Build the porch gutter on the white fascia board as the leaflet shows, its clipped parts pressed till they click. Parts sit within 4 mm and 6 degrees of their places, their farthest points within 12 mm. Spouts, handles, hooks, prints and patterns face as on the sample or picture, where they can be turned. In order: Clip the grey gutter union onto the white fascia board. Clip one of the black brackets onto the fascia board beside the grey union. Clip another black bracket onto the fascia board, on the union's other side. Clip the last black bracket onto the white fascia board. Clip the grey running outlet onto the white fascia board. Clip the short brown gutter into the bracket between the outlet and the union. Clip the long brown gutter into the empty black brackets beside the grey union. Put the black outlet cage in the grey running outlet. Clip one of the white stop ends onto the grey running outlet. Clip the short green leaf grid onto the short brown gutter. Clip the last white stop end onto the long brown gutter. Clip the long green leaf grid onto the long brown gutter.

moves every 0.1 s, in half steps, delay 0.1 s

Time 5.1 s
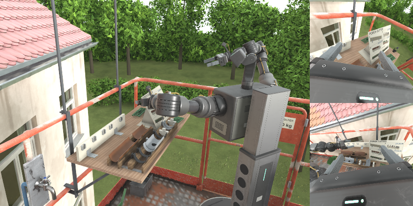C520 R587574645406533502502500600110e688555693 L490632615466531589594501535110e519590493

hold
R500496500 L500496500
R500488500e500488500 L500488500e500488500
R500476500e500476500 L500476500e500476500
R502466501e500464500 L500464500e500466500
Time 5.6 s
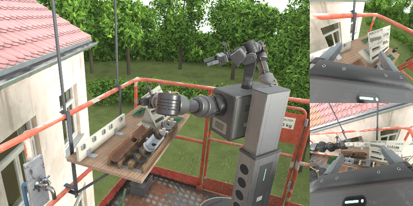C520 R587571645406533502502500600110e688552693 L490629615466531589594501535110e520588493

R503458499e500460500 L500456500e500458500
R501448498e501454498 L500448500e504450500
R500448500e501454498 L500448500e504452500
R500454500e500456500 L500454500e501456498
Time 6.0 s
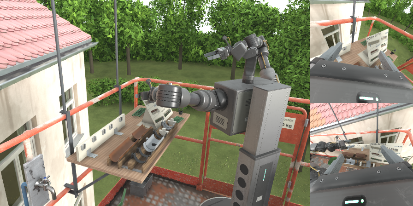C520 R587562645406533502502500600110e688546693 L490620615466531589594501535110e520580493

R500458500e500458500 L502458501e500458500
R500462500e500460500 L502462501e500460500
R500460500e500460500 L500460500e500460500
R502460501e500460500 L500460500e500460500
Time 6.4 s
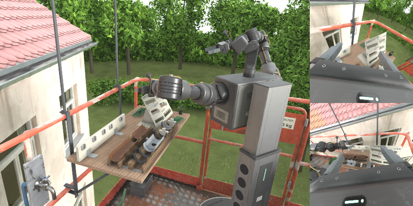C520 R587553645406533502502500600110e688537693 L490611615466531589594501535110e520571493

R502458501e500460500 L500458500e500460500
R500460500e500460500 L502460501e500462500
R500460500e500460500 L500460500e500460500
R500460500e500460500 L500460500e500460500
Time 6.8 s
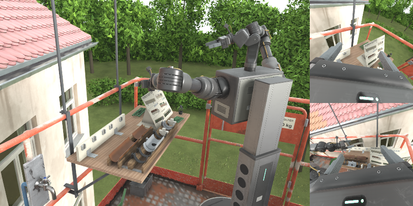C520 R587545645406533502502500600110e688528693 L490602615466531589594501535110e520563493

R500458500e500458500 L500458500e500460500
R500462500e500460500 L502460501e498462499
R502462501e500460500 L500462500e500460500
R502460501e499460502 L500462500e500460500
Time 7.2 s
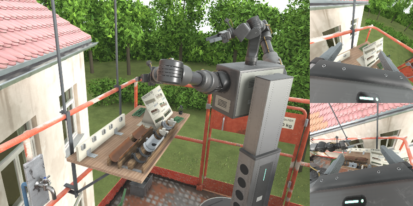C520 R587536645406533502502500600110e688519693 L490594615466531589594501535110e520554493

R500458500e499458502 L500458500e500458500
R500464500e497458501 L502462501e498462499
R501474498e496464503 L501472498e496468500
R500484500e499478502 L500484500e497482501
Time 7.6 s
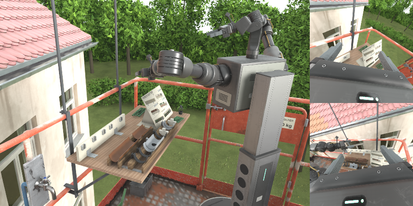C520 R587527645406533502502500600110e688509693 L490585615466531589594501535110e519544493

R500494500
L500500500
hold
hold
hold
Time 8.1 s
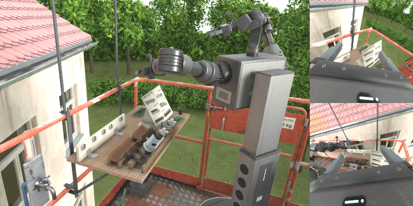C520 R587527645406533502502500600110e688508693 L490585615466531589594501535110e519543493

B498500509
B496500525
R499500497 L500500496 B493500543
Le504490502 B491500555
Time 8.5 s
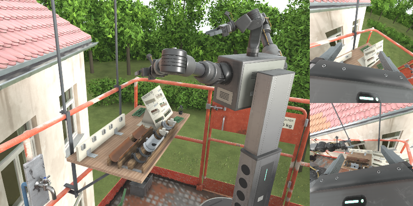C520 R584527643406533498498501600110e685508694 L489585608462531587592501540110e522543489

L498498490 B489499562
R501498494 B489499562
B491500553
B493500539
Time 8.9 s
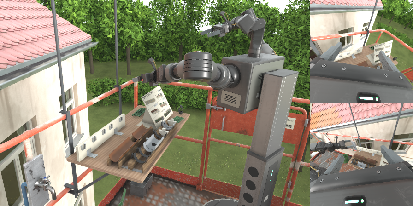C520 R576527625408533481480500598110e666508695 L488585574447531579583501556110e543542465

R500500509 L500500509 B496500522
hold
R501500507 L500500509e494510499
hold
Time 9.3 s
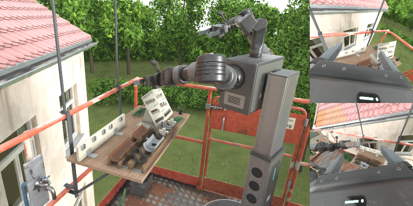C520 R574527621409533476474500597110e657508695 L489585564443531576580501560110e553542456

hold
L502500496
hold
hold
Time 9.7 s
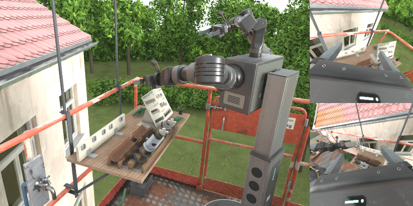C520 R574527621409533476474500597110e658508695 L490585565443531576580501560110e552543456

hold
hold
L499502502501500498500
L501508503502500496500
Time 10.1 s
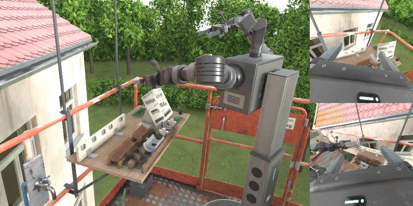C520 R574527621409533476474500597110e658508695 L489585565443531576580501560110e552543456

L499518506502500492500
L498526512505500487500e478522504
L497536519505498482500e469530506
L498544524505498478500e463534510
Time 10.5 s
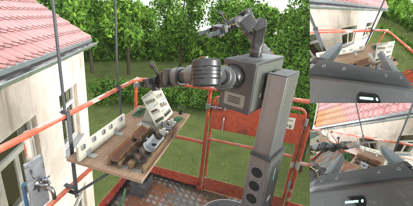C520 R574527621409533476474500597110e658508695 L489589567445533577580493560110e549546457

L500556530505498473500e455540512
L504562536507500470500e448546520
L507570542507500465500e444550525
L514578550505500462500e438554535
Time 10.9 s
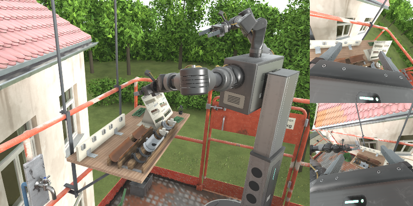C520 R574527621409533476474500597110e658508695 L490603575453541578575472560110e537557461

L519582558503500461500e433556546
L528586562501500460500e432558552
L538588570497500458500e430558563
L547592573494502456500
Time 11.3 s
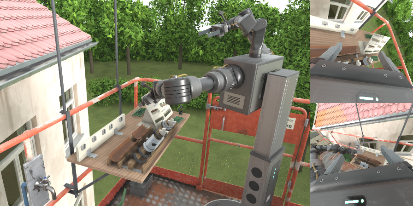C520 R574527621409533476474500597110e658508695 L495622588468552579563450559110e522569472

L554592577491502457500
L562592576488502459500e431550595
L569588575484504462500e436542604
L575582572480504465500e442538617
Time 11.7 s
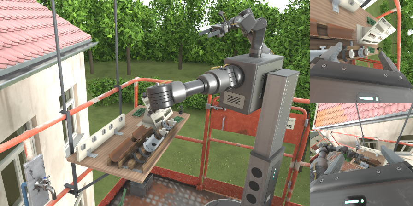C520 R574527621409533476474500597110e658508695 L508641605487565575547438562110e507580492

L581582566476504469500e449536625
L579576560475504475500e457524631
L578572553472504481500e465516638
L573566546469502486500e474508643
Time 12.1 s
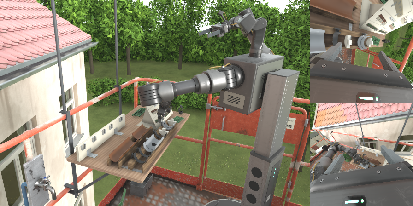C520 R574527621409533476474500597110e658508695 L524658618503579562536442573110e498586519

L566560537468502492500e486498646
L558552531469502499500e497492646
L548546525470500505500e507488640
L536538521472498510500e519482639
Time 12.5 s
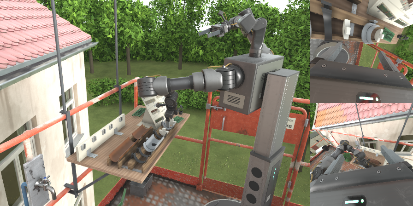C520 R574527621409533476474500597110e658508695 L537670625506590542536458584110e496585550

L524530519475498516500e525476631
L515524519478498520500e536472628
L506516519481498524500e543470620
L497508519486498526500e547470607
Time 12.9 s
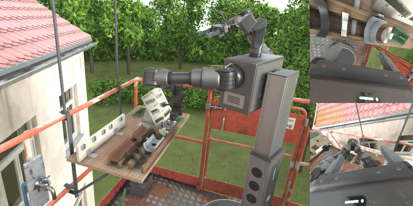C520 R574527621409533476474500597110e658508695 L540675629495596528538476589110e500581570

L491502520489498528500e548470598
L487496520492498528500e551468588
L486490522495498527500e551470579
L483484523498496526500e551472570
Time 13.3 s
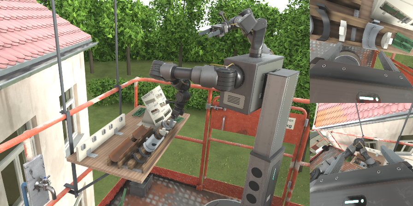C520 R574527621409533476474500597110e658508695 L537675634473594521540491591110e513573595

L485484524498498524500e549478562
L486482522502498522500e545478551
L487482520503498520500e543480543
L489484517502500517500e538484536
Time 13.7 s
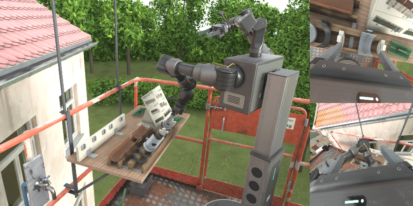C520 R574527621409533476474500597110e658508695 L534671639458588521539497592110e523569606

L492486516502500513500
L493488512502500510500
L496494507
L499498502501500503500
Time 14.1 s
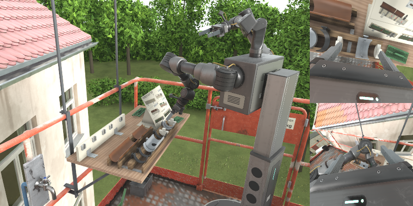C520 R574527621409533476474500597110e658508695 L533669641451585522540499592110e527567610

hold
L501500498
hold
L500500500500500500467
L498504504
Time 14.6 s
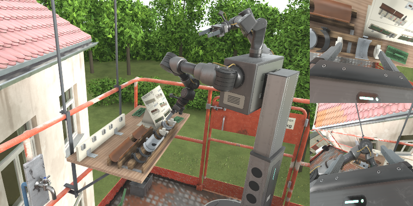C520 R574527621409533476474500597110e658508695 L533669641451584522540499592110e527567610

L497510510498500499500
L495524518496498498500
L491540525497496496500
L493540521
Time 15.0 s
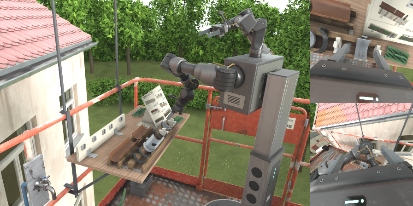C520 R574527621409533476474500597110e658508695 L532671643451585521539500592077e527569611

L496530512
L500518504
L500510500500500500500
hold
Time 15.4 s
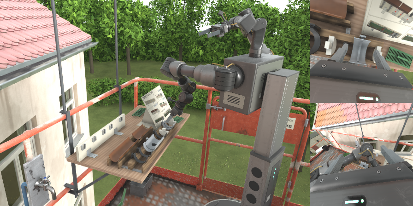C520 R574527621409533476474500597110e658508695 L531678646452586519538500593077e528575611

L501502498
hold
hold
L500510500
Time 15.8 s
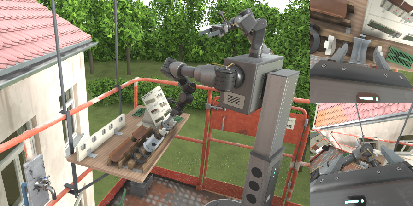C520 R574527621409533476474500597110e658508695 L531679646452586519538500593077e528576611

L501524498
L501540498
L500550500e497556489
L501554498e496560486
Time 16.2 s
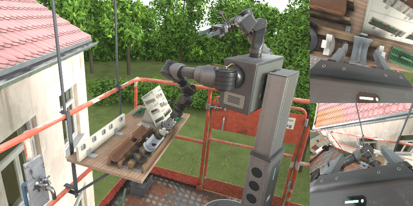C520 R574527621409533476474500597110e658508695 L531683646452586519538500593077e528580611

L501550498e496552486
L500538500e496542486
L500524500e496534486
L500510500e496518491
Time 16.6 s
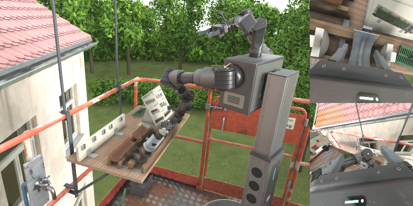C520 R574527621409533476474500597110e658508695 L531694646452586519538500593077e528591608

Le499506497
L500500500
L500500500500500500460
L500500500500500500460
L500500500500500500460
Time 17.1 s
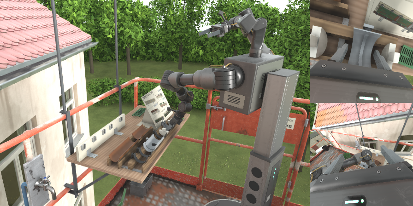C520 R574527621409533476474500597110e658508695 L531695646452586519538500593077e527594607

hold
L500500500500500500460
L500498500500500500490
L500498500500500500490
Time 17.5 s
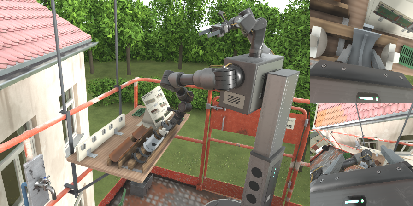C520 R574527621409533476474500597110e658508695 L531695646452586519538500593056e527594607

L500500500500500500490
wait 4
L500480500
L496460498
L479456489
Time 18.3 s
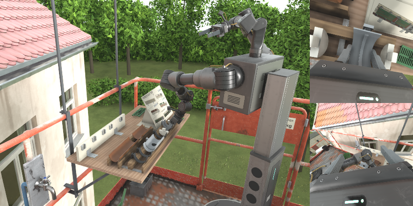C520 R574527621409533476474500597110e658508695 L531692646452586519538500593056e527593607

L456464477
L430472465e446462453
L412478458e431470429
L405482452e424486408
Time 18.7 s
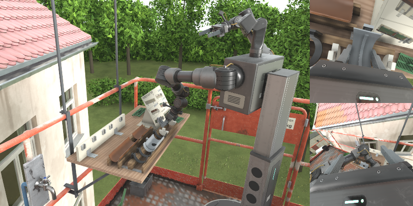C520 R574527621409533476474500597110e658508695 L518685639452586519538500593056e515584597

L405484452
L405484452
L404484451e447484404
L403484453e456496400
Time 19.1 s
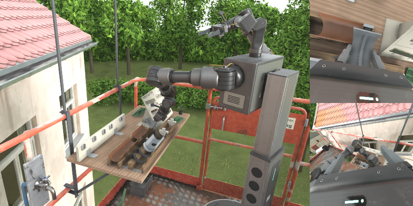C520 R574527621409533476474500597110e658508695 L497682629452586519538500593056e503581577

L405486454e463490408
L404486451
L405484452
L407484453
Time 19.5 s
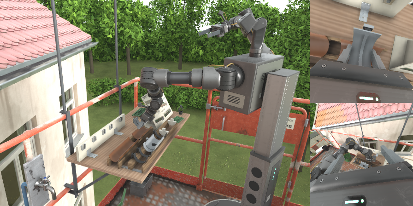C520 R574527621409533476474500597110e658508695 L480679620452586519538501593056e498579563

L405482454e486498424
L407484453
L405486452
L405486454
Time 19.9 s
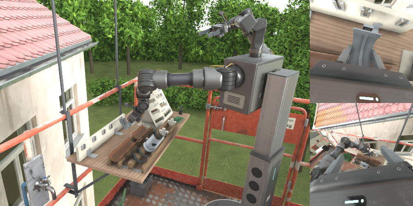C520 R574527621409533476474500597110e658508695 L460676610452586519538500593056e495578548

L406488455
L416494458
L427498463
L450504475
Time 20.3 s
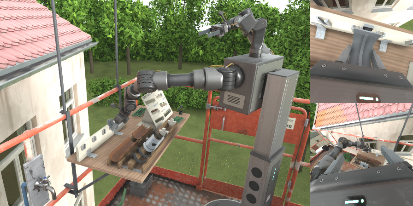C520 R574527621409533476474500597110e658508695 L440674600453586519538500593056e495578540

L473510488
L489514494500500500500
L498512499
L500510500
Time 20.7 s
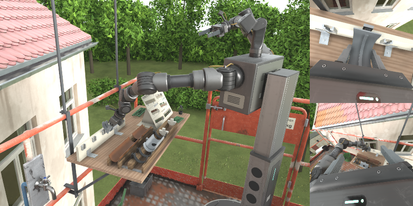C520 R574527621409533476474500597110e658508695 L435677597453586519538500593056e495580540

L501510498
hold
L500502500
hold
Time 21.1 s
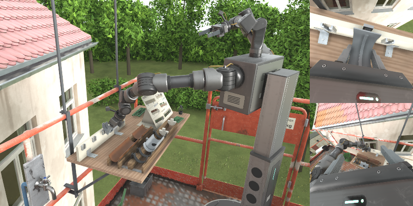C520 R574527621409533476474500597110e658508695 L435678597453586519538500593056e495582541

L502500501
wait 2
L501508498
L502518496499500497500
L502520496
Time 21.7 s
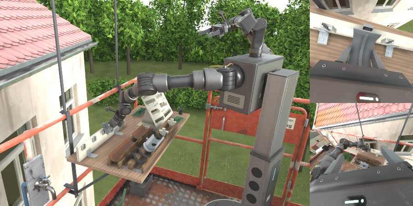C520 R574527621409533476474500597110e658508695 L435679597453586519538500593056e495582541

L501518498500500500500
L502522501
L502526501
L502528501
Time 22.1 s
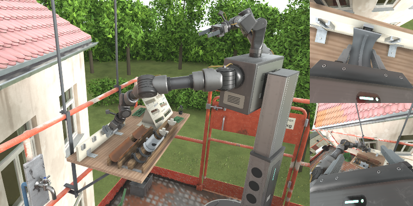C520 R574527621409533476474500597110e658508695 L435684597453586519538500593056e495585542

L500530500e504518514
L500530500e505516516
L501530498
L503538499
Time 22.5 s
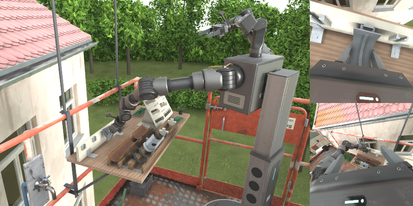C520 R575527621409533476474500597110e658508695 L435688597453586519538500593056e496588545

L503544499
hold
hold
hold
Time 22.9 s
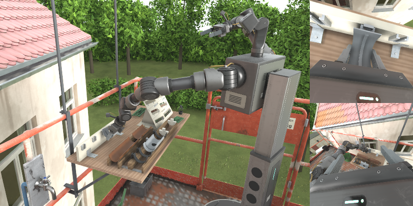C520 R576526621409532476474500597110e657508695 L435688597452586519538500593056e496589546

hold
L503534499
L503524499
L503514499e500510487
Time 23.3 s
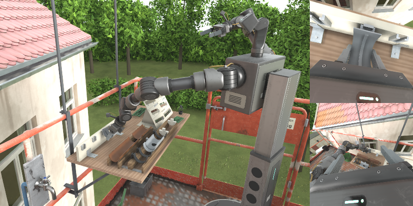C520 R576526621409532476474500597110e658508695 L435688597452586519537501593056e496589546

L503504499500502496517
L502502501
hold
hold
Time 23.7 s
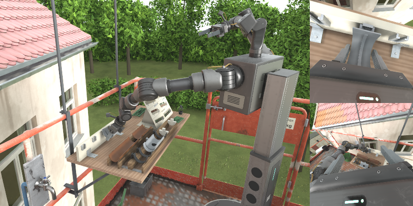C520 R574527621409533476474500597110e658508695 L435689597453586519538501593073e496589544

L503498499
hold
hold
hold
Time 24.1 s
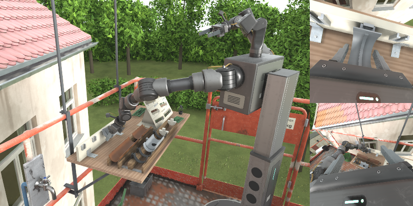C520 R574527621409533476474500597110e658508695 L435689597453586519538500592073e496589544

hold
L500474500
L500446500
L500420500
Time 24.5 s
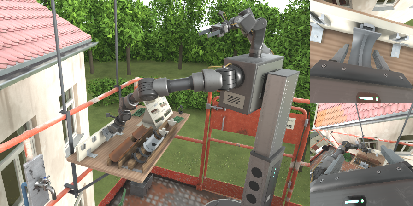C520 R574527621409533476474500597110e658508695 L435685597453586519538500592073e496586542

L502408501500500500474
L504398500
L512398502
L531404505
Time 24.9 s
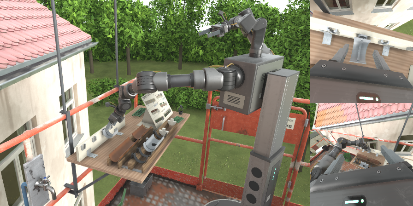C520 R574527621409533476474500597110e658508695 L435668597453586519538500593073e495577536

L551416507
L576446511e502460483
L596482515
L605514515
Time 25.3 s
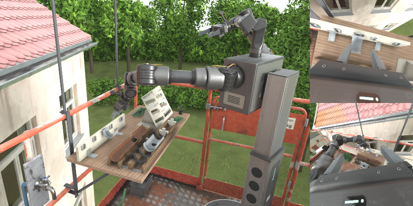C520 R574527621409533476474500597110e658508695 L448651599453586520538500592047e495566530

L605532515
L603540514
L603540514
L603540514
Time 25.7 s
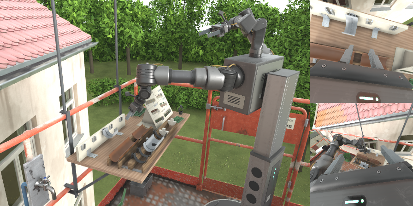C520 R574527621409533476474500597110e658508695 L470657602453586519538500592047e495569535

L603540514e499514565
L601538515e503516576
L601538515
L603540514
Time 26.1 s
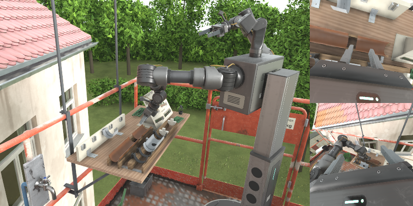C520 R574527621409533476474500597110e658508695 L492665605453586520538500592047e495573551

L599542514
L588544513e533524613
L570544510e533518599
L545536506e525520563
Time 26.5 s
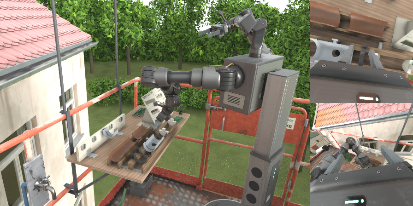C520 R574527621409533476474500597110e658508695 L510673608453586520538500592047e499578568

L522528501
L507514499
L501506498
hold
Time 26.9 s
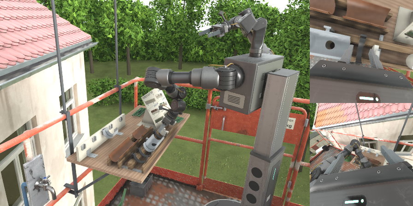C520 R574527621409533476474500597110e658508695 L516679609453586519538500592047e503582576

hold
hold
hold
L500510500
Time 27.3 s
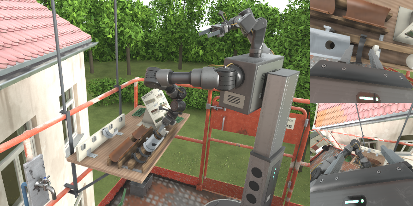C520 R574527621409533476474500597110e658508695 L516679609453586519538500592047e503582576

L500524500
L500540500498500499500
L500550500
L500552500
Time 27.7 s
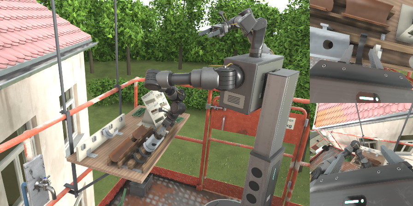C520 R574527621409533476474500597110e658508695 L516684609454587519538500592047e503586576

L500548500
L500536500e501538480
L501524498e499532477
Le499518486
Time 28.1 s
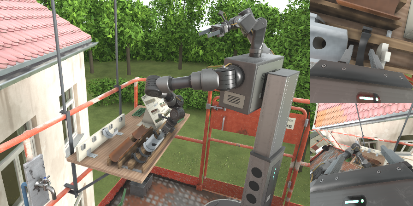C520 R574527621409533476474500597110e658508695 L516694609454587518538501593047e504595573

L500502500
hold
L502500501500500500460
L502500501500500500460
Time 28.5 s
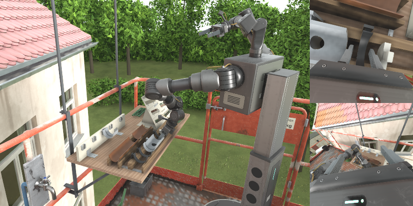C520 R574527621409533476474500597110e658508695 L516695609454587519538500592047e504597571

L500500500500500500460
L500500500500500500460
L500500500500500500472
hold
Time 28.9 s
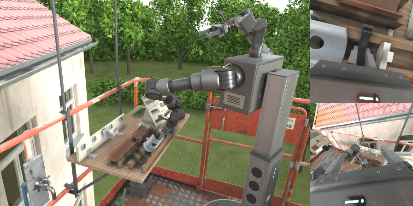C520 R574527621409533476474500597110e658508695 L516695609454587519538501592021e504597571

hold
hold
L500480500
L497462501
L478456511
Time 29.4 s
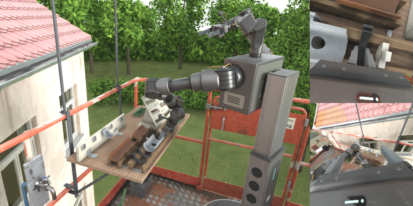C520 R574527621409533476474500597110e658508695 L516692609454587519538500592020e504596571

L455460521
L429466532
L410472541e480460465
L400474544e485464469
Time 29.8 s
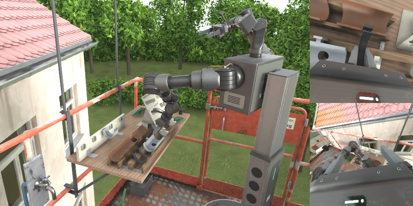C520 R574527621409533476474500597110e658508695 L502684615454587518538501593020e500586566

L397476540e487472473
L395478530e490476476
L391476521
L392478506
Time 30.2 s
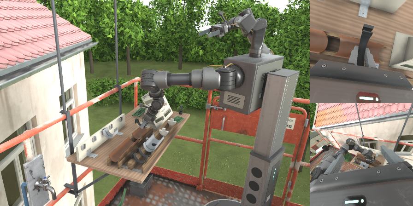C520 R574527621409533476474500597110e658508695 L482680622454587518538501592020e498582562

L393478497
L391478487502500501500
L393480479
L403486478
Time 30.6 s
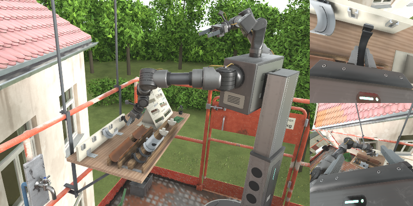C520 R574527621409533476474500597110e658508695 L459675620454587519538500592020e497579557

L417494481
L443504488
L470510493
L488514496
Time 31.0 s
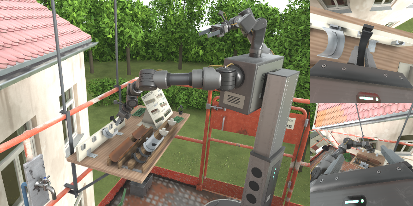C520 R574527621409533476474500597110e658508695 L444675617454587519538500592020e496580555

L497514501
L502512501e502500508
L501510498e502498505
L500506500e501504503
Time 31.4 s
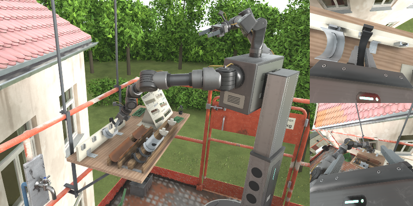C520 R574527621409533476474500597110e658508695 L443678616454587519538500592020e497581557

hold
hold
hold
L503508499501500498500
L501518498499500497500
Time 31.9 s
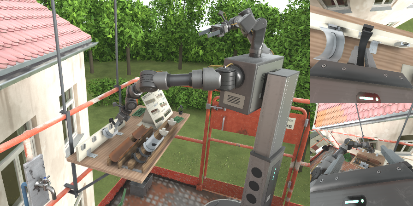C520 R574527621409533476474500597110e658508695 L443678616454587519538500592020e497582557

L501522498
L500520500
L500522500
L500524500
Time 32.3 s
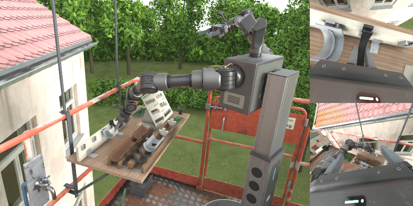C520 R574527621409533476474500597110e658508695 L443682616455587518538500592020e497585558

L500526500
L500528500
L500530500
L500528500
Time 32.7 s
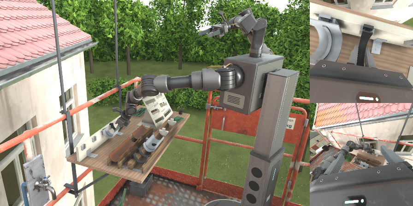C520 R574527621409533476474500597110e658508695 L443688616455587518538500592020e499589560

L500534500
L501540498
L501542498
hold
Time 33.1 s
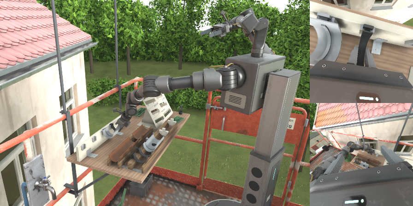C520 R576526621409532476474500597110e658508695 L443688616454587519538500593020e499591561

hold
L501532498
L501522498
L501512498
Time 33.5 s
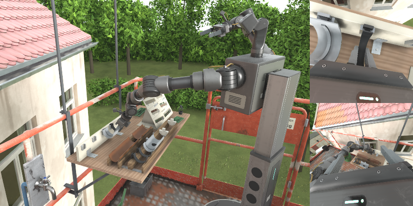C520 R576527621409533476474500597110e658508695 L443688616454587519538500593020e499591561

L500504500499500497517
L500502500
hold
hold
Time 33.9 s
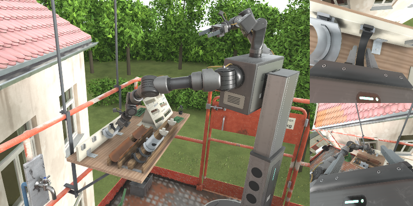C520 R574527621409533476474500597110e658508695 L443688616454587519538500593034e499590560

hold
hold
hold
hold
L500476500
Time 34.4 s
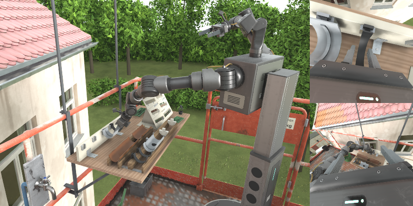C520 R574527621409533476474500597110e658508695 L443689616455587519538500593037e499590560

L500448500
L500420500e487440477
L501408498500500500510e488432476
L504398497e490430476
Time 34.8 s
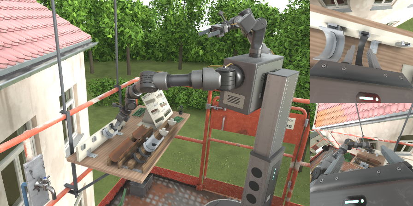C520 R574527621409533476474500597110e658508695 L443674616455587519538500592037e496579556

L507400490
L518404475
L531414460
L546448439
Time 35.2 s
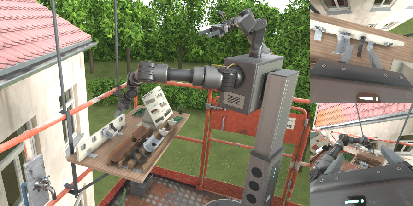C520 R574527621409533476474500597110e658508695 L446656613454587519538500592047e495568549

L559482423499500497500
L563514416e502498415
L563530416e505508419
L565540417e506516424
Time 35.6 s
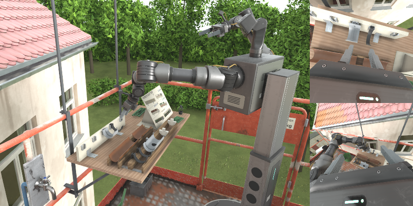C520 R574527621409533476474500597110e658508695 L460654595455587519538500593047e495564527

L564540418
L564540418
L564538418e519536417
L564538418
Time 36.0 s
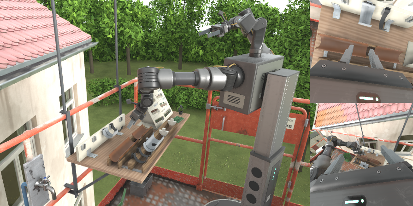C520 R574527621409533476474500597110e658508695 L473662578455587519538500593047e499570510

L562538417498500499500
L561540419
L559542423
L552544432501500498500
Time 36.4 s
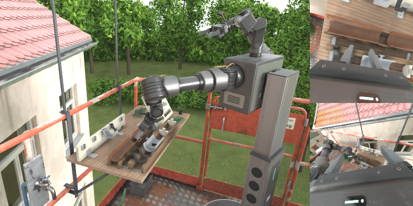C520 R574527621409533476474500597110e658508695 L485669563455588518538500593047e504574498

L544544442
L529538463
L514528482
L505514496
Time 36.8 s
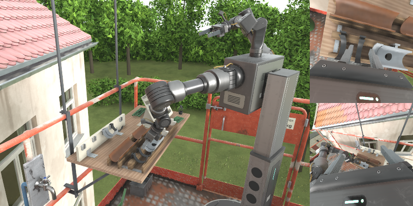C520 R574527621409533476474500597110e658508695 L493678552456588518538500593047e510578487

L500504500
hold
hold
L500510500
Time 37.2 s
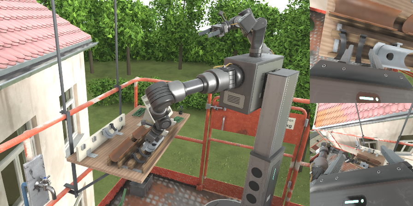C520 R574527621409533476474500597110e658508695 L493679552456588518538500593047e510579487

L500524500
L502540501e493520512
L502550501e493528517
L500552500e493530521
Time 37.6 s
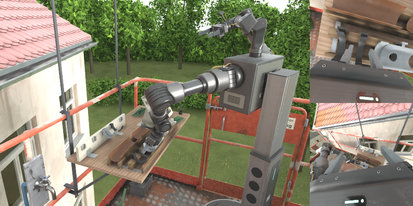C520 R574527621409533476474500597110e658508695 L493685552456588518538500593047e509581489

L500548500e491524520
L502536501500500500500e494520515
L502522501
L500510500
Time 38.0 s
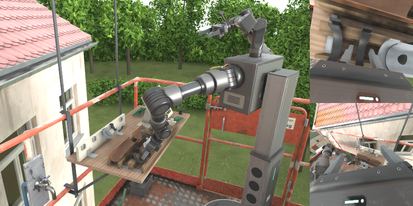C520 R574527621409533476474500597110e658508695 L493694552456588518538500593047e507586493

hold
hold
L500500500500500500460
L500500500500500500460
L500500500500500500460
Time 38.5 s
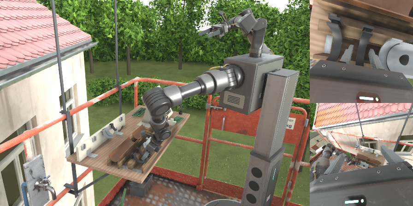C520 R574527621409533476474500597110e658508695 L493695552456588518538500593046e507587494

L500500500500500500462
hold
hold
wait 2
L500480500
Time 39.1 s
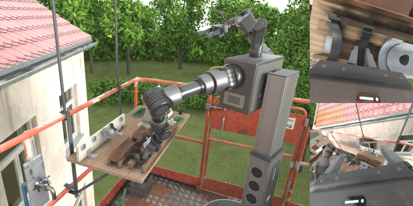C520 R574527621409533476474500597110e658508695 L493695552456588518538500593020e507587494

L497462501
L480456508
L458460514
L431466522
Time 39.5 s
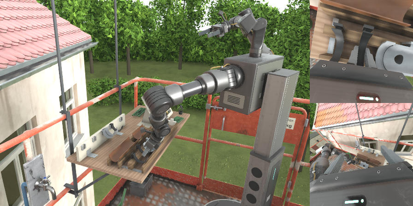C520 R574527621409533476474500597110e658508695 L491689553456588518538500593020e508584491

L411470527
L402476532
L403478530
L402478532e478490541
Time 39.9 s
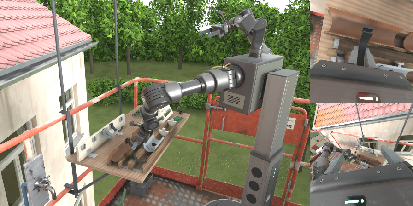C520 R574527621409533476474500597110e658508695 L474683558456588518538500593020e506581494

L404478531e478490545
L403476532e479494548
L403478532e479498557
L402480532
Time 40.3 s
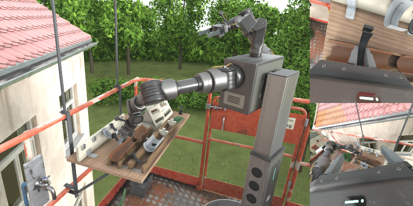C520 R574527621409533476474500597110e658508695 L451677565457588518538499593020e500580507

L403480530
L413486528
L426492524
L449502516
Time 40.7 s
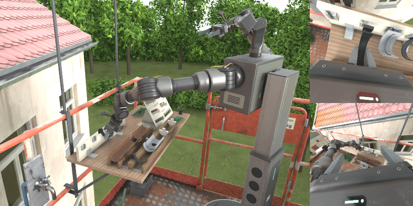C520 R574527621409533476474500597110e658508695 L433674571457588518538499593020e497580517

L470510509
L489514503
L498514499
L501512498
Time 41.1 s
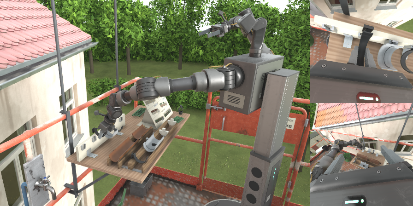C520 R574527621409533476474500597110e658508695 L425676573456588518538500593020e496584525

L502508501
L502506501
hold
hold
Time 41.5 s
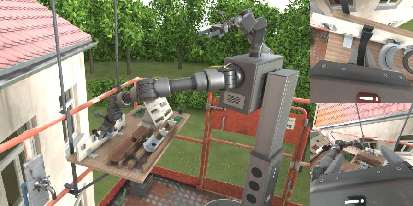C520 R574527621409533476474500597110e658508695 L425678573456588518538500593020e496584525

L500500500
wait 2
L500508500
L501516498501500498500
L501520498
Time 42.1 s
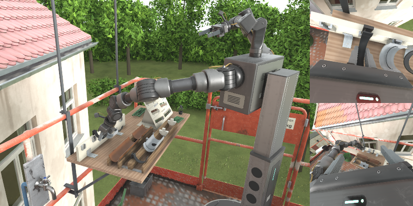C520 R574527621409533476474500597110e658508695 L425680573456588518538500593020e496585526

L498520499
L500522500
L500522500
L503526499
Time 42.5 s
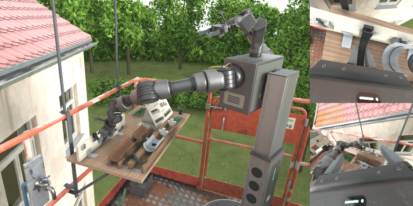C520 R574527621409533476474500597110e658508695 L425685573457588519538499593020e497589528

L500530500
L500530500
L500528500
L501534498
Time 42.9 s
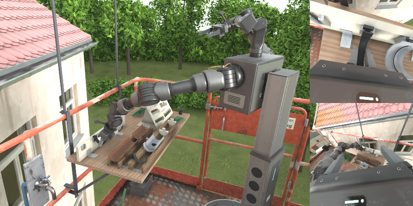C520 R575526621409533476474500597110e658508695 L425688573457588519538499593020e497592531

L501540498
hold
hold
hold
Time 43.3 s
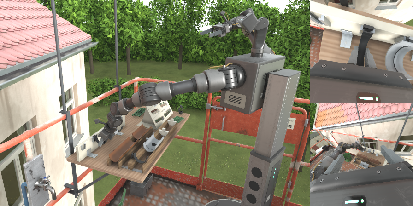C520 R576526621409532476474500597110e658508695 L425688573456588519538499593020e497592531

hold
L501532498
L501522498
L501512498
L500504500499502497517
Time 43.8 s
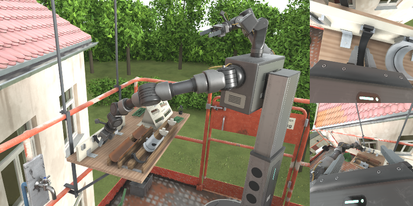C520 R575527621409533476474500597110e658508695 L425688573456588519538499593020e497592529

L500502500
hold
hold
hold
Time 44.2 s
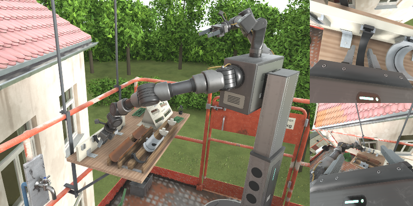C520 R574527621409533476474500597110e658508695 L425689573457588519538499592037e497592529

hold
hold
L502474501
L502448501
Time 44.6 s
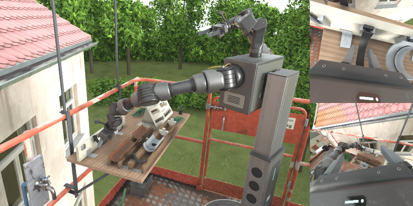C520 R574527621409533476474500597110e658508695 L425688573457588519538499592037e497591530

L501422498
L501408498500500500510e495440470
L504398497
L510396494
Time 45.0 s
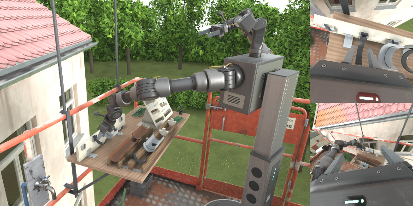C520 R574527621409533476474500597110e658508695 L425674573457588519538499592037e496582524

L526402485
L544414473
L567452459
L586492448
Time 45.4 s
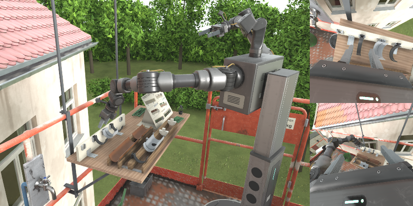C520 R574527621409533476474500597110e658508695 L431653570457588519538499592047e498571512

L593524445
L590538446
L590546446
L591546449500500500500
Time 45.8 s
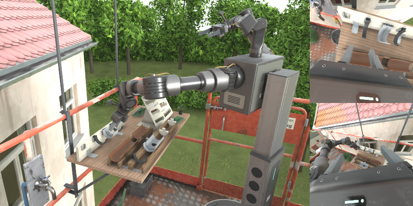C520 R574527621409533476474500597110e658508695 L449655559456588519538499592047e505572494

L592544447
L590544446
L590546446500500500500
L586546448
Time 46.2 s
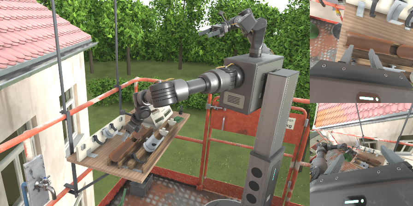C520 R574527621409533476474500597110e658508695 L468665548456588519538500592047e514575481

L575548456
L560548464
L539540478
L519528490
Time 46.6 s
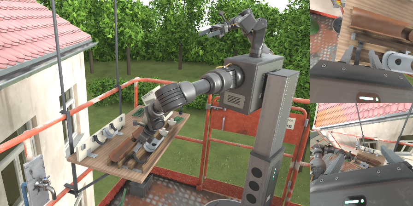C520 R574527621409533476474500597110e658508695 L485676538456588518538500593047e521575473

L506516497
hold
hold
hold
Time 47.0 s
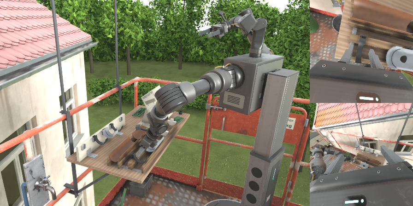C520 R574527621409533476474500597110e658508695 L487679537456588518538500592047e520576474

L501510503
L501524503499500502500
L501540503
L500548500
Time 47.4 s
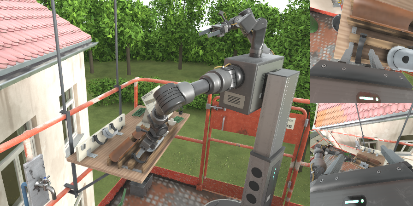C520 R574527621409533476474500597110e658508695 L487683537455588518538500593047e518577477

L500552500
L500548500
L503536499
L502524501
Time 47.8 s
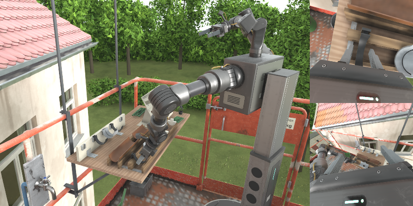C520 R574527621409533476474500597110e658508695 L487693537455588518538500592047e514581481

L500512500
hold
hold
L500498500500500500460
L500498500500500500460
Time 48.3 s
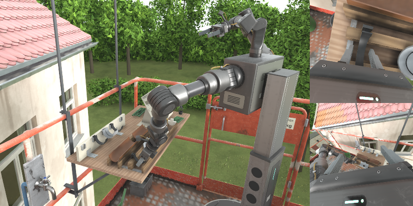C520 R574527621409533476474500597110e658508695 L487695537455588518538500592047e513582483

L502500501500498500460
L502500501500498500460
L500500500500500500472
hold
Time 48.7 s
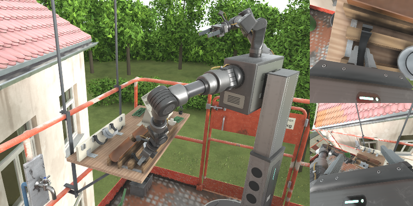C520 R574527621409533476474500597110e658508695 L487695537455588518538500593020e513582483

hold
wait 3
L500480500
L498462499
L486454488
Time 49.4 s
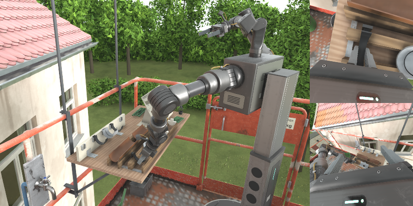C520 R574527621409533476474500597110e658508695 L487692537455588518538500593020e514582482

L468456474
L447462458
L430470445
L422474438
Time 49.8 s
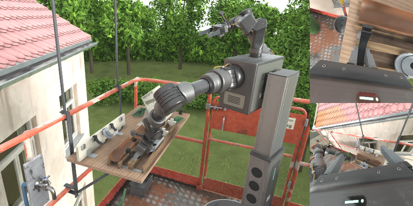C520 R574527621409533476474500597110e658508695 L479684530455588518538500593020e519577475

L422476438
L430482445
L441488453
L461502468
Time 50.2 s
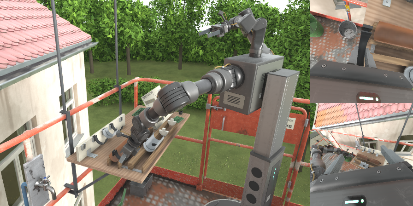C520 R574527621409533476474500597110e658508695 L463679518456588518538500593020e523574471

L479510484
L491510495
hold
hold
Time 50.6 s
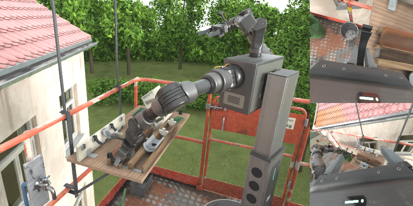C520 R574527621409533476474500597110e658508695 L459681514455588518538500593020e522574472

hold
hold
B501500500
B508500500
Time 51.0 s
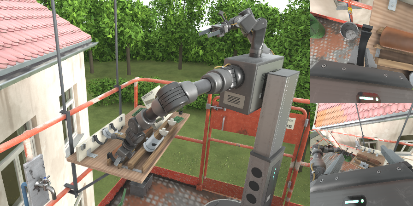C520 R574527621409533476474500597110e658508695 L459681514455588518538500593020e522574472

B522500499
B537500498
B548500497
B555500497
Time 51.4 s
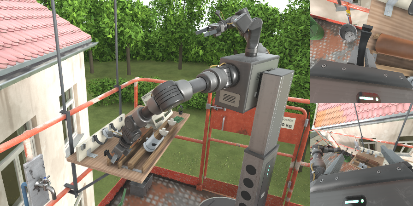C520 R568526627409533476474500597110e652508701 L452680521455587518538500593020e516574478

B558500497
B555500497
B547500497
B536500498
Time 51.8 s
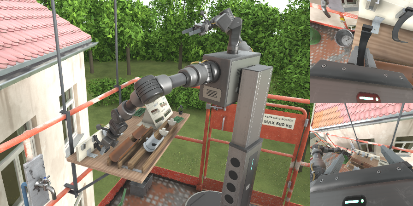C520 R548527649409533476475501597110e633508722 L432681543456588518538500592020e495575500

B521500499
hold
hold
hold
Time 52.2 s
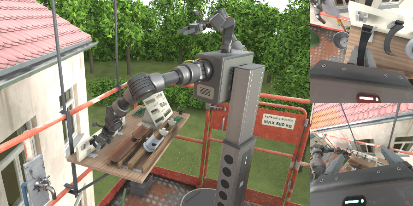C520 R544527654409533477475501597110e629508726 L428681548456588518539500592020e491575504

hold
hold
hold
hold
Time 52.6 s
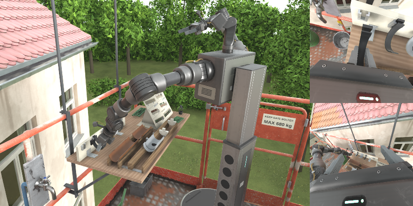C520 R545527653409533477475501597110e629508726 L428681547456588518539500592020e491574504

hold
hold
hold
L497490501
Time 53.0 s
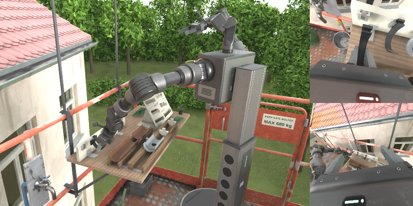C520 R545527652409533476475500597110e629508726 L429681547455588518538500592020e492574504

L490478502
L473470504
L454468505
L447474506
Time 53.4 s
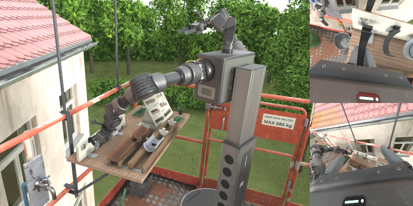C520 R545527652409533476475500597110e629508726 L423675547455588519539500592020e491574504

L452488506
L468502505500498500500
L486512501
L498514499
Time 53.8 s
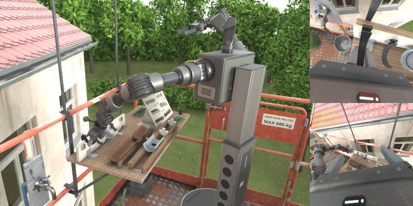C520 R545527653409533476475500597110e629508726 L416675548456588518538500593020e489575507

L501512498
L501512498
L500510500
L501506503
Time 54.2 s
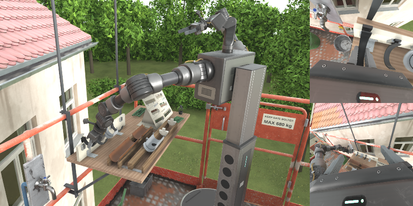C520 R545527652409533476475500597110e629508726 L416677548455588518538500593020e487576508

L502504501
hold
hold
hold
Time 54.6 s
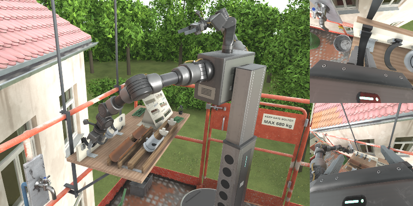C520 R545527652409533476475500597110e629508726 L416678548455588518538500593020e487576509

hold
L496502503495502502500
L495506504492502502500
L498510504
L500512500497500501500
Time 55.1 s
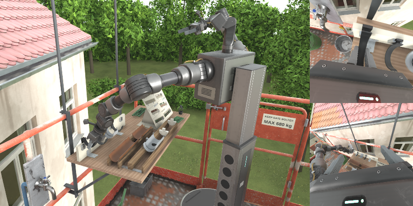C520 R545527652409533476475500597110e629508726 L416679548455588516539503592020e486577510

L500514500
L502516501
L502520501
L500524500
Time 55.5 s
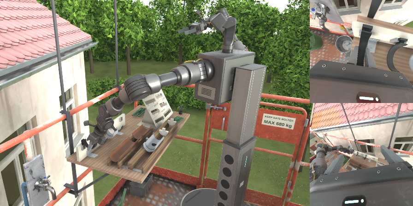C520 R545527652409533476475500597110e629508726 L416682549455588515539504592020e485578512

L500528500
L500530500
L500530500
L500528500
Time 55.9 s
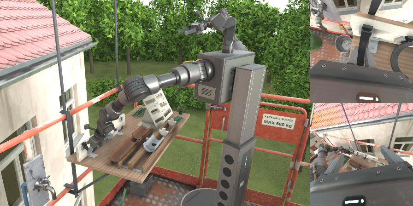C520 R545527652409533476475500597110e629508726 L416688549455588515539504592020e483580514

L503532499
L503538499
hold
L503540499
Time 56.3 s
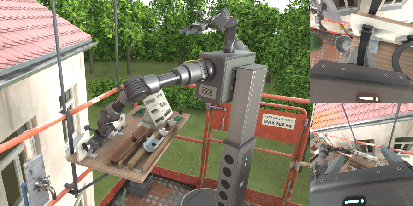C520 R547526653408532476475500597110e629508726 L415688549454587515538505592020e482581516

hold
hold
L503530499
L503522499
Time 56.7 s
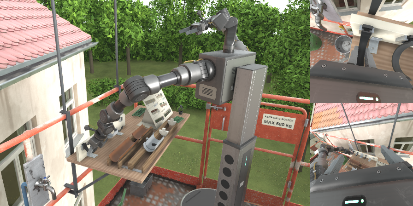C520 R547527653408532476475500597110e629508726 L415688549454587515538504592020e482581515

L503512499
L503504499499500497517
L502502501
hold
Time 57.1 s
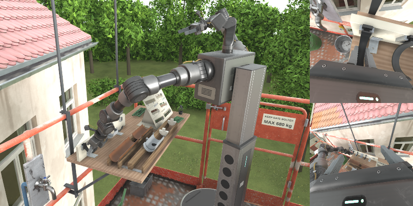C520 R545527652409533476475500597110e629508726 L415688549454587515538504592020e483581514

hold
hold
hold
hold
L500474500
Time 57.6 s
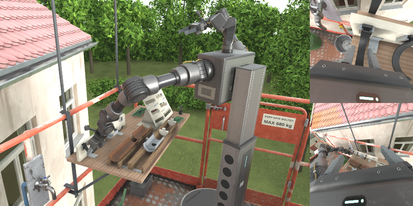C520 R545527652409533476475500597110e629508726 L416688549455588515538504592037e483581515

L500448500
L501422498
L503408499500502500540
L505402503500510500540
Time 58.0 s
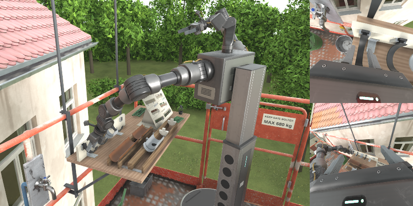C520 R545527652409533476475500597110e629508726 L416679549455588515538504592037e486577510

L511406506500522500540
L520414509501530498540e535486464
L532426512501536498529e533492463
L549442519501538498500e534492466
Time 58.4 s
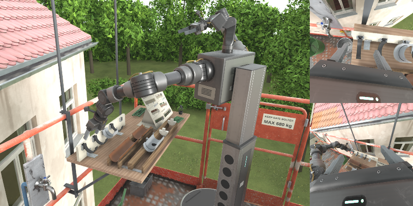C520 R545527652409533476475500597110e629508726 L418659550457588521551504586086e494572502

L565462523501538498500e533494468
L577486525501538498500
L582506525501538498500
L582518525501538498500
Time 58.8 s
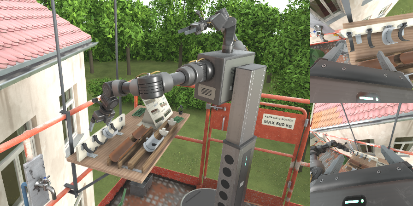C520 R545527652409533476475500597110e629508726 L431650554465588532572504569100e501571495

L580524524501538498500
L578528523501538498500
L578526523501538498500e513504493
L580526524501538498500
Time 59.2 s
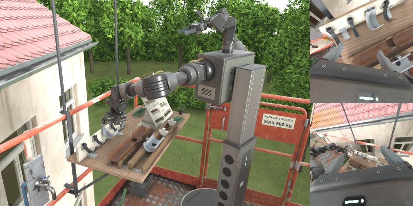C520 R545527652409533476475500597110e629508726 L448655559476588541589503546100e506569492

L580526524502538496500
L581526523502538496500
L581526523501538498500
L579526522503538499500
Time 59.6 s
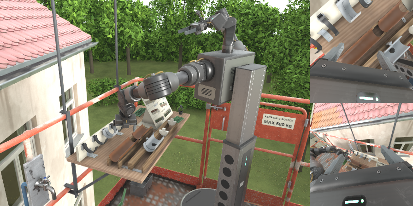C520 R545527652409533476475500597110e629508726 L465660565490588546598501519100e507569491

L579526522501538498500
L579526522501538498500e487508507
L580528520501538498500
L579530522501538498500
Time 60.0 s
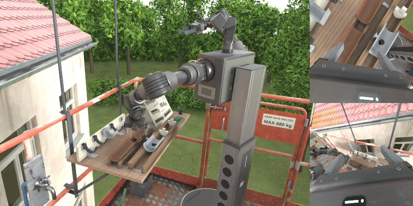C520 R545527652409533476475500597110e629508726 L482666569503588548600501492100e505569492

L578532519501536498500
L574536519501530498500
L564538516500520500500
L544534512500510500500
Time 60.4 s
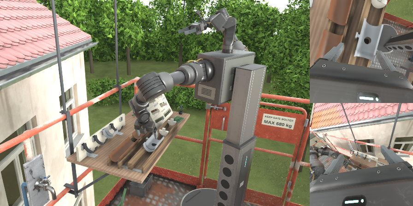C520 R545527652409533476475500597110e629508726 L498673574516587546594500466100e500571496

L524526506
L509514500
hold
hold
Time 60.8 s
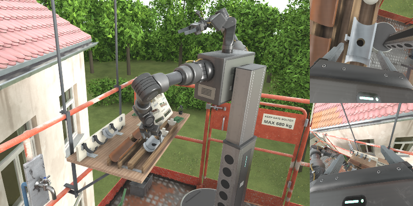C520 R545527652409533476475500597110e629508726 L504679575518587545593500462100e495573500

hold
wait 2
L499500502
hold
L499500502
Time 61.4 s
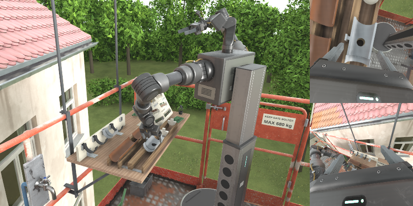C520 R545527652409533476475500597110e629508726 L504679575518587545593500462100e495573500

hold
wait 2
L500508500
L500518500
L498528499
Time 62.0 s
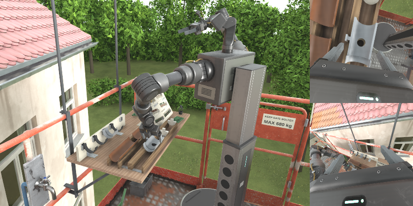C520 R545527652409533476475500597110e629508726 L504679576518587545593500462100e495574500

L498532499
L500528500
L500518500
L502508501
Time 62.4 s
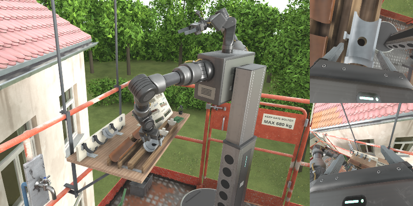C520 R545527652409533476475500597110e629508726 L504686576518587545593500462100e491576504

hold
hold
L500500500500500500460
L500500500500500500460
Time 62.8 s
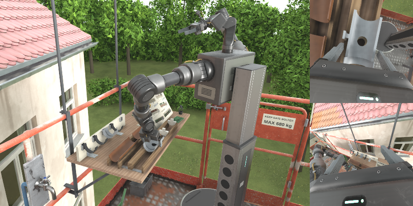C520 R545527652409533476475500597110e629508726 L504687576518587545593500462100e490577505

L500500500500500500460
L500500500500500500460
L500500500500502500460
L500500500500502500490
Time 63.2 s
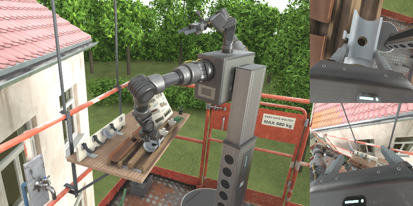C520 R545527652409533476475500597110e629508726 L504687576518587545593500462079e490577505

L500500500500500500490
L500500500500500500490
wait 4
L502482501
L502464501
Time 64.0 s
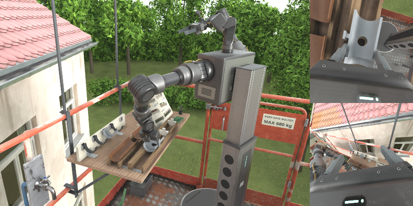C520 R545527652409533476475500597110e629508726 L504686576518587545593500462079e491576504

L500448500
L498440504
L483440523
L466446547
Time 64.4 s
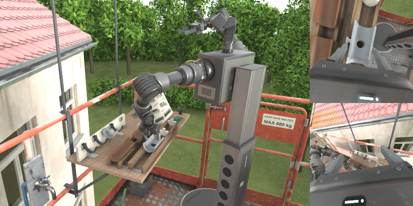C520 R545527652409533476475500597110e629508726 L502674577518587545593500462076e496572499

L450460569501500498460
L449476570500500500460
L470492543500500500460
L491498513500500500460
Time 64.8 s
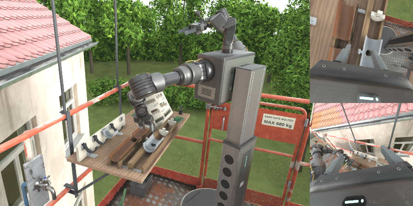C520 R545527653409533477475500597110e629508726 L494668589518587545593500462055e491574504

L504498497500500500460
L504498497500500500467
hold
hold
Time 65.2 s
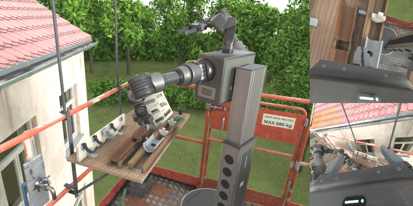C520 R545527652409533476475500597110e629508726 L494668589519587545593500462000e490574506

L504494493500500500540
L513490480501500503540
L531506455503500506540
L543530437504500509540
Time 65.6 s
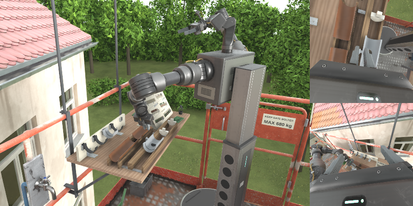C520 R545527653409533476475500597110e629508726 L495667587517587546593501462022e492573504

L543544437505500512540
L533548450504500509540
L520542470502500505540
L507530488501500503528
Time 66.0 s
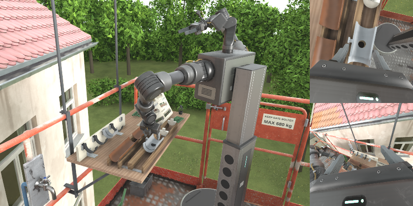C520 R545527652409533476475500597110e629508726 L504676575512587548592508462080e498571497

L501516498
hold
hold
hold
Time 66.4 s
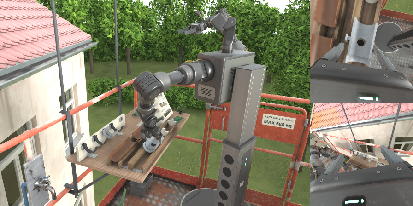C520 R545527652409533476475500597110e629508726 L504679574511587548592509462100e497572498

L500500500
hold
L500504500
L500512500
L498522499
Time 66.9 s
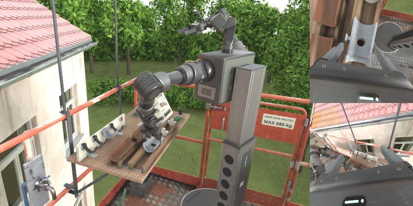C520 R545527652409533476475500597110e629508726 L504679574511587548592509462100e497572498

L497532501
L497532501
L497524501
L499512502
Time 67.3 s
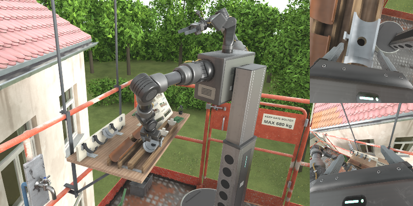C520 R545527652409533476475500597110e629508726 L503685574511587548592509462100e493575502

L500504500
hold
hold
L502500501500500500460
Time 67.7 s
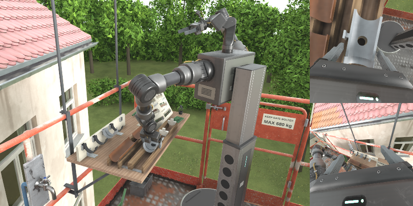C520 R545527652409533476475500597110e629508726 L503687574511587548592509462100e492576503

L502500501500500500460
L500500500500500500460
L500500500500500500460
L500500500500500500460
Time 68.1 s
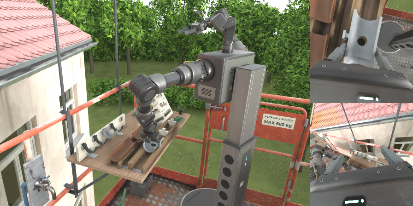C520 R545527652409533476475500597110e629508726 L503687574511587548592509462081e492576503

L503500499500500500490
L503500499500500500490
L503500499500500500490
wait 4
L503484499
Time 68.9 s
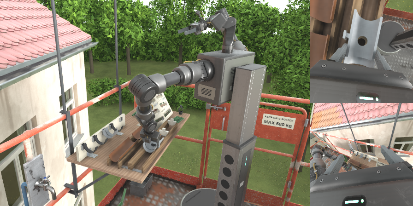C520 R545527652409533476475500597110e629508726 L503687574510587549592510463079e492576503

L503466499
L499448502
L499438506
L490438531501500498500
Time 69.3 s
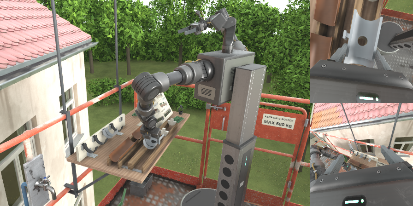C520 R545527652409533476475500597110e629508726 L503679574511587548592509462079e496572499

L480444559
L469458583499500497500
L464474597497500496500
L463484600
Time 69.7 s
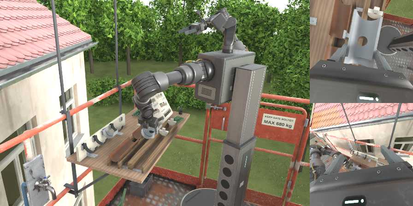C520 R545527652409533477475500597110e629508726 L498669587512587548592508462079e494572501

L461488599499500497500
L458486596500500496500
L451486592
L442488587499500497500
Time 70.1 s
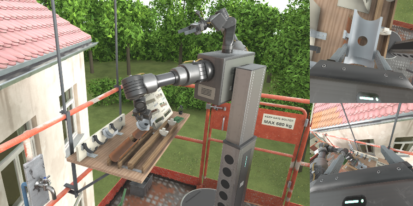C520 R545527652409533477475500597110e629508726 L488666610515587547592505462079e478579521

L434488582499500497500e460504580
L427488577499500497500e464500581
L421488571e470498573
L420490566499500497500
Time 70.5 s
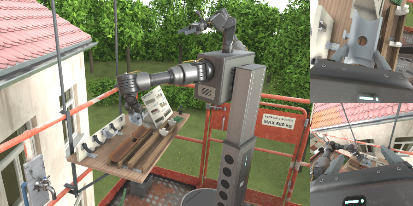C520 R545527653409533477475500597110e629508726 L473664627517587546592502462079e470580538

L420494562
L427502556
L439514547500498500500
L459520530
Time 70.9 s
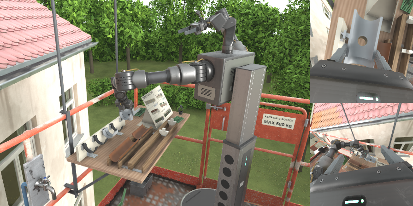C520 R545527653409533477475500597110e629508726 L457664639518587545593500462079e467581553

L481522515500500500500
L494518503
L499512497
L501510498
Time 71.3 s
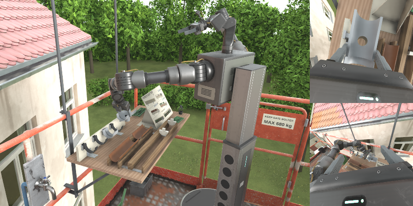C520 R545527652409533476475500597110e629508726 L454668641519587545592500462079e466583557

L503510499
L502506501
L500502500
hold
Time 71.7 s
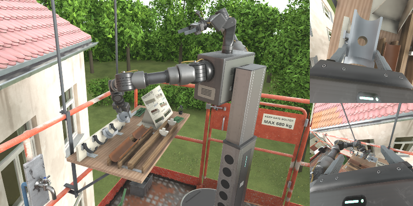C520 R545527652409533476475500597110e629508726 L454670641518587545593500462079e466584557

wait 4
L501498498
hold
hold
hold
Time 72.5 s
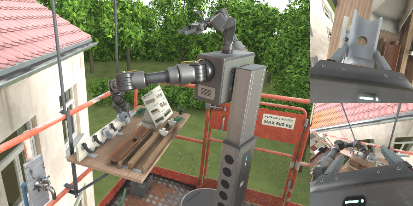C520 R545527652409533476475500597110e629508726 L454670640518587545593500462079e466584557

L500508500
L499516502500498500500
L500520500
L500520500
L502520501
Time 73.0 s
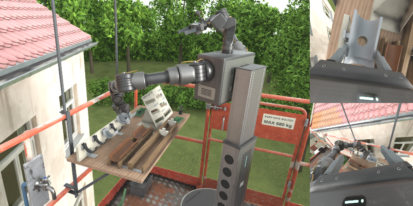C520 R545527652409533476475500597110e629508726 L454673640518587545593500463079e466586557

L502522501
L501526498
L501528498
L501528498
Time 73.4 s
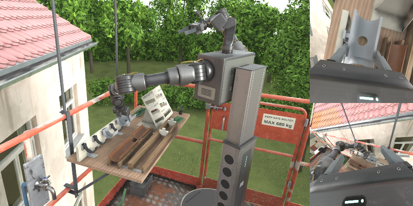C520 R545527652409533476475500597110e629508726 L454678641518587546593500463079e467588559

L501528498
L502532496
L501534498
L502536496
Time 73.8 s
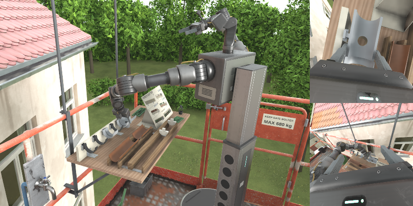C520 R547526652408533476475500597110e629508726 L454680641518587547593501463079e467590560

hold
hold
hold
L502528496
L502520496
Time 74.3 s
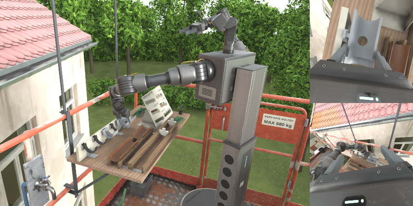C520 R546527652408533476475500597110e629508726 L454680641518587547593501463079e467590560

L501510498
L503504499497500501510
L503502499498500499508
hold
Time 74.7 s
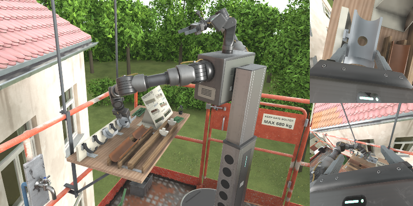C520 R545527652409533476475500597110e629508726 L454680641518587546593500463079e467590559

hold
hold
hold
hold
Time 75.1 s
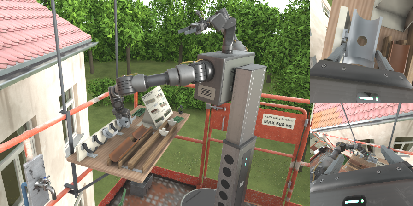C520 R545527652409533476475500597110e629508726 L454680640518587546593500463087e467590559

L500488500
L500472500
L500458500
L506454494500500500505
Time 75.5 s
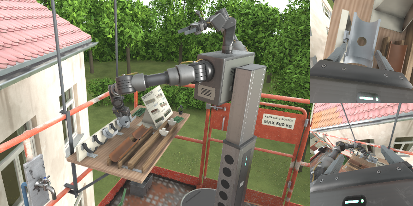C520 R545527652409533476475500597110e629508726 L454676640518587546593500463087e467588559

L524454476
L549464456503500499500e508472434
L566486440e515482420
L575512431504502497500
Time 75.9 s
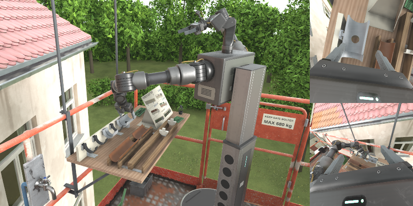C520 R545527653409533476475500597110e629508726 L463668633518587547593501463092e468582546

L580524427504502497500
L576528429504500497500
L567536438504500497500
L552540453
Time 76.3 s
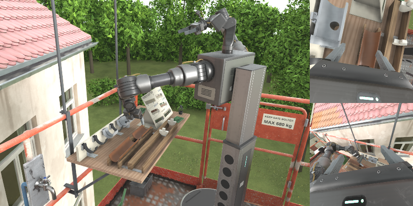C520 R545527652409533476475500597110e629508726 L479674618519585549593500463092e474584530

L532536474
L513530489
L504518497
hold
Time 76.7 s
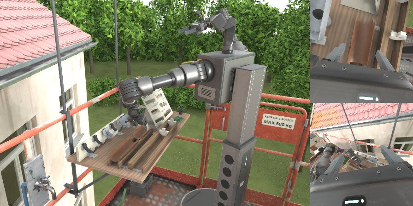C520 R545527652409533476475500597110e629508726 L483680614520585549593500463092e475586529

hold
hold
L501508498
L501518498
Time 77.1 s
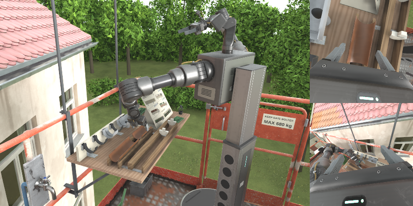C520 R545527652409533476475500597110e629508726 L483680614520585549593500463092e475586529

L501530498501502498500
L500536500
L500530500500500500500
L500518500
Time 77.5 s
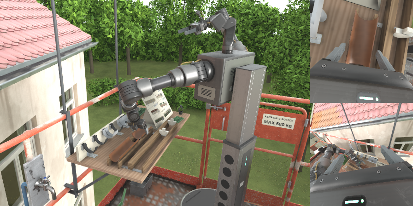C520 R545527652409533476475500597110e629508726 L483687614521584549592499462092e475589530

L500508500
hold
hold
L500500500500500500460
L500500500500500500460
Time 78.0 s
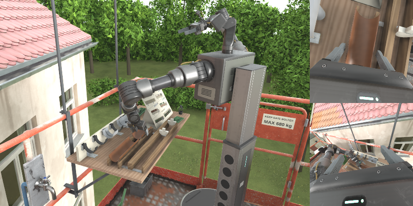C520 R545527652409533476475500597110e629508726 L483689614521584549592500462092e475590531

L500500500500500500460
L500500500500500500460
L503500499500500500490
L503500499500500500490
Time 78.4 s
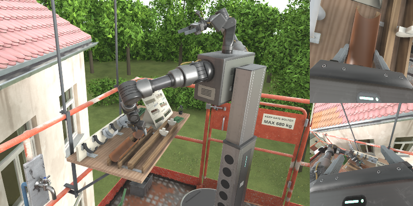C520 R545527652409533476475500597110e629508726 L483689614520584549593500462070e475590531

L503500499500500500490
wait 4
L503482499
L501462498
L491446500
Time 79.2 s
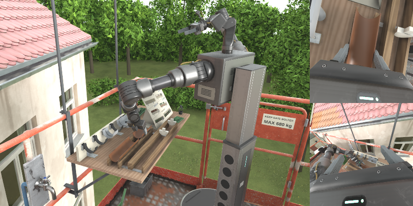C520 R545527652409533476475500597110e629508726 L483686614520585549593500462070e475590531

L479438498
L448436495
L421440492e497466496
L404452490e495474504
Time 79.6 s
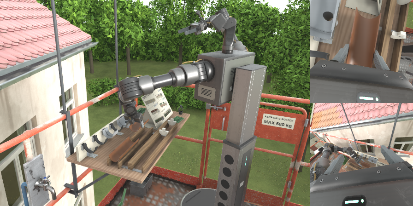C520 R545527652409533476475500597110e629508726 L473672613520584549592500462070e476582527

L396460490
L396464490
L398466491
L412490492499498502500
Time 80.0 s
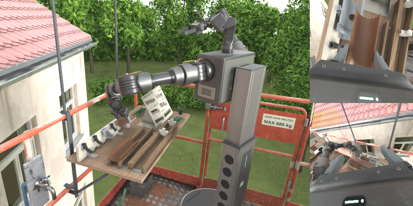C520 R545527652409533476475500597110e629508726 L454665610521584550592500462070e474580529

L429514494
L459526496
L483528498
L496524498
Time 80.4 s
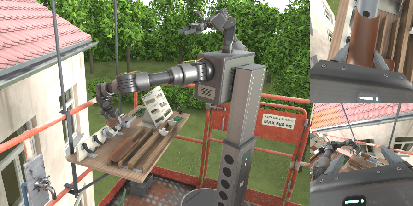C520 R545527653409533476475500597110e629508726 L441667609520585549593500463070e471581536

L501516498
L502510501
L502510501
hold
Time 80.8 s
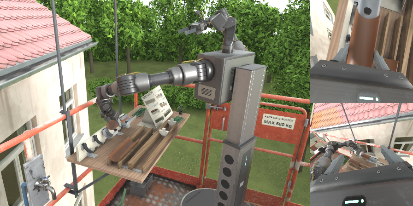C520 R545527652409533476475500597110e629508726 L441671609520585549593500463070e471582538

L500502500
L500500500
hold
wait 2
L500508500502500501500
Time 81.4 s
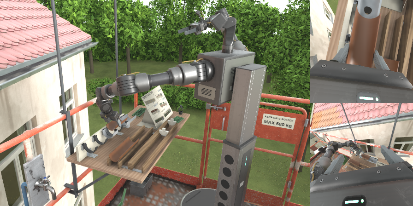C520 R545527652409533476475500597110e629508726 L441672609520585549593500463070e471583538

L501516498504502502500
L501520498
L501518498502502501500
L500518500502500501500
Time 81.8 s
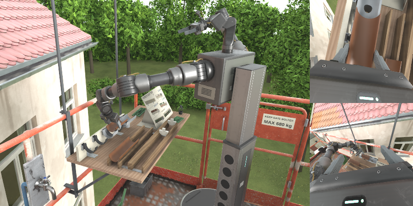C520 R545527652409533476475500597110e629508726 L441675609520584550592501462070e471585538

L500520500
L500520500
L500520500
L500524500
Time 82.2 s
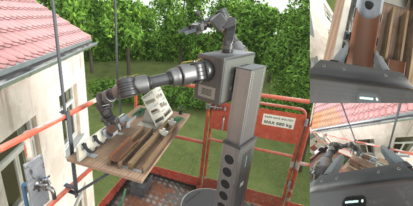C520 R545527652409533476475500597110e629508726 L441679609519584551592502462070e471586539

L500524500
L500528500
L501534498
hold
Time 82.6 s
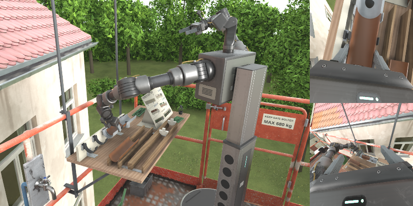C520 R547526652408532476475500597110e629508726 L441680609519583552592503462070e471588540

hold
L501538498
L501542498
hold
hold
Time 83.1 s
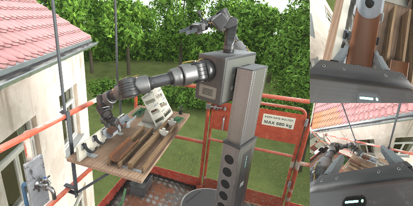C520 R547526652408532476475500597110e629508726 L441680609519583552592503462070e471588541

hold
hold
L500532500
L502522501
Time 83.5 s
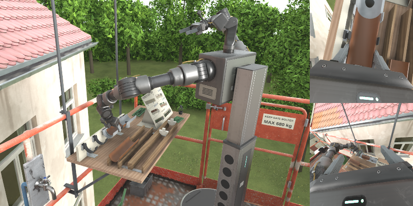C520 R547526652408532476475500597110e629508726 L441680609518583552592504461070e471588541

L502512501
L502504501497500496510
L502502501497500496509
hold
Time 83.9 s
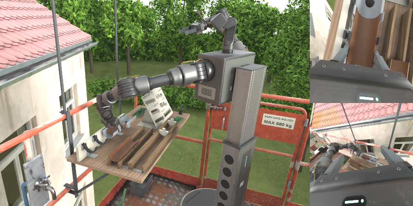C520 R545527652409533476475500597110e629508726 L441680609518584552592504461070e471588539

hold
hold
hold
L507486499
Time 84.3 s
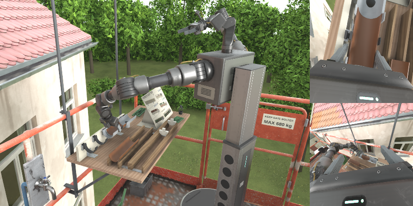C520 R545527653409533476475500597110e629508726 L440681609520584551592502461078e471587541

L507472499
L502456496
L503448495502500501513
L512442473500500500500
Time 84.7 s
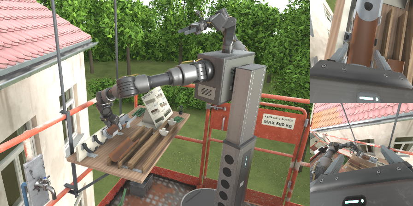C520 R545527652409533476475500597110e629508726 L441675609520584551592502461079e471585538

L524448447
L534474423498498499500
L543506407498500499500
L546524400496500498500
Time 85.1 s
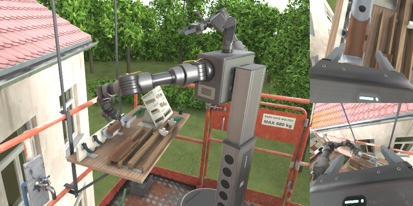C520 R545527652409533476475500597110e629508726 L447666596519584550593502462092e478579522

L545528399
L544530401497500501500
L544530404496500500500
L539534414
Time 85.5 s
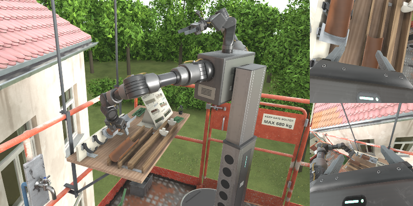C520 R545527652409533476475500597110e629508726 L455671578519585549593501462092e485576512

L531536433
L519534456
L509528480
L503516495
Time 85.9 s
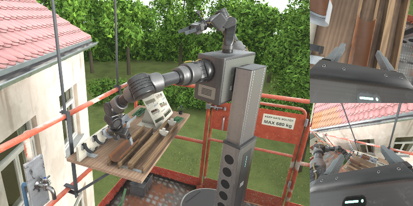C520 R545527652409533476475500597110e629508726 L462678563519586548593500462092e489574506

hold
hold
hold
L497508501
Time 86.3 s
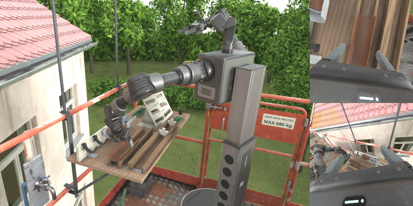C520 R545527652409533476475500597110e629508726 L462680562519586548593500462092e489575506

L494518503
L496528503498500499500
L497534501
L500528500
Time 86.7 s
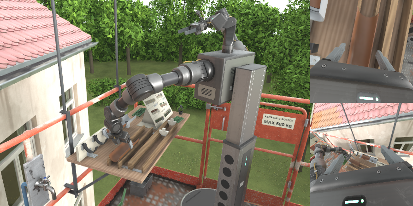C520 R545527652409533476475500597110e629508726 L462685563520586547593499462092e487578509

L500518500
L501508498
hold
hold
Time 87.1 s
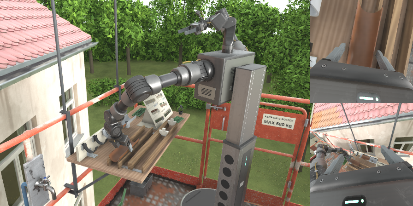C520 R545527652409533476475500597110e629508726 L462688563520586547593499462092e486579510

L499500502499500502460
L499500502500500500460
L500500500500500500460
L501500498500500500460
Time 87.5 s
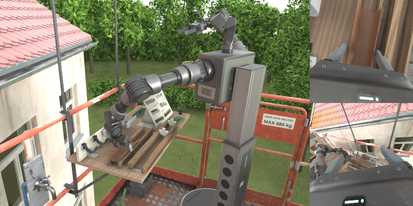C520 R545527652409533476475500597110e629508726 L462688563519586547593500462079e486579510

L500500500500500500490
L500500500500500500490
L499500502500500500490
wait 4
L500482500
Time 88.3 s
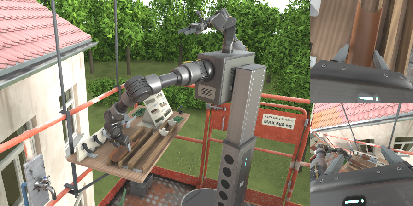C520 R545527652409533476475500597110e629508726 L462688563520586547593500462070e486579510

L500462500
L500446500
L495432502
L478420502
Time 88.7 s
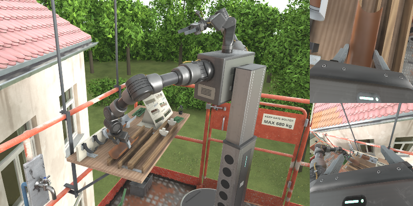C520 R545527652409533476475500597110e629508726 L461680563519586547593500462070e489574506

L460418503
L430442508
L405474508
L392494511
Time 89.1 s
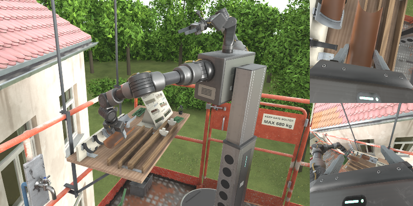C520 R546527652408533476475500597110e629508726 L450666563519586547593500462070e486575510

L394502512
L413508510e444522597
L432510509e452502590
L444508504e463494578
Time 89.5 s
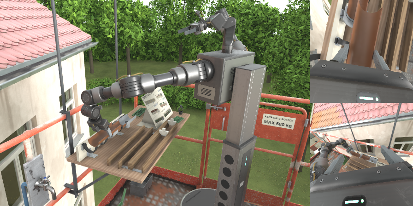C520 R545527652409533477475500597110e629508726 L432666565520586547593499462070e476580524

L463510501
L482516500
L494520499
L496516498
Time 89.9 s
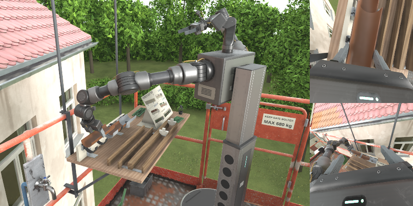C520 R545527653409533476475500597110e629508726 L424669566520586547593500462070e471580537

L500512500e501500498
L500506500
L502502501
L503502499
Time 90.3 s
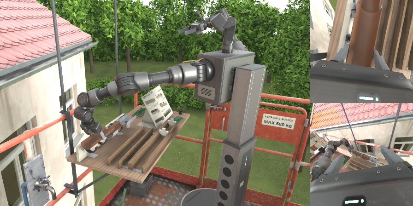C520 R545527652409533476475500597110e629508726 L423671566520586547593500462070e471581538

hold
hold
hold
hold
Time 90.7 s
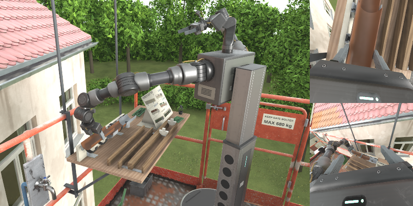C520 R545527652409533476475500597110e629508726 L423672565519586547593500462070e471581537

L500506500
L500512500
L500516500
L501516498
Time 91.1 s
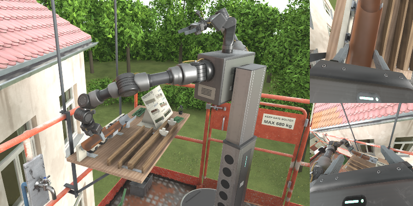C520 R545527652409533476475500597110e629508726 L423674565520586547593500462070e471582538

L501516498
L500516500
L500520500
L500526500
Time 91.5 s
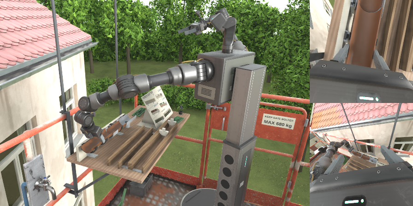C520 R545527652409533476475500597110e629508726 L423677565519586547593500462070e471585539

L500530500
L501532498e504516502
L501538498e504518500
L501544498e505522498
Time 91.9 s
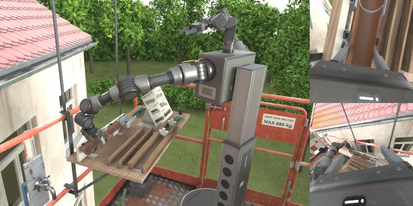C520 R547526653408532476475500597110e629508726 L423680565520586547593499462070e470588542

L500546500501500503500
hold
hold
hold
L501536498
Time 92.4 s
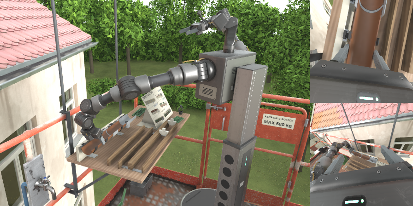C520 R547527653408532476475500597110e629508726 L423680565520586547593499462070e470589542

L501524498
L500514500
L500504500499500502510
L501502498499500502509
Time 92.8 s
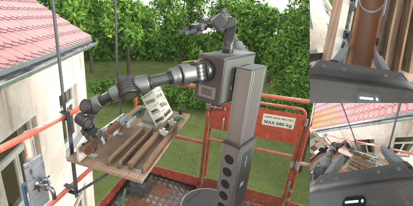C520 R545527652409533476475500597110e629508726 L423680565520586548593500462070e471587540

hold
hold
hold
hold
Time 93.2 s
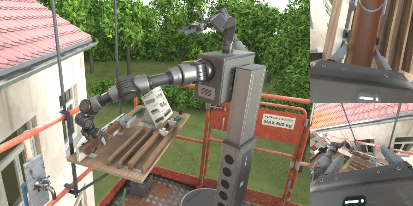C520 R545527652409533476475500597110e629508726 L424680565519586547593500462079e471586539

hold
hold
L500486500
L500472500
L500460500
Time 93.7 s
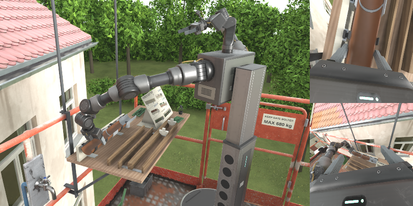C520 R545527652409533476475500597110e629508726 L424679565519586547593500462079e471585538

L504454505500500500467
L525448525
L552450548
L571462563501498498500
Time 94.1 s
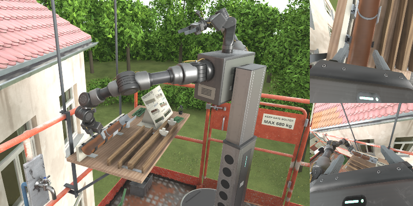C520 R545527652409533476475500597110e629508726 L425670567519586547593500462065e472578533

L578474571
L580484574503498499500
L581490577503498499500
L581496577503496499500
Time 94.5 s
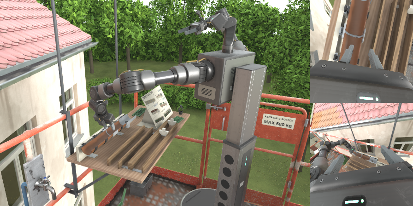C520 R545527652409533476475500597110e629508726 L441663582518586548593500464046e478574521

L581498577
L582498575504498497500
L584498576504498497500
L581500577503496499500
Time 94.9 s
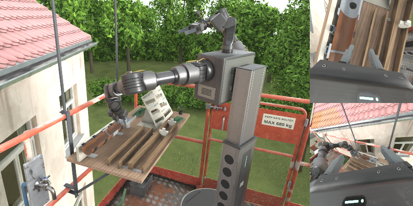C520 R545527652409533476475500597110e629508726 L458663598518585549594500466046e480575519

L580500576503496499500
L580500576e476502541
L579502578504498497500
L577502582
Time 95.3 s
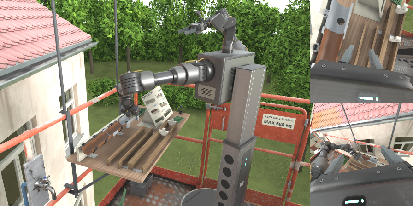C520 R545527652409533476475500597110e629508726 L475663614517584551595501468046e476576525

L576502579503498499500
L575502581503498499500
L574502582503498499500
L573502584503498499500e476514600
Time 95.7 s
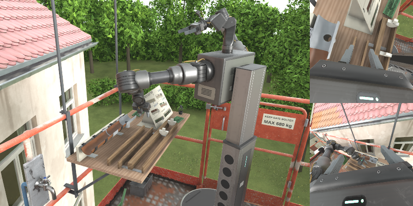C520 R545527652409533476475500597110e629508726 L491663632517583553595500469046e470579539

L571504583503496499500e481514608
L570504585
L570504585503498499500
L569504587503498499500
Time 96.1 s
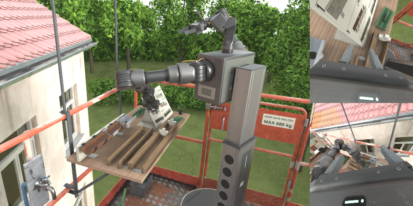C520 R545527652409533477475500597110e629508726 L506664650516582554596500472046e465582562

L566506585
L565506587502498501500e519514621
L566504589503496499500e527512619
L564504588503496499500e535512614
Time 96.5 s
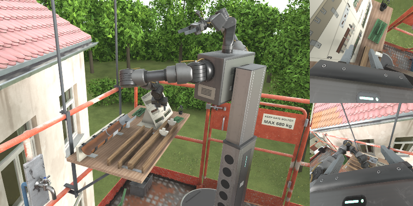C520 R545527652409533476475500597110e629508726 L520665669515582556596500473046e467587587

L563506590e541512610
L560506591503498499500e548514602
L561508589503496499500e553516596
L561510589e558514592
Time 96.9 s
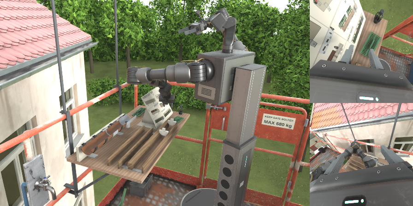C520 R545527653409533476475500597110e629508726 L533667688515581557597500475046e476589611

L563510590503498499500
L561512589503498499500
L560514591503498499500
L559518590502498501500
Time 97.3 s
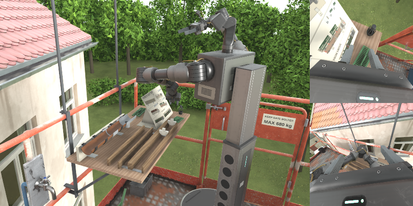C520 R545527652409533476475500597110e629508726 L546669708514580559597500477046e489593630

L557522585502498501500
L551528575
L541532563
L526530541
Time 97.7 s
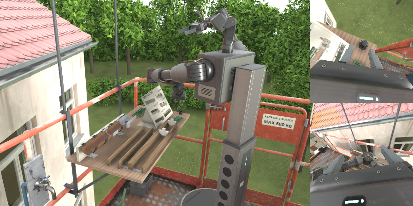C520 R545527653409533476475500597110e629508726 L558674726513579559598500478046e505598643

L510524519
L502514505
hold
hold
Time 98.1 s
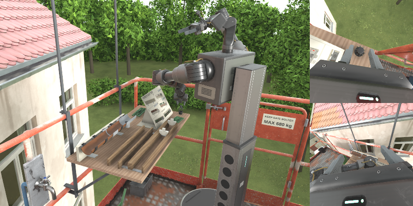C520 R545527652409533476475500597110e629508726 L562679732513579559598500478046e513601647

hold
hold
hold
hold
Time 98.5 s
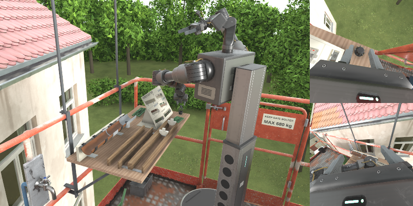C520 R545527653409533476475500597110e629508726 L562679732513579560598500478046e513601647

L498502499
hold
hold
hold
L501510503503500499500
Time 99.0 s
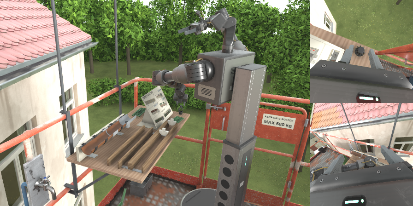C520 R545527653409533476475500597110e629508726 L562679732513579560598500478046e512601647

L502520505503502499500
L503524504
L502518501
L501512498
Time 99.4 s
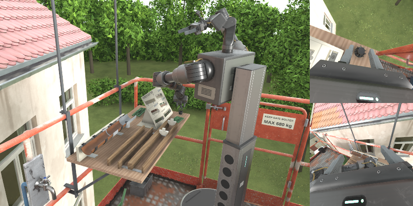C520 R545527652409533476475500597110e629508726 L562683732514578560597500477046e514604646

hold
hold
L500500500500500500460
L500500500500500500460
L500500500500500500460
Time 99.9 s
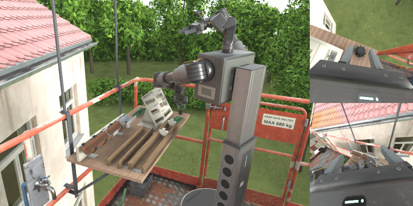C520 R545527652409533476475500597110e629508726 L562684732514579560597500477046e514605646

L500498500500500500460
L500498500500500500470
hold
hold
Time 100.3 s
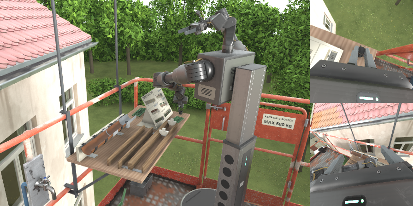C520 R545527652409533476475500597110e629508726 L562684732514579560597500477019e514605646

hold
L500484500
L497470496
L489464478
L478464456
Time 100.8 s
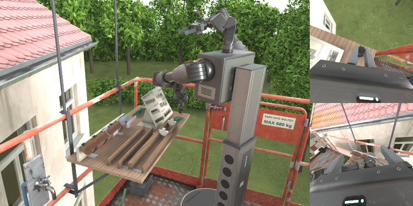C520 R545527653409533476475500597110e629508726 L562680732514579560597500477019e513603646

L465466434500496500500e435472465
L455466419500494500500
L451468413500492500500
L451468413498492499500
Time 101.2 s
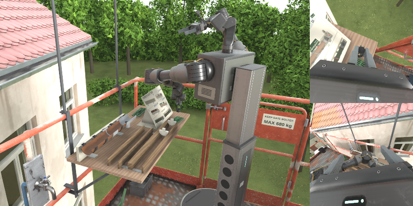C520 R545527653409533476475500597110e629508726 L554673717512578561598500480019e500597639

L452470411498492499500
L452470411500492500500
L450472410500492500500
L452474411498492499500
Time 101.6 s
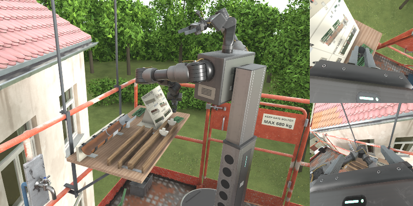C520 R545527653409533476475500597110e629508726 L544666698509578562599500486019e486593626

L449474412498492499500e454470433
L446474415499492502500e452466429
L442476417500492500500
L438476417500490500500
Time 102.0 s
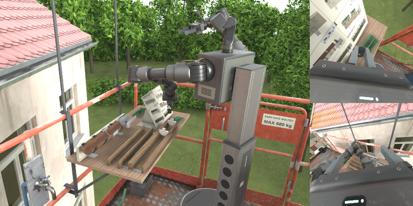C520 R545527653409533476475500597110e629508726 L532660678504578562600500493019e473587606

L433478421498490499500
L429480426500492500500
L423482432500492500500
L417484438500492500500e482482372
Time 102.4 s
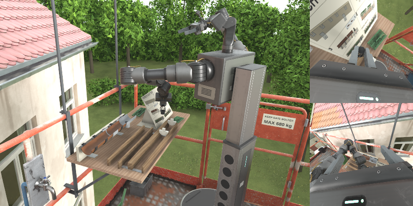C520 R545527652409533476475500597110e629508726 L517655661501578562600500499019e466584581

L411488446500492500500e492478378
L406492455500492500500
L401496465500492500500
L397500477500492500500
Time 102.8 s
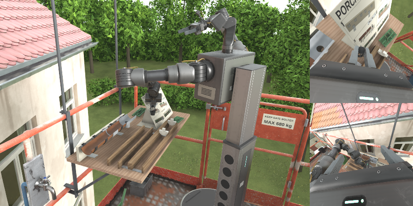C520 R545527652409533476475500597110e629508726 L500653652498578562600500504019e465580562

L397506486499490502500
L396508492499490502500
L395510494500492500500
L396514495500492500500
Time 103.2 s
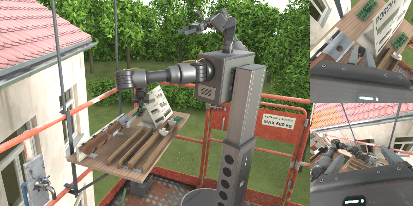C520 R545527652409533476475500597110e629508726 L478655649493579561599500511019e467579549

L408518494
L423520495e500500500
L449520498e499502506
L473518499e499504506
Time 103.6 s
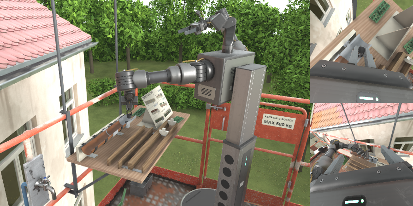C520 R545527652409533476475500597110e629508726 L458659648492579561599500514019e468580547

L491516500
L497512501
L501512498
L501510498
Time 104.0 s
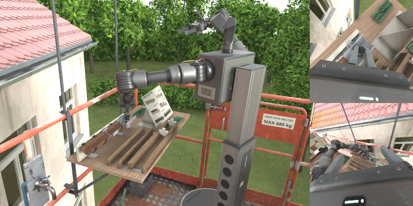C520 R545527652409533476475500597110e629508726 L457662647491579561599500514019e468581548

L500506500
hold
L502502501
L502500501
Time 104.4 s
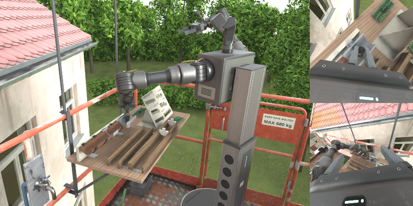C520 R545527652409533476475500597110e629508726 L457663647491579561599500514019e468582548

hold
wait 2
L499508502
L498516504
L498520504
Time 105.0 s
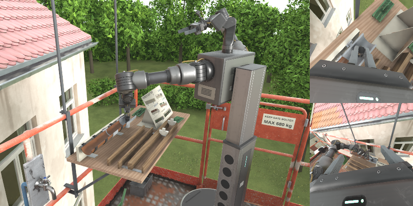C520 R545527652409533476475500597110e629508726 L457664648491579561599500514019e468582549

L497520501
L500520500
L501518498
L501516498
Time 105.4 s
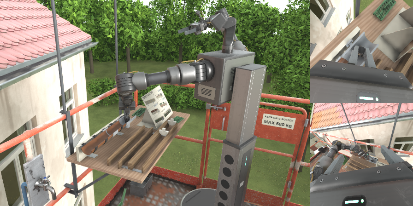C520 R545527652409533476475500597110e629508726 L457668648492579561599500514019e467584550

L500514500
hold
hold
hold
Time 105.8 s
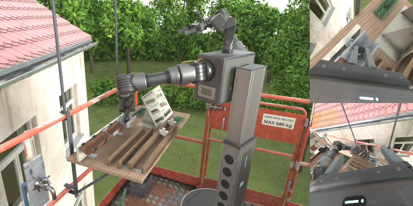C520 R545527652409533476475500597110e629508726 L457671648491579561599500514019e468586551

hold
hold
L500500500
L500502500500500500517
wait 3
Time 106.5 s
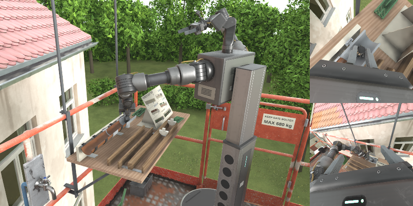C520 R545527652409533476475500597110e629508726 L457671648491579561599500514036e468586551

hold
hold
L500476500
L504452500
L524448497500504500500
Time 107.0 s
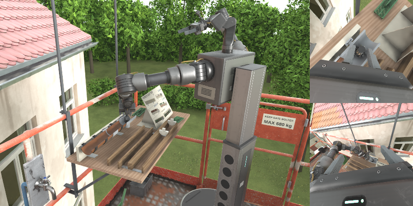C520 R545527652409533476475500597110e629508726 L457670648492579561599500514036e468585550

L548462494499508502512
L577482491497512501500
L600500487496518500500
L610510488496520500500e499502506
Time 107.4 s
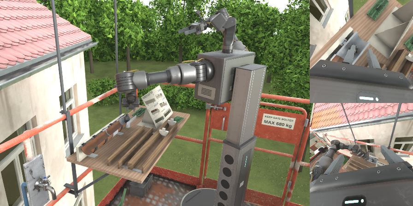C520 R545527652409533476475500597110e629508726 L466662647494579561600501509043e468582547

L611516491496520500500e498506521
L610518497496522500500
L611520505496522500500
L611520514496520500500
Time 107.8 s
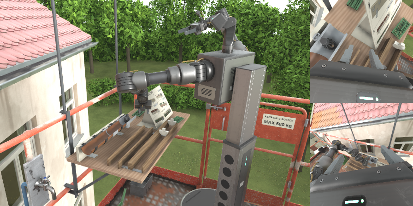C520 R545527652409533476475500597110e629508726 L493665645504581558600501491048e467585553

L609520522496520500500
L606520531494522499500
L604520539494522499500e503522613
L602522543496520500500e511522619
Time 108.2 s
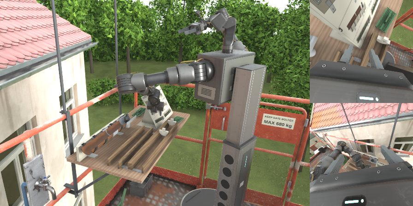C520 R545527652409533477475500597110e629508726 L516669651513583554597501476048e466590572

L596522544496520500500
L585526541496516500500
L570528535497512501500
L543528521
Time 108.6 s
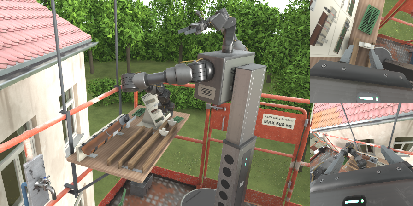C520 R545527653409533476475500597110e629508726 L533674659519585549594500465048e470595590

L524524510
L507514504
hold
hold
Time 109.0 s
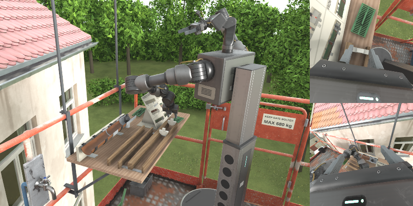C520 R545527652409533476475500597110e629508726 L539679662520585548593500463048e473600597

hold
hold
hold
L501506498
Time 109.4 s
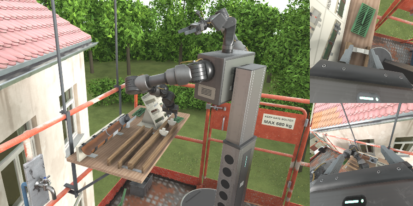C520 R545527653409533476475500597110e629508726 L539679662520585549593500463048e473600597

L501514498
L500522500
L497524501
L500522500
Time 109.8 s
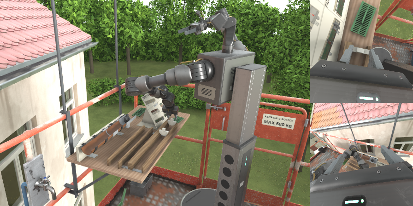C520 R545527652409533476475500597110e629508726 L539681662520585549593500463048e474602596

L500514500
hold
hold
hold
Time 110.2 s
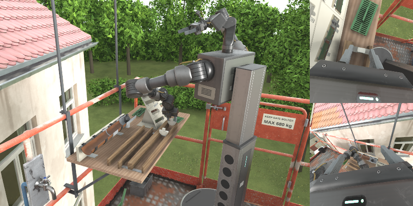C520 R545527652409533476475500597110e629508726 L539685662520585548593500463048e474605595

L500500500500502500460
L500500500500502500460
L500500500500500500460
L500500500500500500460
L503500499500500500468
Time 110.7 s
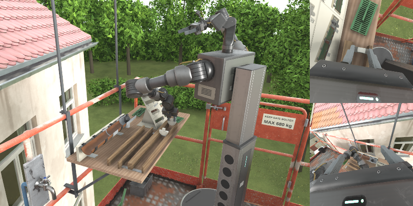C520 R545527652409533476475500597110e629508726 L539685662520585548592500462025e474605595

hold
hold
hold
L503478499
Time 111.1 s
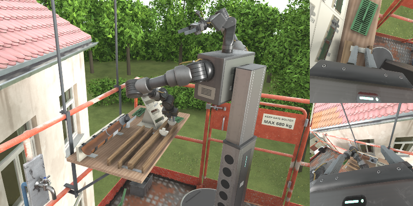C520 R545527652409533476475500597110e629508726 L539685662520585548593500462021e474605595

L497458496
L478452486
L459462471e475456457
L434468454e470454421
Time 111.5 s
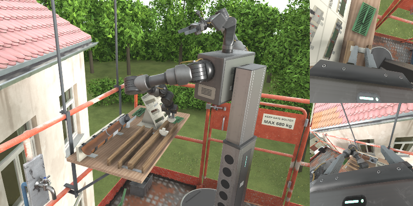C520 R545527653409533476475500597110e629508726 L535676659520585548593500462021e471597591

L418472441e471458392
L409476436e477460377
L408478440e488460382
L404478451e495458395
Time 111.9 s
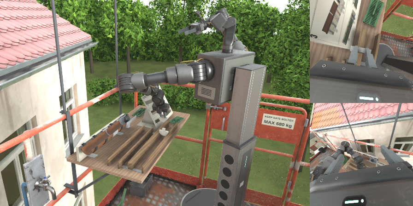C520 R545527652409533476475500597110e629508726 L517671646520585549592500462021e466588567

L400478467
L393478488
L393478509
L396478529
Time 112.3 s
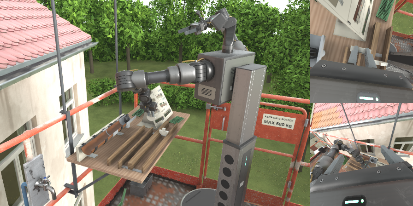C520 R545527652409533476475500597110e629508726 L495666643520585548592500462021e466581554

L401478545
L407480559
L411482566e493484564
L421488560e496486563
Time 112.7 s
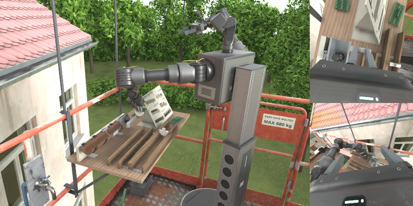C520 R545527652409533477475500597110e629508726 L476662652521585548592499462021e465579559

L433496550e498496555
L453506534e498504542
L472510519e499506527
L489512508e501508512
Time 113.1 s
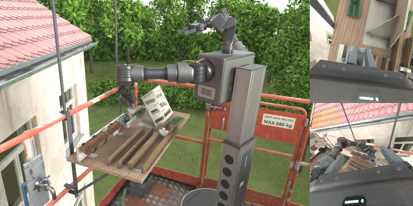C520 R545527653409533476475500597110e629508726 L464662661520585548592500462021e465577571

L497512501e500508504
L500512500e500508504
L502510501e502506501
Le501500503
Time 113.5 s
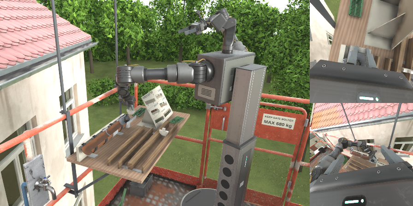C520 R545527652409533476475500597110e629508726 L463665662520585548592500462021e465579573

L500504500
hold
hold
hold
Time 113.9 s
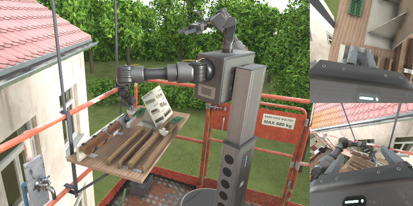C520 R545527652409533476475500597110e629508726 L463665662520585548592500462021e465579574

hold
L500504500
L500508500
L500512500
L500512500
L501516498
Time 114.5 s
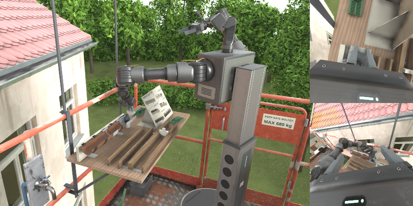C520 R545527652409533476475500597110e629508726 L463667662520585548592500462021e465580574

L501518498
L500518500
L500520500
L500526500500498500500
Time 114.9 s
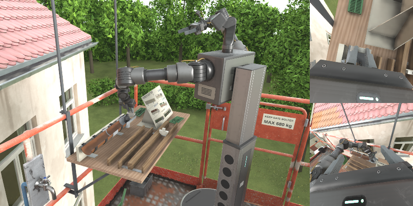C520 R545527652409533476475500597110e629508726 L463670662520585548592500462021e465582574

L500530500
L500532500
L500540500
L500540500
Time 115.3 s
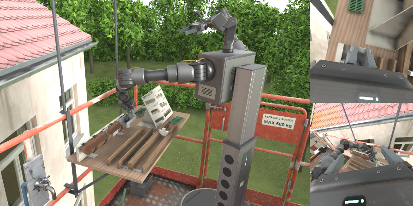C520 R546527652408533476475500597110e629508726 L463674662519585550593501463021e466585575

L500534500
hold
hold
hold
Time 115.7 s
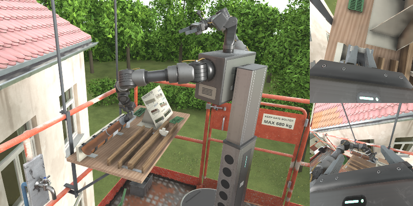C520 R546526652408533476475500597110e629508726 L462675662520585550593500463021e466585576

L502524501
L502516501
L502510501
L502504501498500499517
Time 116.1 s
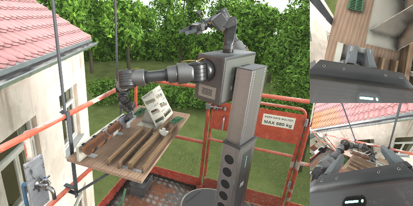C520 R546527652408533476475500597110e629508726 L462675662520585549593500463021e466585575

L502502501
hold
hold
hold
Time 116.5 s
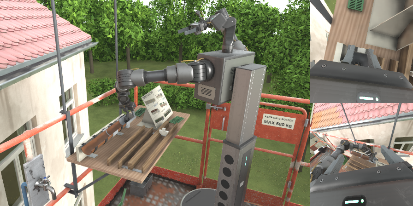C520 R545527653409533476475500597110e629508726 L463675662520585549593500463038e466585575

hold
hold
hold
L500490500
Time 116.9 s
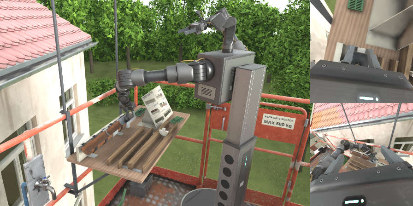C520 R545527652409533476475500597110e629508726 L463675662520585549593500463038e466585575

L500478500
L500468500
L507466495500502500494
L539472482
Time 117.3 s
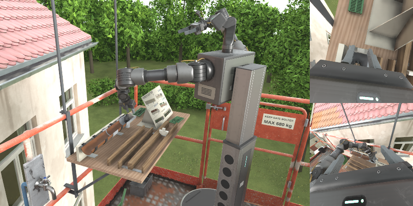C520 R545527652409533476475500597110e629508726 L463670662520585549593500463038e465583574

L573486469
L595500458500504500500
L599510455500506500500
L601514459500506500500
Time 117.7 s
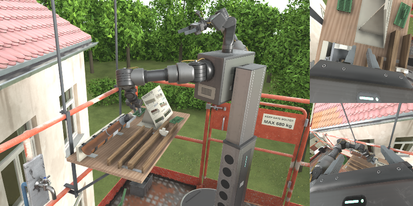C520 R545527652409533476475500597110e629508726 L478668655521585548592500461032e465581566

L602518466500506500500e502512483
L603520480501506498500
L605522495501506498500
L602522516500506500500
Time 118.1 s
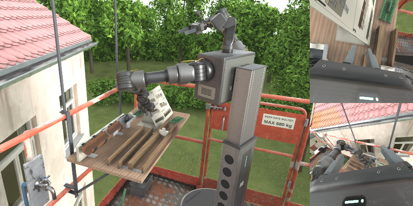C520 R545527652409533476475500597110e629508726 L500672649523585548590500457032e466585563

L600524533500506500500
L593524552501506498500e511536590
L586524564501506498500e518534602
L579522574500506500500e524530608
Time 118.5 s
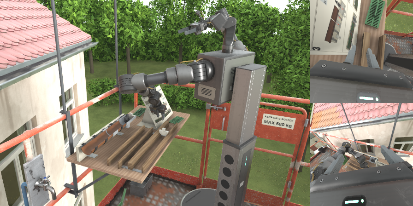C520 R545527652409533477475500597110e629508726 L520677658525584547588500453032e467592576

L572520577500506500500e530528605
L568520581500504500500e538528604
L564522584500504500500e543526598
L564524584500506500500e551526595
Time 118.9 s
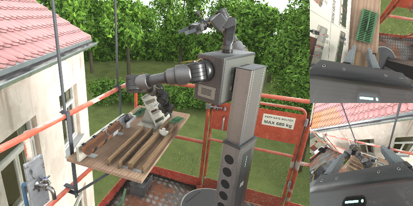C520 R545527652409533476475500597110e629508726 L537682677527585546586500450032e476600604

L563526581502506501500e552526585
L555530572e553528571
L545530560500502500500e546526554
L529528538e536522535
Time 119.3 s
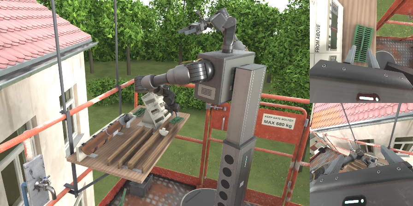C520 R545527653409533476475500597110e629508726 L548688691528584545585500447032e485604618

L515522519e520514518
L503512506
L502504501
hold
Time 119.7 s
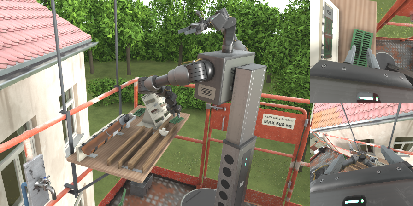C520 R545527652409533476475500597110e629508726 L551692695528585545585500447032e490608623

hold
L500512500
L500524500
L501526498
L500520500503500499500
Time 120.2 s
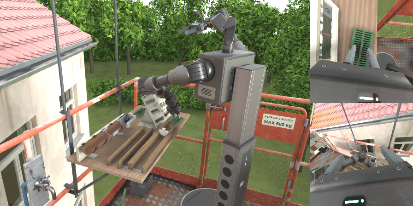C520 R545527652409533476475500597110e629508726 L551694695529585545585500447032e491609623

L500512500
L499504497500500500500
hold
L500500500500500500468
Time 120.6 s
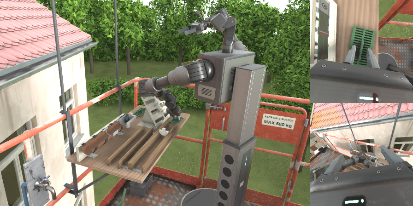C520 R545527652409533476475500597110e629508726 L551697695529584546584500446032e491612622

hold
hold
hold
hold
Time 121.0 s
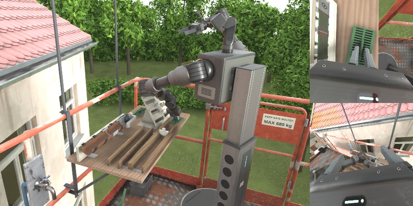C520 R545527653409533476475500597110e629508726 L551697695529584546584500446009e491612622

hold
hold
hold
L500484500
L499466497
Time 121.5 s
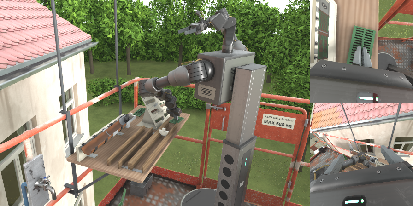C520 R545527652409533476475500597110e629508726 L551697695529584546584500446004e491612622

L491452486
L483448468
L465450443500498500500
L453454423500496500500
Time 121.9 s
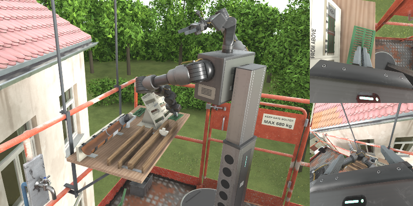C520 R545527653409533476475500597110e629508726 L547686689528584546585501447004e484604617

L447462413500496500500
L444468409498496499500
L444474409498496499500e453470405
L444476409500496500500e458470396
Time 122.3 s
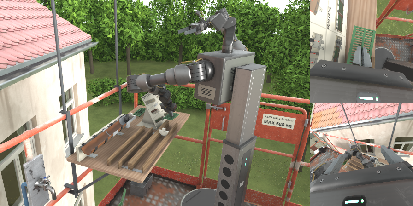C520 R545527652409533476475500597110e629508726 L537679672527584547586500450004e475600603

L443478411500496500500e465472391
L438480413500496500500e472470386
L431480416500496500500
L429478421500496500500
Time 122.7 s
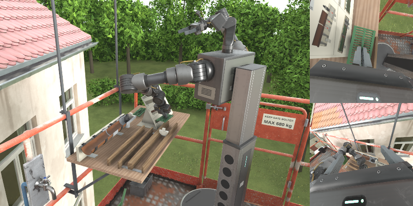C520 R545527652409533476475500597110e629508726 L522674651525584548588501453004e467592573

L421478426500496500500
L419478432498496499500
L411478437498496499500
L407476444500496500500
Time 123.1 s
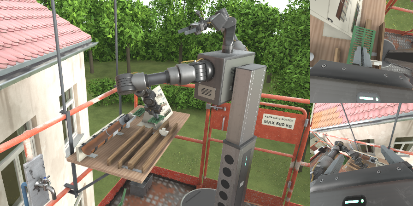C520 R545527652409533476475500597110e629508726 L508670637524584548589500455004e467586555

L405478452500496500500e514464431
L402478459500496500500
L398478466500496500500
L396480470499494502500
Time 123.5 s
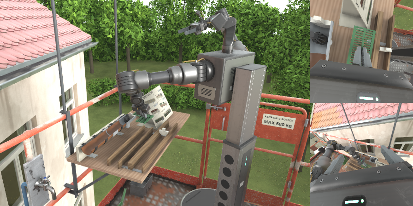C520 R545527652409533476475500597110e629508726 L487665627523584549591500458004e470579538

L394482473499494502500
L395482476500496500500
L393486475500496500500
L396494474500496500500
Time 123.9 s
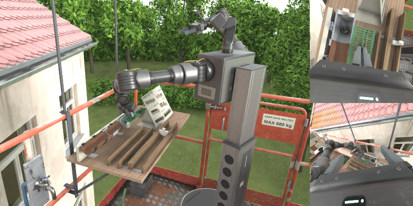C520 R545527652409533476475500597110e629508726 L464661621522584550592500461004e472576534

L406506477
L422516481499498502500
L451522490
L478522495
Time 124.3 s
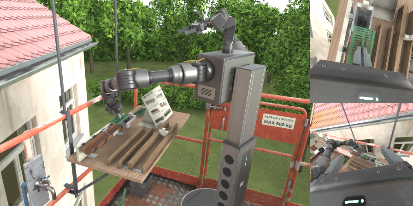C520 R545527652409533476475500597110e629508726 L445663616520584550593500462004e470577538

L494520499
L500516500
L502512501
L500508500
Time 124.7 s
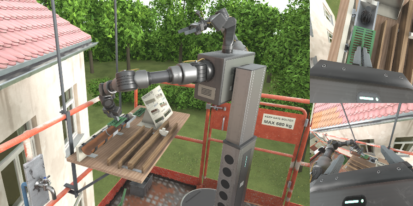C520 R545527652409533476475500597110e629508726 L444667616520584550593500462004e470578540

L500506500
hold
hold
hold
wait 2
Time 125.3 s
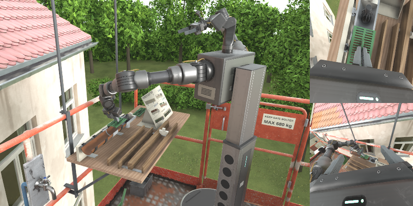C520 R545527652409533476475500597110e629508726 L444668616520584550593500462004e470579540

hold
L502498501
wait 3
L500506500
L500510500
L500512500
L498512499
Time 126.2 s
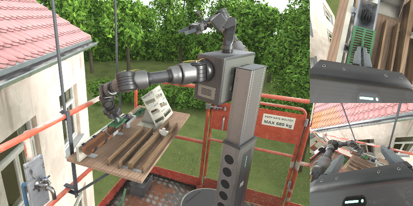C520 R545527652409533476475500597110e629508726 L444669616520584550593500462004e469580541

L498516499e498500508
L500518500
L500518500
L501520498
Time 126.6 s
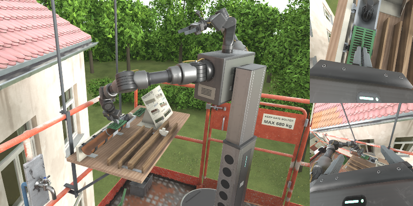C520 R545527652409533476475500597110e629508726 L444672616520584550593500462004e469580542

L500522500
L500524500
L501530498
L501534498
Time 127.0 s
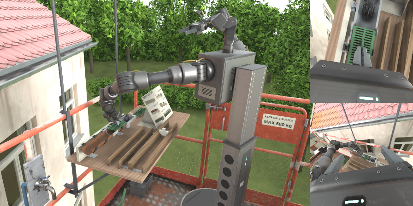C520 R546526652408533476475500597110e629508726 L444674616520584551593501463004e469582543

L501536498
hold
hold
L503526499
L503518499
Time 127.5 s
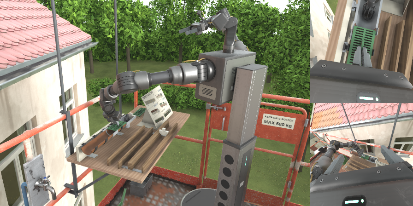C520 R546527652408533476475500597110e629508726 L444674616519584551593501463004e469582543

L503510499499500497500
L503504499499500497517
L502502501
hold
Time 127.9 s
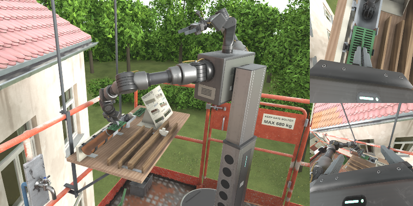C520 R545527652409533476475500597110e629508726 L444675616520584550593500463013e469581543

hold
hold
hold
L500474500
L503452499
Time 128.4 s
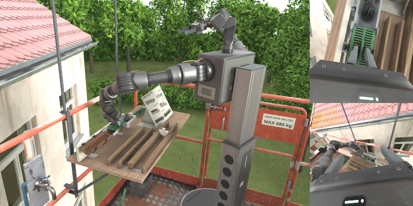C520 R545527652409533476475500597110e629508726 L444674616521584550593500463021e469581543

L521448500
L545460501500500500526
L572478505499500502500
L592496506497500501500
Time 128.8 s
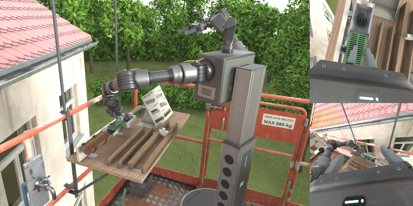C520 R545527652409533476475500597110e629508726 L450665616520584550593500463031e470577537

L601506506
L601512506
L603514507498502499500
L604516505
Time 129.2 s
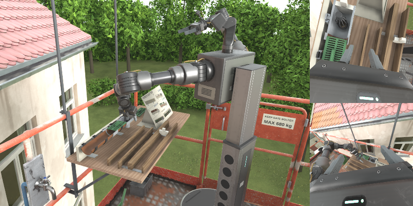C520 R545527652409533476475500597110e629508726 L471666618520585549593500463047e473578531

L603516507e499506502
L601516506499500502500
L598514507
L601516506498500499500
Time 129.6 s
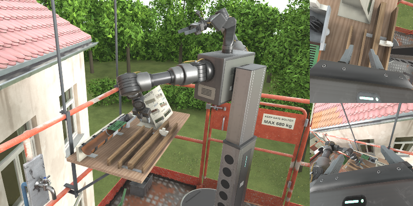C520 R545527652409533476475500597110e629508726 L493669620519586548593501462047e473580531

L603516507498500499500
L599520505
L588524506
L572528505
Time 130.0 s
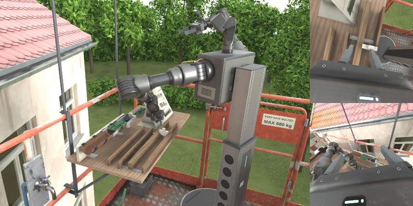C520 R545527652409533476475500597110e629508726 L514673621519586547593500463047e471586538

L545526501
L522524501
L509514500
hold
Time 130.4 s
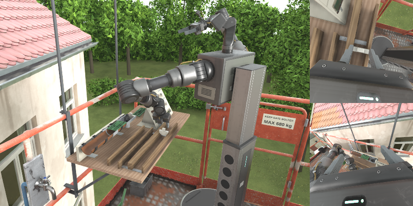C520 R545527652409533476475500597110e629508726 L523679622519586547593500463047e471593544

hold
L502506501497502501500
L502514501
L502522501e499508511
L502526501
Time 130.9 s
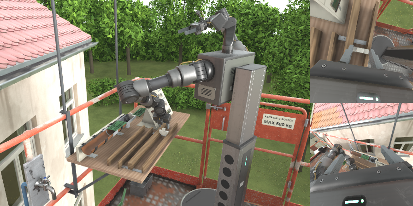C520 R545527652409533476475500597110e629508726 L523680622519587546592500462047e471595545

L500522500
L501514498
hold
hold
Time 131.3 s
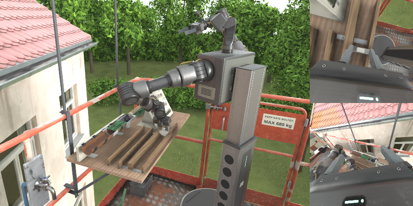C520 R545527652409533476475500597110e629508726 L523685622519587546592500462047e471597546

L499500502500500500460
L500500500500500500460
L500500500500500500460
L500500500500500500470
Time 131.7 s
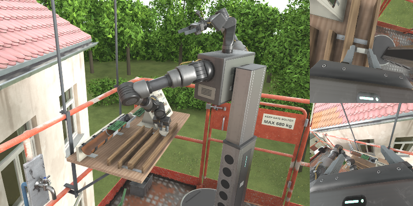C520 R545527652409533476475500597110e629508726 L523685622519587546592500462024e471597546

hold
hold
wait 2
L504480497
L502458496
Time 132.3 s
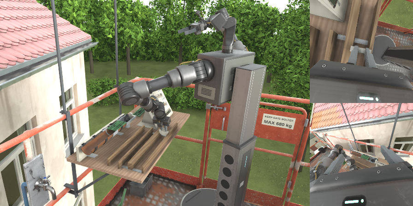C520 R545527652409533476475500597110e629508726 L523685622519587546592500462021e471596546

L487450486
L471456473
L451466456
L436474441
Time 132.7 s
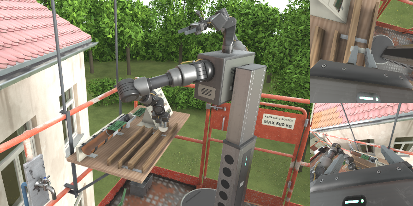C520 R545527653409533476475500597110e629508726 L519675618519587546592500462021e472587536

L434482437
L443492445
L464504465
L482514486
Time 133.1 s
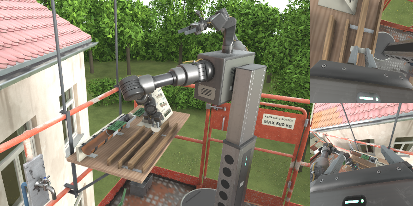C520 R545527652409533476475500597110e629508726 L507672607519586546592500462021e478581522

L495512497
L498506499
hold
hold
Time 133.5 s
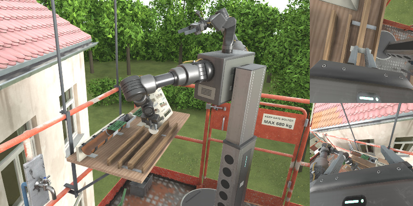C520 R545527653409533476475500597110e629508726 L505674605519587546592500462021e479581520

B500500501
B504500510
B510500527
L497500501 B516501545
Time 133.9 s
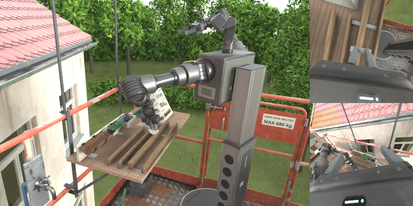C520 R545527652409533476474500597110e628508726 L505674604519587546593500462021e480581519

R491502500 B520501557
B522501561
B521501559
B518501552
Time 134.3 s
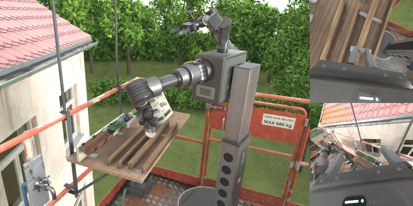C520 R531527645414533462460500592110e602508731 L500674592512587549597500477021e488581504

B513501538
B507500518
R505498503 L504498502 B504500498
B507500477
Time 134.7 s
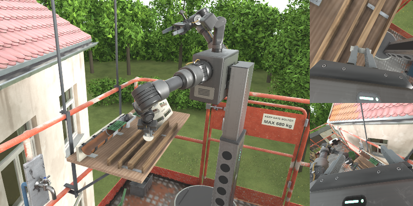C520 R522527639419533452449500586110e583508733 L497674582506586550599500489021e496581493

B514500459
R497502510 L496500507 B519499445
B522499438
B522499439
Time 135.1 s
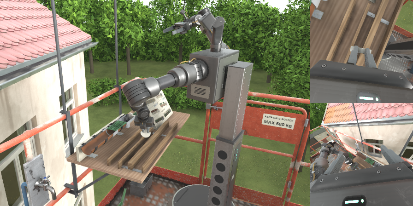C520 R523526650414533461459500591110e592508737 L491674596511586549598500478021e480581509

L502500501 B519499446
B514499459
L506498494 B508500477
hold
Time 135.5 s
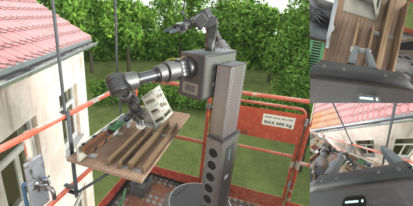C520 R523527671409533476475501597110e607508744 L483674623519587546592500462021e457581538

L499500493
R499500493
hold
hold
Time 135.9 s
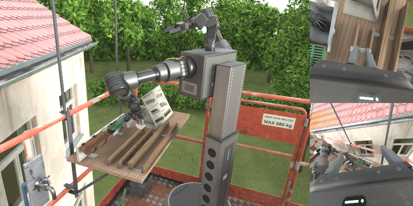C520 R523527669409533476475500597110e607508743 L483674622519586546592500462021e457581538

hold
hold
R499498497
hold
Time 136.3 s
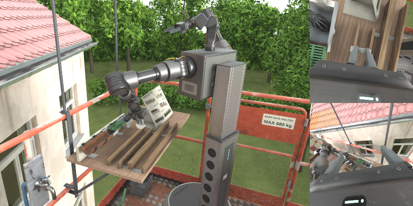C520 R523527670409533476475500597110e607508743 L483674622519587546592500462021e457581537

hold
L494490490
L486482475
L475478446
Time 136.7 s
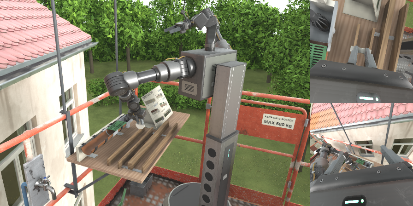C520 R523527670409533476475500597110e607508743 L482673621519587546592500462021e458581536

L463478421
L452480407
L450484406
L449488405
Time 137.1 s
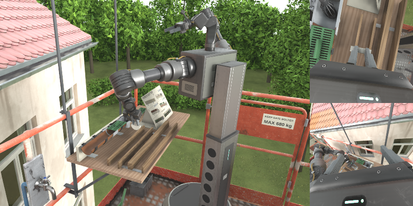C520 R523527670409533476475500597110e607508743 L475669606519586546592500462021e468574522

L445490407e551482450
L441488410
L438488413
L434490415
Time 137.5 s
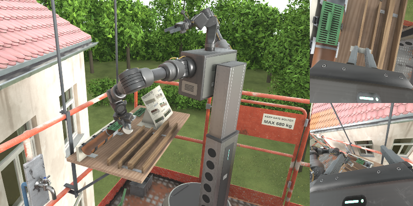C520 R523527670409533476475500597110e607508743 L463666586519586547592500462021e480570512

L430490419
L423490423
L420490426e484504509
L417488431
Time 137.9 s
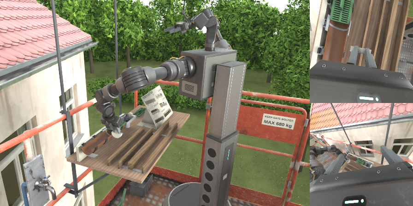C520 R523527670409533476475500597110e607508743 L446663566519586547592500462021e481568511

L418490441500500500500
L439494456
L461498475
L473498483e480494521
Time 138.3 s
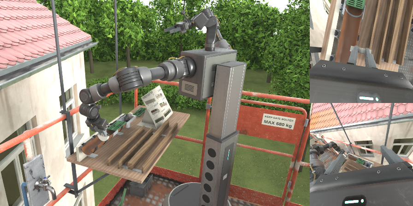C520 R523527670409533476475500597110e607508743 L433661555519586547592500462021e475569516

L477496483e480484521
L480498482e480482521
L476498485e480484521
L474500484e478490520
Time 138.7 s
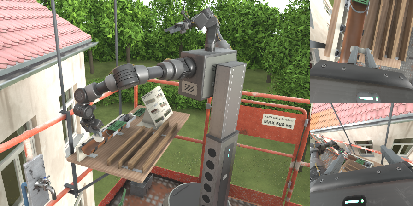C520 R523527670409533476475500597110e607508743 L427661551519586547592500462021e470566521

L475500482e480496521
L477502483e481496524
L477502483e480500521
L478502482e482500522
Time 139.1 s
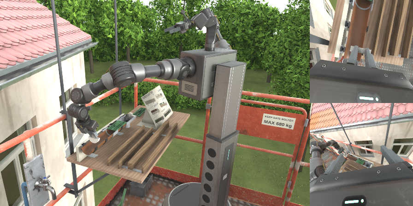C520 R523527670409533476475500597110e607508743 L422661548520586547592500462021e465566526

L476502481
L475504482
L479508484
L484512487
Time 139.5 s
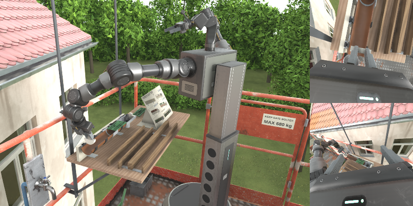C520 R523527670409533476475500597110e607508743 L417661544520586547592500462021e461566531

L490514493
L499514497
L501512498
L500510500
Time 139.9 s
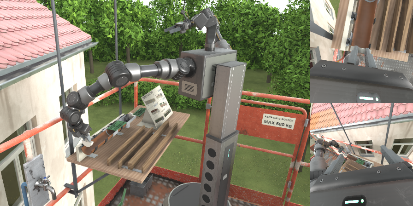C520 R523527670409533476475500597110e607508743 L415664543519586547592500462021e460567532

L500506500
hold
hold
L500500500
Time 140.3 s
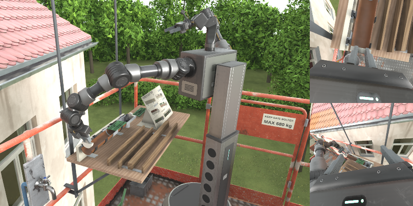C520 R523527670409533476475500597110e607508743 L415665543519586547592500462021e460568532

L498504499
L496508498
L496512498
L497514501
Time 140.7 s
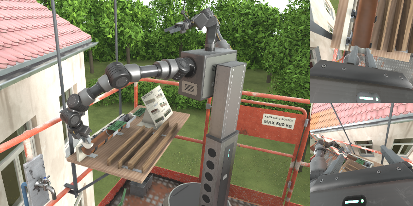C520 R523527670409533476475500597110e607508743 L414667542519586547592500462021e460570533

L499516502
L500518500
L500518500
L500518500
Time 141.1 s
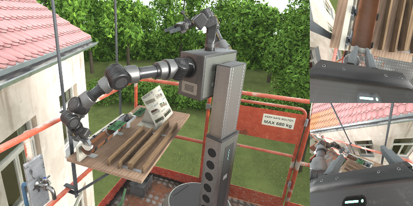C520 R523527670409533476475500597110e607508743 L414670542519586546592500462021e459571533

L502518501
L502514501
L502508501
hold
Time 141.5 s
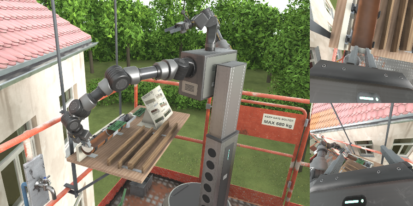C520 R523527670409533476475500597110e607508743 L414672542519586547592500462021e459573534

hold
L502498501
L502488501
L502474501501498498500
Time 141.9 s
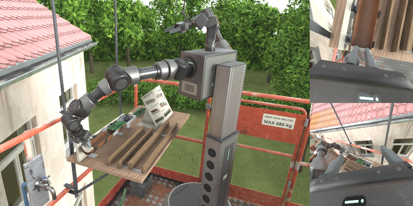C520 R523527670409533476475500597110e607508743 L414672542519586547592500462021e459573534

L502460501e503466495
L502460501e503472499
L504472500
hold
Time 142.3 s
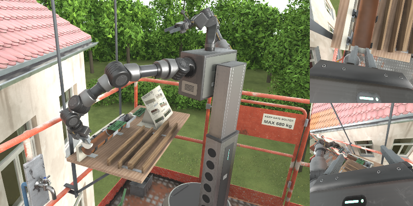C520 R523526670409533476475500597110e607508743 L414666543519586547593500463021e460568533

hold
hold
hold
hold
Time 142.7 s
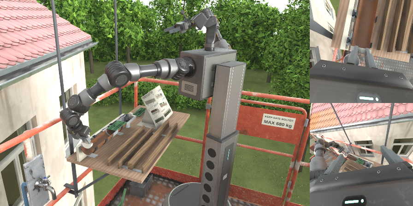C520 R522527669409533476475500597110e607508743 L414666542520586547593499463021e460567533

hold
hold
hold
L497502501
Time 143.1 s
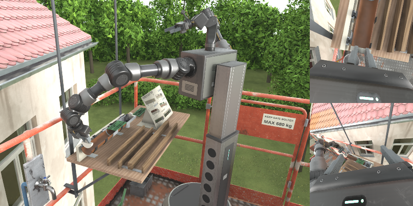C520 R523527670409533476475500597110e607508743 L414665542519586547593500463021e460567533

hold
hold
hold
L500510500
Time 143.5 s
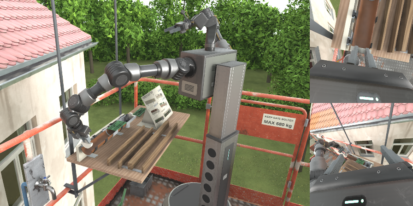C520 R523527670409533476475500597110e607508743 L414665543519586547593500463021e460567533

L497520501
L498522499
L500520500
L500520500
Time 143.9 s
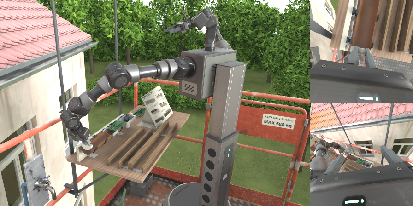C520 R523527670409533476475500597110e607508743 L414669543520586547593499463021e459570534

L500518500
L502512501
hold
hold
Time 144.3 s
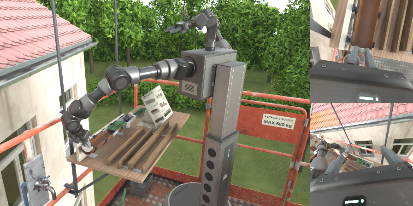C520 R523527670409533476475500597110e607508743 L414672543519586547593500463021e459573534

hold
L502496501
L501488503
L501474503500502500500
L502462501
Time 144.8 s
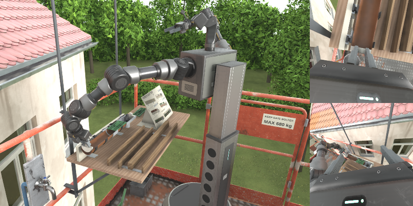C520 R522527669409533476475500597110e607508743 L414671543519586547593499463021e459571534

L503466499
L504482500
L500494500
hold
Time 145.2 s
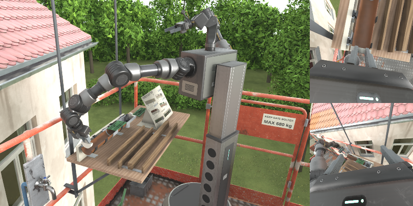C520 R523527670409533476475500597110e607508743 L414665543519586547592500462021e460567533

hold
hold
hold
hold
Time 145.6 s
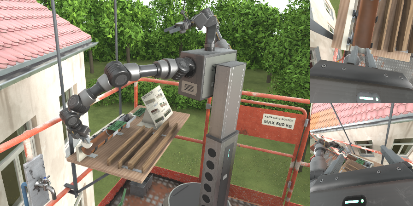C520 R523527670409533476475500597110e607508743 L414665543520586547592500462021e459567533

hold
L500500500
hold
L502498501
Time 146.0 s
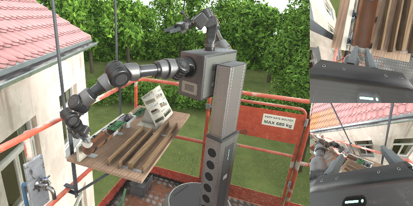C520 R523527670409533476475500597110e607508743 L414665543519586547592500462021e460567533

hold
hold
hold
R500502500 L500498500
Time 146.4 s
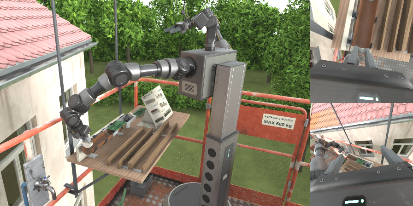C520 R523527670409533476475500597110e607508743 L414665543519586547592500462021e460567533

R500510500e500510500 Le500498500
R500520500e500522500 Le502500501
R502528501e500530500 Le503504499
R502530501e500532500 Le505506498
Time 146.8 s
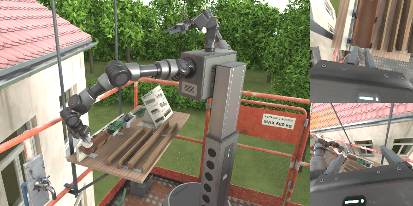C520 R523529670409533476475500597110e607510743 L414665543519586547592500462021e460567533

R502532501e500534500 Le505506498
R500530500e500532500 Le504506500
R500526500e502526501 L500500500e503506499
R500516500e503516499
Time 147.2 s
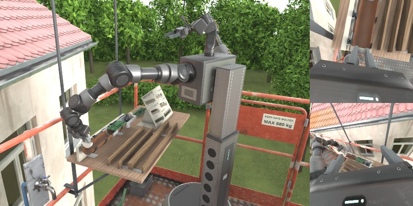C520 R523536670409533476475500597110e606517743 L414665543519586547592500462021e461568532

Re500508500
R502502501
hold
hold
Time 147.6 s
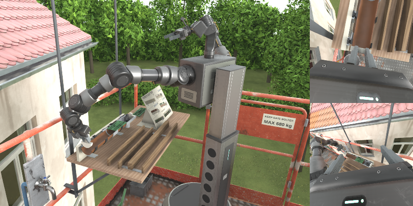C520 R523538670409533476475500597110e607519743 L414665543519586547592500462021e461568532

L500502500
L501506498
L503510499
L503514499
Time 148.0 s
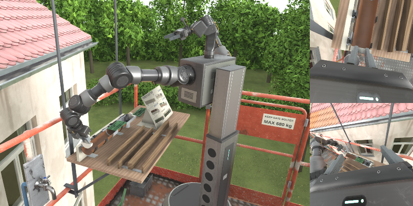C520 R523538670409533476475500597110e607519743 L414666543519586547592500462021e461569532

L501514498
L501516498
L500518500
L500520500
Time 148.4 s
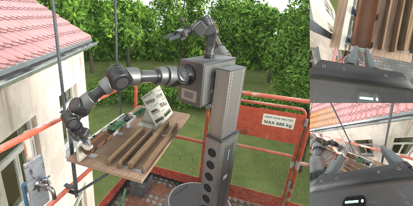C520 R523538670409533476475500597110e607519743 L414669542520586547592500462021e461571532

L500520500
L502526501
L502532501
R496500498 L502536501
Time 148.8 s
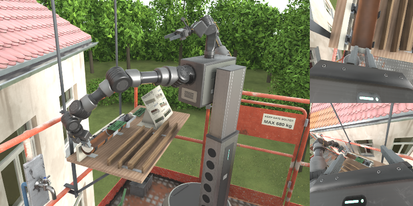C520 R524538670409533476475500597110e607519743 L414672542519586547592500462021e460575533

L502542501
L503540499
L503532499
L503532499
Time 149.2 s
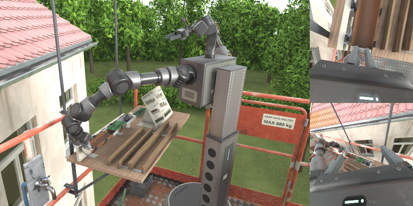C520 R524538670408532476475500597110e606519743 L414675542519586547592501462021e459578533

hold
hold
L503526499
L502518501
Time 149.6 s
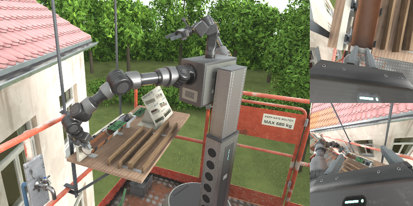C520 R525538670408532476475500597110e606519743 L414675542519586547592501462021e459579533

L502510501
L502504501500500500517
hold
L502502501
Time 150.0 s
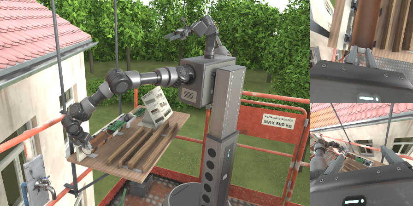C520 R523538670409533476475500597110e607519743 L414675542519586547592501462033e460577533

hold
hold
hold
hold
L500490500
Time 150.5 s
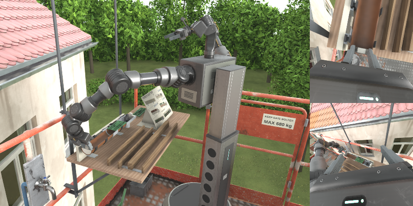C520 R523538670409533476475500597110e607519743 L414675542519586547592500462038e460577533

L500478500
L500468500
L502466501
L502476501
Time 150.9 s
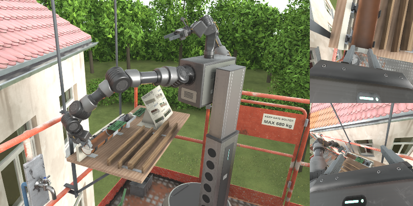C520 R523538670409533476475500597110e607519743 L414672542519586547592501462038e460574532

Le503504495
hold
Le500514496
hold
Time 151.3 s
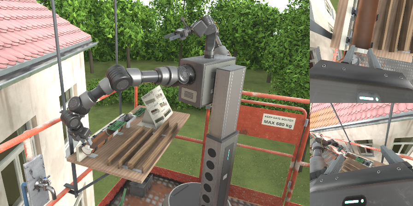C520 R523538670409533476475500597110e607519743 L414669542519586547592501462038e461572531

Le498518504
L504490509500500500494
L510478528
L515466544
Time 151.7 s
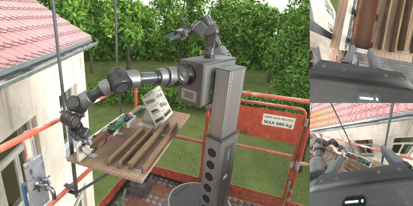C520 R523538670409533476475500597110e607519743 L414668543519586547592501462037e461575531

L522462557
L528466579e522462480
L532472594501500498500e520450488
L536478603501498498500e514460494
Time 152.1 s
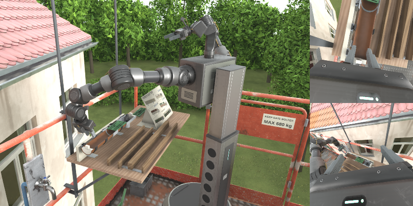C520 R523538670409533476475500597110e607519743 L419661558519586547592501462032e466566527

L537482606e511482492
L533484608
L533490604
L533490604503498499500
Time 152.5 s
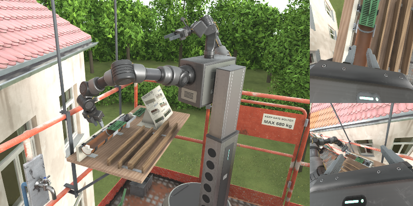C520 R523538670409533476475500597110e607519743 L426657577519586547593500463032e467564526

L533492604
L535494605e484578505
L533498599e484636509
L531498596503498499500e481660526
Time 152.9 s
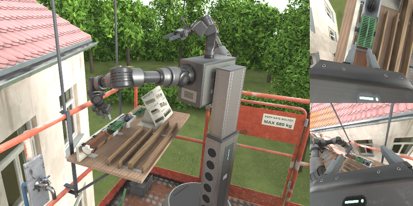C520 R523538670409533476475500597110e607519743 L434656602519586548593500464032e464582527

L531500596e474624549
L534504597e470576561
L535504605e467556571
L535506605
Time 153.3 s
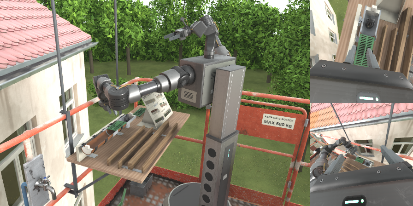C520 R522538669409533476475500597110e607519743 L439656620519585549593500464032e460600535

L535510605
L535512605
L534514602
L536518603503498499500
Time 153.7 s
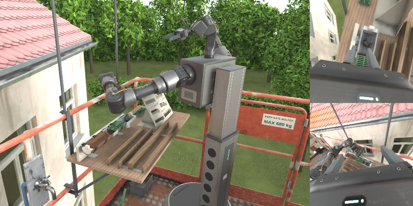C520 R523538670409533476475500597110e607519743 L446658643519585549593500464032e453612554

L535520600
L535520600
L534522602
L534526602
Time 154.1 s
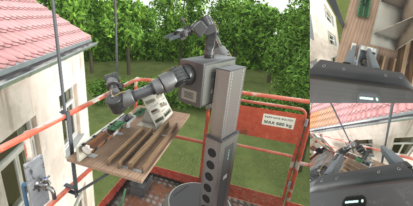C520 R523538670409533476475500597110e607519743 L453662664519585550594500465032e451620574

L534528602e505514589
L533530599502498501500e500494577
L534530597e497482573
L534532597e502480578
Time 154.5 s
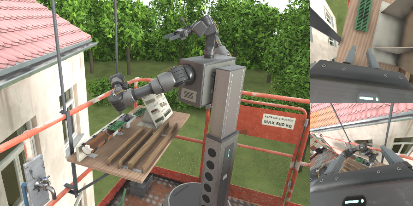C520 R523538670409533476475500597110e607519743 L460668686519584550594500465032e452623594

L532534597e514494584
L530536597501498498500e526508587
L532540597
L531542596
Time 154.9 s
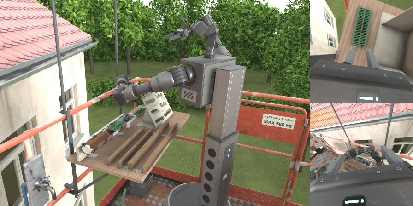C520 R523538670409533476475500597110e607519743 L467675707519584550594500466032e454621612

L530546593
L526548579
L522548561502498501500
L513540539
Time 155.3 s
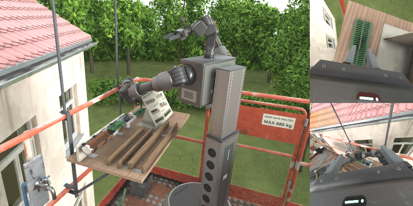C520 R523538670409533476475500597110e607519743 L474685726519584550594499466032e463623631

L505530516502500501500
L500516504
hold
hold
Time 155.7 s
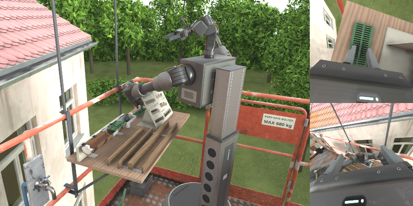C520 R523538670409533476475500597110e607519743 L475691732518584551594500466032e468625636

hold
L498504504
L499510506
L499518506
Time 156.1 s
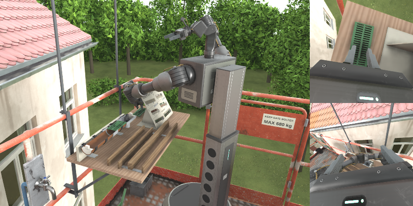C520 R523538670409533476475500597110e607519743 L475692732518584551594500466032e468625636

L499526502
L498522499
L500512500
L500506500
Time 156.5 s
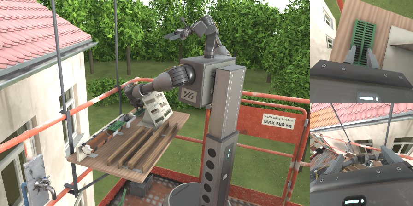C520 R523538670409533476475500597110e607519743 L475697733518584551594500466032e470627638

hold
hold
L500498500500498500468
hold
hold
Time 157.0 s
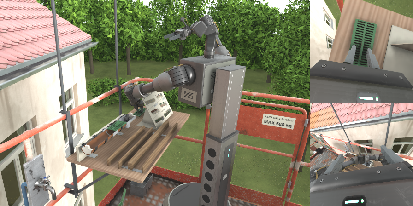C520 R523538670409533476475500597110e607519743 L475697733518584551594500467032e470627638

hold
hold
hold
hold
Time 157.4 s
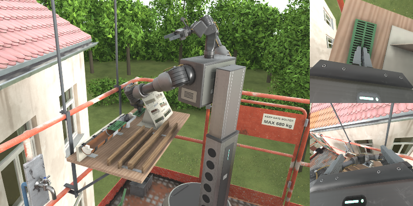C520 R523538670409533476475500597110e607519743 L475697733518584551594500467005e470627637

hold
L500486500
L501468498
L499446497
L498432492
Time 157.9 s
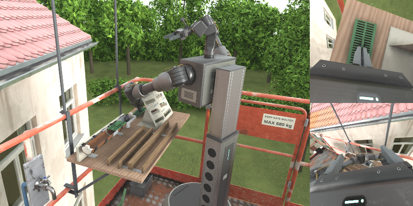C520 R523538670409533476475500597110e607519743 L475694733518584551594500467005e469626637

L495418479500502500500
L489410465
L481412447
L479426430
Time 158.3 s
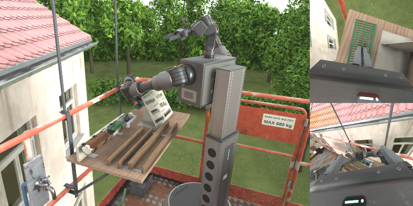C520 R523538670409533476475500597110e607519743 L473675727518584552594501467005e460618629

L474442416
L471456405501502498500e455476415
L469470400
L469480397
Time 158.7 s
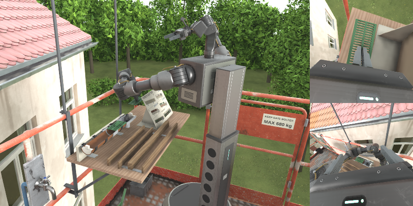C520 R523538670409533476475500597110e607519743 L468663709518584552594501466005e451614611

L470490395498502499500e479502403
L469496397
L469500397
L467500396
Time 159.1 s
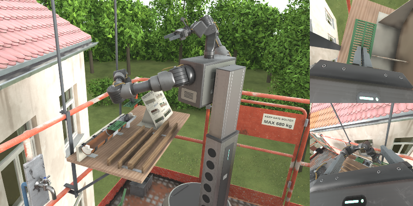C520 R523538670409533476475500597110e607519743 L462661690518584551594500466005e448614596

L468500395
L468500395500502500500
L469502397
L469500400
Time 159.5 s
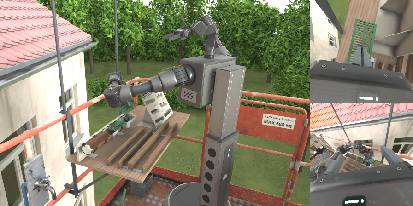C520 R523538670409533476475500597110e607519743 L455661668519584551594501465005e448611573

L469500400
L469500397501502498500
L469500397
L469500397
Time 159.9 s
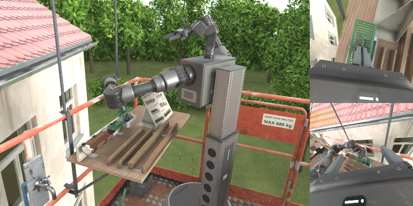C520 R523538670409533476475500597110e607519743 L449662646519584551593500464005e452604552

L469500397
L468498399498502499500
L466498398
L468500399
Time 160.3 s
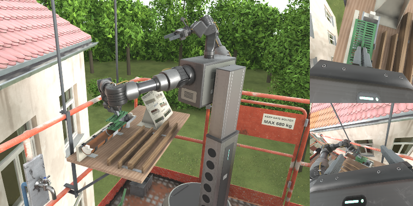C520 R523538670409533476475500597110e607519743 L441661622520584551593500463005e460591533

L469502397
L469502397
L469500397499500502500
L469502397499502502500
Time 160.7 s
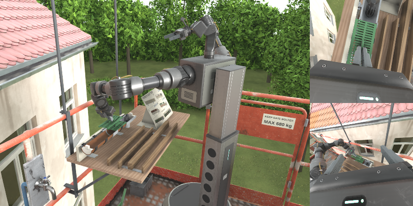C520 R523538670409533476475500597110e607519743 L435662602521584551593499463005e465583526

L469504397
L469506400
L472508408
L475510423
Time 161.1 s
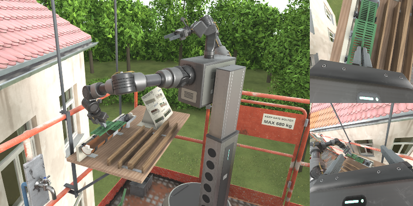C520 R523538670409533476475500597110e607519743 L429662580520584551593500462005e469576522

L483512448
L492512468
L498514487
L499514497
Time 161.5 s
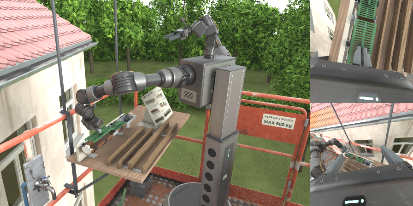C520 R523538670409533476475500597110e607519743 L425665568520584551593500462005e468576522

L500512500
L500508500
L502506501
hold
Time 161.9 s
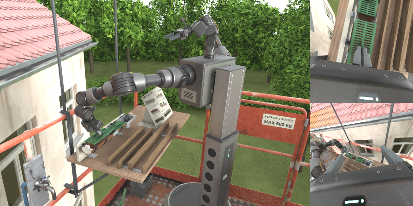C520 R523538670409533476475500597110e607519743 L425668567521584550593500462005e468577523

hold
L500498500
hold
hold
L498508499
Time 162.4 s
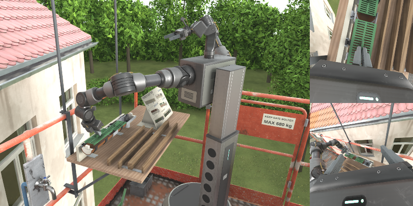C520 R523538670409533476475500597110e607519743 L425668568520584550593500462005e468577523

L497518501
L497520501
L497520501
L500518500
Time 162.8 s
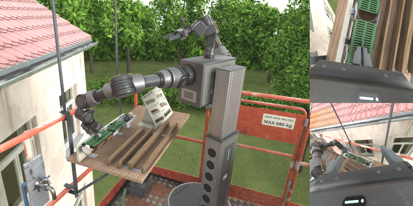C520 R523538670409533476475500597110e607519743 L424672568521584550593500462005e467580524

L502520501
L500522500
L501526498500500500500
L501532498
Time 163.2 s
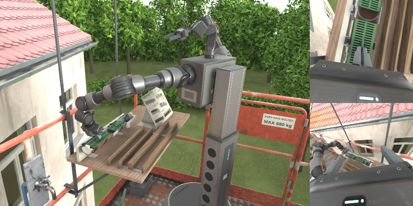C520 R524538670409533476475500597110e607519743 L424674568520584551593500462005e466582525

L500536500
L500536500
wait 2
L500528500
L500520500
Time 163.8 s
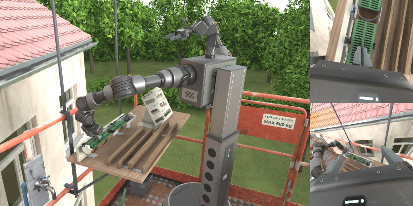C520 R524538670408532476475500597110e607519743 L424674568520584551593501462005e466583525

L500512500
L500504500499500497517
hold
hold
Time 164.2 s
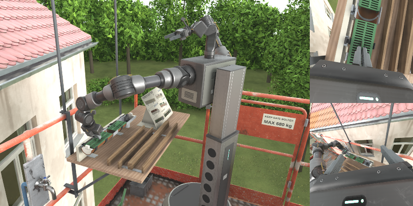C520 R523538670409533476475500597110e607519743 L424674568520584551593500462005e466582524

L502500501
hold
hold
hold
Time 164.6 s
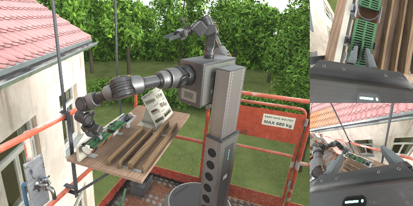C520 R523538670409533476475500597110e607519743 L424674568521584551593500462022e466582525

hold
L500478500
L500454500500500500539
L501436498499496502500
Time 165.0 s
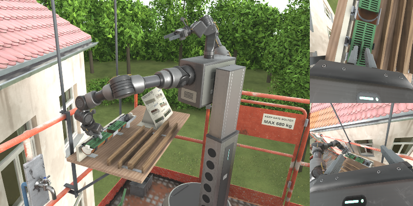C520 R522538670409533476475500597110e607519743 L424670568521584551593500463023e467579524

L501430498496490503500e524460481
L500424500494488503500e526458480
L500426500495488502500
L499444497496492500500
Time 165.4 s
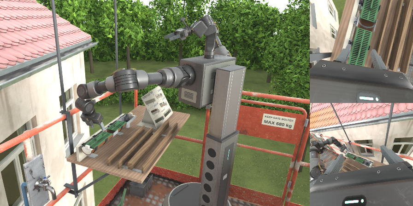C520 R523538670409533476475500597110e607519743 L424656568516586549595501469061e471572520

L498464499497494501500
L500486500
hold
L500500500
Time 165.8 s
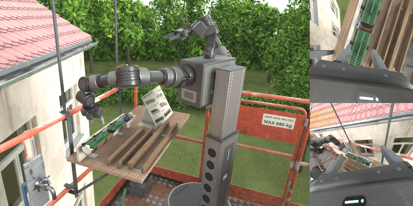C520 R523538670409533476475500597110e607520743 L424650567514587548596500472061e474567519

hold
hold
hold
hold
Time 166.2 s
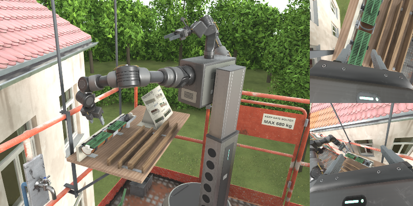C520 R523538670409533476475500597110e607520743 L424650567514587548596500472061e474567519

hold
hold
hold
hold
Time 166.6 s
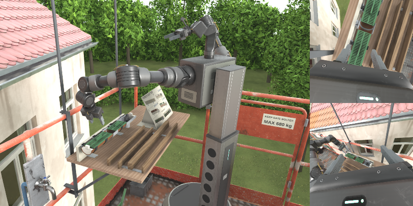C520 R523538670409533476475500597110e607520743 L424650567514587548596500472061e474567519

done
